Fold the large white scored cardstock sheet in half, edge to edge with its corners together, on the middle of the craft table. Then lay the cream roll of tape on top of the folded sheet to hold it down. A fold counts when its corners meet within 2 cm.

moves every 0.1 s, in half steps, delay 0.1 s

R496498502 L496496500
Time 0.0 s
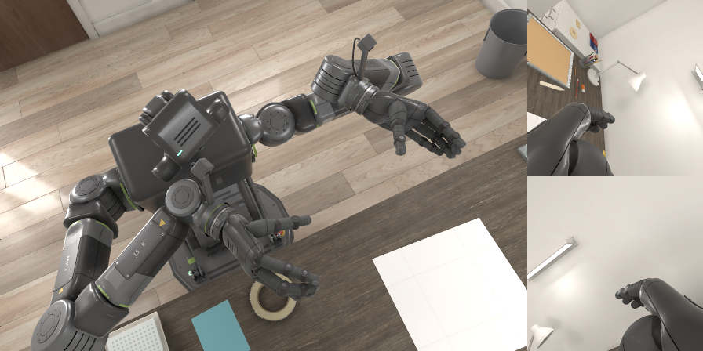C562 R502661298599515500505468405096t515488623i521606624m504606625r487607622l472604602e399683270 L555661343527491404407470477096t515512623i521394624m504394625r487393622l472396602e561709422

R496490504e520526496 L496488504e498494504
R494472508498500498500e550564497 L494472508498500498500e496478508
R496454508e570580509 L492456508e488454526
R496444506e574574525 L494444506e473422556
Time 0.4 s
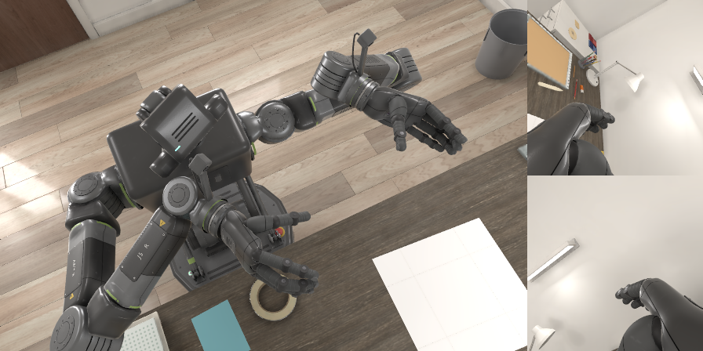C562 R501659299599515500505467406096t515488623i521606624m504606625r487607622l472604602e404689269 L555659343527490404407470477096t515512623i521394624m504394625r487393622l472396602e560706423

R496444504e565560539 L494442504e467410566
R496450500e553546545 L496448500e475422546
R498458496e547540551 L498456494e488436522
R502468492e547542559 L500464490e498450508
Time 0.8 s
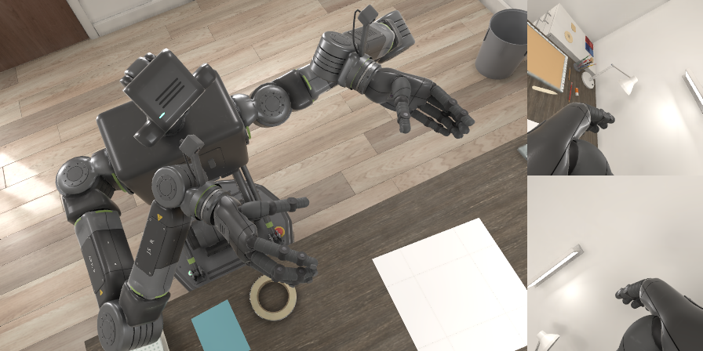C562 R501647300599515500505467406096t515488623i521606624m504606625r487607622l472604602e417701276 L555647345527490404407471477096t515512623i521394624m504394625r487393622l472396602e554689435

R502480492e547548565 L500478492502500502500e508474490
R500494494502500500500e545548559 L498490494e508492490
Re529530534 Le504500494
R498500498 L496498496
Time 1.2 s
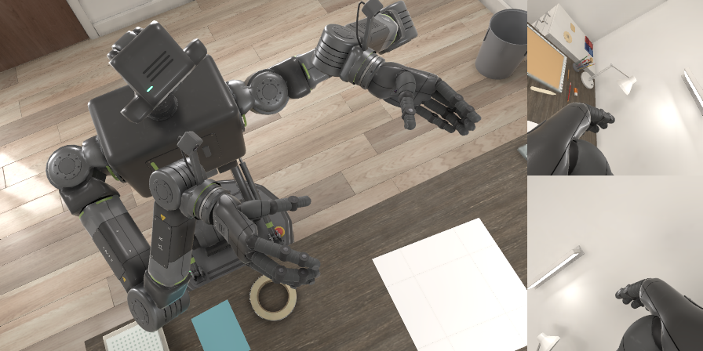C562 R501643299599516500505468405096t515488623i521606624m504606625r487607622l472604602e426711289 L555643343527491404407470477096t515512623i521394624m504394625r487393622l472396602e554682435

hold
hold
Lt501500500i500499500
Lt524485503i501491496m500495499r500499500
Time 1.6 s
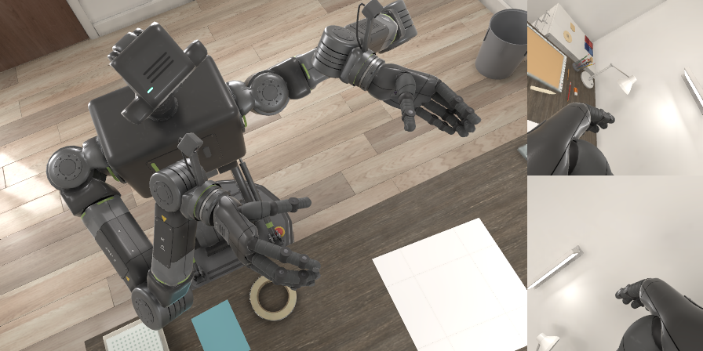C562 R501643298599515500505468405096t515488623i521606624m504606625r487607622l472604602e427712290 L555643343527491404407470477096t515512623i521394624m504394625r487393622l472396602e554682436

Lt552455494i502480490m500483497r499490497l499497498
Lt557427475i505465476m500470490r498479491l496495496
L496496500t527413457i505469475m500464481r496475486l491488490
Lt492428459i503484484m501473482r496475482l489482483
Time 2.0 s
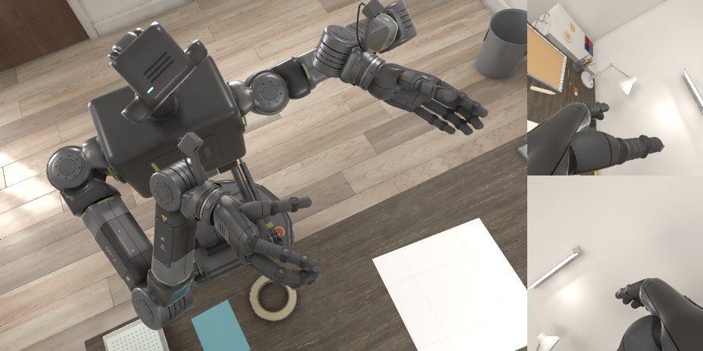C562 R502643298599515500505468405096t515488623i521606624m504606625r487607622l472604602e427712290 L555643343527491404407470477072t576455609i525367608m504369619r486377616l470394601e554682436

Li501495494r497485487
Lt483484491m500494495r499491490l496493492
Lt490494498m500497497l499497496
Rt502501500i500501500
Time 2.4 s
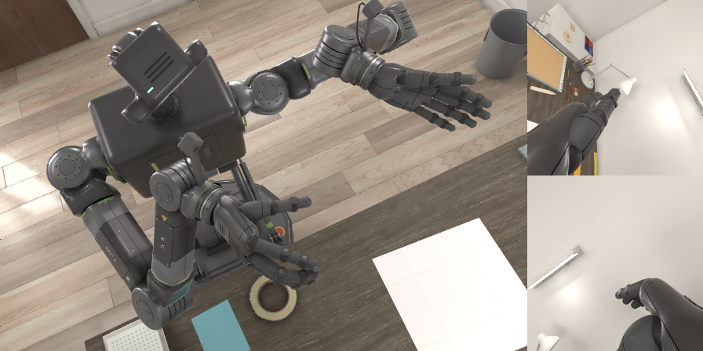C562 R502643298599515500505468405096t515488623i521606624m504606625r487607622l472604602e427712290 L555643343527491404407470477032t559399576i526357597m504347603r482357599l460379588e554682436

Rt524515503i501509496m500505499r500501500 Lm500499498
Rt552545494i502520490m500517497r499510496l499503498 Lt499499499m500498498
Rt556573475i505535476m500530490r498521491l496505496
Rt527587457i505531475m500536481r496525487l491512490
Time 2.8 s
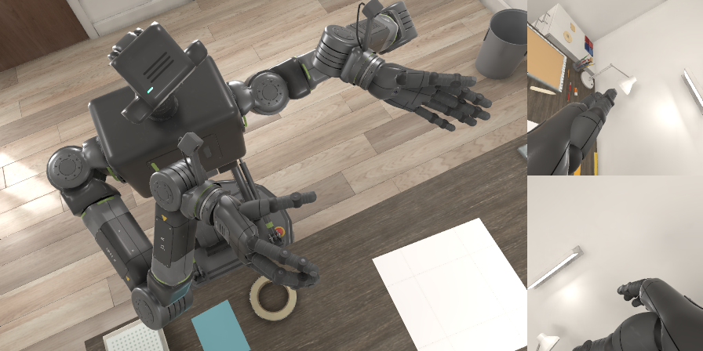C562 R502643298599515500505468405088t557516622i522619618m504619624r487613619l471605602e427712290 L555643343527491404407470477029t556397575i526357597m504347603r483355597l461379587e554682436

Rt492571459i503516484m501527482r496525482l489518483 Lm500498497
Rt479541476i501505494r497515487
Rt484517491m500506494r499510490l496507492 Lm500500499
Rt490506497l499503496 Lm500501501
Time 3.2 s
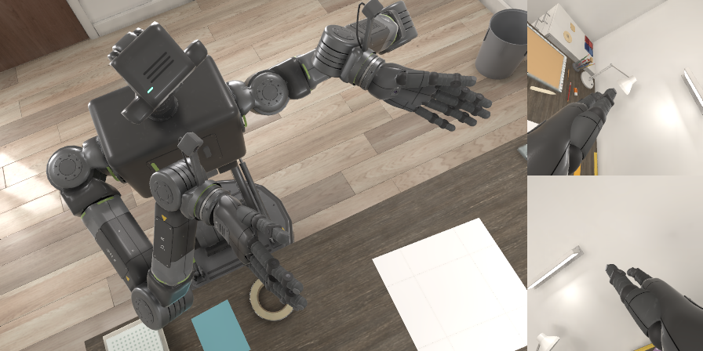C562 R501643298599515500505468405033t563599577i526643597m505652604r483642601l461621588e427712290 L555643343527491404407470477030t556396575i526357597m504345600r483355597l461379587e554682436

R498500500t494503499 L498498498500500502500
R498508502498498502500t499501499e490500492 L500502494496498508500
R498518504494496506500e476500484 L506506490490498520500
R496532504490494508500t500501499e460502473 L512514484483498534500
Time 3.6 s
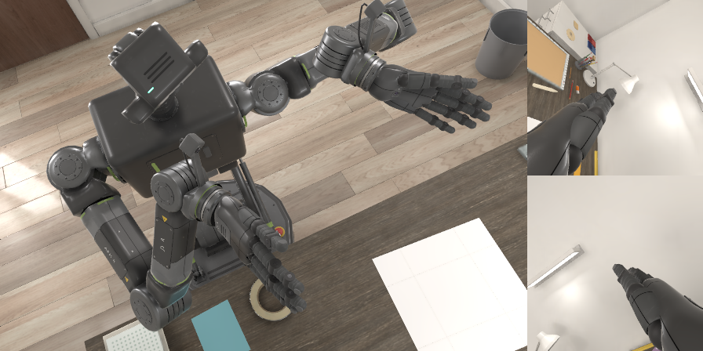C562 R502645299599516501506467406030t557603575i526643597m504653602r483645597l461621588e427712289 L556644342528490404409466477030t556396575i526357597m504346601r483355597l461379587e553681437

R498546504488490510500t498501499e450510471 L520522480479498544500
R498562504486488514500e448524477 L528530478477496550500
R498570506482486516500e450534487 L530534478477494554500
R500576508480484518500e448538489 L530538480477492556500
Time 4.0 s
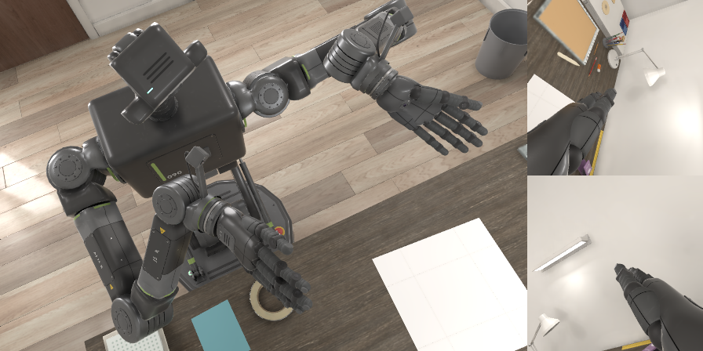C562 R502654300597523505514460409029t555604574i526643597m504653602r483645597l461621587e417715284 L561648339533486407423439482030t556396575i526357597m504346602r483355597l461379587e554680436

R500576508480484520500e446534491 L530540484477488556500
R498574506480484520500e448528491 L530544486479486554500
R498572504480484518500e448524491 L530546486481486554500
R498574502482484518500e448520491 L528550488481484554500
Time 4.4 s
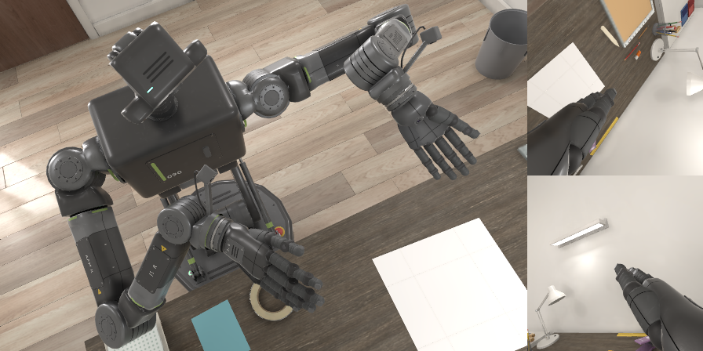C562 R502673302591539512532449420029t555604574i526643597m504653602r483645597l461621587e406722282 L569659335548487413459409491030t556396575i526357597m504346602r483355597l461379587e555682434

R498572502480484518500 L526550490481480554500
R498568502480484518500 L524552492483480552500
R498568500480484518500 L522554496483478554500
R500568500480484520500 L522556498485476554500
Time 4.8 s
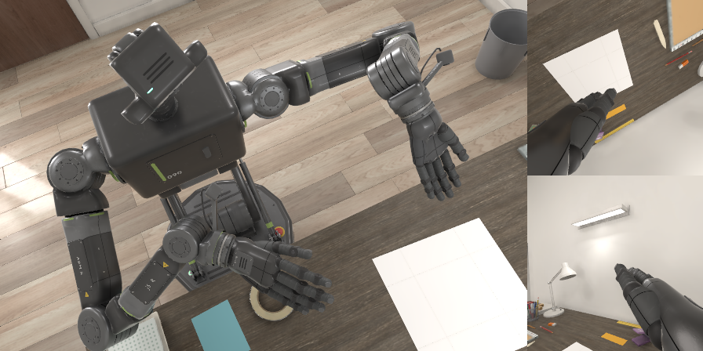C562 R502687302585551515546444431029t555604574i526643597m504653602r483645597l461622587e395726281 L575669334561496421493400500030t556396575i526357597m504346602r483355597l461379587e557690429

R500566498482484520500l499502497e466490489 L520556500487474552500
R500564498480484518500e470486490 L518556502487472552500
R500562498480484518500e474486492 L514558504487470552500
R502560498480486518500e482484492 L512558506489470550500
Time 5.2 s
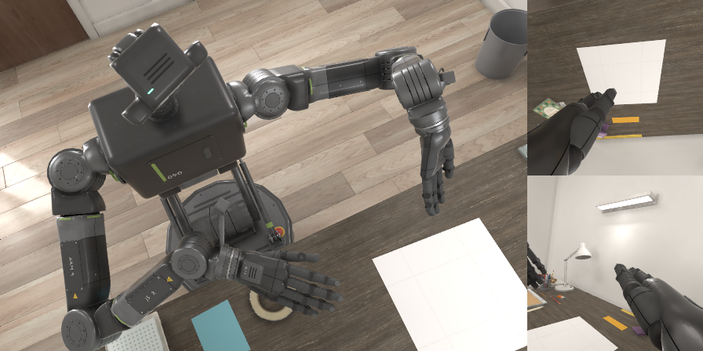C562 R502704302574566515563442448029t555604574i526643597m504653602r483645597l460622587e387725279 L581684334574517435535407515030t556396575i526357597m504346602r483355597l461379587e559701422

R502560498480486518500e486480492 L512560508491470550500
R502560498480484518500 L510558510491468550500
R502558498480484518500 L508556512493466548500e492528502
R504556496480484518500 L504558512495464548500e492520510
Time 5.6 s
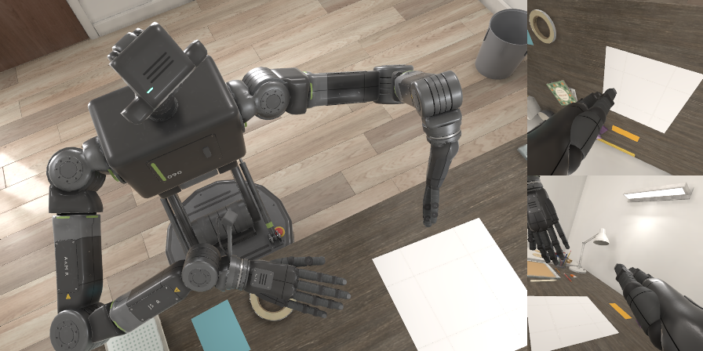C562 R503718301563577512575445464029t555604574i526643597m504653602r483645597l460621587e384721277 L584698337576541450560427533030t556396575i526357597m504346602r483355597l461379587e558711418

R506554498480486518500 L502556514495464548500e492526504
R506554496480486518500 L500556516495464548500e490530502
R508554496482484520500 L500554518497462548500e490520514
R508550496480484520500 L498550520497462548500e490518512
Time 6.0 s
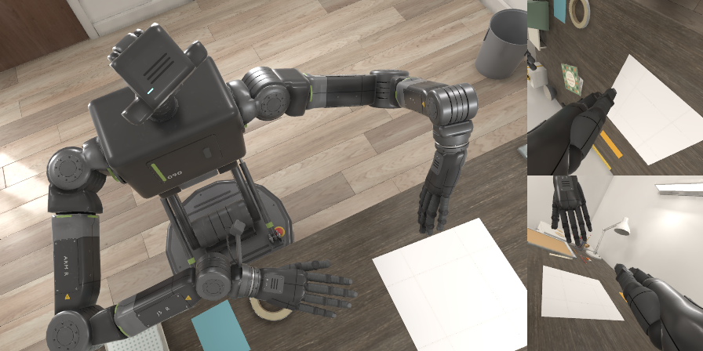C562 R504731300551586506585451481029t555604574i526643597m504653602r483645597l460621587e385717275 L585712340568566468571452553030t556396575i526357597m504346602r483355597l461379587e556716419

R508550498480484518500 L496548520499462546500
R510550498480486516500 L496550520501462544500
R512546498482486516500 L496548520501460544500e486522512
R514546500486488514500 L494546524501460544500e486516520
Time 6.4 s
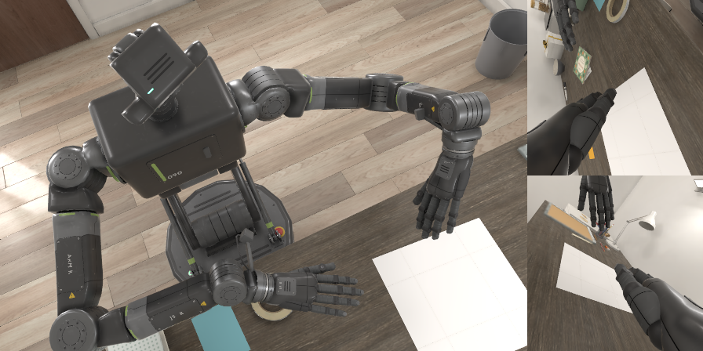C562 R506742299539592498592461497029t555604574i526643597m504653602r483645597l460622587e389712274 L584724345549586484565476572030t556396575i526357597m504346602r483355597l461379587e554722421

R516544502488492512500 L494542526503460544500
R516544504492494508500 L492540524503460544500
R518540502494496504500 L492538524505458544500e484524510
R520538504 L492538526505458542500e486510524
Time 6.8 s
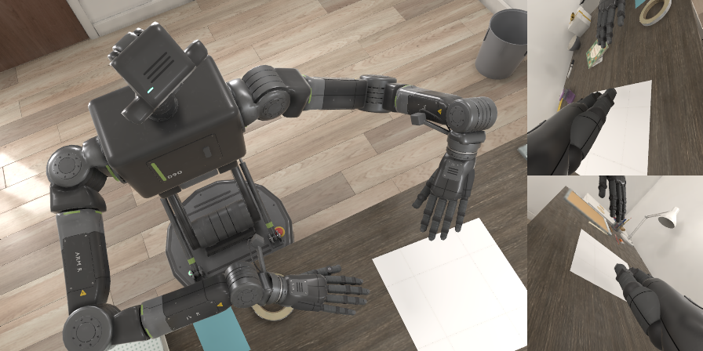C562 R510752299532595493595469506029t555604574i526643597m504653602r483645597l460622587e396710275 L582734350521598497545493589030t556396575i526357597m504346602r483355597l461379587e550726424

R520538504 L494536528507458542500
R522538506 L496532526507458540500
R522538504 L494534520505462538500
R522538504 L496540510506470528500
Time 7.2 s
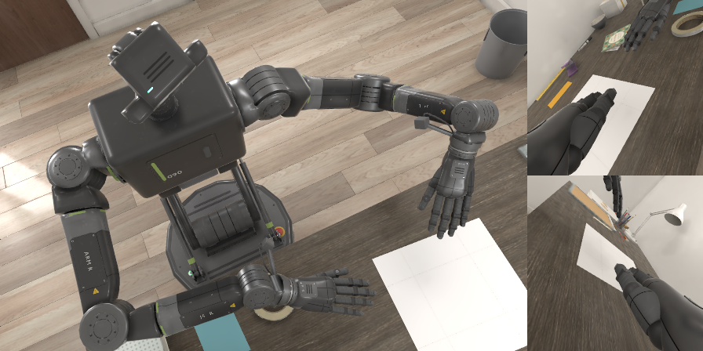C562 R515761300531595493595469506029t555604574i526643597m504653602r483645597l460622587e401715278 L580742356490599503517499599030t556396575i526357597m504346602r483355597l461379587e547729427

R520538504 L496550500504480520500
R520536506 L498558488502490510500
R518534504 L498562482
R516530504 L498562480
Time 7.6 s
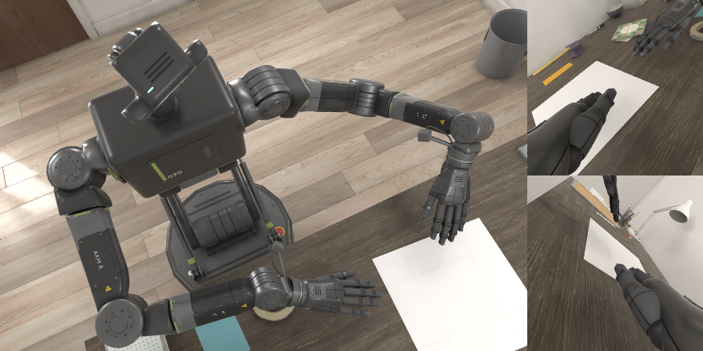C562 R520769301531595493595469506029t555604574i526643597m504653602r483645597l460622587e405721281 L579753355477597503504498600030t556396575i526357597m504346602r483355597l461379587e544734428

R512524502 L498556482
R508514502 L498540486
R504508502 L498524492
hold
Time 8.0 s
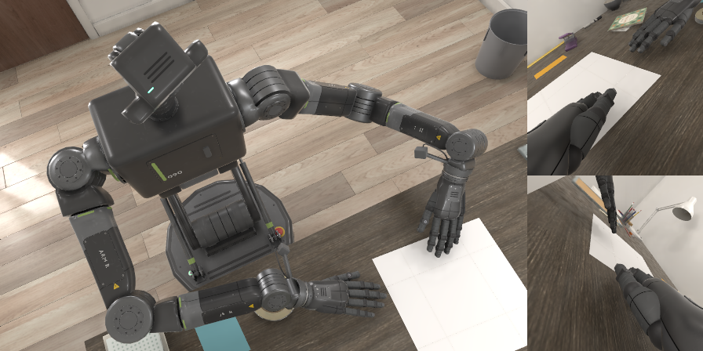C562 R522774301531595492595469506029t555604574i526643597m504653602r483645597l460622587e408724284 L579764352477597503505498600030t556396575i526357597m504346602r483355597l461379587e542738426

hold
L498496500
L498498500500498500500
hold
Rl500501499
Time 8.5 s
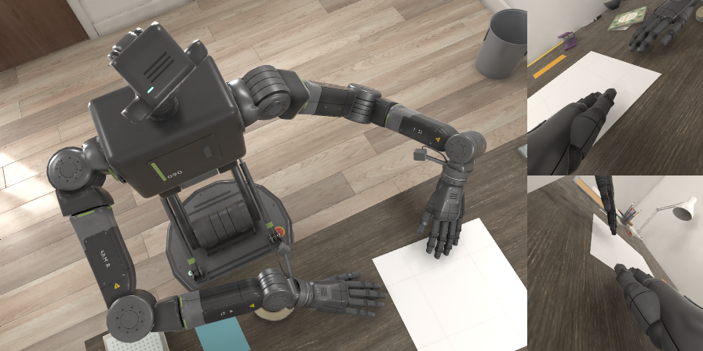C562 R522774301531595492595469506029t555604574i526643597m504653602r483645597l460622586e409724284 L579765351477597503504498600030t556396575i526357597m504346602r483355597l461379587e542739426

hold
Rl500501498
R496496500l500502498 L496494502
R496494502 L496492502
Rl500501499e504492496
Rl500501498
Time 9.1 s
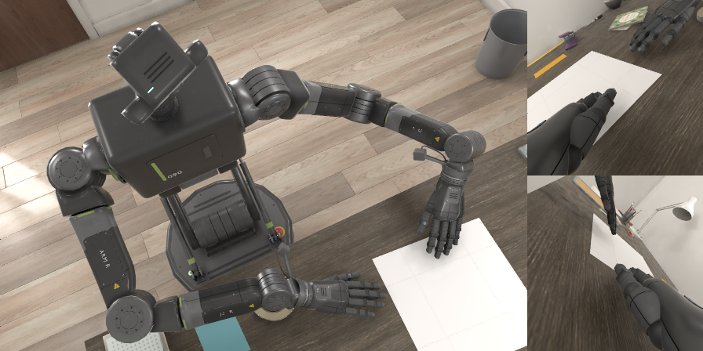C562 R522774301531595492595469506029t555604574i526643597m504653602r483645597l460623586e408724284 L579765351477597503504498600030t556396575i526357597m504346602r483355597l461379587e541739426

hold
hold
Rl500501499 L496500500
Rl499502498 L496504498
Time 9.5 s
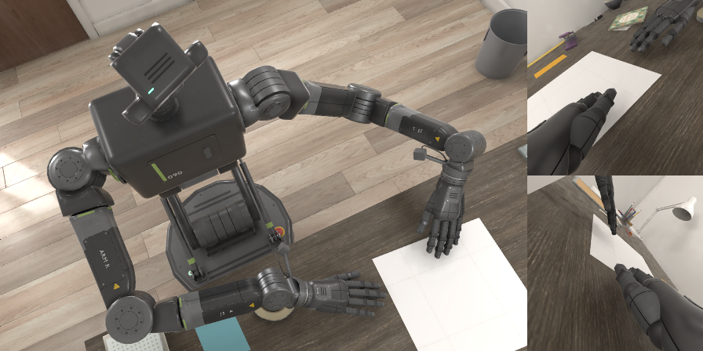C562 R522774301531595492595469506029t555604574i526643597m504653602r483645597l461622587e409723284 L579765351477597503504498600030t556396575i526357597m504346602r483355597l461379587e542739426

R498498500l499501498 L496508498
Rl499502498 L496508498
Rl500501498 L496506500
L496506500
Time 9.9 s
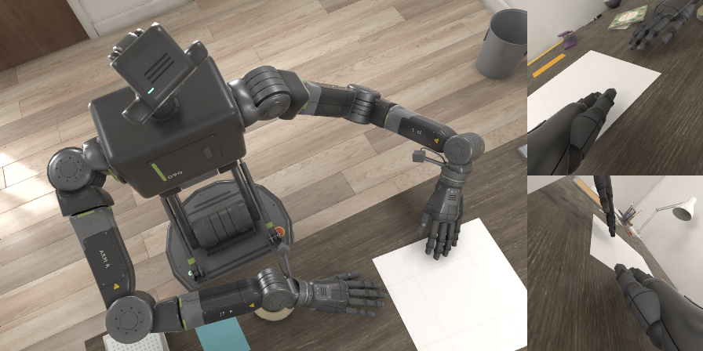C562 R522774301531595492595469506029t555604574i526643597m504653602r483645597l460623586e409723284 L579767351477597503504498600030t556396575i526357597m504346602r483355597l461379587e541739426

Rl500499500 L498508500
L498508500
L498508500
L496508500
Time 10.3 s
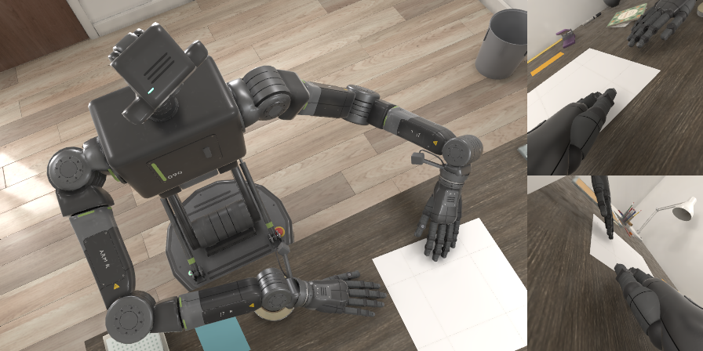C562 R522774301531595492595469506029t555604574i526643597m504653602r483645597l460623585e409723284 L579769351477597503504498600030t556396575i526357597m504346602r483355597l461379587e541740426

L496508502
L498506502
L498504500r500500501
L498498500500500500500
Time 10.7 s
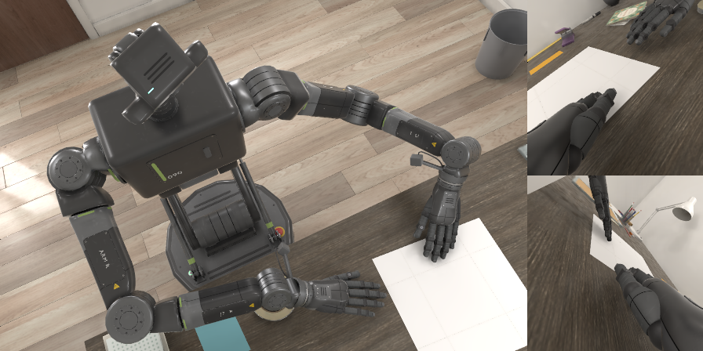C562 R522774301531595492595469506029t555604574i526643597m504653602r483645597l460622585e409723284 L579770351477597503504498600030t556396575i526357597m505346601r483355596l461379587e540741426

Lm499501502
Lr499502502
hold
Lm500499499r499502502
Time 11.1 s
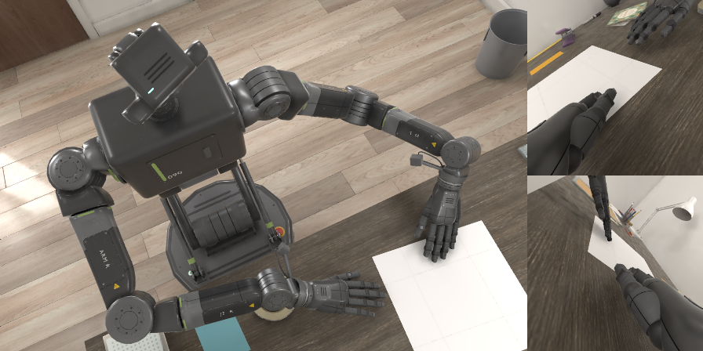C562 R522774301531595492595469506029t555604574i526643597m504653602r483645597l460622585e409723284 L579771351477597502504499600030t556396575i526357597m504346602r483354597l461378587e540741426

Lm500499498
hold
L498500502502500500500
L498502502r499502502
L494504506
L488506512500500500500m500499497
L476508524500498500500m500500498
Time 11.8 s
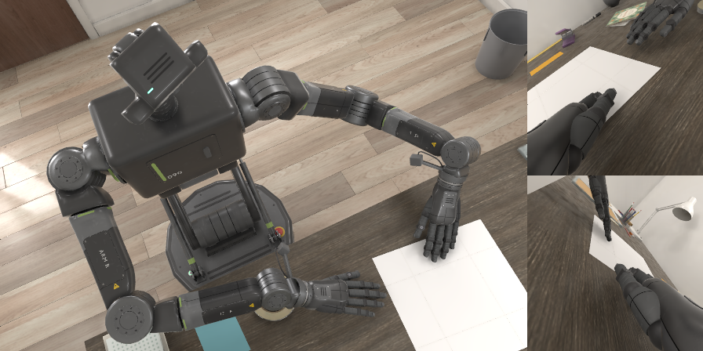C562 R522774301531595492595469506029t555604574i526643597m504653602r483645597l460622585e409723284 L579771351478597502504499600030t556396575i526357597m504346602r482354597l461378587e540741426

L463508535498498498500m500501499r500503503
L453506545498498498500m501500498r500503504
L449506549496498498500m501501499r500503504
L447508551496498498500m501499496r500503504l499498497
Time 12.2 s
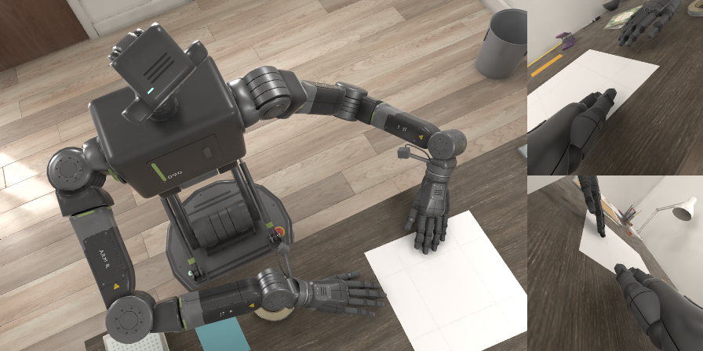C562 R522774301531595493595469506029t555604574i526643597m504653602r483645597l460622585e409723284 L572772357479598498502503600030t556396575i526357597m504346602r482355597l461378587e532745433

L447510551496498498500m500497494
L449508549496498498500m500497493
L449508549496498498500m500500501r500504504l500498498
L449508549496498500500m500502504r500505504
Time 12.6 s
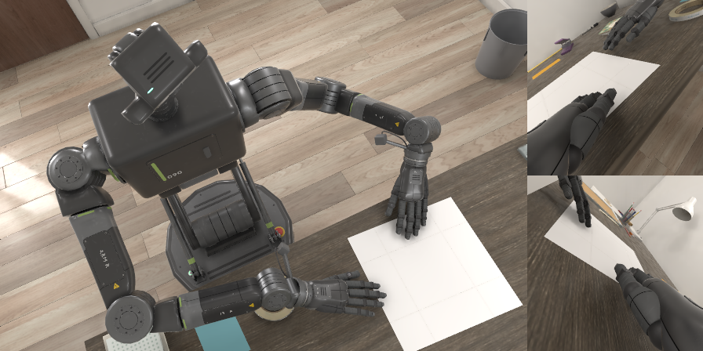C562 R522774301531595493595469506029t555604574i526643597m504653602r483645597l460622585e409723284 L562773367482598492501508600031t556396575i526357597m504344597r482354596l460378587e518749443

L447510549496498500500r500505505l500498497
L449510549496496498500m500502503
L449512549496496498500
L453510545498498498500r501505506l500499499
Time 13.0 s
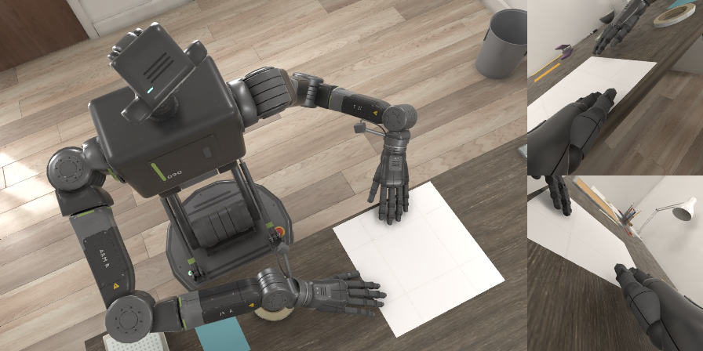C562 R522774301531595492595469506029t555604574i526643597m504653602r483645597l460622585e409723284 L552775376484598487499513599030t556396575i526357597m504345600r482354596l460378586e503751450

L459510537498498500500m500502502r501506507l499498498
L472510528m500502503
L484508516m500503503l500498498
L490506508m500503504r501507508
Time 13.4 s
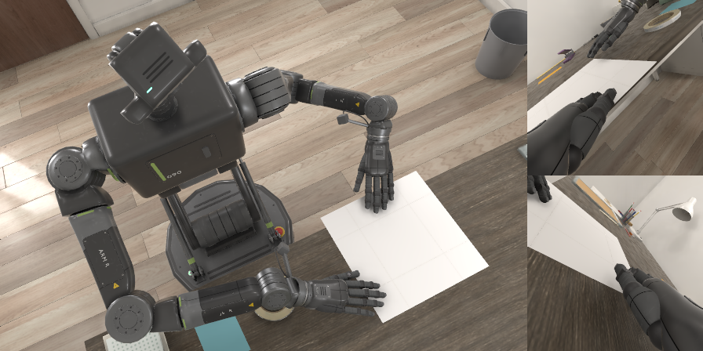C562 R522774301532595492595469506029t555604574i526643597m504653602r483645597l460622585e409723284 L545776384486597482497518598030t556396575i526357597m505345600r482353595l460377586e490751454

Lm500504504r501508509l500499498
Lm500504505l499500500
Lm500505505r502509509l500501501
Lr502509509
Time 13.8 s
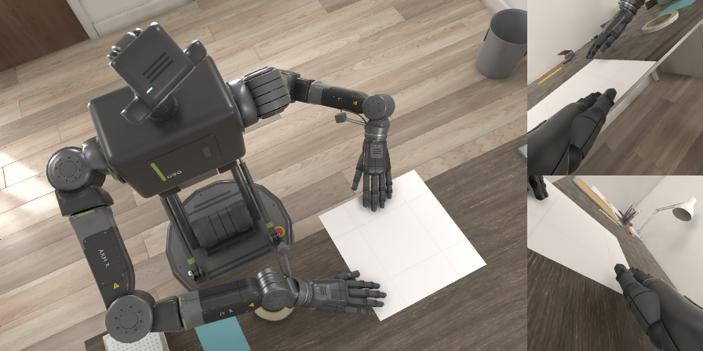C562 R522774301531595492595469506029t555604574i526643597m504653602r483645597l460622585e409723284 L544776384486597482497518598030t556396575i526357597m505345600r482353595l460376584e488751455

Lm499505505r502509510
hold
Lr501509510
hold
R504506494 Lm499504505
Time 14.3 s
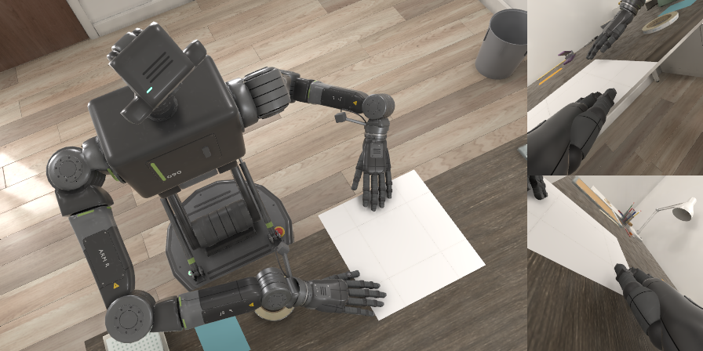C562 R522774301531595492595469506029t555604574i526643597m504653602r483645597l460622585e409723284 L544776384486597481497519598030t556396575i526357597m505346601r482354597l460377585e488751455

R512516486 Lr501510509
R512524488502500500500
R506528492 Lr501510509
R502528496
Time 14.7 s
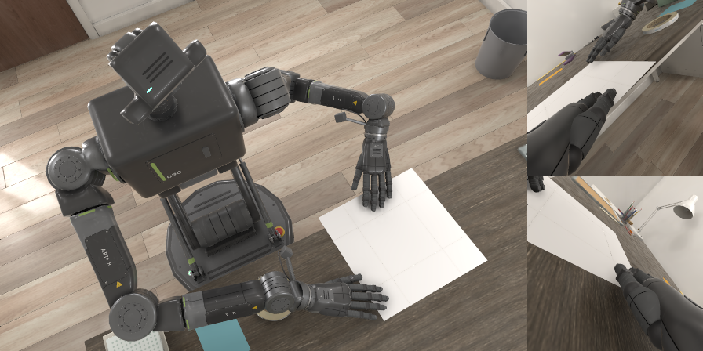C562 R524776300531595493595469506029t555604574i526643597m504653602r483645597l460622585e411723285 L544776384486597481497519598030t556396575i526357597m505347602r482355597l460377585e488751455

R500526498 Lm499504504
R498522500 Lr501509509
Ri501499501 Lr501509509
R498512498m501497504
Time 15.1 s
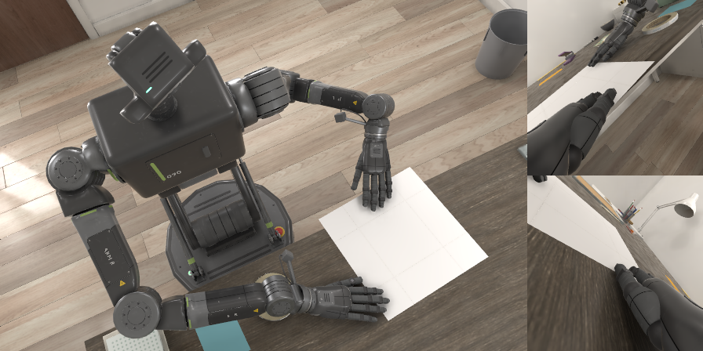C562 R524781299533594493594467506032t555604574i526646594m503656599r483645597l460622585e411726286 L544776384486597481497519598029t556396575i526357597m504347602r482356597l460377585e488751455

R498512498i501497504m501496505r500499501
Ri501496505m501495506
R498512500t499500500i502495506m501494507r500498502 Lm499503504r501508510
Ri502494507m502494507
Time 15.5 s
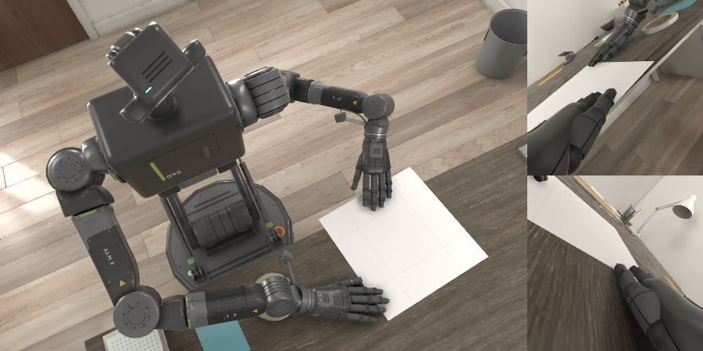C562 R525782299534594493594466506032t555604574i526647593m504656598r483646596l460622585e410728287 L544776384486597481497519598029t556396575i526357597m504347602r483355597l460377585e488751455

Rt501500501m502493508
Rt501500500i502494507m502493508 Lm499504504r501513513
L498508500508502502500r500509508
Ri502493507m502492509 Lm499503503r500508508
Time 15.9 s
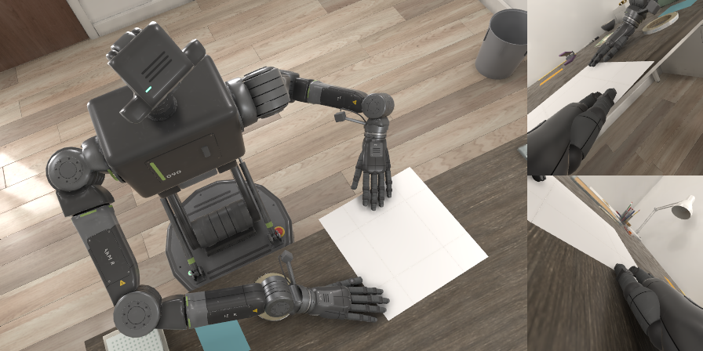C562 R525782299535593493594465506032t556604574i526645594m504656599r483645597l460622585e410728287 L544776385486597480497519598029t556396575i526357597m504347603r483356599l460377585e488751455

Ri502493507 Lr500508507
Ri502493508m502491509r499499501 L498504500
R494516500i502493507m502491509r499499501 L498494500m500503502
Ri502493508m502491509r499500500 L498482502m500502502
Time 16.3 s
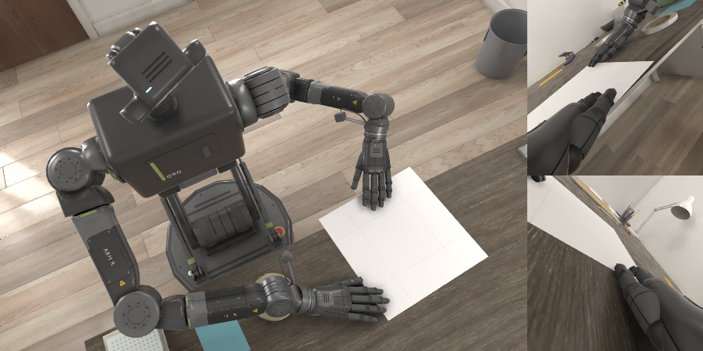C562 R525782299535593493594465506031t555604574i527645595m504655600r483644598l460622585e410728287 L544776384486597481497519598029t556396575i526357597m504347603r482356598l460377585e488751455

Rm502491510 L498468504r501506506
Ri502493508r500501500 L492468518500500500500m500498498
L479480540496498498500m501498498r500496496
Ri501492508m502490510 L469496560492498496500m501498498r499493493
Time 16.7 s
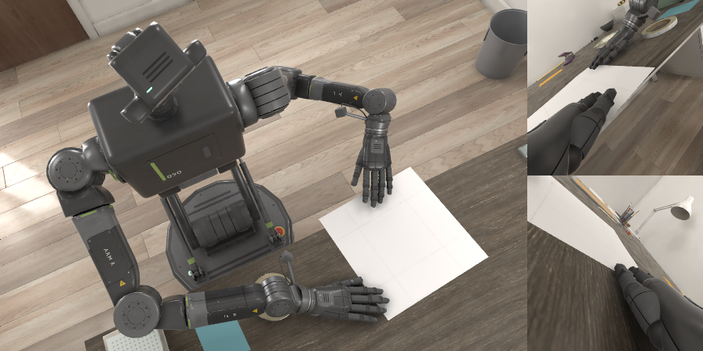C562 R525782299535593493593465506031t555604574i527644596m505655600r482645597l460622585e410728287 L543771386486597482497517598028t556396575i526357597m504349604r483363605l460377585e489749457

Rm502490511r500500499 L463506571490498494500
Ri501492508r501500500 L467518564490498496500
Rm501490511 L475532546492500496500r500499499e442502491
Rm501489510 L488546522494500498500r500499499
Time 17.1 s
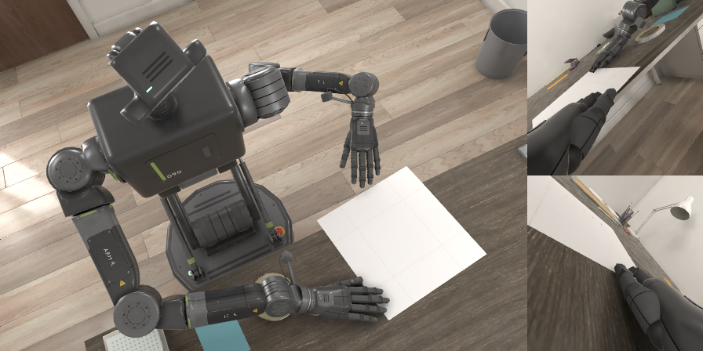C562 R525781299536593493593465506030t555604574i527644596m505654601r482645597l460622585e410728287 L536772400489596475496524597029t556396575i526357597m505347602r482356598l460377585e473746459

Ri502492508r500499500 L498554504496500498500
Rr500500499 L502550496
R494518498r499500500 L500540496
Rm501490511 L500522496500500500500
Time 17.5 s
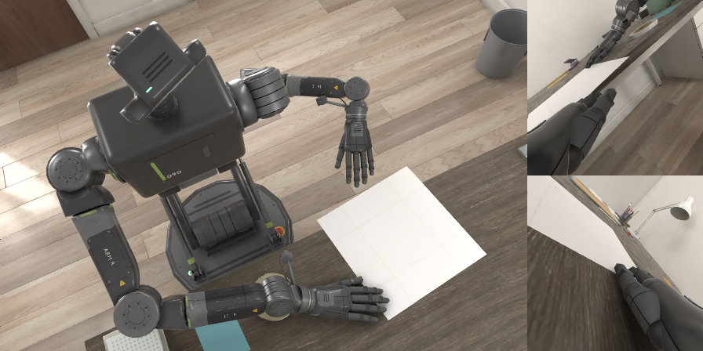C562 R525781299536593493593465506029t555604574i527643597m505654601r483645598l460622585e410728287 L535783403491596472497528596029t556396575i526357597m505347602r482355597l460377585e468749456

L500508496
Ri501492508
Rm501489510
Ri501493508
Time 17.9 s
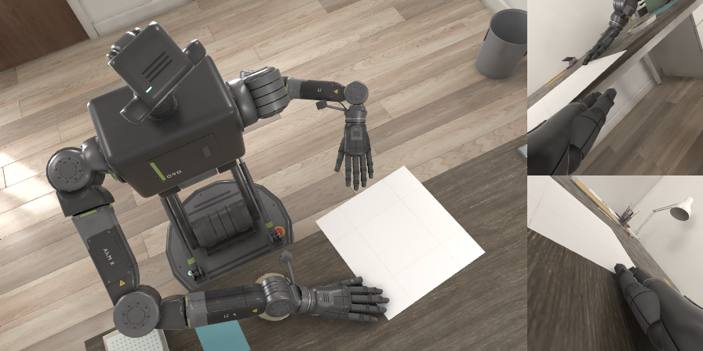C562 R525781299536593493593464506029t555604574i527643597m505654602r482645598l460622585e410728287 L535786402491595472497528596029t556396575i526357597m505347602r482355597l460377585e468750455

hold
hold
Ri501493507 L502500496
Ri501494506m501490511
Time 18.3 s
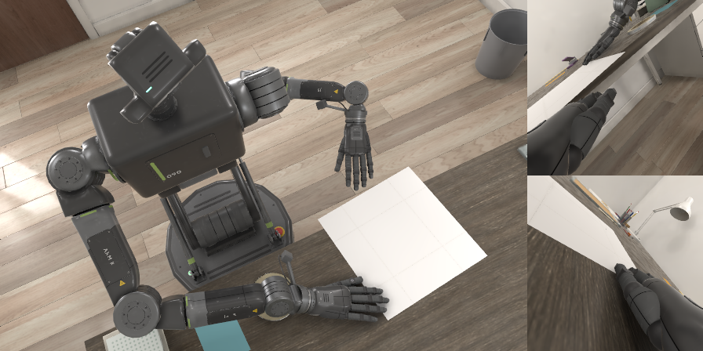C562 R525781299536593494593464506029t555604574i527643597m504653602r482645598l460622585e410728287 L535786402491595472497528596029t556396575i526357597m505347602r482355597l460377585e468750455

hold
Ri501493507
hold
hold
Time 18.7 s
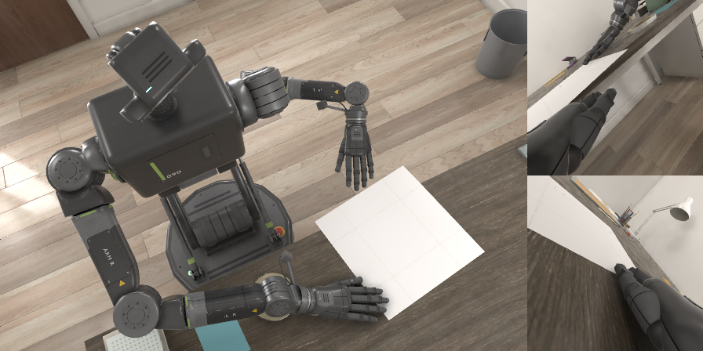C562 R525781299536593493593464506029t555604574i527643597m505654602r482645598l460622585e410728287 L535786402491595472497528596029t556396575i526357597m505347602r482355597l460377585e468750455

Rm500489510
L500500494
Ri501494506 L496498488500498500500
L492498478498494500500
L489498466498488500500
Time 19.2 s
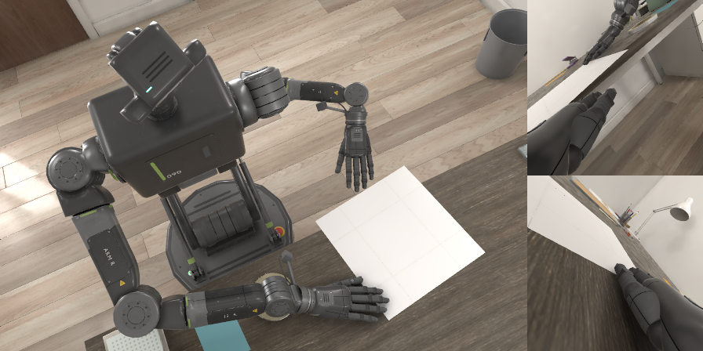C562 R525781299536593493593464506029t555604574i526643597m504653602r482645598l460622585e410728287 L535786401491595471496528596029t556396575i526357597m505347602r482355597l460377585e468750454

Ri502494506 L487498456498486500500
R494516498 L489492456500486498500e472514474
L491484464500488498500
R494518498 L494472478500492500500
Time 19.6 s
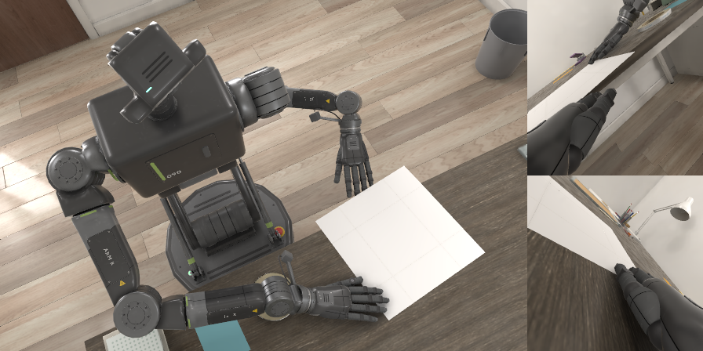C562 R525781299536593493593465506029t555604574i527643597m505653602r482645598l460622585e410728287 L533785392495595470487529595029t556396575i526357597m505347602r482355597l460377585e462752450

Ri502495506 L498460488
L502446490
L506438488
L512430480
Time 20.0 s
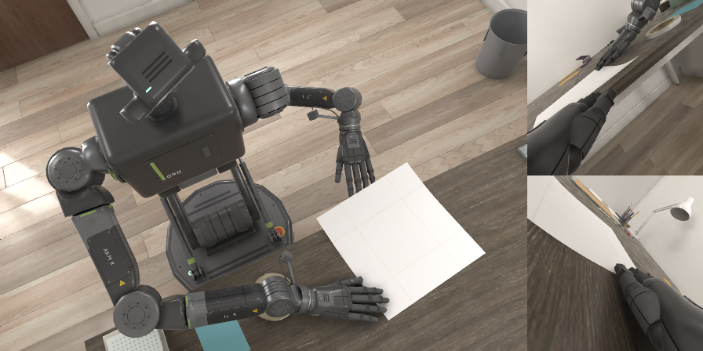C562 R525781299536593493593465506029t555604574i527643597m504653602r482645598l460622585e410728287 L532777390496595470485529594029t556396575i526357597m505347602r482355597l460377585e462752450

L516426472
L520426468e562502509
Ri501494506 L523430464
Rm500490511 L525434460
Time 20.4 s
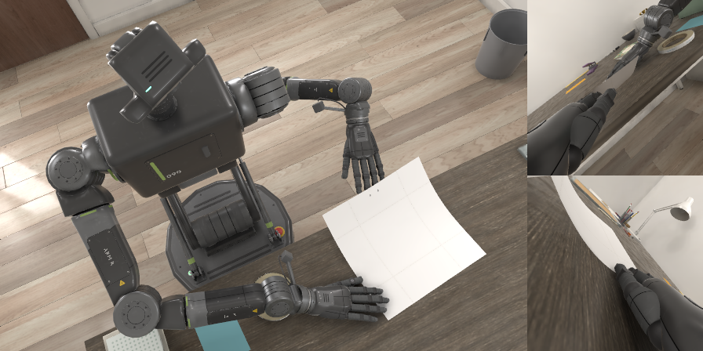C562 R525781299536593493593465506029t555604574i527643597m504653602r482645598l460622585e410728287 L536762385495595470485529594029t556396575i526357597m505347602r482355597l460377585e473751454

Ri501494505 L529438454
Ri502495505 L533444448
L535456443
Ri501495505m500491510 L539468437
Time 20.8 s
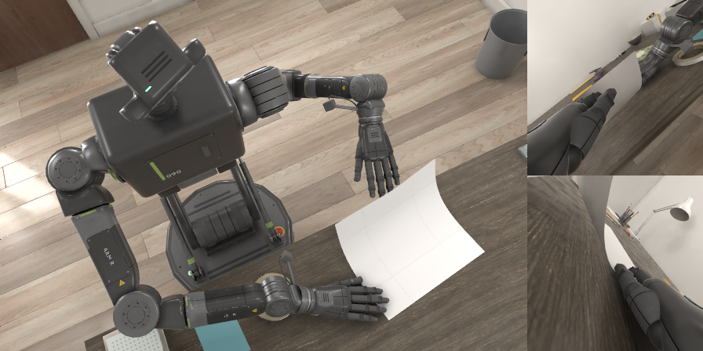C562 R525781299536593493593464506029t555604574i527643597m505654602r482645598l460622585e410728287 L541749377495595470485529594029t556396575i526357597m505347602r482355597l460377585e491750454

Rm500491509 L541480435
R494516500m500490510 L543490431
Rm499489511 L543502431
R494518498i501494506m500491509 L541514433
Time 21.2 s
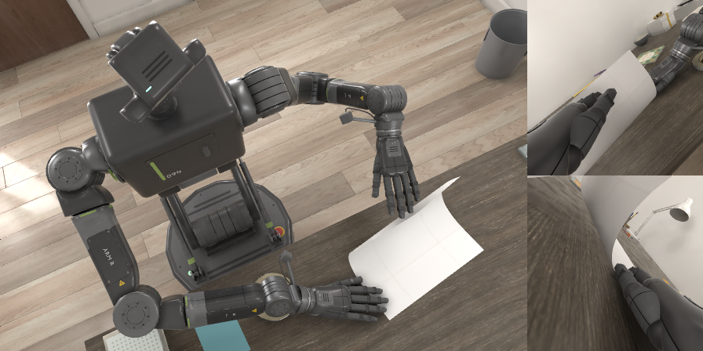C562 R525781299536593493593464506028t555604574i527643597m504653603r482645598l460622585e410728287 L551745361495595470485529594029t556396575i526357597m505347602r482355597l460377585e510749449

Rm500491508 L539524435
Rm500492508 L537534441
Ri501495505m500492507 L533540444
R494518498m500492507 L527544452
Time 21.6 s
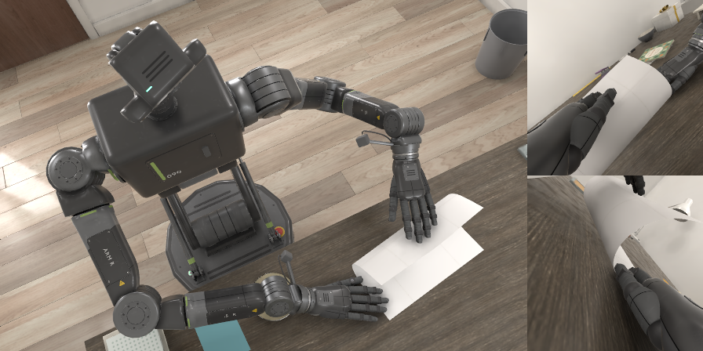C562 R525781299536593493593464506028t555604574i527642598m504652604r482645598l460622585e410728287 L560751349495595470485529594029t556396575i526357597m505347602r482355597l460377585e520748442

Rm500493506 L523544460
Ri501496505m500494504 L516538472
Rm500495503 L510524482
R494516498i501497504m500496503 L504512492
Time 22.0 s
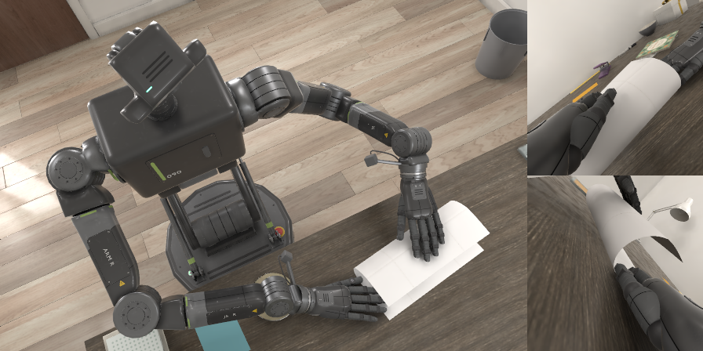C562 R525781299536593493593464506029t555604574i527643597m504654602r482645598l460622585e410728287 L564759341495595470485529594029t556396575i526357597m505347602r482355597l460377585e523750437

Rm500495504
Ri501496505m500494505
Ri501496505m500494506
R494514500t500500501i501496505m500494507
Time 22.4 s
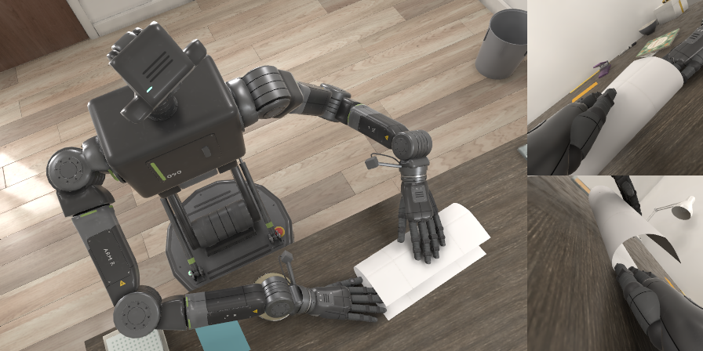C562 R525782299535593494594465506030t555604574i527645595m504654599r482645598l460622585e410728287 L565760341495595469485530594029t556396575i527357597m505347602r482355597l460377585e523750436

Ri500494506m500493508
Ri500494507r501500500
Rt501499500i500494506m500492510 L498498500
Rt502499500m500491510
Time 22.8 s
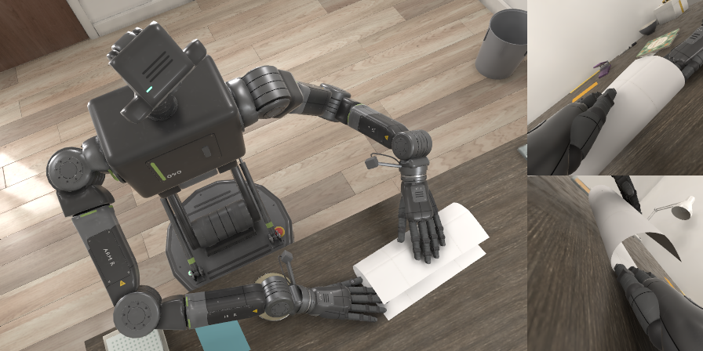C562 R525782299535593493594465506030t555604575i527645595m504654600r482645598l460622585e410728287 L565760341495595469485530594029t556396575i527357597m505347602r482355597l460377585e523750436

R496516498t501499500m500493508
Rt501500500i500493507m500492509
Rm500491510
hold
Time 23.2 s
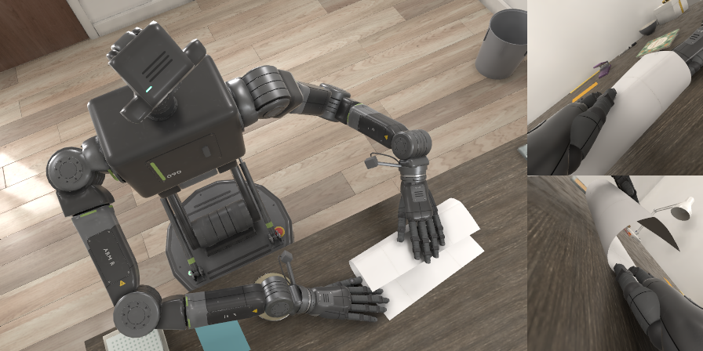C562 R525782299536593493593465506031t556604574i527644595m504654601r483645598l460622585e410728287 L564760341496595469484530594029t556396575i527357597m505347602r482355597l460377585e523750436

Rt499500500i501493507
Rt500500499i501492508
Rt499500500
Ri501492508
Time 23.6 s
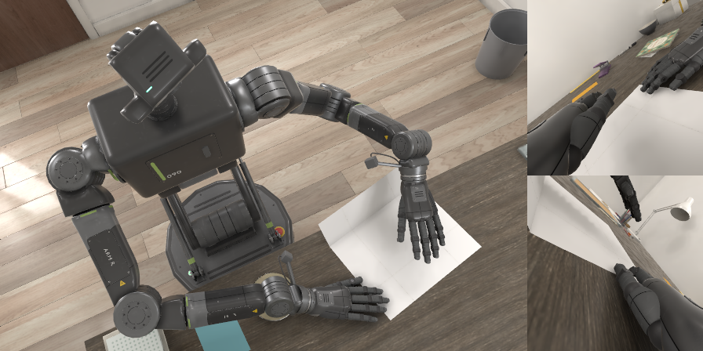C562 R525782299536593493593464506030t556604574i526644596m504654601r483645598l460622585e410728287 L564760341495595469484530594029t556396575i527357597m505347602r482355597l460377585e523750436

Rm500491510
Ri501492509
Ri501492508
Ri501492508m500492508
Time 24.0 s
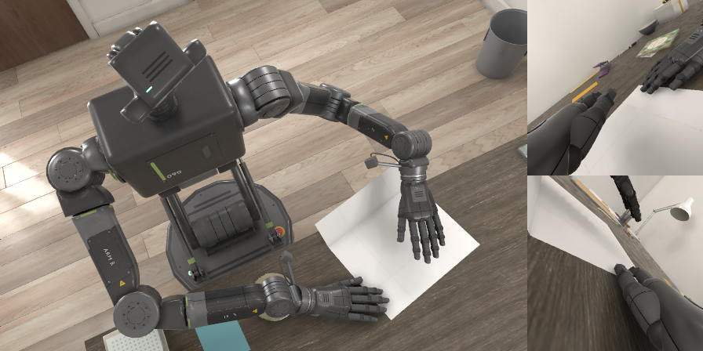C562 R525781299536593493593464506030t555604574i526643596m505654602r483645598l460622585e410728287 L564760341495595469484530594029t556396575i527357597m505347602r482355597l460377585e523750436

hold
Ri501492508
Rm499491509
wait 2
Ri501492509m500490509
L496500504
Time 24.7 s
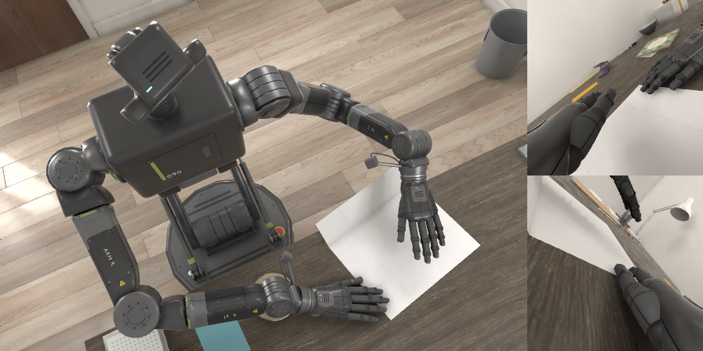C562 R525781299536593494593464506030t555604574i526643597m504654602r483645598l460622585e410728287 L565760341495595469484530594029t556396575i527357597m505347602r482355597l460377585e523750436

L484502520502498502500
Ri502493508m500490510 L467504540506498504500
Ri502493507m500491509 L453508559508496504500
L443508571510496506500
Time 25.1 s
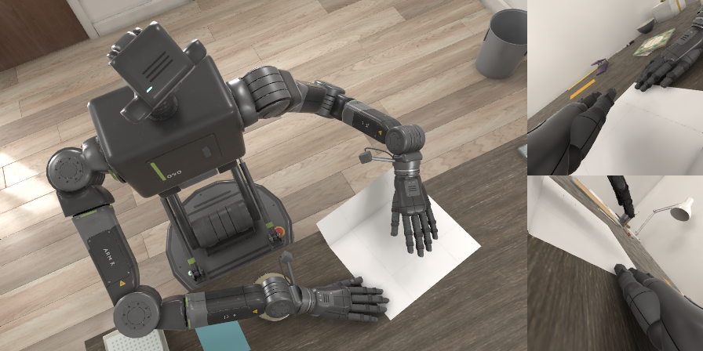C562 R525781299536593494593464506029t555604574i527644597m504653602r483645598l460622585e410728287 L561761345494596471483528595029t556396575i527357597m505347602r482355597l460377585e519750440

Ri501492508m500490510 L439510575510496508500
Ri502494506 L441512573512496508500
Rm500491509 L447514567512496508500
L453518559512498508500
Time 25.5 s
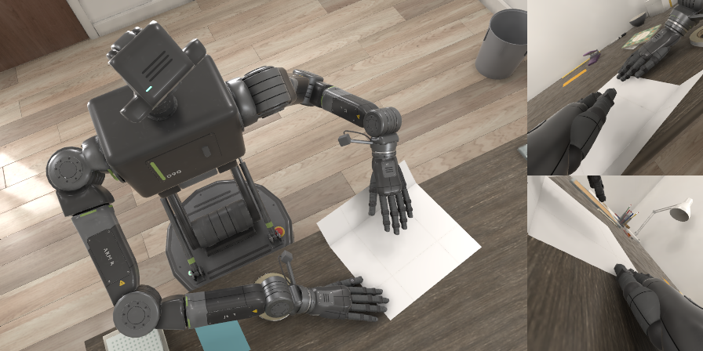C562 R525781299536593494593464506028t555604574i526642599m504652603r483645598l460622585e410728287 L547763363490597478478519596029t556396575i527357597m505347602r482355597l460377585e505750451

Rm500492508 L461524547512500508500
Ri502495504 L471528536510500508500
Ri502495504m500493507 L482528524508500506500
R492520498i502496503 L488528516506500504500
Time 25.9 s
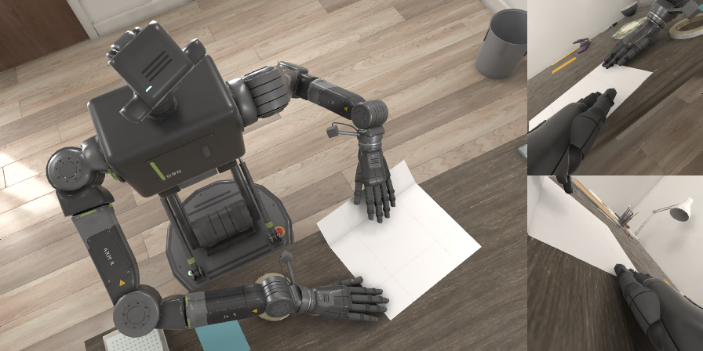C562 R525781299536593494593464506028t555604574i526642599m504652603r483645598l460622585e410728287 L540769373485598485477511597029t556396575i527357597m505347602r482355597l460377585e494747457

Ri502497502 L492526508
R492514498i502498501m500494507 L496520502
R494502498i502498500m500494507 L498512498
R494488498i503499499 L500506498
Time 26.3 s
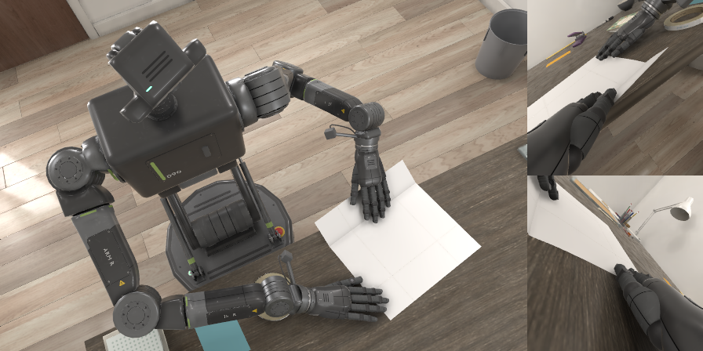C562 R525781299535593494593465506029t555604574i527643598m504653603r483645598l460622585e410728287 L538774375484598487477510597030t556396575i527357597m505346602r482355597l460377585e490747458

R496474498i502501496m500494506
R496470502i500501498m500494506 L502502502502502500500m499501501
R494474508i498499502m500500499 L504502508502506500500r500502502
R492484512m500505495 L506502514502510500500
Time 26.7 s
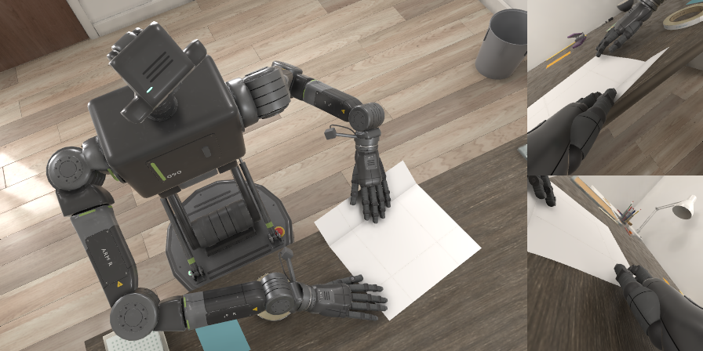C562 R524776300532594493595468506026t555604574i529643596m504646610r483645598l460622585e410724285 L539774375485598486478510597030t556396575i527357597m505346600r483354596l460377585e489747458

R490492516i499499502m500507493 L508504520500512500500m499502502r500502503
R490498518i499501499m500505495 L510504522500514500500m499502503r500503503
R490500518i500502498 L512504522500516500500
R490498518m500501499 L512504520500516500500m499503504r499503504
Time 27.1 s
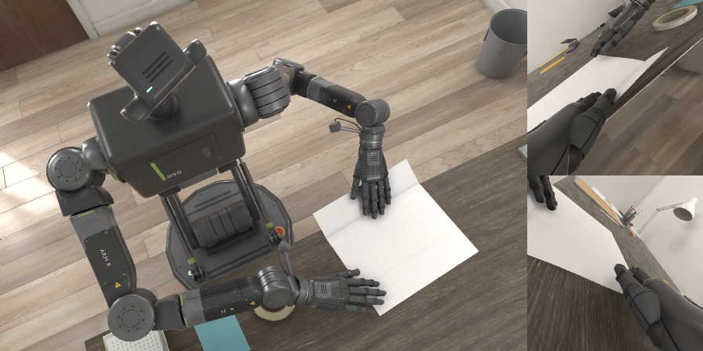C562 R522775303532595493595469506029t555604574i527642598m504653603r483645598l460622585e409725285 L541775379484598486487512598030t556396575i527357597m505345600r483354596l460377585e491746459

R488498518 L510502518500514500500r499503504
R490500518m500501499 L506502514502510500500m499504504
R492500514m500499500 L504502508502506500500
R494500510 Lr499502502
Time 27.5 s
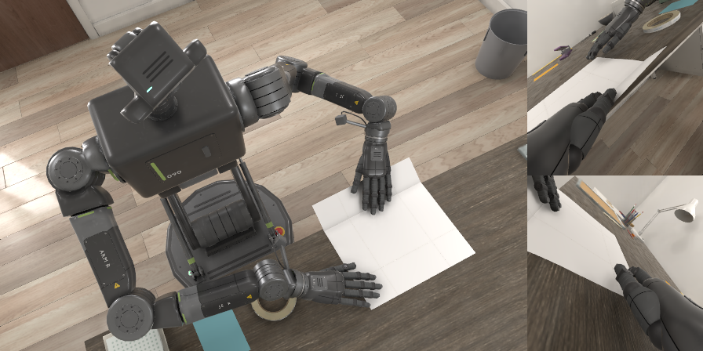C562 R520775307531595493595469506030t555604574i527643596m504654602r483645598l460622585e407727285 L543775382484598486496513599030t556396575i527357597m504346601r482354597l460377585e493744460

L500502502
Lr500503503
R500498498
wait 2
R500504498 Lm499503504r500503503
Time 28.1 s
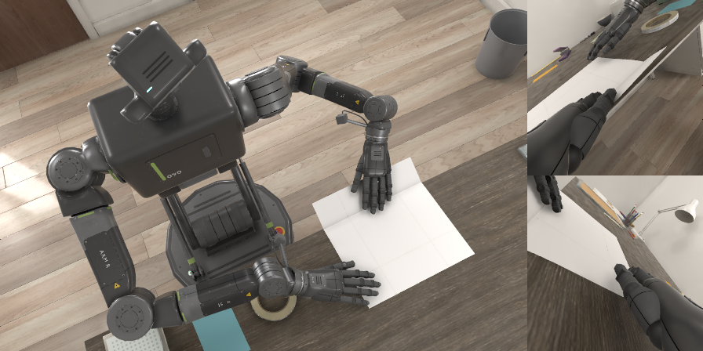C562 R520775308531595493595469506029t555604574i527643596m504653602r483645598l460622585e407728286 L543775383484598486497514599030t556396575i527357597m504346602r482355597l460377585e494744460

R506514496
R508522494500498500500
R506528496
R500528498 Lr500503504
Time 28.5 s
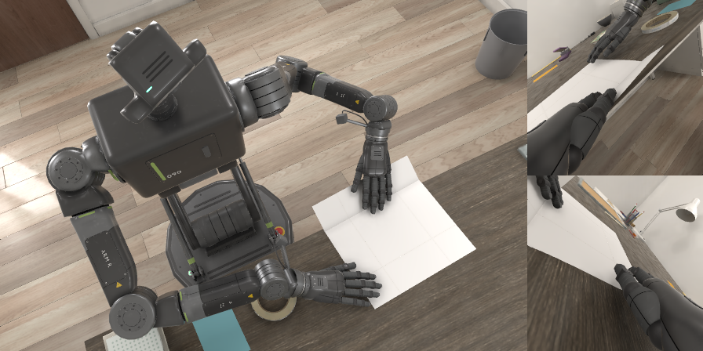C562 R521777307531595493595469506029t555604574i527643596m504653602r483645598l460622585e408729287 L543775383484598486497514599030t556396575i527357597m504346602r482355597l460377585e494744460

R498524500
R498520498 Lr499503503
R498518498i500499502m501498503 Lm500503503
Ri500499502
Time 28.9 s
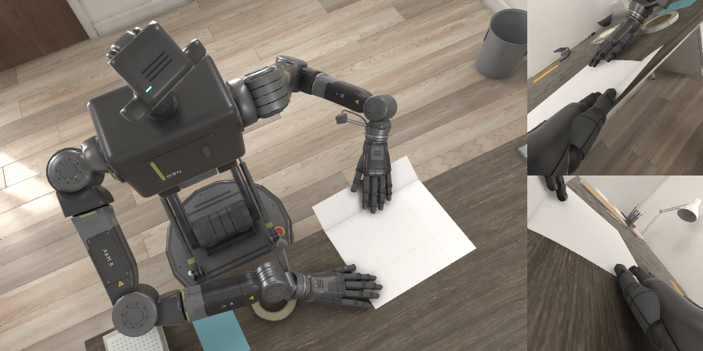C562 R521782307533594493594467507032t555604574i527646594m504656598r483645597l460622585e408731288 L543775383484598486497514599030t556396575i527357597m504347602r482356598l460377585e493744460

R498514498i501497504m501496506r500499501 Lm500503502
R498516498t501500501i500496506m501495506
R496516498i501495506m501494507r499498502
R496518498i501494507
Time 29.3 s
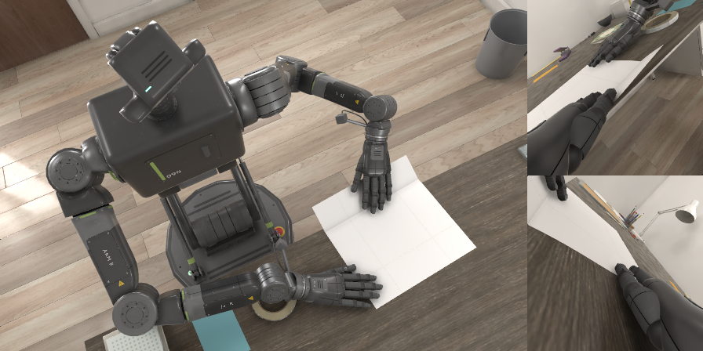C562 R522782307535594494594466507032t555604574i526647593m504657598r483646596l460622585e408733289 L543775383484598486497514599029t556396575i527357597m504347602r482356598l460377585e494744460

Rt502499501m502493508 Lm501503503r500503503
Rt501499501i501494507
Rm502492509r500498502
Rt502498501i501494507 Lm500503504r500502503
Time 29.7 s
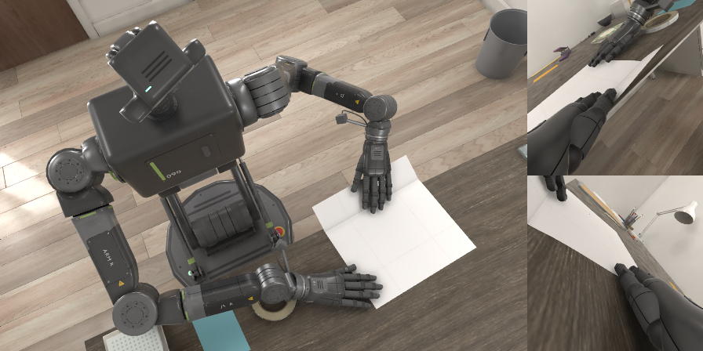C562 R522782307536593494593465507031t555604574i527646594m504656599r482645597l460622585e407733289 L543775383484598486497514599029t556396575i527357597m504347601r483356597l460377585e494744460

Rt502499501m502491510 L498500500r499502503
R494520498i501493508 L498494500m500503504r499503504
Rm502490510 L498488500r499503503
Ri501493508m502490511 L498480500m500502502r500502502
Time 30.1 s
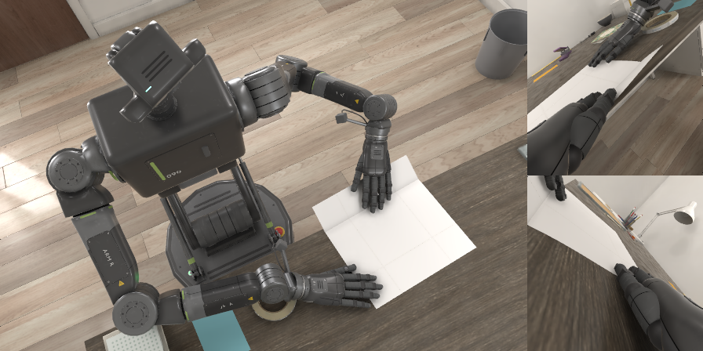C562 R522782307536593494593465507031t555604574i527646594m504656599r482645597l460622585e407733289 L543774383484598486497514599029t556396575i527357597m504348603r482356598l460377585e494744460

Rt501499501i501492508m502489511r499498502 L494478506502498500500m500499499
Ri501492508m502489512 L484486520498494498500m500497497r500498497
Ri501491509 L473498534494490496500r500497497
Rt501499501m503488512 L467510538492490496500
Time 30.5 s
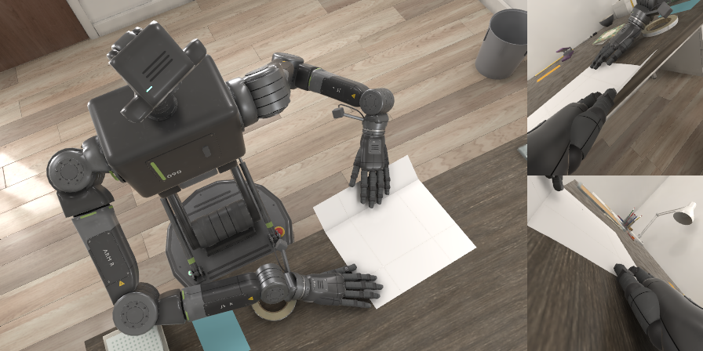C562 R522782307536593494593464507031t556604575i527645595m504655600r482644598l460622585e407733289 L540771386485598485494514599029t556396575i527357597m504347603r482357599l460377585e491742462

L469522536492492496500
Ri501491509m503488512 L478532530492496496500
Ri501491509m503488512r500500501 L484538526492498496500
Ri501491510m503487513 L486540524492500496500
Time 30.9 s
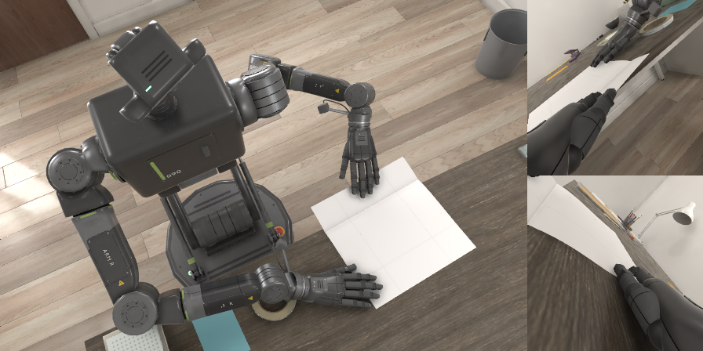C562 R522782308536593494593464507031t556604575i527644596m504655600r482644598l460622585e407733289 L535775393489597479490520597030t556396575i527357597m504347602r482355597l460377585e475743462

R492524496 L484538526492500496500
Rt501500500 L482532530490500494500
Rm503487513 L480528532490500494500
Rr500499500 L479526536492500494500
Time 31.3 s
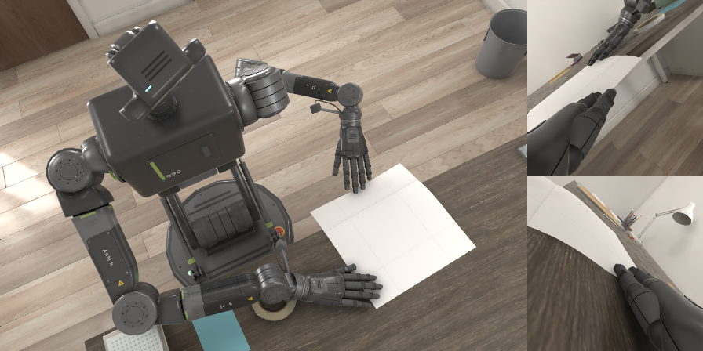C562 R522782307537593494593464507031t556604575i527644596m504655600r482644598l460622585e407734289 L532783399492596472491527596030t556396575i527357597m504347602r482355597l460377585e465743460

Rt502499500m503486514 L482524532494500496500
Rt501500500i501490510r500500499 L486518524494500498500
L490510516496500498500
Rm503485514
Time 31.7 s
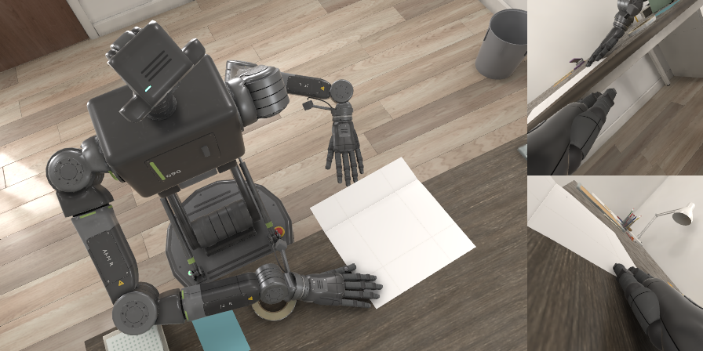C562 R522782307537593494593463507031t557603575i527644596m504654601r482644598l460622585e407734289 L528789406496594466492534594030t556396575i527357597m504347602r482355597l460377585e458743458

Rt498501500r500501500
Ri500490510
Rt501500500
Rt499500500i500490510 L500500498
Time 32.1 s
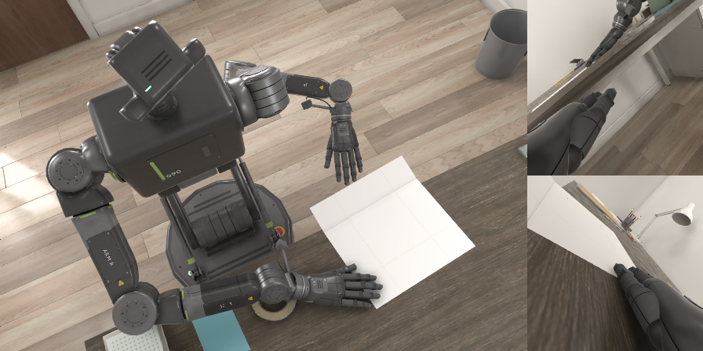C562 R522782307537593494593463507030t556604574i527644596m504654601r482645597l460622585e407734289 L528789407496594466492534594030t556396575i527357597m504347602r482355597l460377585e457742458

Rm502485514
Rt497501500i500489510r500500499
Rt500501500m503484515
Rt500501500r501500500
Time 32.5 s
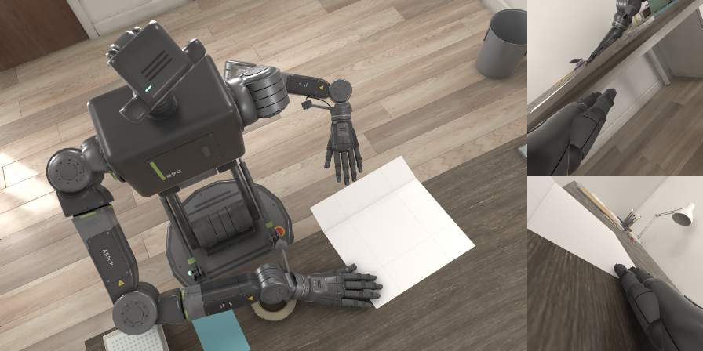C562 R522782308537593494593463507030t555604575i527644597m504654601r482645598l460622585e407734289 L528789407496594466492534594030t556396575i527357597m504347602r482355597l460377585e457742458

Rt501500500i501490510
R492524496i501488511
Rt501499500i501490511
Ri500489511
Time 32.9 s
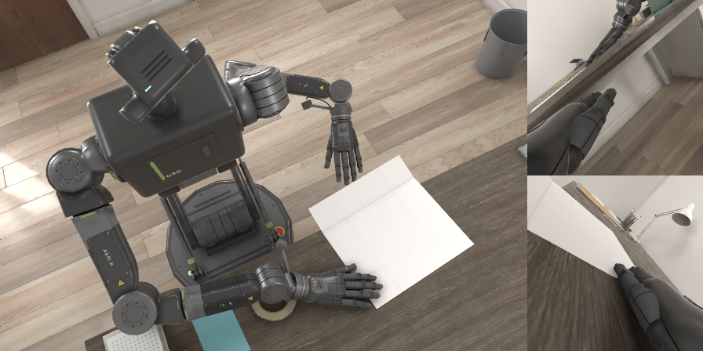C562 R522782307537593494593463507030t556604574i527643597m505654601r483645598l460622585e407734289 L528789407496594466492534594030t556396575i527357597m504347602r482355597l460377585e457742458

Rt499500500
Ri500490510
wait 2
Rm502484514
hold
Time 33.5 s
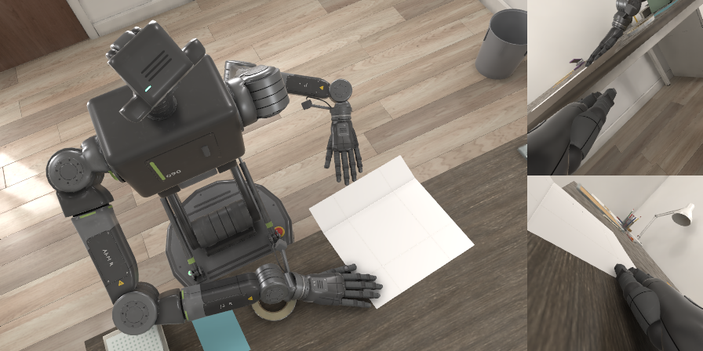C562 R522782307537593494593463507029t555604574i527643597m505653602r483645598l460622585e407734289 L528789407496594466492534594030t556396575i527357597m504347602r482355597l460377585e457742458

R492524496
hold
Ri501491509
hold
Rm502485514
hold
Ri501491508
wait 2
Rm502485514
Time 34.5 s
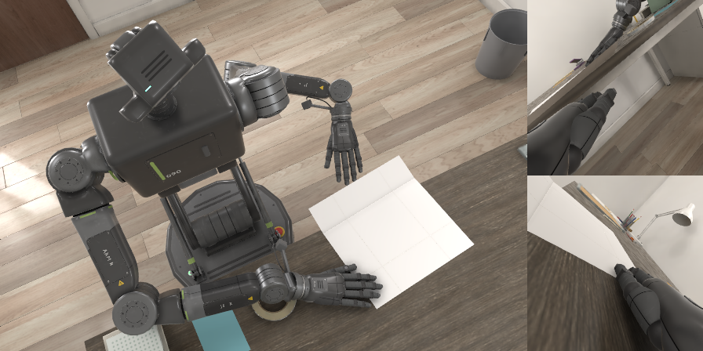C562 R522781307537593494593463507029t555604574i527643597m505653602r483645598l460622585e407733289 L528789407496594466492534594030t556396575i527357597m504347602r482355597l460377585e457742458

hold
Ri501491509
hold
L504498490
L508496476
Ri501492509 L517494458500498502500
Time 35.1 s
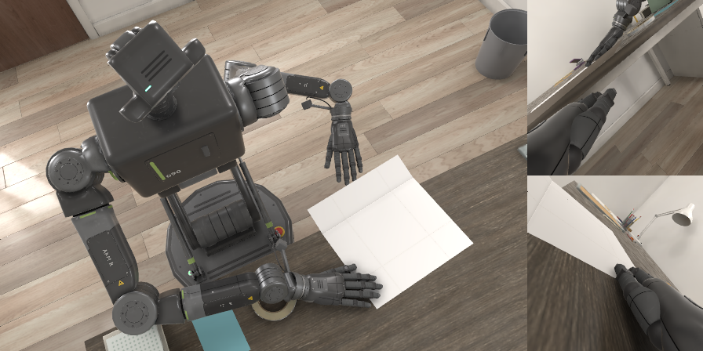C562 R522782307537593494593463507029t555604574i527643597m505653602r483645598l460622585e407734289 L528789406496594466492534594030t556396575i527357597m504347602r482355597l460377585e457743458

L523492440502496502500e526524488
L525488434e534520493
Ri501491509 L525486440502498500500e540504509
R492522498 L521482454e538494517
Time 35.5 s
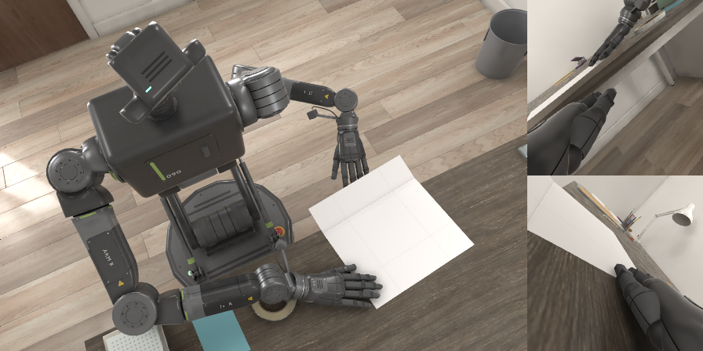C562 R522782307537593494593463507030t555604574i527644597m505654601r483645598l460622585e407734289 L532788397496594466490533594030t556396575i527357597m504347602r482355597l460377585e463746457

L514476472
Ri501491508 L508468484
Ri501493507 L502460490502500500500
Ri501492507 L500454494504500502500
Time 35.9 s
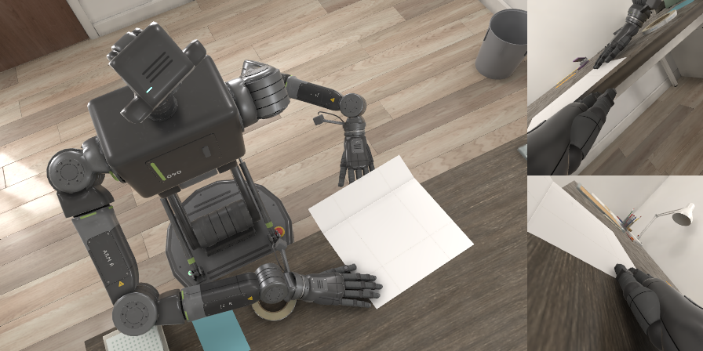C562 R522781307537593494593463507029t555604574i527643597m505653602r483645598l460622585e407734289 L536783389496594467489532594030t556396575i527357597m504347602r482355597l460377585e469745459

Rm501485515 L504448494504500502500
L508444488504500502500
Ri501491508 L510440482
Ri501492508m501486514 L514438474
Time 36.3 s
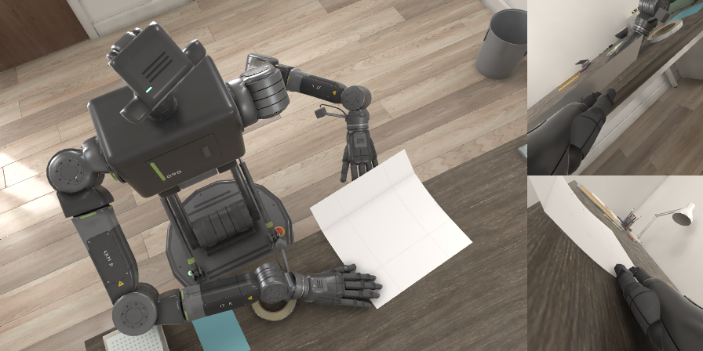C562 R522782307537593494593464507029t555604574i527643597m505654602r483645598l460622585e407734289 L536774388495595469489530595030t556396575i527357597m504347602r482355598l460377585e474742463

R494524496m501485514 L519438466
Ri501493508m501486513 L523442458
Ri501491509 L527452452
Ri501492509 L531464446
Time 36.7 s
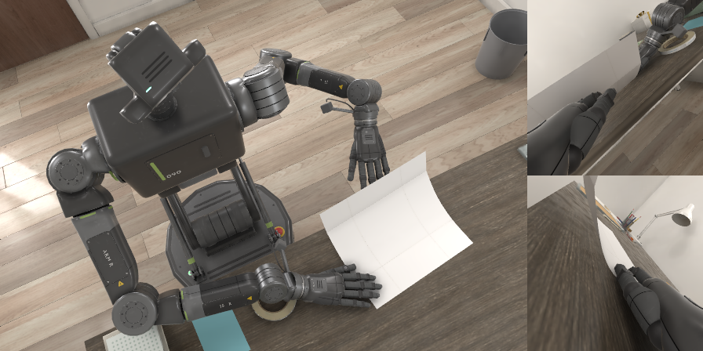C562 R522782307537593494593463507029t555604574i527643597m505653602r483645598l460622585e407734289 L540760381494595470489529595030t556396575i527357597m504347602r482355598l460377585e485740465

Ri501492508m501485513 L535476441
L535492439
L533506438e559518465
L531518442e545528457
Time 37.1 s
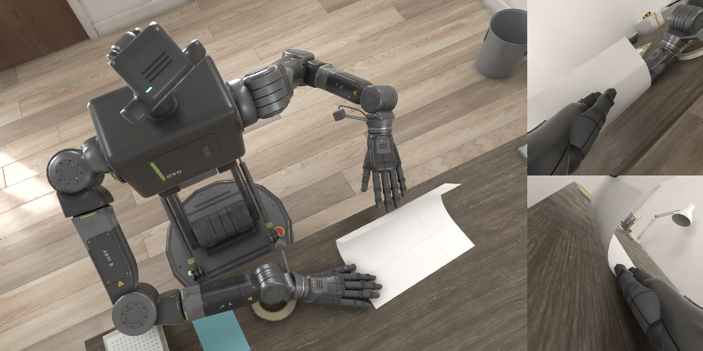C562 R522782307537593494593463507029t555604574i527643597m504653602r483645598l460622585e407734289 L547754370494595470489529595030t556396575i527357597m504347602r482355598l460377585e501740461

L529528448
L523530458
Ri500493508 L514524470
L508516482
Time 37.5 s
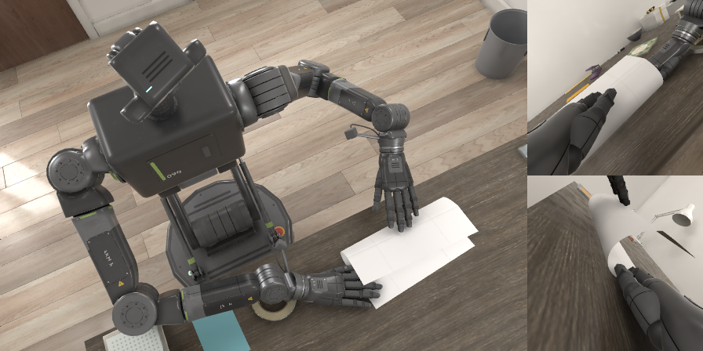C562 R522782307537593494593463507029t555604574i527643597m504653602r483645598l460622585e407734289 L553760359494595470489529595030t556396575i527357597m504346602r482355598l460377585e510744454

hold
Ri501493507
Lr501500500
hold
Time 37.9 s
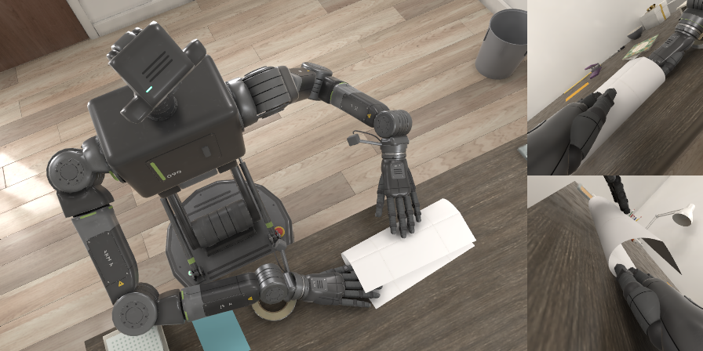C562 R522782307537593494593463507030t555604574i527644597m504653602r483645598l460622585e407734289 L554762357494595470489529595030t556396575i527357597m504346602r482355597l460377585e511745453

hold
Lr500501500
hold
Ri500493507
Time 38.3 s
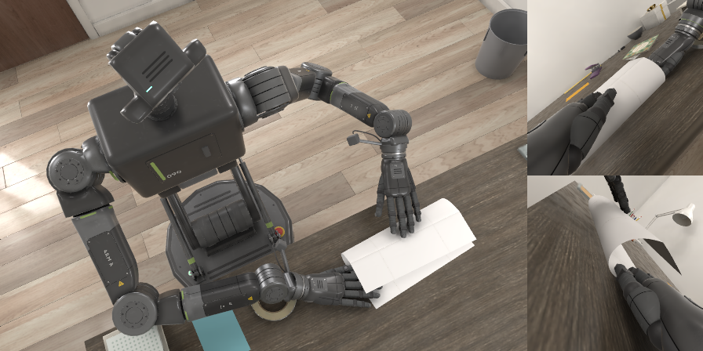C562 R522782307537593494593463507030t555604574i527644597m504653602r483645598l460622585e407734289 L554762357494595470489530595030t556396575i527357597m504346602r483355597l460377585e511745453

Rm501485514 L500502496502496502500m500501501
L502504494504492504500
L504506492504490504500
L504508492506490504500
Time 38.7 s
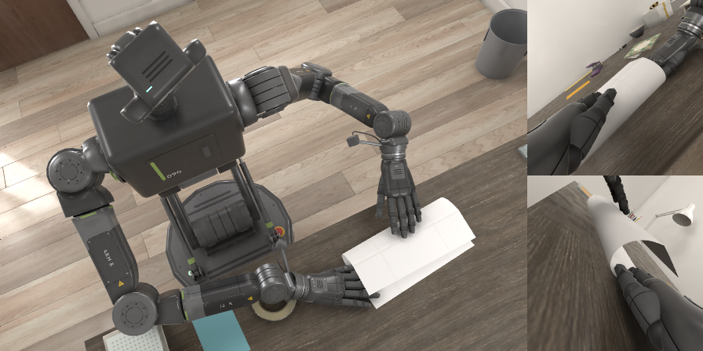C562 R522782307537593494593463507030t555604574i527644597m504653602r483645598l460622585e407734289 L554762357494595470486528595030t556396575i527357597m504347602r483356597l460377585e511745452

Rm502485515 L502510494508494504500
L502508494508496504500
L502506494506498504500
Rm501486514 L500504494504498502500
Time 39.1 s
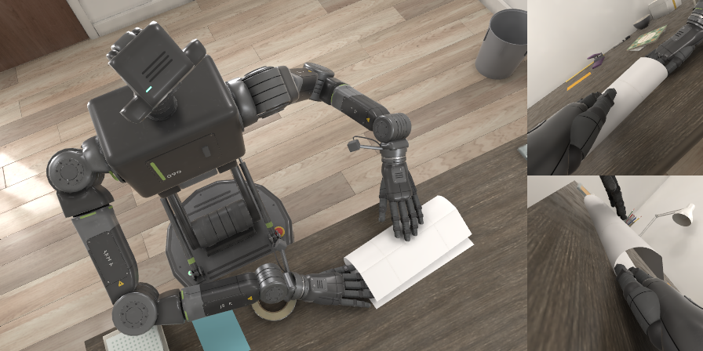C562 R522782307537593494593463507030t555604574i527644597m504654602r483645598l460622585e407734289 L555764356492596474480524595030t556396575i527357597m504347602r483356597l460377585e513745452

Rt501500500m501486513
L500500498502500500500
hold
Ri500493508m501485514
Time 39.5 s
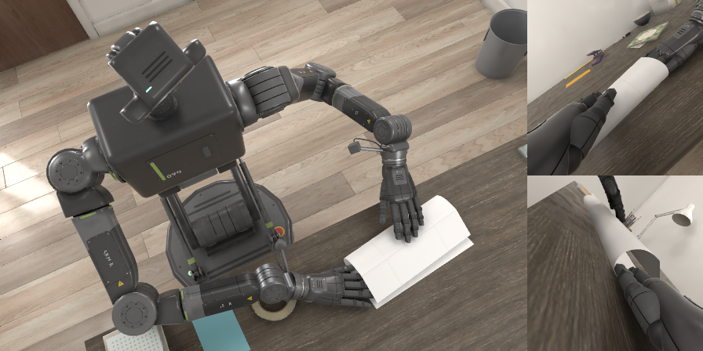C562 R522782307537593494593463507030t556604574i527643597m504654602r483645598l460622585e407734289 L555764356492597476479522595029t556396575i527357597m504347602r483356597l460377585e514745451

hold
hold
Ri501494506 L500502496
hold
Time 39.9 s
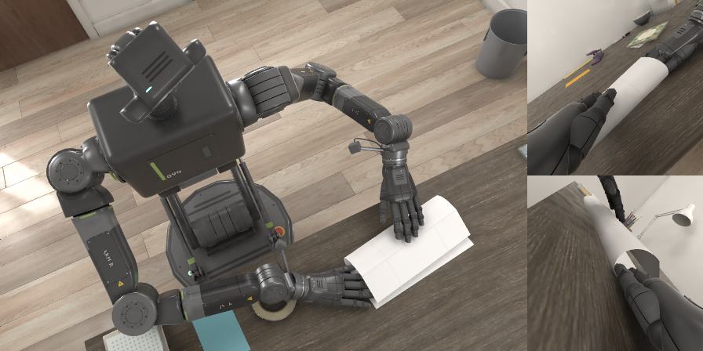C562 R522782307537593494593463507030t556604574i527644597m504654602r483645598l460622585e407734289 L555764356492597476479522595029t556396575i527357597m504347602r483356597l460377585e514745451

hold
Ri501492507
Rm501484514
hold
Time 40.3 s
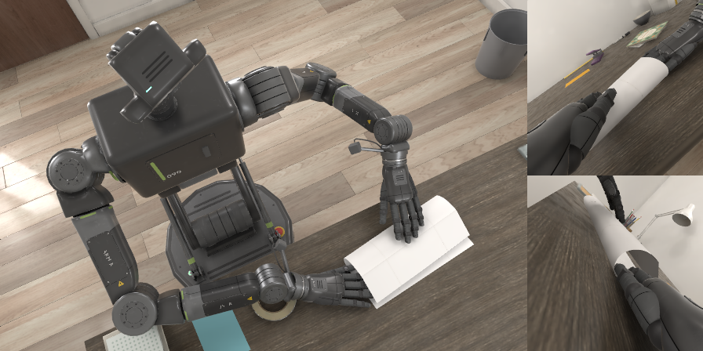C562 R522782307537593494593463507029t556604574i527643597m504654602r483645598l460622585e407734289 L555765356492597476479522595029t556396575i527357597m504347602r483356597l460377585e514745451

Ri500492508
Ri500491509
L500502498502502502500
L500504496506502504500
L500508496510504506500
Ri501492509 L500510496514504508500
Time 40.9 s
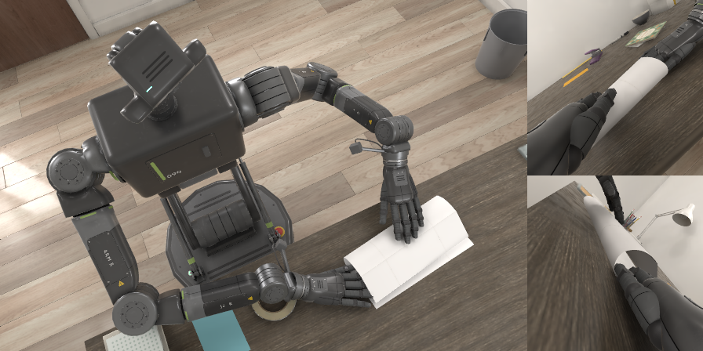C562 R522781308537593494593463507029t556604574i527643597m504653602r483645598l460622585e407734289 L555765356490597478480520596029t556396575i527357597m504347602r483356597l460377585e515744451

L500512498516504510500
Ri501493508m502485514 L500514498516502510500m499500500
Ri501493507 L500516498512500508500
Ri501494507 L498516498510500506500
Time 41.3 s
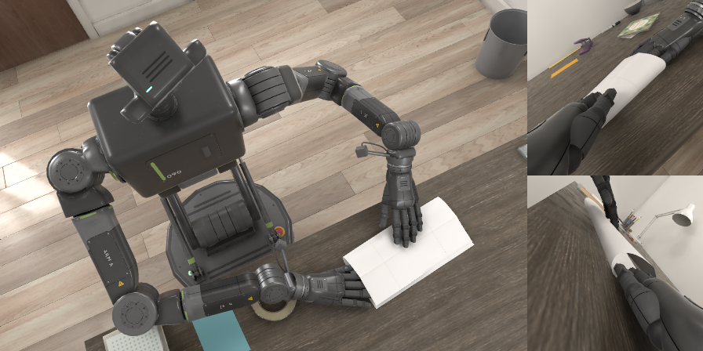C562 R522782308537593494593463507029t556604574i527643597m504653602r483645598l460622585e407734289 L555768356483598488481509598029t556396575i527357597m504347602r483356597l460377585e521741449

Ri501494506m501485514 L498516498m501500500
Ri501493507 L500518498r500499500
L500516498
L500512498
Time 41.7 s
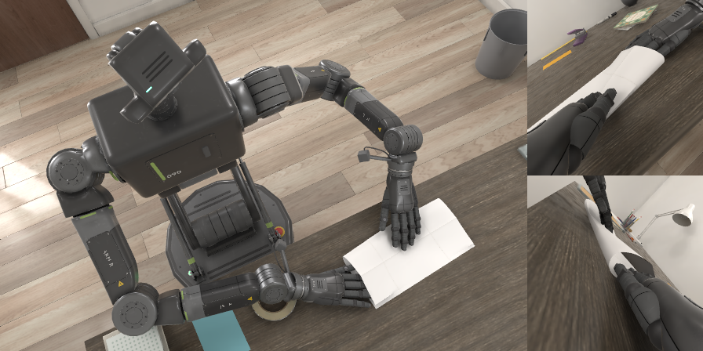C562 R522781307537593494593463507029t556604574i527643598m504653602r483645598l460622585e407734289 L555771356481598492481504598030t556396575i527357597m505346602r483355597l460377585e523741449

Ri501494505 Lm499501501
Ri501494505 Lr499502502
Ri501494504
R492524496m502486513
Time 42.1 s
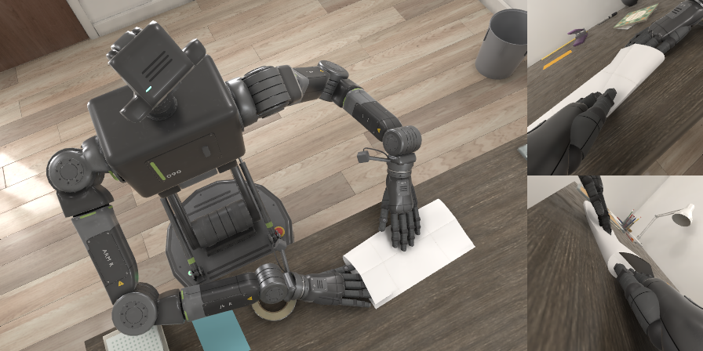C562 R522781308537593494593463507029t556604574i527643598m504653603r483645598l460622585e407734289 L555773356481598491481506598030t556396575i527357597m505346601r483354596l460377585e522742449

R492522496 Lr499502503l499501501
R494514498
R494504498i500494505 Lm498501502r499503503
R490494496i500493506 Lr499501501
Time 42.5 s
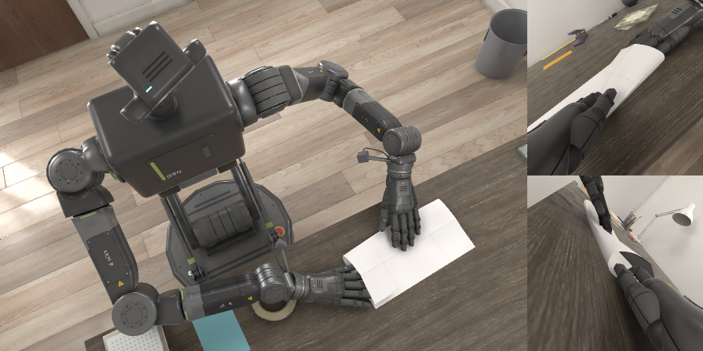C562 R522781307537593494593464507029t556604574i527643596m505653602r483645598l460622585e407733289 L555773356481598491481506598030t556396575i527357597m505346601r483354596l460377585e522742449

R482486492i500493506m501487512 Lr499502502
R462486479m501490510 Lr498503503
R442490467i499499502m500493507 Lm499501501r498504504
R431496461i499505497m499496504r499500500 L498508500498498498500r498504504l501500500
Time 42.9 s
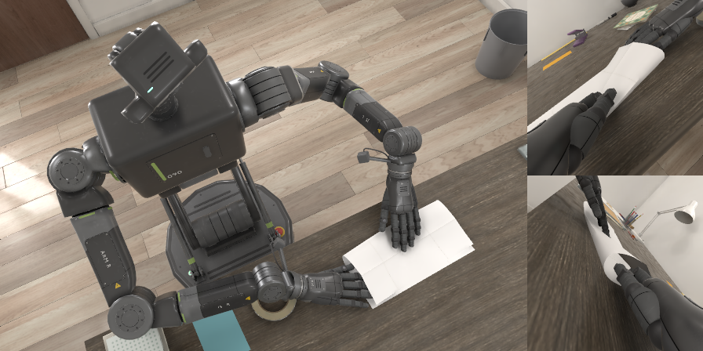C562 R519778306533594493594467507022t556604574i527636602m506646610r483645598l460622585e405730286 L555773356481598490481506598030t556396575i527357597m505345601r483354596l460377585e522742449

R429492461i500505496m498495504 L498516500492498494500m499502501r498504504
R436476477i500503497m498497502 L500526498484500488500m499503502
R452456499i500503498m499499500e458472479 L502532498476500484500
R474446524i500502499m500507494e482476486 L502536496474500484500m499502503
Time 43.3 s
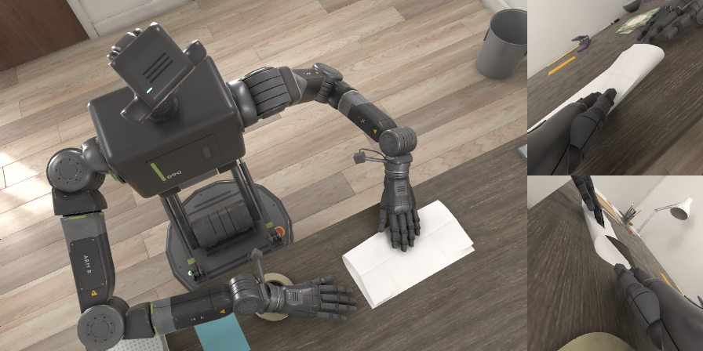C562 R505776299532594493595468507022t556604574i527641599m505642614r482645598l460622585e391727280 L555775355487598483482515597030t556396575i527357597m504346601r483355597l461377585e516745450

R493450540500500500500i500501499m500509492e504488494 L502538494474498484500
R521472558500498498500m500508492 L504536492474498482500r498503504
R543490571502496498500i500501499m500505494 L504534492476500484500
R553502579502496498500m500503496 L504528494484500488500m500502502l499501500
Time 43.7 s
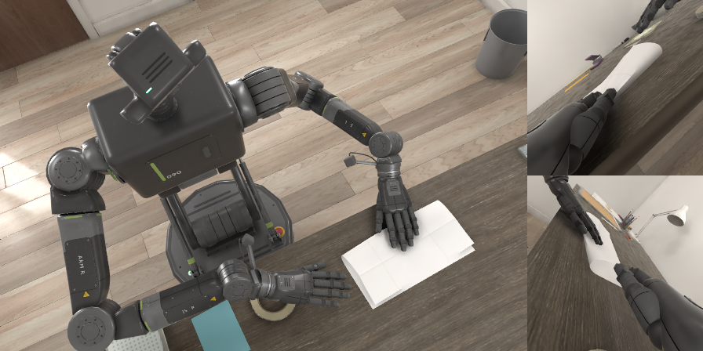C562 R503766307533594493594468507028t556604574i527643597m505650606r482645598l460622585e391725279 L557781353500592462485538591030t556396574i527356596m504347602r482355597l460377585e503752449

R553506573502496498500 L504522496492498492500
R545516561 L502514496t499500501
R535528545502498498500 Ll500501501
R522544524 Ll500501502
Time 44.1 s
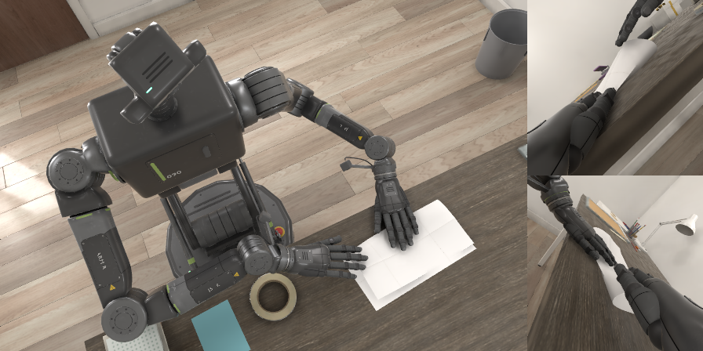C562 R514768323534594495594467510029t556604574i527644597m505653602r482645598l460622585e405731286 L558783352507588452488548587029t556396574i526356596m504347602r482355598l460377584e497756447

R514552510500500498500e508528522 Li501501501m501501501
R506550504e502522518 L500510498502500502500t500500501
R504544502l502500501 Lr499503502
R502536500 L500506500t501501501
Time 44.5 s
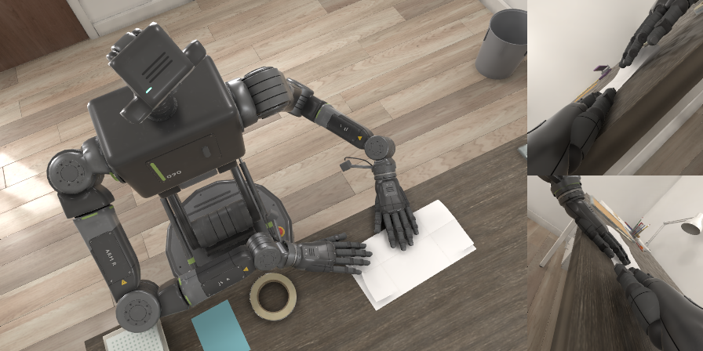C562 R517778326535594496593466509029t556604574i527644597m505653602r482645598l459623584e407737292 L558784352507588452488548587029t556396574i527357597m504347602r482355598l460377585e497756447

R500532498l503498503 L500500500t498500501
R500520498i500499501l502498503 L500484498t500501501r501502502
R498516496i500497503l502498503 L500468498l501500501
R498514496m500497504 L508458498t501500500i499500499m500499499r501499500
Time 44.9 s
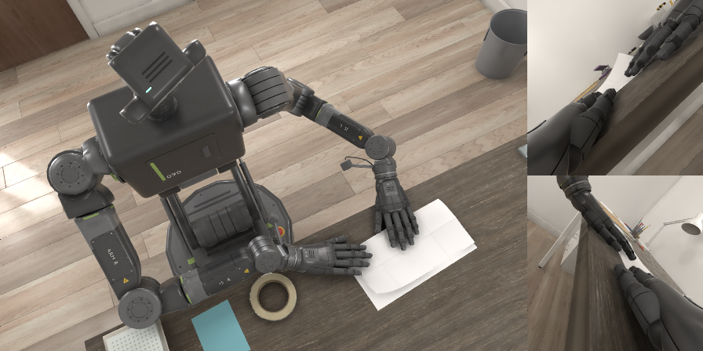C562 R518782327537593496593463510032t556604574i526646594m504655599r482646597l460624583e406741294 L558782352506588453488548587029t555396575i527357597m504348603r481358599l460378586e497755447

Ri501495505r501499501l502498503 L520460500502502500500r501498499
Ri501495506m500496505 L548472505502506500500r501498498l500499498
Rt499500500i500494507r500498501l502497504 L570488505500508500500t499499499i500499500
Ri500494507m500495506 L576500505500508500500r500499499l499499498
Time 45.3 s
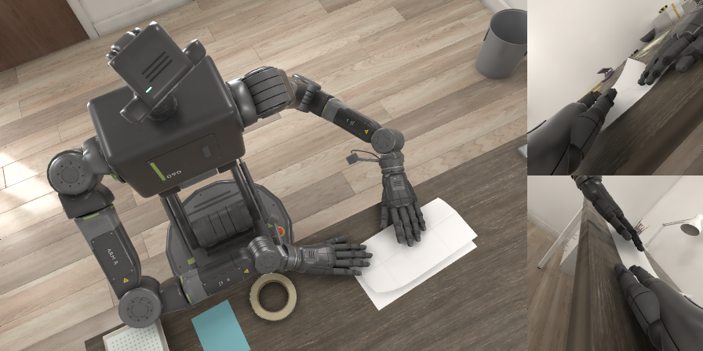C562 R518782327538592496592463510032t556604574i527646593m505656599r482646597l460624584e406741294 L562775352505588454489547588029t556397575i526357597m504347602r482356598l461377586e504752448

Ri500494508l501498503 L564510505500506500500t500500499
Ri500493508m500495506r500499501l501498502 L540522503500504500500l499498498
Rt501500500m499494506l501499501 L516532500
Ri500492508m499494506 L502534498
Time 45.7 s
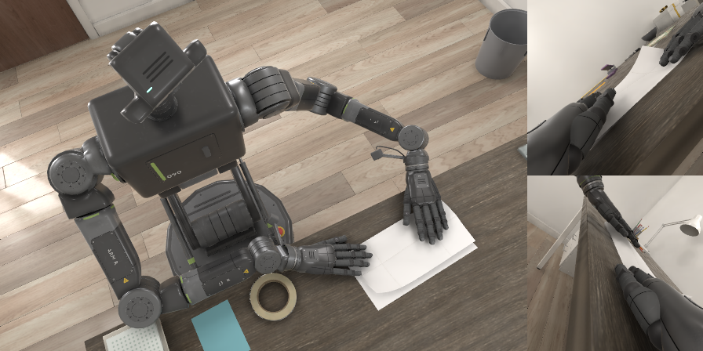C562 R518782327538592496592462510031t555604574i527646594m505655600r482644597l460623586e405741294 L576777354503588453493547588029t556396574i526356597m504347602r482355597l460378587e514751443

Ri500492508m499494506r500501500l502500500 L498532498l500499498
Rl502500499 L498524498
Ri500492509m499494507 L498518500t499500501l500501500
R494514498l502501498 L498512500t500500501l500501501
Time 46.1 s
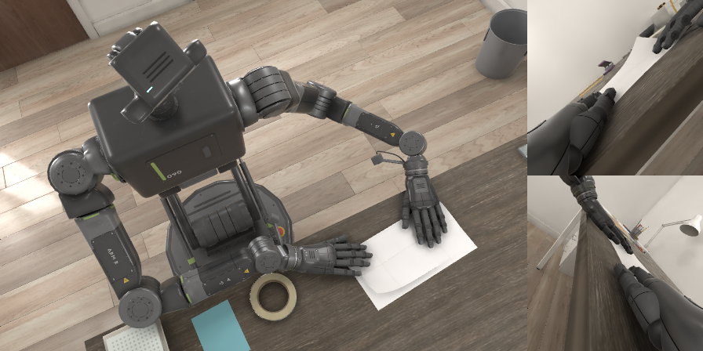C562 R519782327538592496592462510030t556604574i527645595m505654601r482645597l460621587e406741294 L576783354503588453494547588030t556396573i526356597m504347602r482355597l460376584e513753441

R494508498l502501498 L498506500t499500501
R496490498i500491509l502502496 L500488500t499500502
R496470496l502503495 L500468498
R496450496i500493507l501504493 L500446498
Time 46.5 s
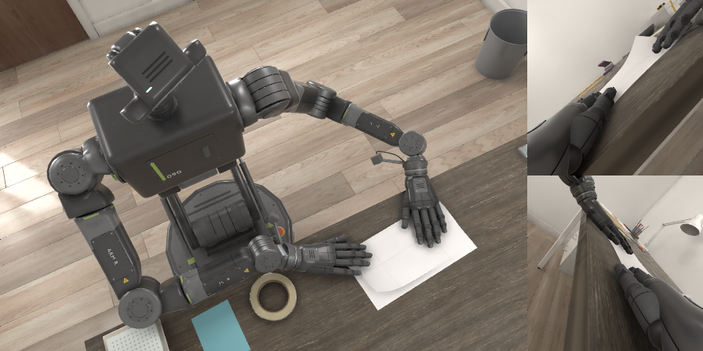C562 R518781327537593496593463509028t556604574i527643598m504652603r482645598l461622587e406740294 L576783354503588453494547588030t557396574i526356597m504347602r482355597l460377585e513753442

R494436496i499497503m500501499l500504492 L496438498t499500500
R480430490i500503498m500504495l499503495e496456468 L490446496500504496500t500500499
R462432479i500506494m501504495l498499500e479454460 L482458490498506494500
R444434467i500506494l499498503e457454457 L474470482498508494500t498499500
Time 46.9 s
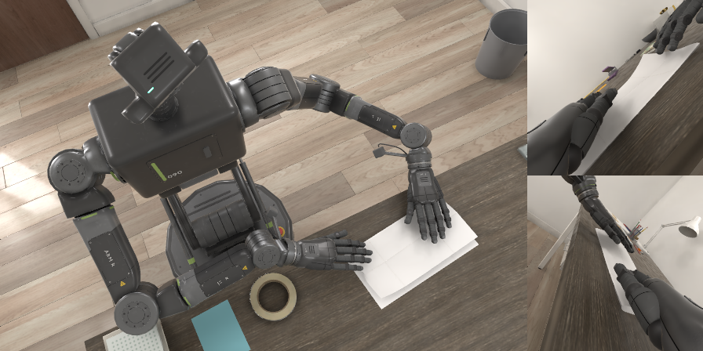C562 R517769326535594496593466510025t556604574i527637603m504650605r482645598l461626581e407733289 L576772353503588453495547588030t557397575i526356597m504347602r482355597l460377585e516749445

R433434459m500502499l499498504 L468480478498512492500t500499500
R427434457 L466482475498514492500t498499500e496508492
R425438459502502500500 L466484475496512492500t501500500e496510492
R423442461508508500500l500500499 L466484475496512492500t499500500e498506494
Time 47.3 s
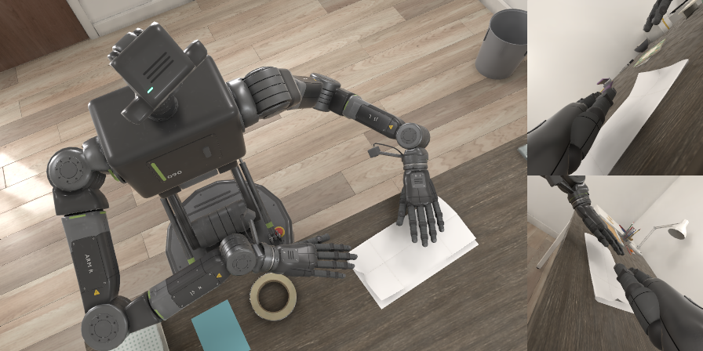C562 R504755318535594496593466510030t556604574i527643597m504654602r482645598l460624584e394724280 L570767349504587452504548588029t556396574i526356597m504347602r482355597l460377585e516749445

R423450463512512498500 L466484475496512490500t500500501
R421454463514514498500 L466482475496512490500t498499500
R421456465516516498500l500501499 L464482475498512492500t497499500
R421454465516518498500 L466482473498512492500t501500500
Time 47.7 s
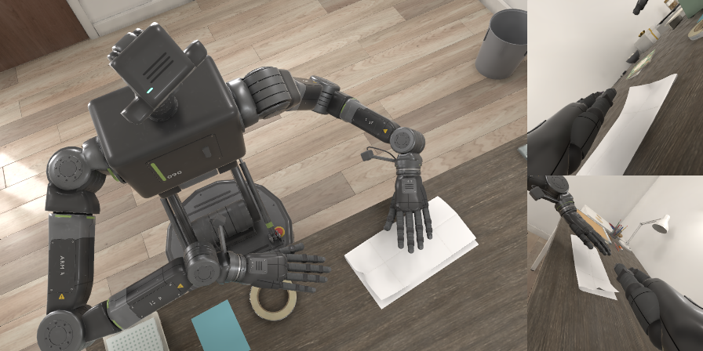C562 R487744310536593500593464500030t556604574i527644597m504654602r482645598l460622586e376718276 L563764344506586449515550585029t555396575i526356597m504347602r482355597l460377585e516750444

R423456465516518498500e410468507 L468482474498512492500
R423454465516518498500l500502498e408460511 L466482473496512490500t501500500
R425454465516518496500 L464482473496512490500t498499500
R425452463516518496500 L464482473498512492500
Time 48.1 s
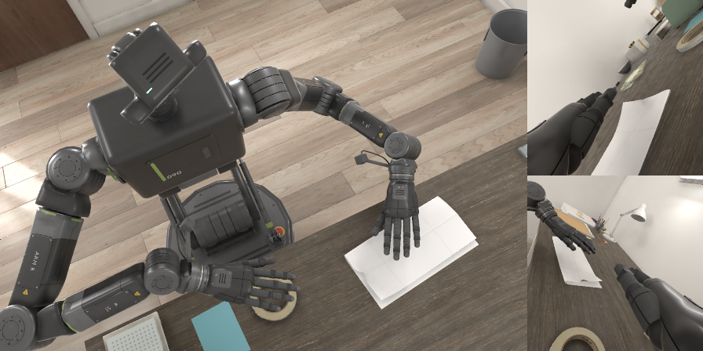C562 R471735303538592506592463483030t556604574i527644597m504654602r482645598l460623585e357711277 L556761338507585447526550583030t556396574i526356597m504347602r482355597l460377585e517750442

R425452463516518498500 L466480473498514492500t499500500
R425450463516518498500 L466480471496514492500t499500500
R427452465518518496500 L466480471496512492500t501501500
R427452463518518496500 L466482471498512490500
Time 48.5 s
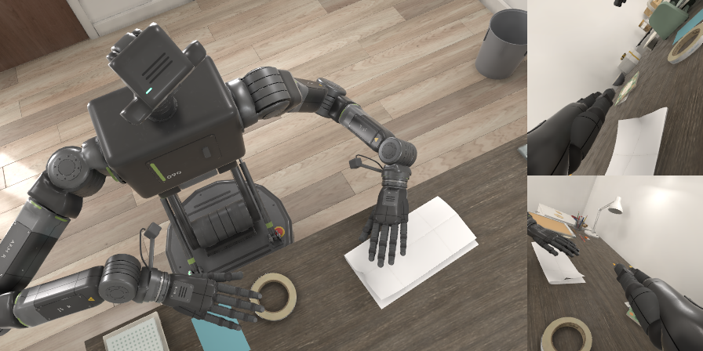C562 R455725295541590511587464467030t556604574i527644597m504654602r482645598l460624585e337703284 L549757332507583445537549579029t554396574i526356597m504347602r482355597l460377585e520750440

R431452463516516498500 L468482474498512490500
R444460471512512498500 L474484478498510494500t501500500
R460468477508510498500 L480488484498506496500
R480484488506506500500 L490494490498504498500
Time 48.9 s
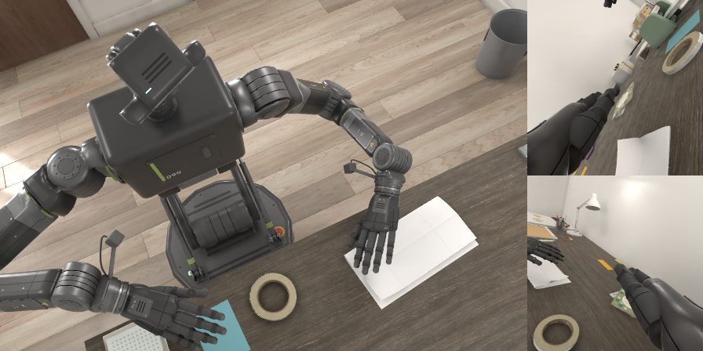C562 R442716289545588515582466454030t556604574i527644597m504654602r482645598l460624585e322696294 L543754327508582443546548575030t555396574i526356597m504347602r482355597l460377585e524749437

L498498496
R500500500 L502500500500500500500
hold
hold
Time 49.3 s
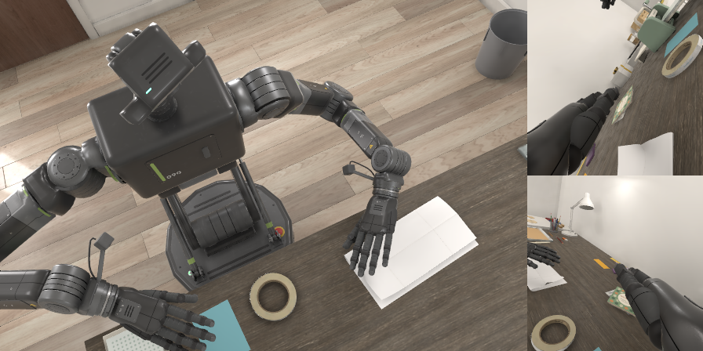C562 R439713287546587517580468450030t556604574i527644597m504654602r482645598l460624585e320695297 L541753325508581442548548574030t556396574i526356597m504347602r482355597l460377585e524749436

L502506504506502506500
L504518510512504510500
L506530516520506516500
L508538518526508522500
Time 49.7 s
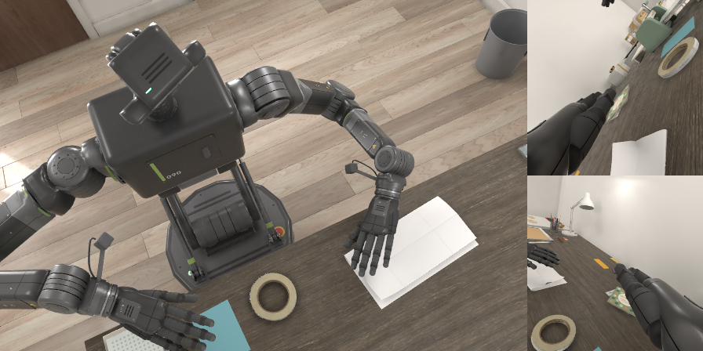C562 R439713287546587517580468450030t556604574i527644597m504654602r482645598l460624585e320695297 L542755327502585447547546576030t556396574i526356597m504347602r482355597l460377585e526748436

L510538518528508524500
L510540518528508524500
L508540516524508522500
L506542512518506516500
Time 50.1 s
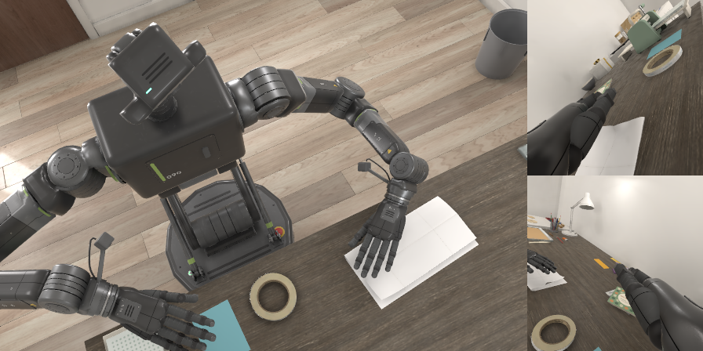C562 R439713287545587517581468450030t556604574i527644597m504654602r482645598l460624585e320695297 L543763331486592463544539581030t556396574i526356597m504347602r482355597l460377585e532744435

L502544506512504508500e500508488
L498546502
L494538498
L494530496
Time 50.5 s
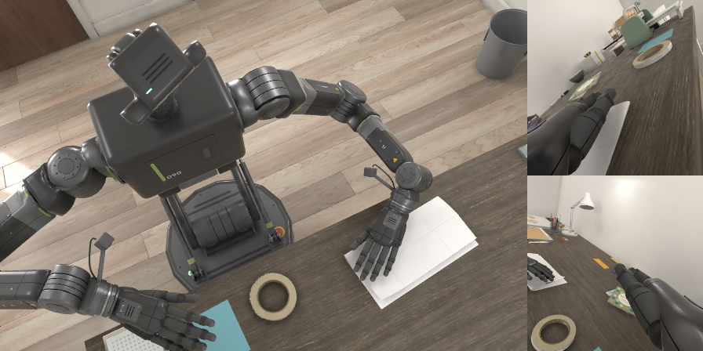C562 R439713287545587517581468450030t556604574i527644597m504654602r482645598l460624585e320695297 L543773333478593472544535583030t556396574i526356597m504347602r482355597l460377585e533745432

L494522496
L494520496
L494520496
L494518498
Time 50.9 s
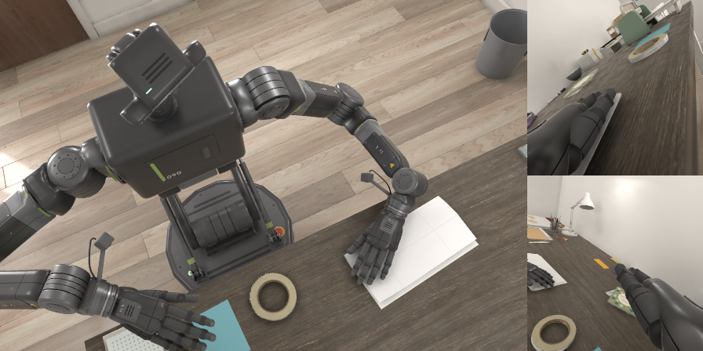C562 R439713287545587517581468450030t556604574i527644597m504654602r482645598l460624585e320695297 L542779332478593472544535583030t556396574i526356597m504347602r482355597l460377585e531747432

L496512498
L498508500r500501501
L498500500
L500492500
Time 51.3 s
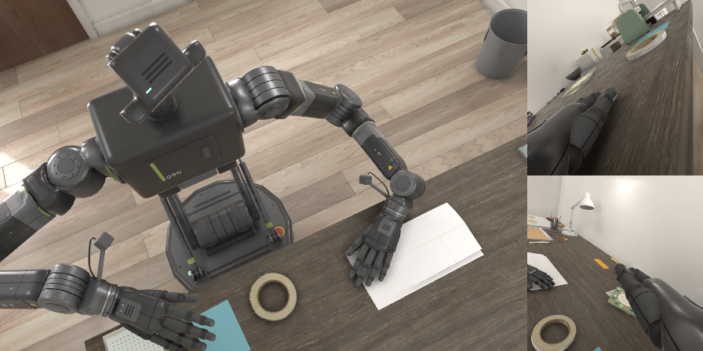C562 R439713287546587517581468450030t556604574i527644597m504654602r482645598l460624585e320695297 L541781332478593471544536582030t556396574i526356597m504346601r482353596l460377585e530748431

L500472500502500500500t499500500m500501502r500503503
L500454500
L500444500m500501500r500501501
L500444498500502498500m500499498r500499499
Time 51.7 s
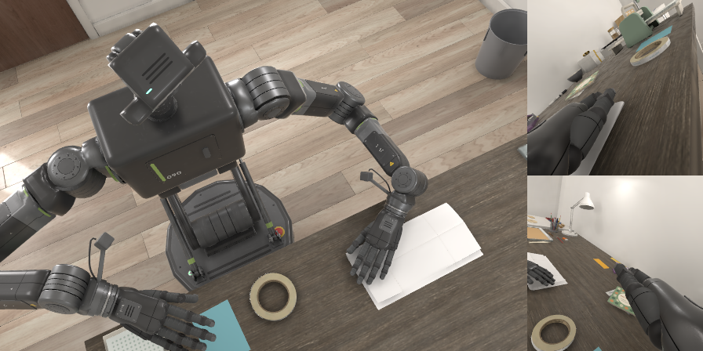C562 R439713287545587517581468450030t556604574i527644597m504654602r482645598l460624585e320695297 L541775332478593472544535583029t555396574i526356597m504347602r482356599l460377585e531746432

L504444496494506494500t501500500m500500499e516488494
L510446490490512490500e516490486
L516446484486518484500e522488478
L518448480482524480500
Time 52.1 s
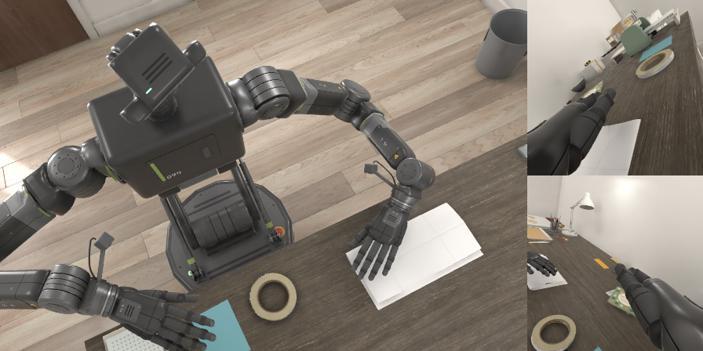C562 R439713287546587517581468450030t556604574i527644597m504654602r482645598l460624585e320695297 L543763330481593469551536578029t556396574i526356597m504347602r482356598l460377585e535743431

L518448478480526478500
L518446478482524480500
L514456482486518484500
L510466486488514488500
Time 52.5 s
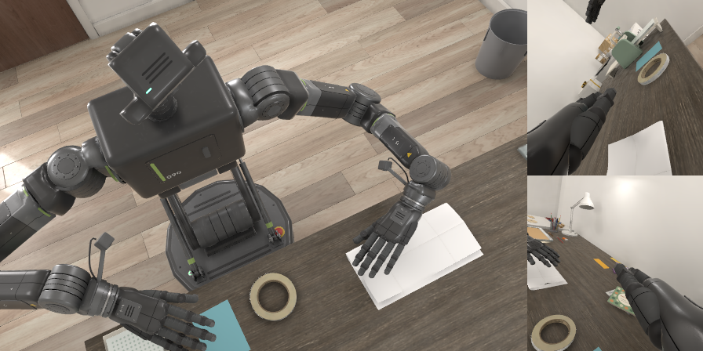C562 R439713287545587517581468450030t556604574i527644597m504654602r482645598l460624585e320695297 L547753325489591459569536563029t556396574i526356597m504347602r482355598l460377585e541740425

L506482492492508492500
L502492496
hold
hold
hold
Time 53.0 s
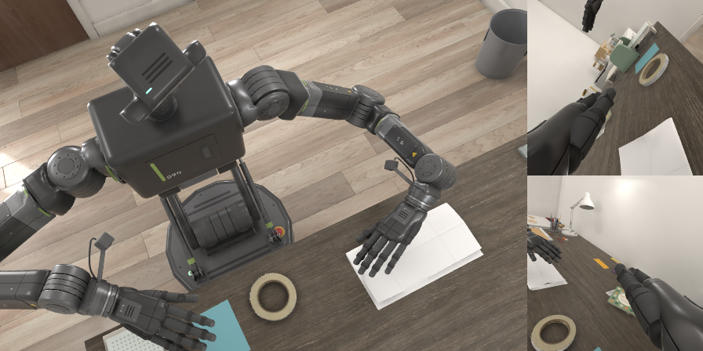C562 R439713287545587517581468450030t556604574i527644597m504654602r482645598l460624585e320695297 L549749324491589456574536557029t556396574i526356597m504347602r482355598l460377585e543738422

hold
L498498502
L498498504
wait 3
L510504518502492504500
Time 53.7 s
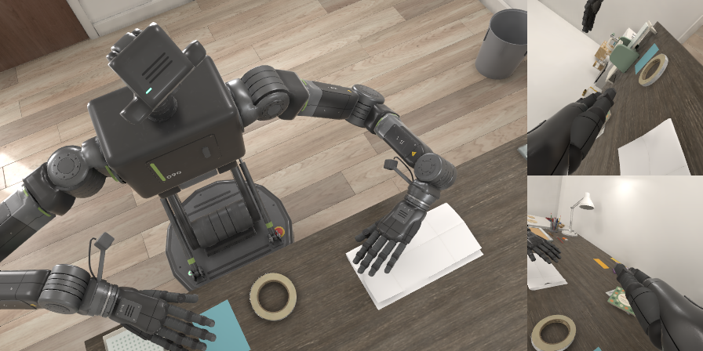C562 R439713287545587517581468450030t556604574i527644597m504654602r482645598l460624585e320695297 L548749324491589456574536558029t556396574i526356597m504347602r482355598l460377585e543738423

L523510538504484506500
L535518561504476510500e467512550
L545520575506468512500e455518557
L547524579506464514500
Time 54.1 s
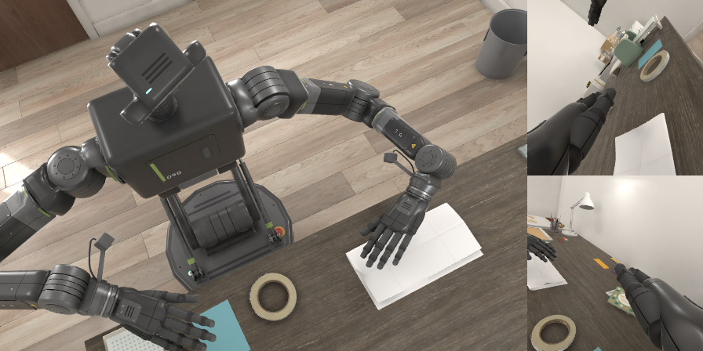C562 R439713286545587517581468450030t556604574i527644597m504654602r482645598l460624585e320695297 L552751329492590457568537564029t556396574i526356597m504347602r482355598l460377585e539739430

L549524581508464514500
L547522577508464514500
L547520573508464512500
L547520571508466512500
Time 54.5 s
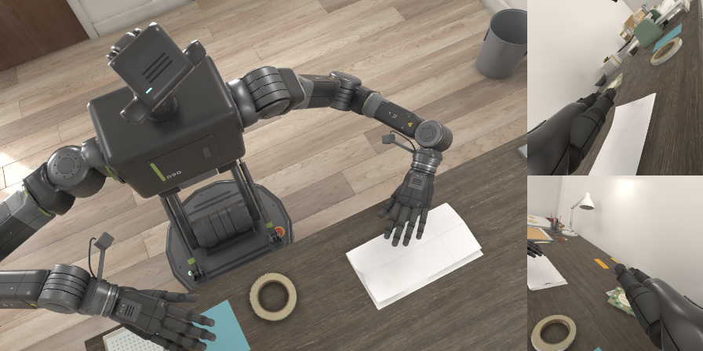C562 R439713287546587517581468450030t556604574i527644597m504654602r482645598l460624585e320695297 L563757348494591459542540581029t556396574i526356597m504347602r482355598l460377585e529742441

L545518569506466514500
L545518567506464514500
L543518563508466514500e472504520
L537524553508470510500
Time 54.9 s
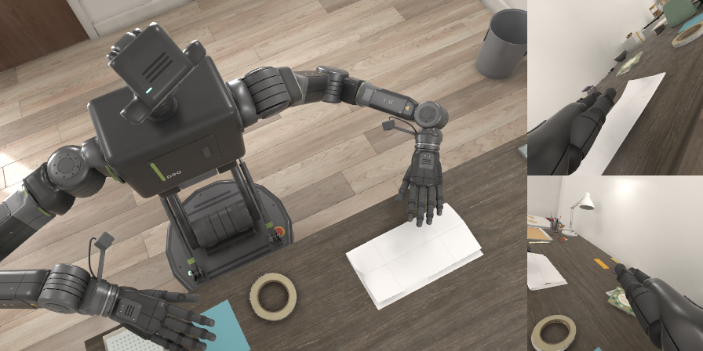C562 R439713287545587517581468450030t556604574i527644597m504654602r482645598l460624585e320695297 L573761363495592461515540590029t556396574i526356597m504347602r482355598l460377585e522743448

L527534536506478508500
L516548518502488504500
L504558504
L500556498
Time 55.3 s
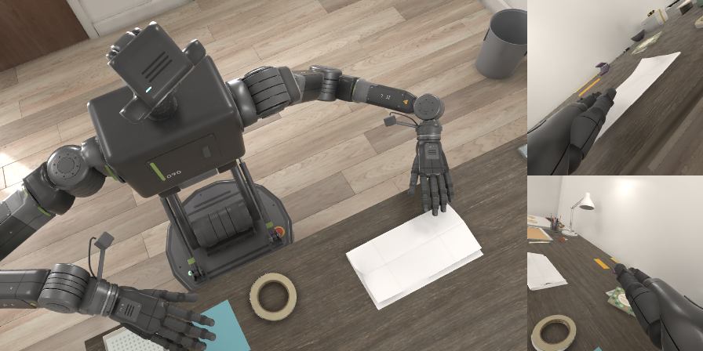C562 R439713287546587517581468450030t556604574i527644597m504654602r482645598l460624585e320695297 L579767372495593463498537593029t556396574i526356597m504347602r482355598l460377585e518744449

L498550498
L498540500
L498532500
L500524498
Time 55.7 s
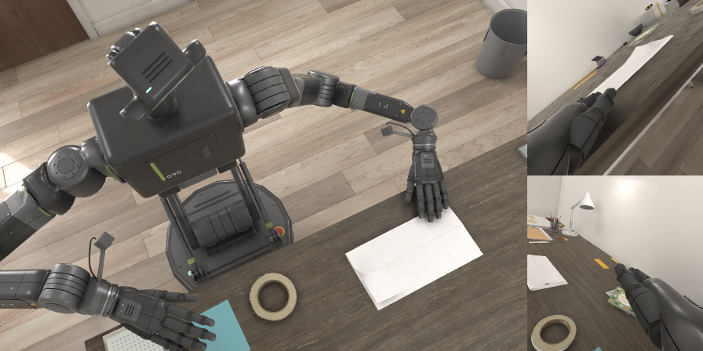C562 R439713287545587517581468450030t556604574i527644597m504654602r482645598l460624585e320695297 L579779372495593463497537593029t556396574i526356597m504347602r482355597l460377585e516747447

L500516498
L498506500i500501501m500501502
L500494500504500502500r500502503l500501501
L500474498i500502501m500502503r500503504
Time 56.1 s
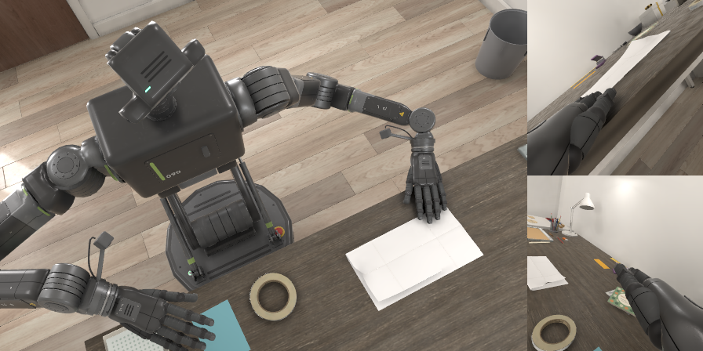C562 R438713287546587517580468450030t556604574i527644597m504654602r482645598l460624585e320695297 L579782372496592461498539592031t556396574i527355596m504345600r482353595l460377584e515748446

L500452498i500502501m500502503e510486510
L500436498m500501501r500501501e512484510
L498434498i500499500r500499499
L486442486500504496500i500499500m500498497r500499499
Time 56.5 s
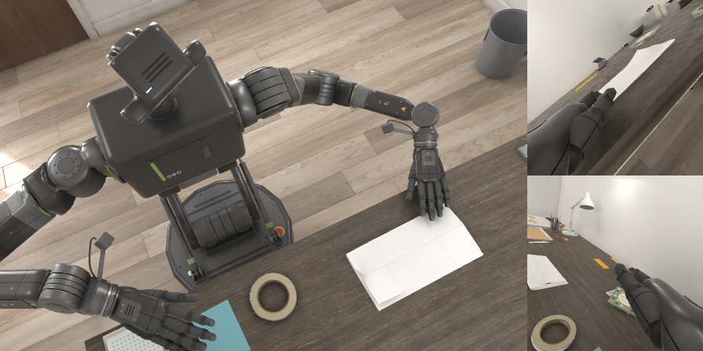C562 R439713287545587517581468450030t556604574i527644597m504654602r482645598l460624585e320695297 L579774372495593463497537593029t556396574i527358597m504347603r482356599l460377585e517746448

L472454470498510494500m500497496
L459466451494514490500m500497496
L447474439494518488500
L441478433494520486500
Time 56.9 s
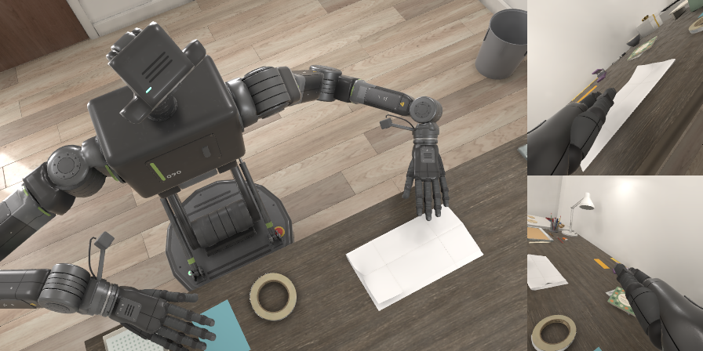C562 R439713287545587517581468450030t556604574i527644597m504654602r482645598l460624585e320695297 L574764366497592462505538592028t556396574i527357597m504349605r482355598l460377585e518744449

L439476431492522486500
L441476429492520486500e506514478
L443478431492520486500
L441476429492520486500
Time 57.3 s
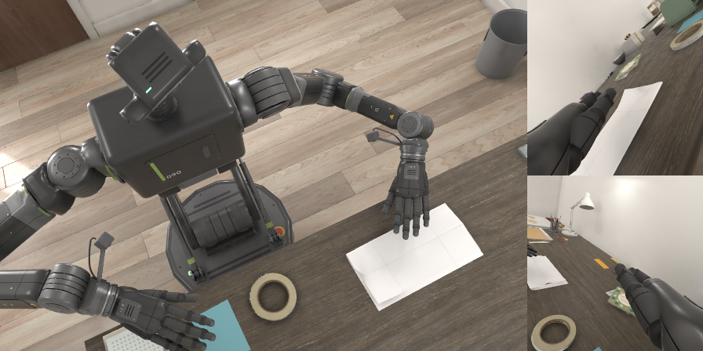C562 R439713287545587517581468450030t556604574i527644597m504654602r482645598l460624585e320695297 L562759352501591458522541588028t556396574i527357597m504349606r482355598l460377585e519746446

L439476429492520486500
L439474427492520486500
L443476429492520488500
L453478441494516490500
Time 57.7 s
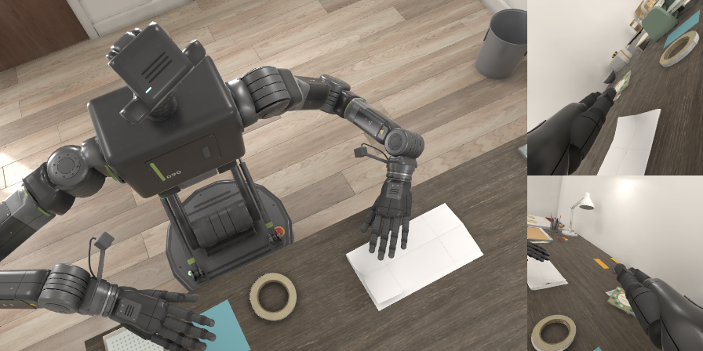C562 R439713287545587517581468450030t556604574i527644597m504654602r482645598l460624585e320695297 L549754336504588453540542582028t556396574i527357597m504349606r482355598l460377585e524747440

L467484457496512492500
L482490478
hold
L500498500498500500500
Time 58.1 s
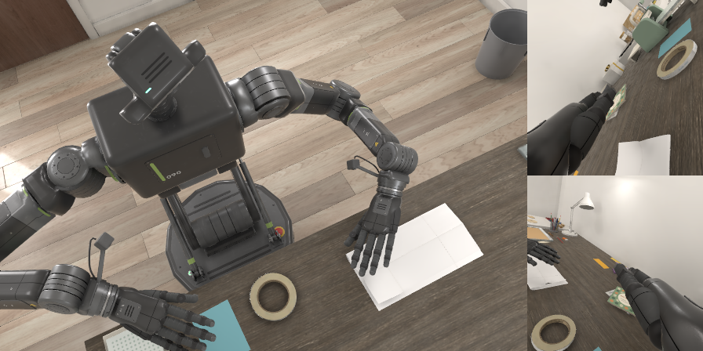C562 R439713287545587517581468450030t556604574i527644597m504654602r482645598l460624585e320695297 L542751327505587451549541577028t556396574i527357597m504349606r482355598l460377585e529746435

hold
hold
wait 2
Lt503502501i500501501m500499498
Lt518519512i496509510m499520514r500507507l500501502
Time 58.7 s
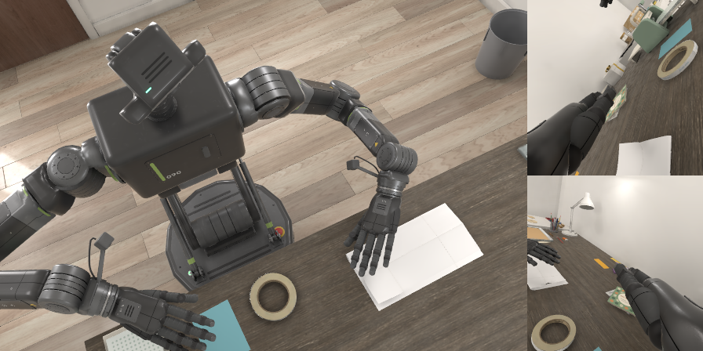C562 R439713287545587517581468450030t556604574i527644597m504654602r482645598l460624585e320695297 L542751327505586450549542576028t556396574i527357597m504349606r482355598l460377585e529747435

Lt521547530i492519518m499569518r502550523l502521515
Lt499575544i490528521m501598486r506592503l511563514
Lt457588539i493526516m503578455r507589463l517578483
Lt446569520i496519509m503534456r505550451l514555459
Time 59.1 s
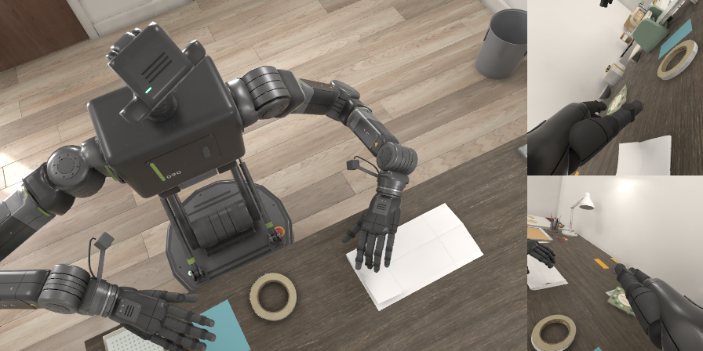C562 R439713287545587517581468450030t556604574i527644597m504654602r482645598l460624585e320695297 L542751327505586450549542576026t576440604i519376614m503422622r485411620l465406602e529747435

Lt457539504l510519466
Lt479518497i500503501m500502493l504502487
Lt491508498m500500495r500500494l501500495
Lt495504499l501499496
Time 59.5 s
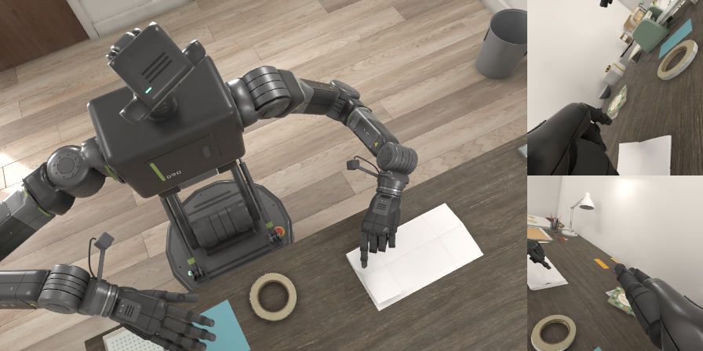C562 R439713287545587517581468450030t556604574i527644597m504654602r482645598l460624585e320695297 L542751327505586450549542576068t520509624i515394623m506457578r490461571l478462564e529747435

Lr500499496
Lt499500500
L498500500t500496501i500506502
L490500496498506496500t500491502i500514502
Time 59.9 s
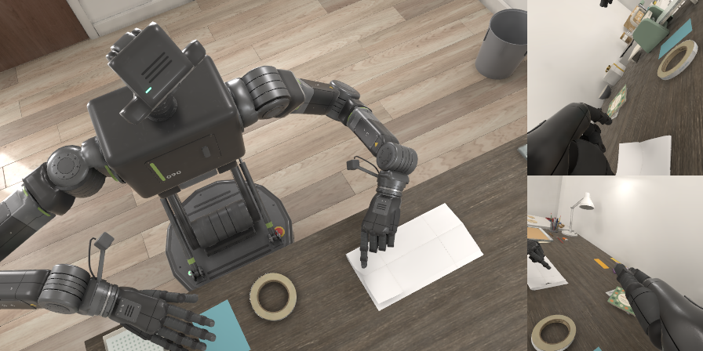C562 R439713287545587517581468450030t556604574i527644597m504654602r482645598l460624585e320695297 L542751327505586450549542576072t515513623i515394623m506456574r490460566l479461560e529747435

L476500490496512492500t500489501i500517501
L454500481494520484500t500487500i500512500
L432502473490530476500t500489500i500509500
L419502465486536472500t500489500
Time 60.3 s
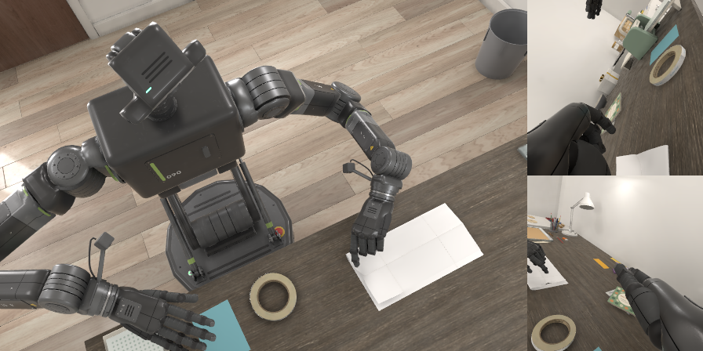C562 R439713287545587517581468450030t556604574i527644597m504654602r482645598l460624585e320695297 L535751324506584446561539569048t515498624i515413625m506456574r490460566l479461560e529747433

L411502463486540468500i500510500l500500499
L409502463486542468500t500501500i500501500l500501500e513512454
L409502463484544468500t500500499i500501500
L409502461484542468500t500498500i500497500
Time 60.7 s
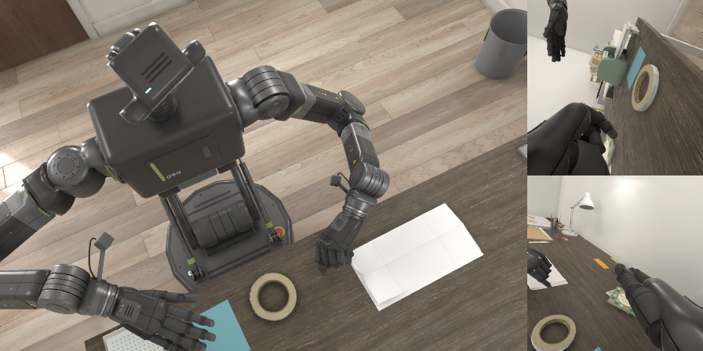C562 R439713287545587517581468450030t556604574i527644597m504654602r482645598l460624585e320695297 L519752317508578438583529547037t515490625i515420625m506456574r490460566l478461559e532749426

L411502461486542468500t500497500
L419506465488536472500l500499500
L430512471490530478500
L448520481492520486500
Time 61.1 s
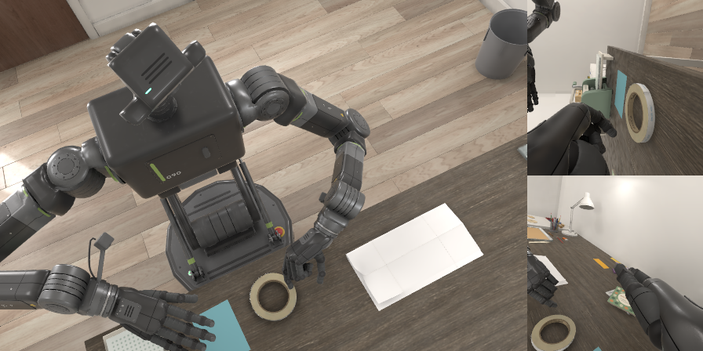C562 R439713286545587517581468450030t556604574i527644597m504654602r482645598l460624585e320695297 L498753307505569428598510516037t515489624i515418625m506456574r490460566l478461560e534752412

L466524487496512492500
L480522494l501500500
L492516496
L496508500
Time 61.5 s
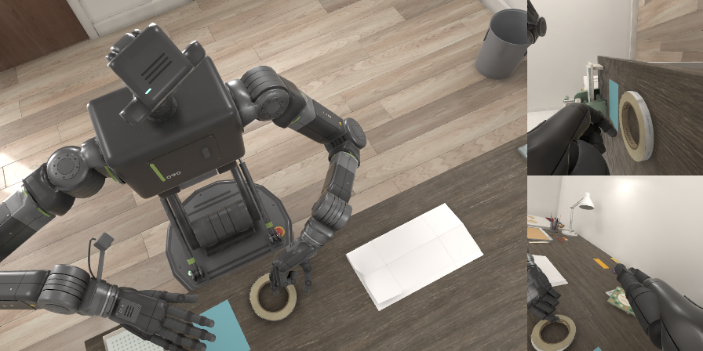C562 R438713286546587517581468450030t556604574i527644597m504654602r482645598l460624585e320695297 L492757304503567426600504508037t515489624i515418625m506456574r490460566l478461560e531754407

hold
L500500502
hold
hold
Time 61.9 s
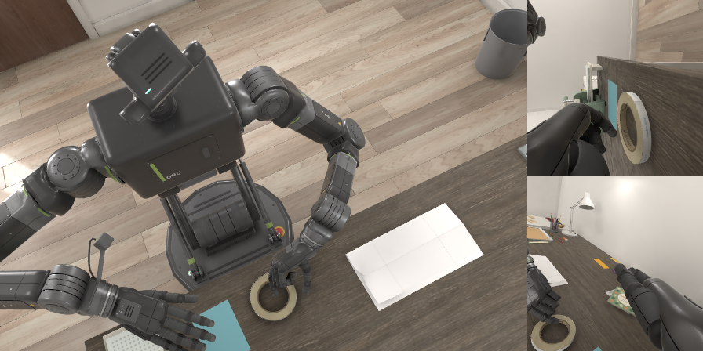C562 R438713286546587517580468450030t556604574i527644597m504654602r482645598l460624585e320695297 L491759304503567426600505508037t515489624i515418625m506456574r490460566l479461560e531755408

L502498500
hold
L504496500
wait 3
L500510500t500496500i500504500
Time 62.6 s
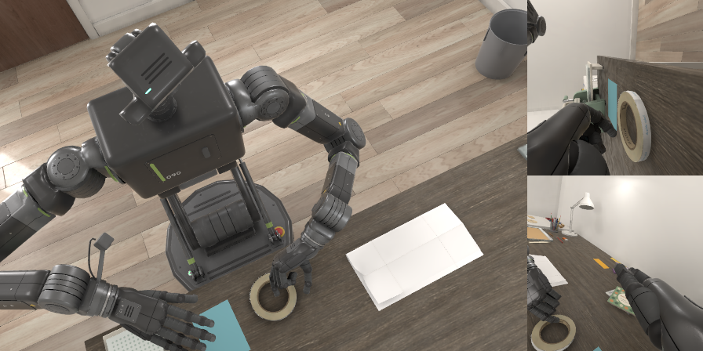C562 R438713286546587517580468450030t556604574i527644597m504654602r482645598l460624585e320695297 L492758304503567426600505508037t515489624i515418625m506456574r490460566l479461560e531755407

L500520500t500495500i500505500
L498526502i500505500
L500526502t500496500i500505500
L500522502t500496500i500505500
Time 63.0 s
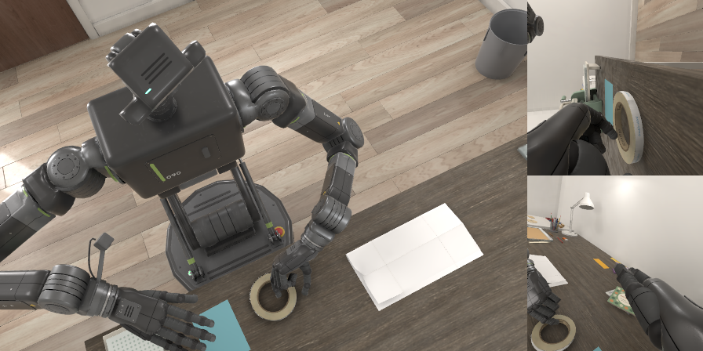C562 R438713286546587517581468450030t556604574i527644597m504654602r482645598l460624585e320695297 L492761304503567426600505508031t515485624i515422625m506456574r490460566l479461560e530755409

L500514500t500496500i500505500
L500506500t500496500i500505500
L500502500t500496500i500505500
L500502500t500496500i500505500
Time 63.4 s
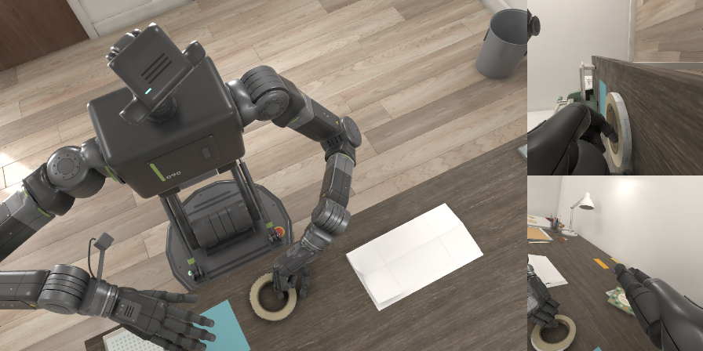C562 R438713286546587517581468450030t556604574i527644597m504654602r482645598l460624585e320695297 L491766304503567426600505508023t515480624i515428626m506456574r490460566l479461560e529756410

Lt500496500i500505500
Lt500495500i500505500
L502500502t500495500i500505500
Lt500495500i500506500
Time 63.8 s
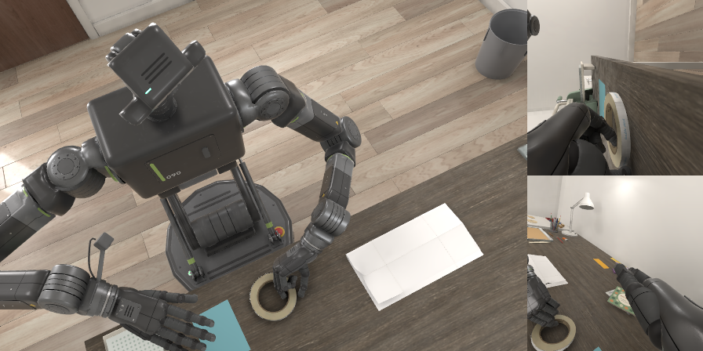C562 R438713286546587517581468450030t556604574i527644597m504654602r482645598l460624585e320695297 L491766304503567426600505508015t515476625i516434626m506456574r490460566l479461560e528756410

Lt500495500i500506500
L500500500t501495500i501506500
Lt501499499i500503499
Lt501494498i501506497m500500499l500500499
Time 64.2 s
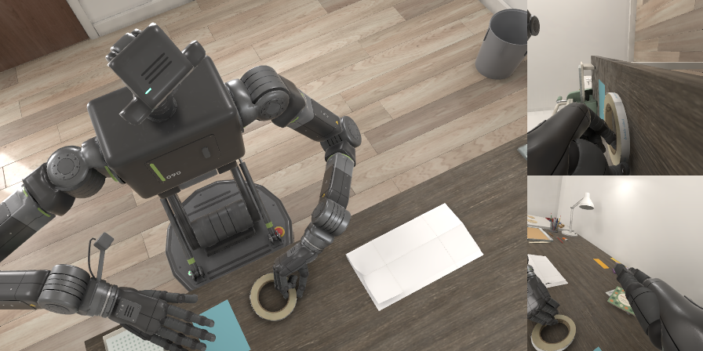C562 R438713286546587517580468450030t556604574i527644597m504654602r482645598l460624585e320695297 L492766304503567426600505508008t514471625i516440626m506456574r490460566l479461560e528756410

Lt502489497i502510496m500500497r500500497l500500497
L500498500t502486497i502512496
L500496502m500500497r500500497l501500497
L500492502m500500497r500500497l501499498
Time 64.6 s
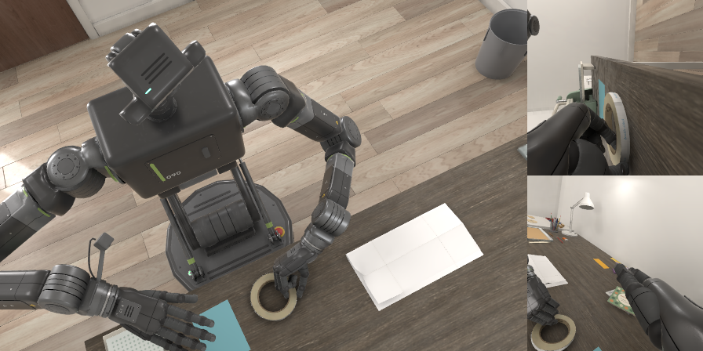C562 R438713286546587517580468450030t556604574i527644597m504654602r482645598l460624585e320695297 L492766304503567426600505508007t514471624i516441625m506456572r490460564l479461558e528756410

L500486500m500500497l501499498
L502478500t501492498i501509498m500500497r500500497l500500498
L504472502t502495499i501506499m500500497l500500498
L508468502i501507498m500500497r500499498
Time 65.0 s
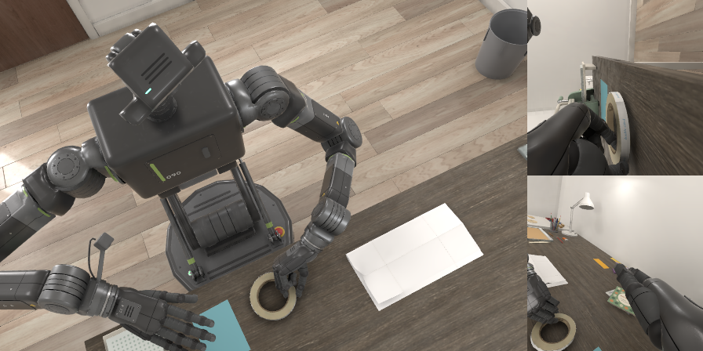C562 R438713286546587517580468450030t556604574i527644597m504654602r482645598l460624585e320695297 L492764304503567426600505508007t514470624i516440626m507456568r490460560l479460555e529756409

L508466502t502493498i501508497l500499499
L508470502t502492498i501509497m500499498r500499499l500499499
L506474502t502490497i501510496m500499498r499499498l500499498
L504484502t502489497i501511496
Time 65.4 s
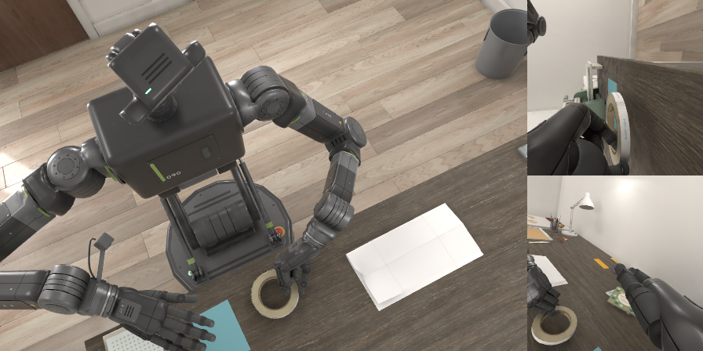C562 R439713286546587517580468450030t556604574i527644597m504654602r482645598l460624585e320695297 L493758304503567426600504508007t514471624i516441626m507456565r490459559l479459553e532754408

Lt502487497i502512496r500499498
Lm500500499r500499499
hold
Lt503488497r500499499
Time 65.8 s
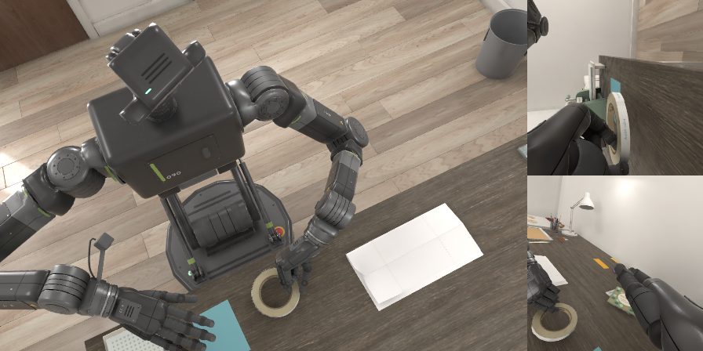C562 R439713286546587517581468450030t556604574i527644597m504654602r482645598l460624585e320695297 L494756304503567426600505508007t514470624i516441626m507455564r490458556l478459551e532753407

hold
hold
L498500500
hold
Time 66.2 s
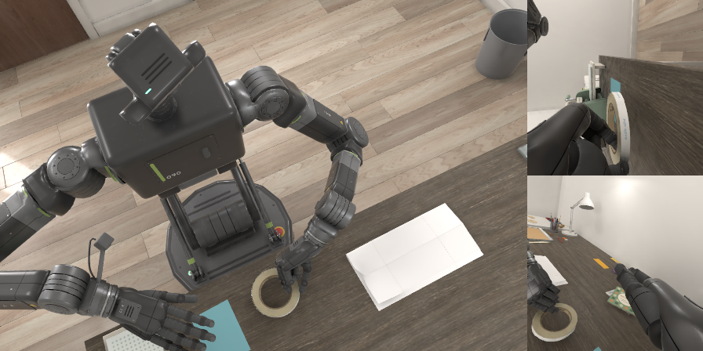C562 R439713286546587517581468450030t556604574i527644597m504654602r482645598l460624585e320695297 L494756304503567426600505508007t514470624i516440626m507455563r490457556l478459551e532753407

hold
hold
L506490502
L514484502
L528478504500498500500
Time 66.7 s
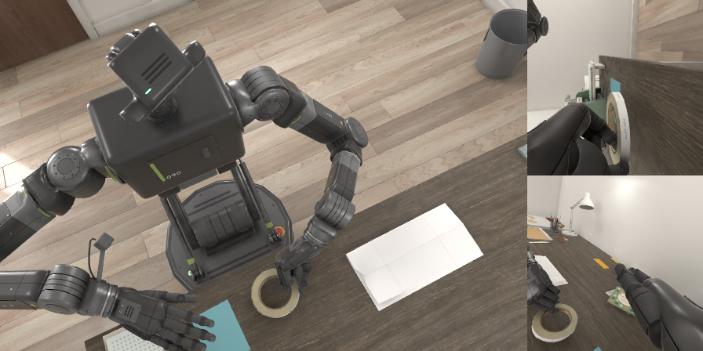C562 R438713286546587517581468450030t556604574i527644597m504654602r482645598l460624585e320695297 L494755304503567426600505508007t514470624i516440626m507455563r490457556l478459551e533753407

L544476507500494500500
L562480515500490500500
L578488523500484500500
L588496527498482500500
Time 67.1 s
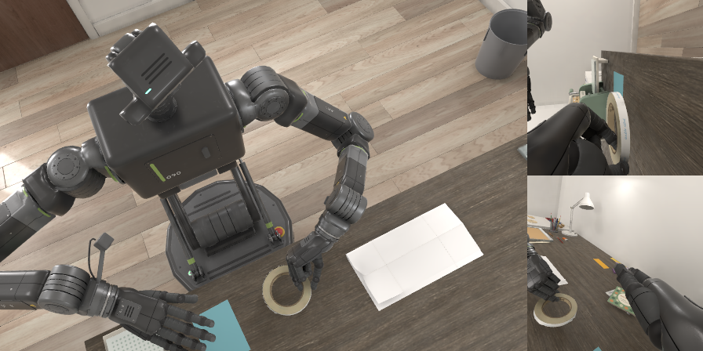C562 R439713286546587517580468450030t556604574i527644597m504654602r482645598l460624585e320695297 L503751306506567426599504512007t514470624i516440626m507455563r490457556l478459551e536750410

L590498529498480500500
L592500531500480500500e501482552
L592498529500480500500e497486544
L592500529500480500500e495486540
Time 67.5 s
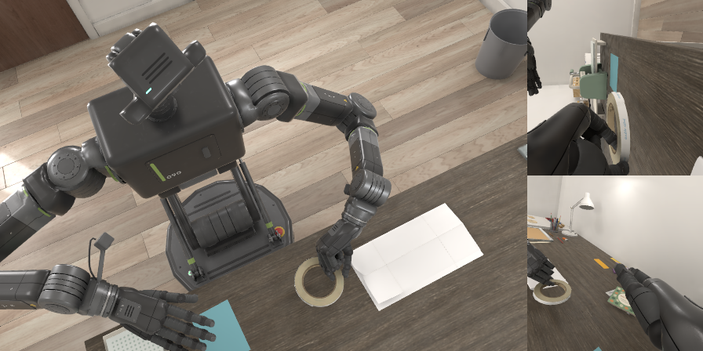C562 R439713287546587517580468450030t556604574i527644597m504654602r482645598l460624585e320695297 L522751312516567427597505525007t514470624i516441626m507455563r490457556l478459551e538745422

L592498529500480498500e495486534
L590500529500480500500
L590500529500480500500
L586504527502482500500
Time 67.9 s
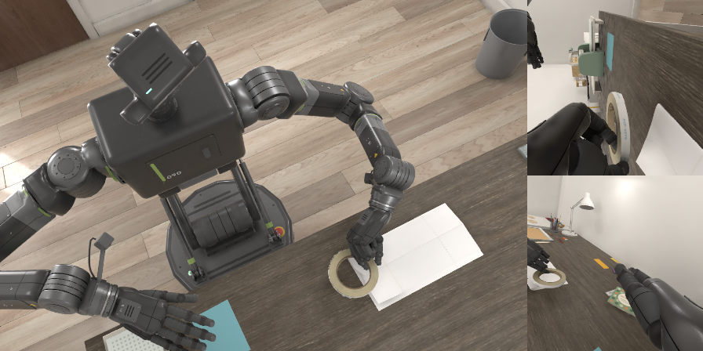C562 R439713287546587517580468450030t556604574i527644597m504654602r482645598l460624585e320695297 L542751318526566430592505539007t514470624i516441626m507455563r490457556l478459551e537742430

L578510523502484498500
L562522517500490498500
L546532513500494500500
L530538508
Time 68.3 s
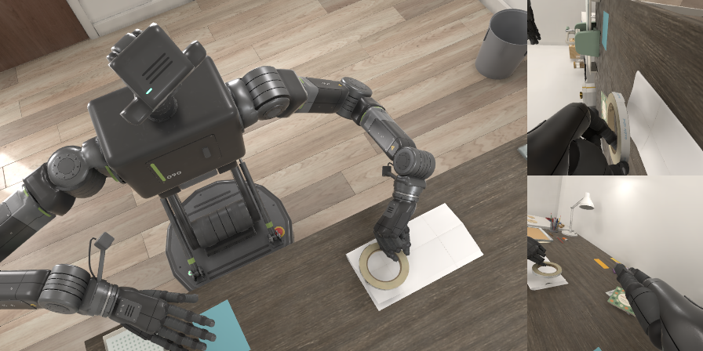C562 R439713287545587517581468450030t556604574i527644597m504654602r482645598l460624585e320695297 L558753324534567433587504549007t514470624i516441626m507455563r490457556l478459551e536741432

L522540504500498500500
L512534502
L506524502t503490497i501510496
L502518500t503494498i500507498
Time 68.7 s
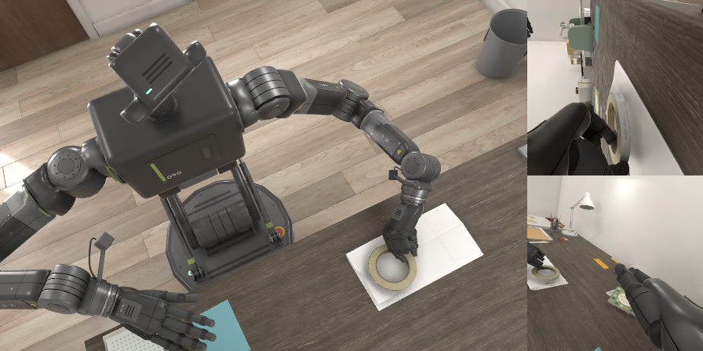C562 R439713287545587517581468450030t556604574i527644597m504654602r482645598l460624585e320695297 L564762325534567434587505550007t514470624i516441626m507455563r490457556l478459551e534744432

L500514500t502495499i500505499m500500501r500500501l500500501
L500508500m500501502r500501502
L498504500i501506498r500501502l501501502
Lt501493498i501508497
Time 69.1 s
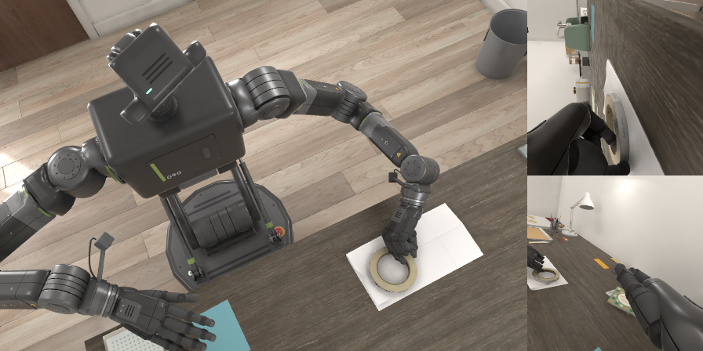C562 R439713287545587517581468450030t556604574i527644597m504654602r482645598l460624585e320695297 L564765325535567434587505550008t515471624i515440626m507455563r490457556l478458552e533745432

Lt501492498i501509497
L500498500t501491497m500499499r499499499l500499499
Lt501489497i501510497
Lt501488497i502512496m500499498r500499498l500499498
L500494500
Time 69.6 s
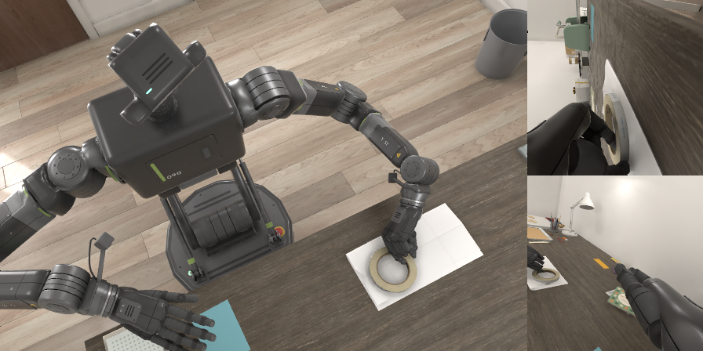C562 R439713287545587517581468450030t556604574i527644597m504654602r482645598l460624585e320695297 L564765325535567434587505550007t515470624i516440626m507455564r490457557l478458552e533745432

L500490500
L498484498
L496484496
L494488490
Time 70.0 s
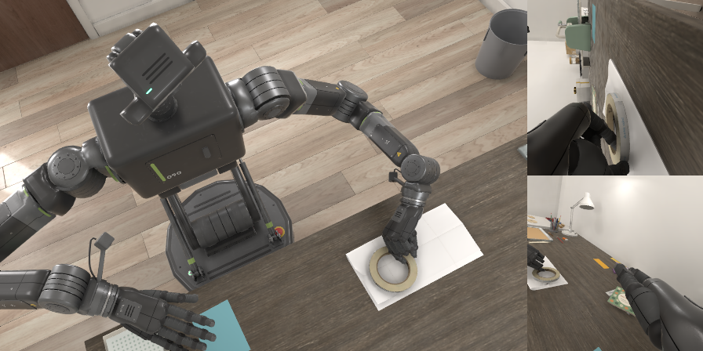C562 R439713287545587517581468450030t556604574i527644597m504654602r482645598l460624585e320695297 L564763325535567434587505550007t515470624i516440626m507455563r490457556l478458551e534744432

L494496484
L494500484
L494504488
L496508494
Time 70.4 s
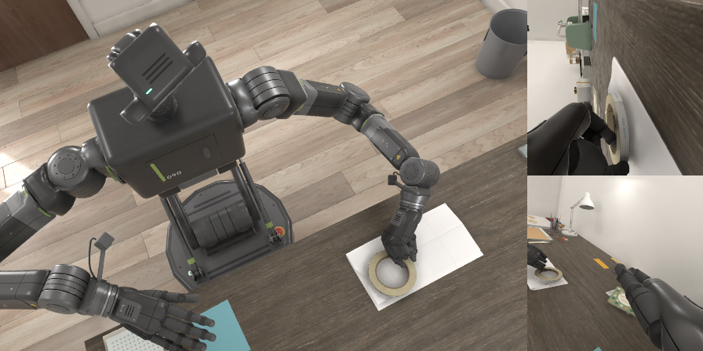C562 R439713287545587517581468450030t556604574i527644597m504654602r482645598l460624585e320695297 L563763322535567434587504550007t515470624i516440626m507455563r490457556l478458551e535744430

L498510498
L500510500
L500508500
hold
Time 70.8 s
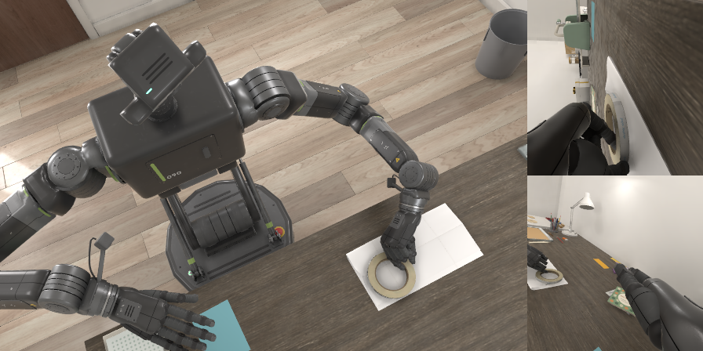C562 R439713287545587517581468450030t556604574i527644597m504654602r482645598l460624585e320695297 L563765321535567434586505550007t515470624i516440625m507455563r490457556l478458551e534745430

L498500500
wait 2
Lt501491498i502509497
Lt500497499i500503499
L500496500t500501500i500499500
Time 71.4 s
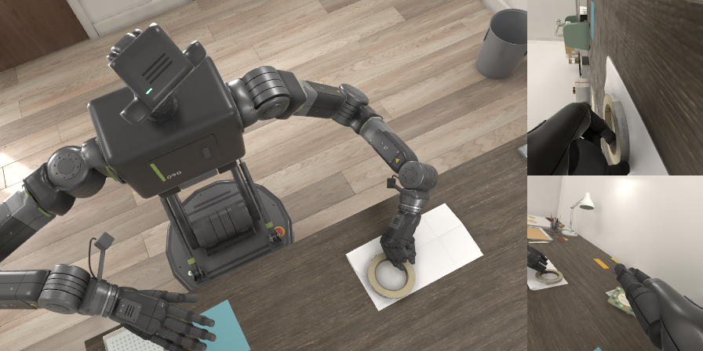C562 R439713287545587517581468450030t556604574i527644597m504654602r482645598l460624585e320695297 L563766321535567434586505550008t515470624i516440625m507455563r490457556l478458551e534745430

Lt500501500i500499500
Lt500501500i500498500
Lt500502500i499498500
Lt500506500i499493500m500500502r500501501l500501501
Lt500511500i499488500m500499504r500502504
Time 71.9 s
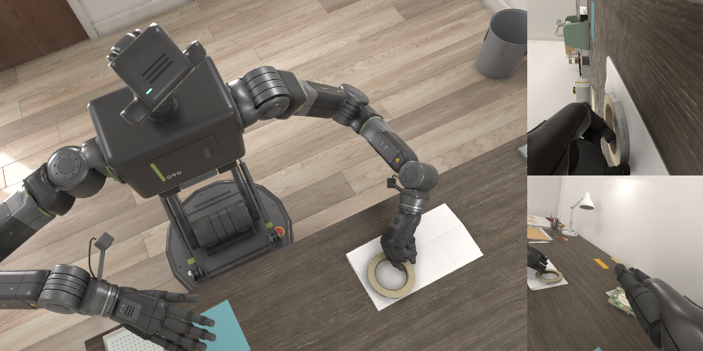C562 R439713287545587517581468450030t556604574i527644597m504654602r482645598l460624585e320695297 L563765321535567434587505550011t515473624i516438626m507455563r490457556l478458551e534745430

Li500488500m500501505l500502505
Lt500505500m500502507r500501507l500501504
Lt500501500m499502507
Lr500500504l501501503
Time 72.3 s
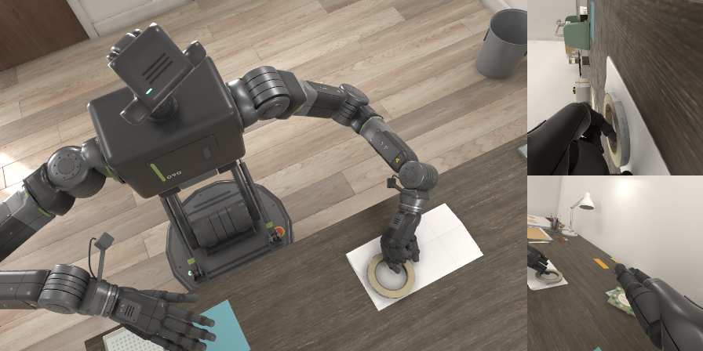C562 R439713287545587517581468450030t556604574i527644597m504654602r482645598l460624585e320695297 L563765321535567434587505550027t515482624i515426626m507455567r490459560l478460554e534745429

Lm500500503r500500502l501501503
L498498500r500500502
L498496500l500500502
hold
L500494500e496504498
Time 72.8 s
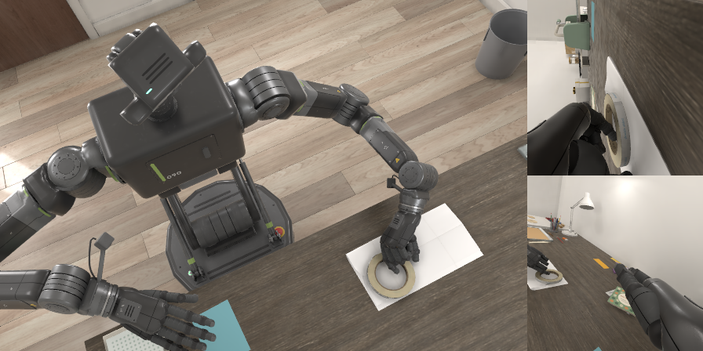C562 R439713287545587517581468450030t556604574i527644597m504654602r482645598l460624585e320695297 L563765321535567434587505550027t515483624i515424626m506457574r490459566l479461559e534745430

L500490500
L500486500
L500478502
L500470504
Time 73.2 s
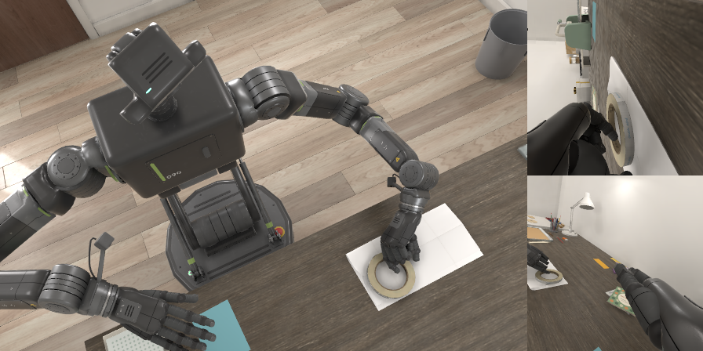C562 R439713287545587517581468450030t556604574i527644597m504654602r482645598l460624585e320695297 L563764321534567434587505550027t515483624i515424626m506457574r490459566l478461560e534745429

L500460512
L502452522
L504446532
L509444540
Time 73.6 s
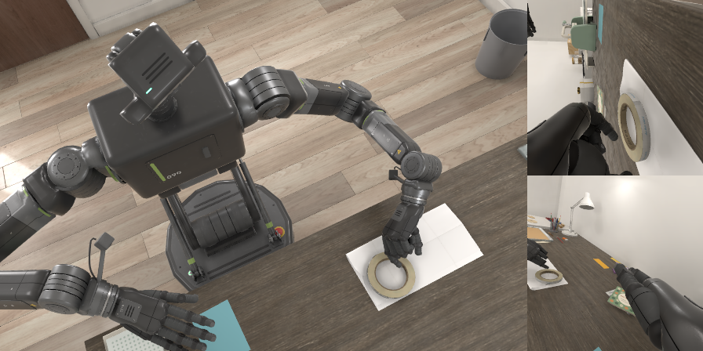C562 R439713287545587517581468450030t556604574i527644597m504654602r482645598l460624585e320695297 L563756324535567434586505550027t515483624i515424626m506457574r490459566l478461560e536742431

L515440554
L521440564
L525438568
L525438568e494492520
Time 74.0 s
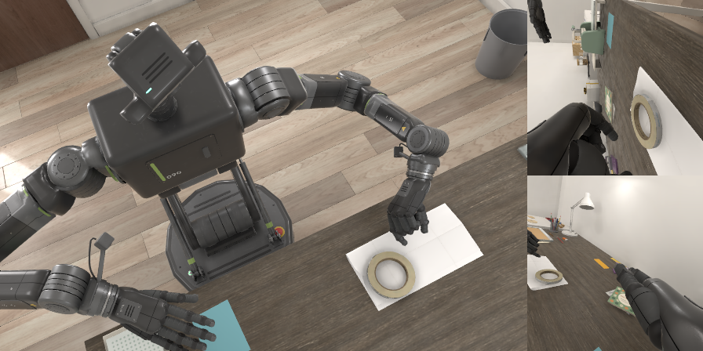C562 R439713287545587517581468450030t556604574i527644597m504654602r482645598l460624585e320695297 L565745333535567434587505550027t515483624i515424626m506457574r490459566l478461560e536738438

L521448560
L517460546
L510478524
L502492508
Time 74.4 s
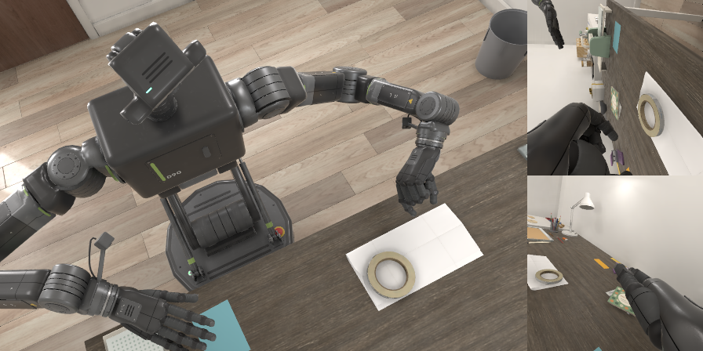C562 R439713287545587517581468450030t556604574i527644597m504654602r482645598l460624585e320695297 L570733347534566434587505550027t515483624i515424626m506457574r490459566l478461560e535736441

L500498500
hold
hold
hold
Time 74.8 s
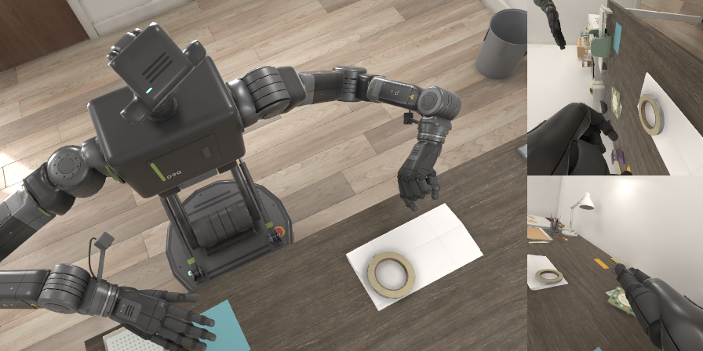C562 R439713287545587517581468450030t556604574i527644597m504654602r482645598l460624585e320695297 L571732348534567434587505550027t515483624i515424626m506457574r490459566l478461560e535736441

hold
hold
L498498498
hold
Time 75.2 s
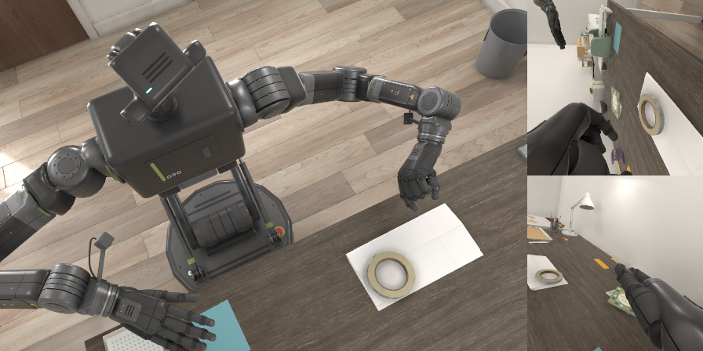C562 R439713287545587517581468450030t556604574i527644597m504654602r482645598l460624585e320695297 L571732348534567434587505550027t515483624i515424626m506457574r490459566l478461560e535736441

hold
hold
hold
hold
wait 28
done
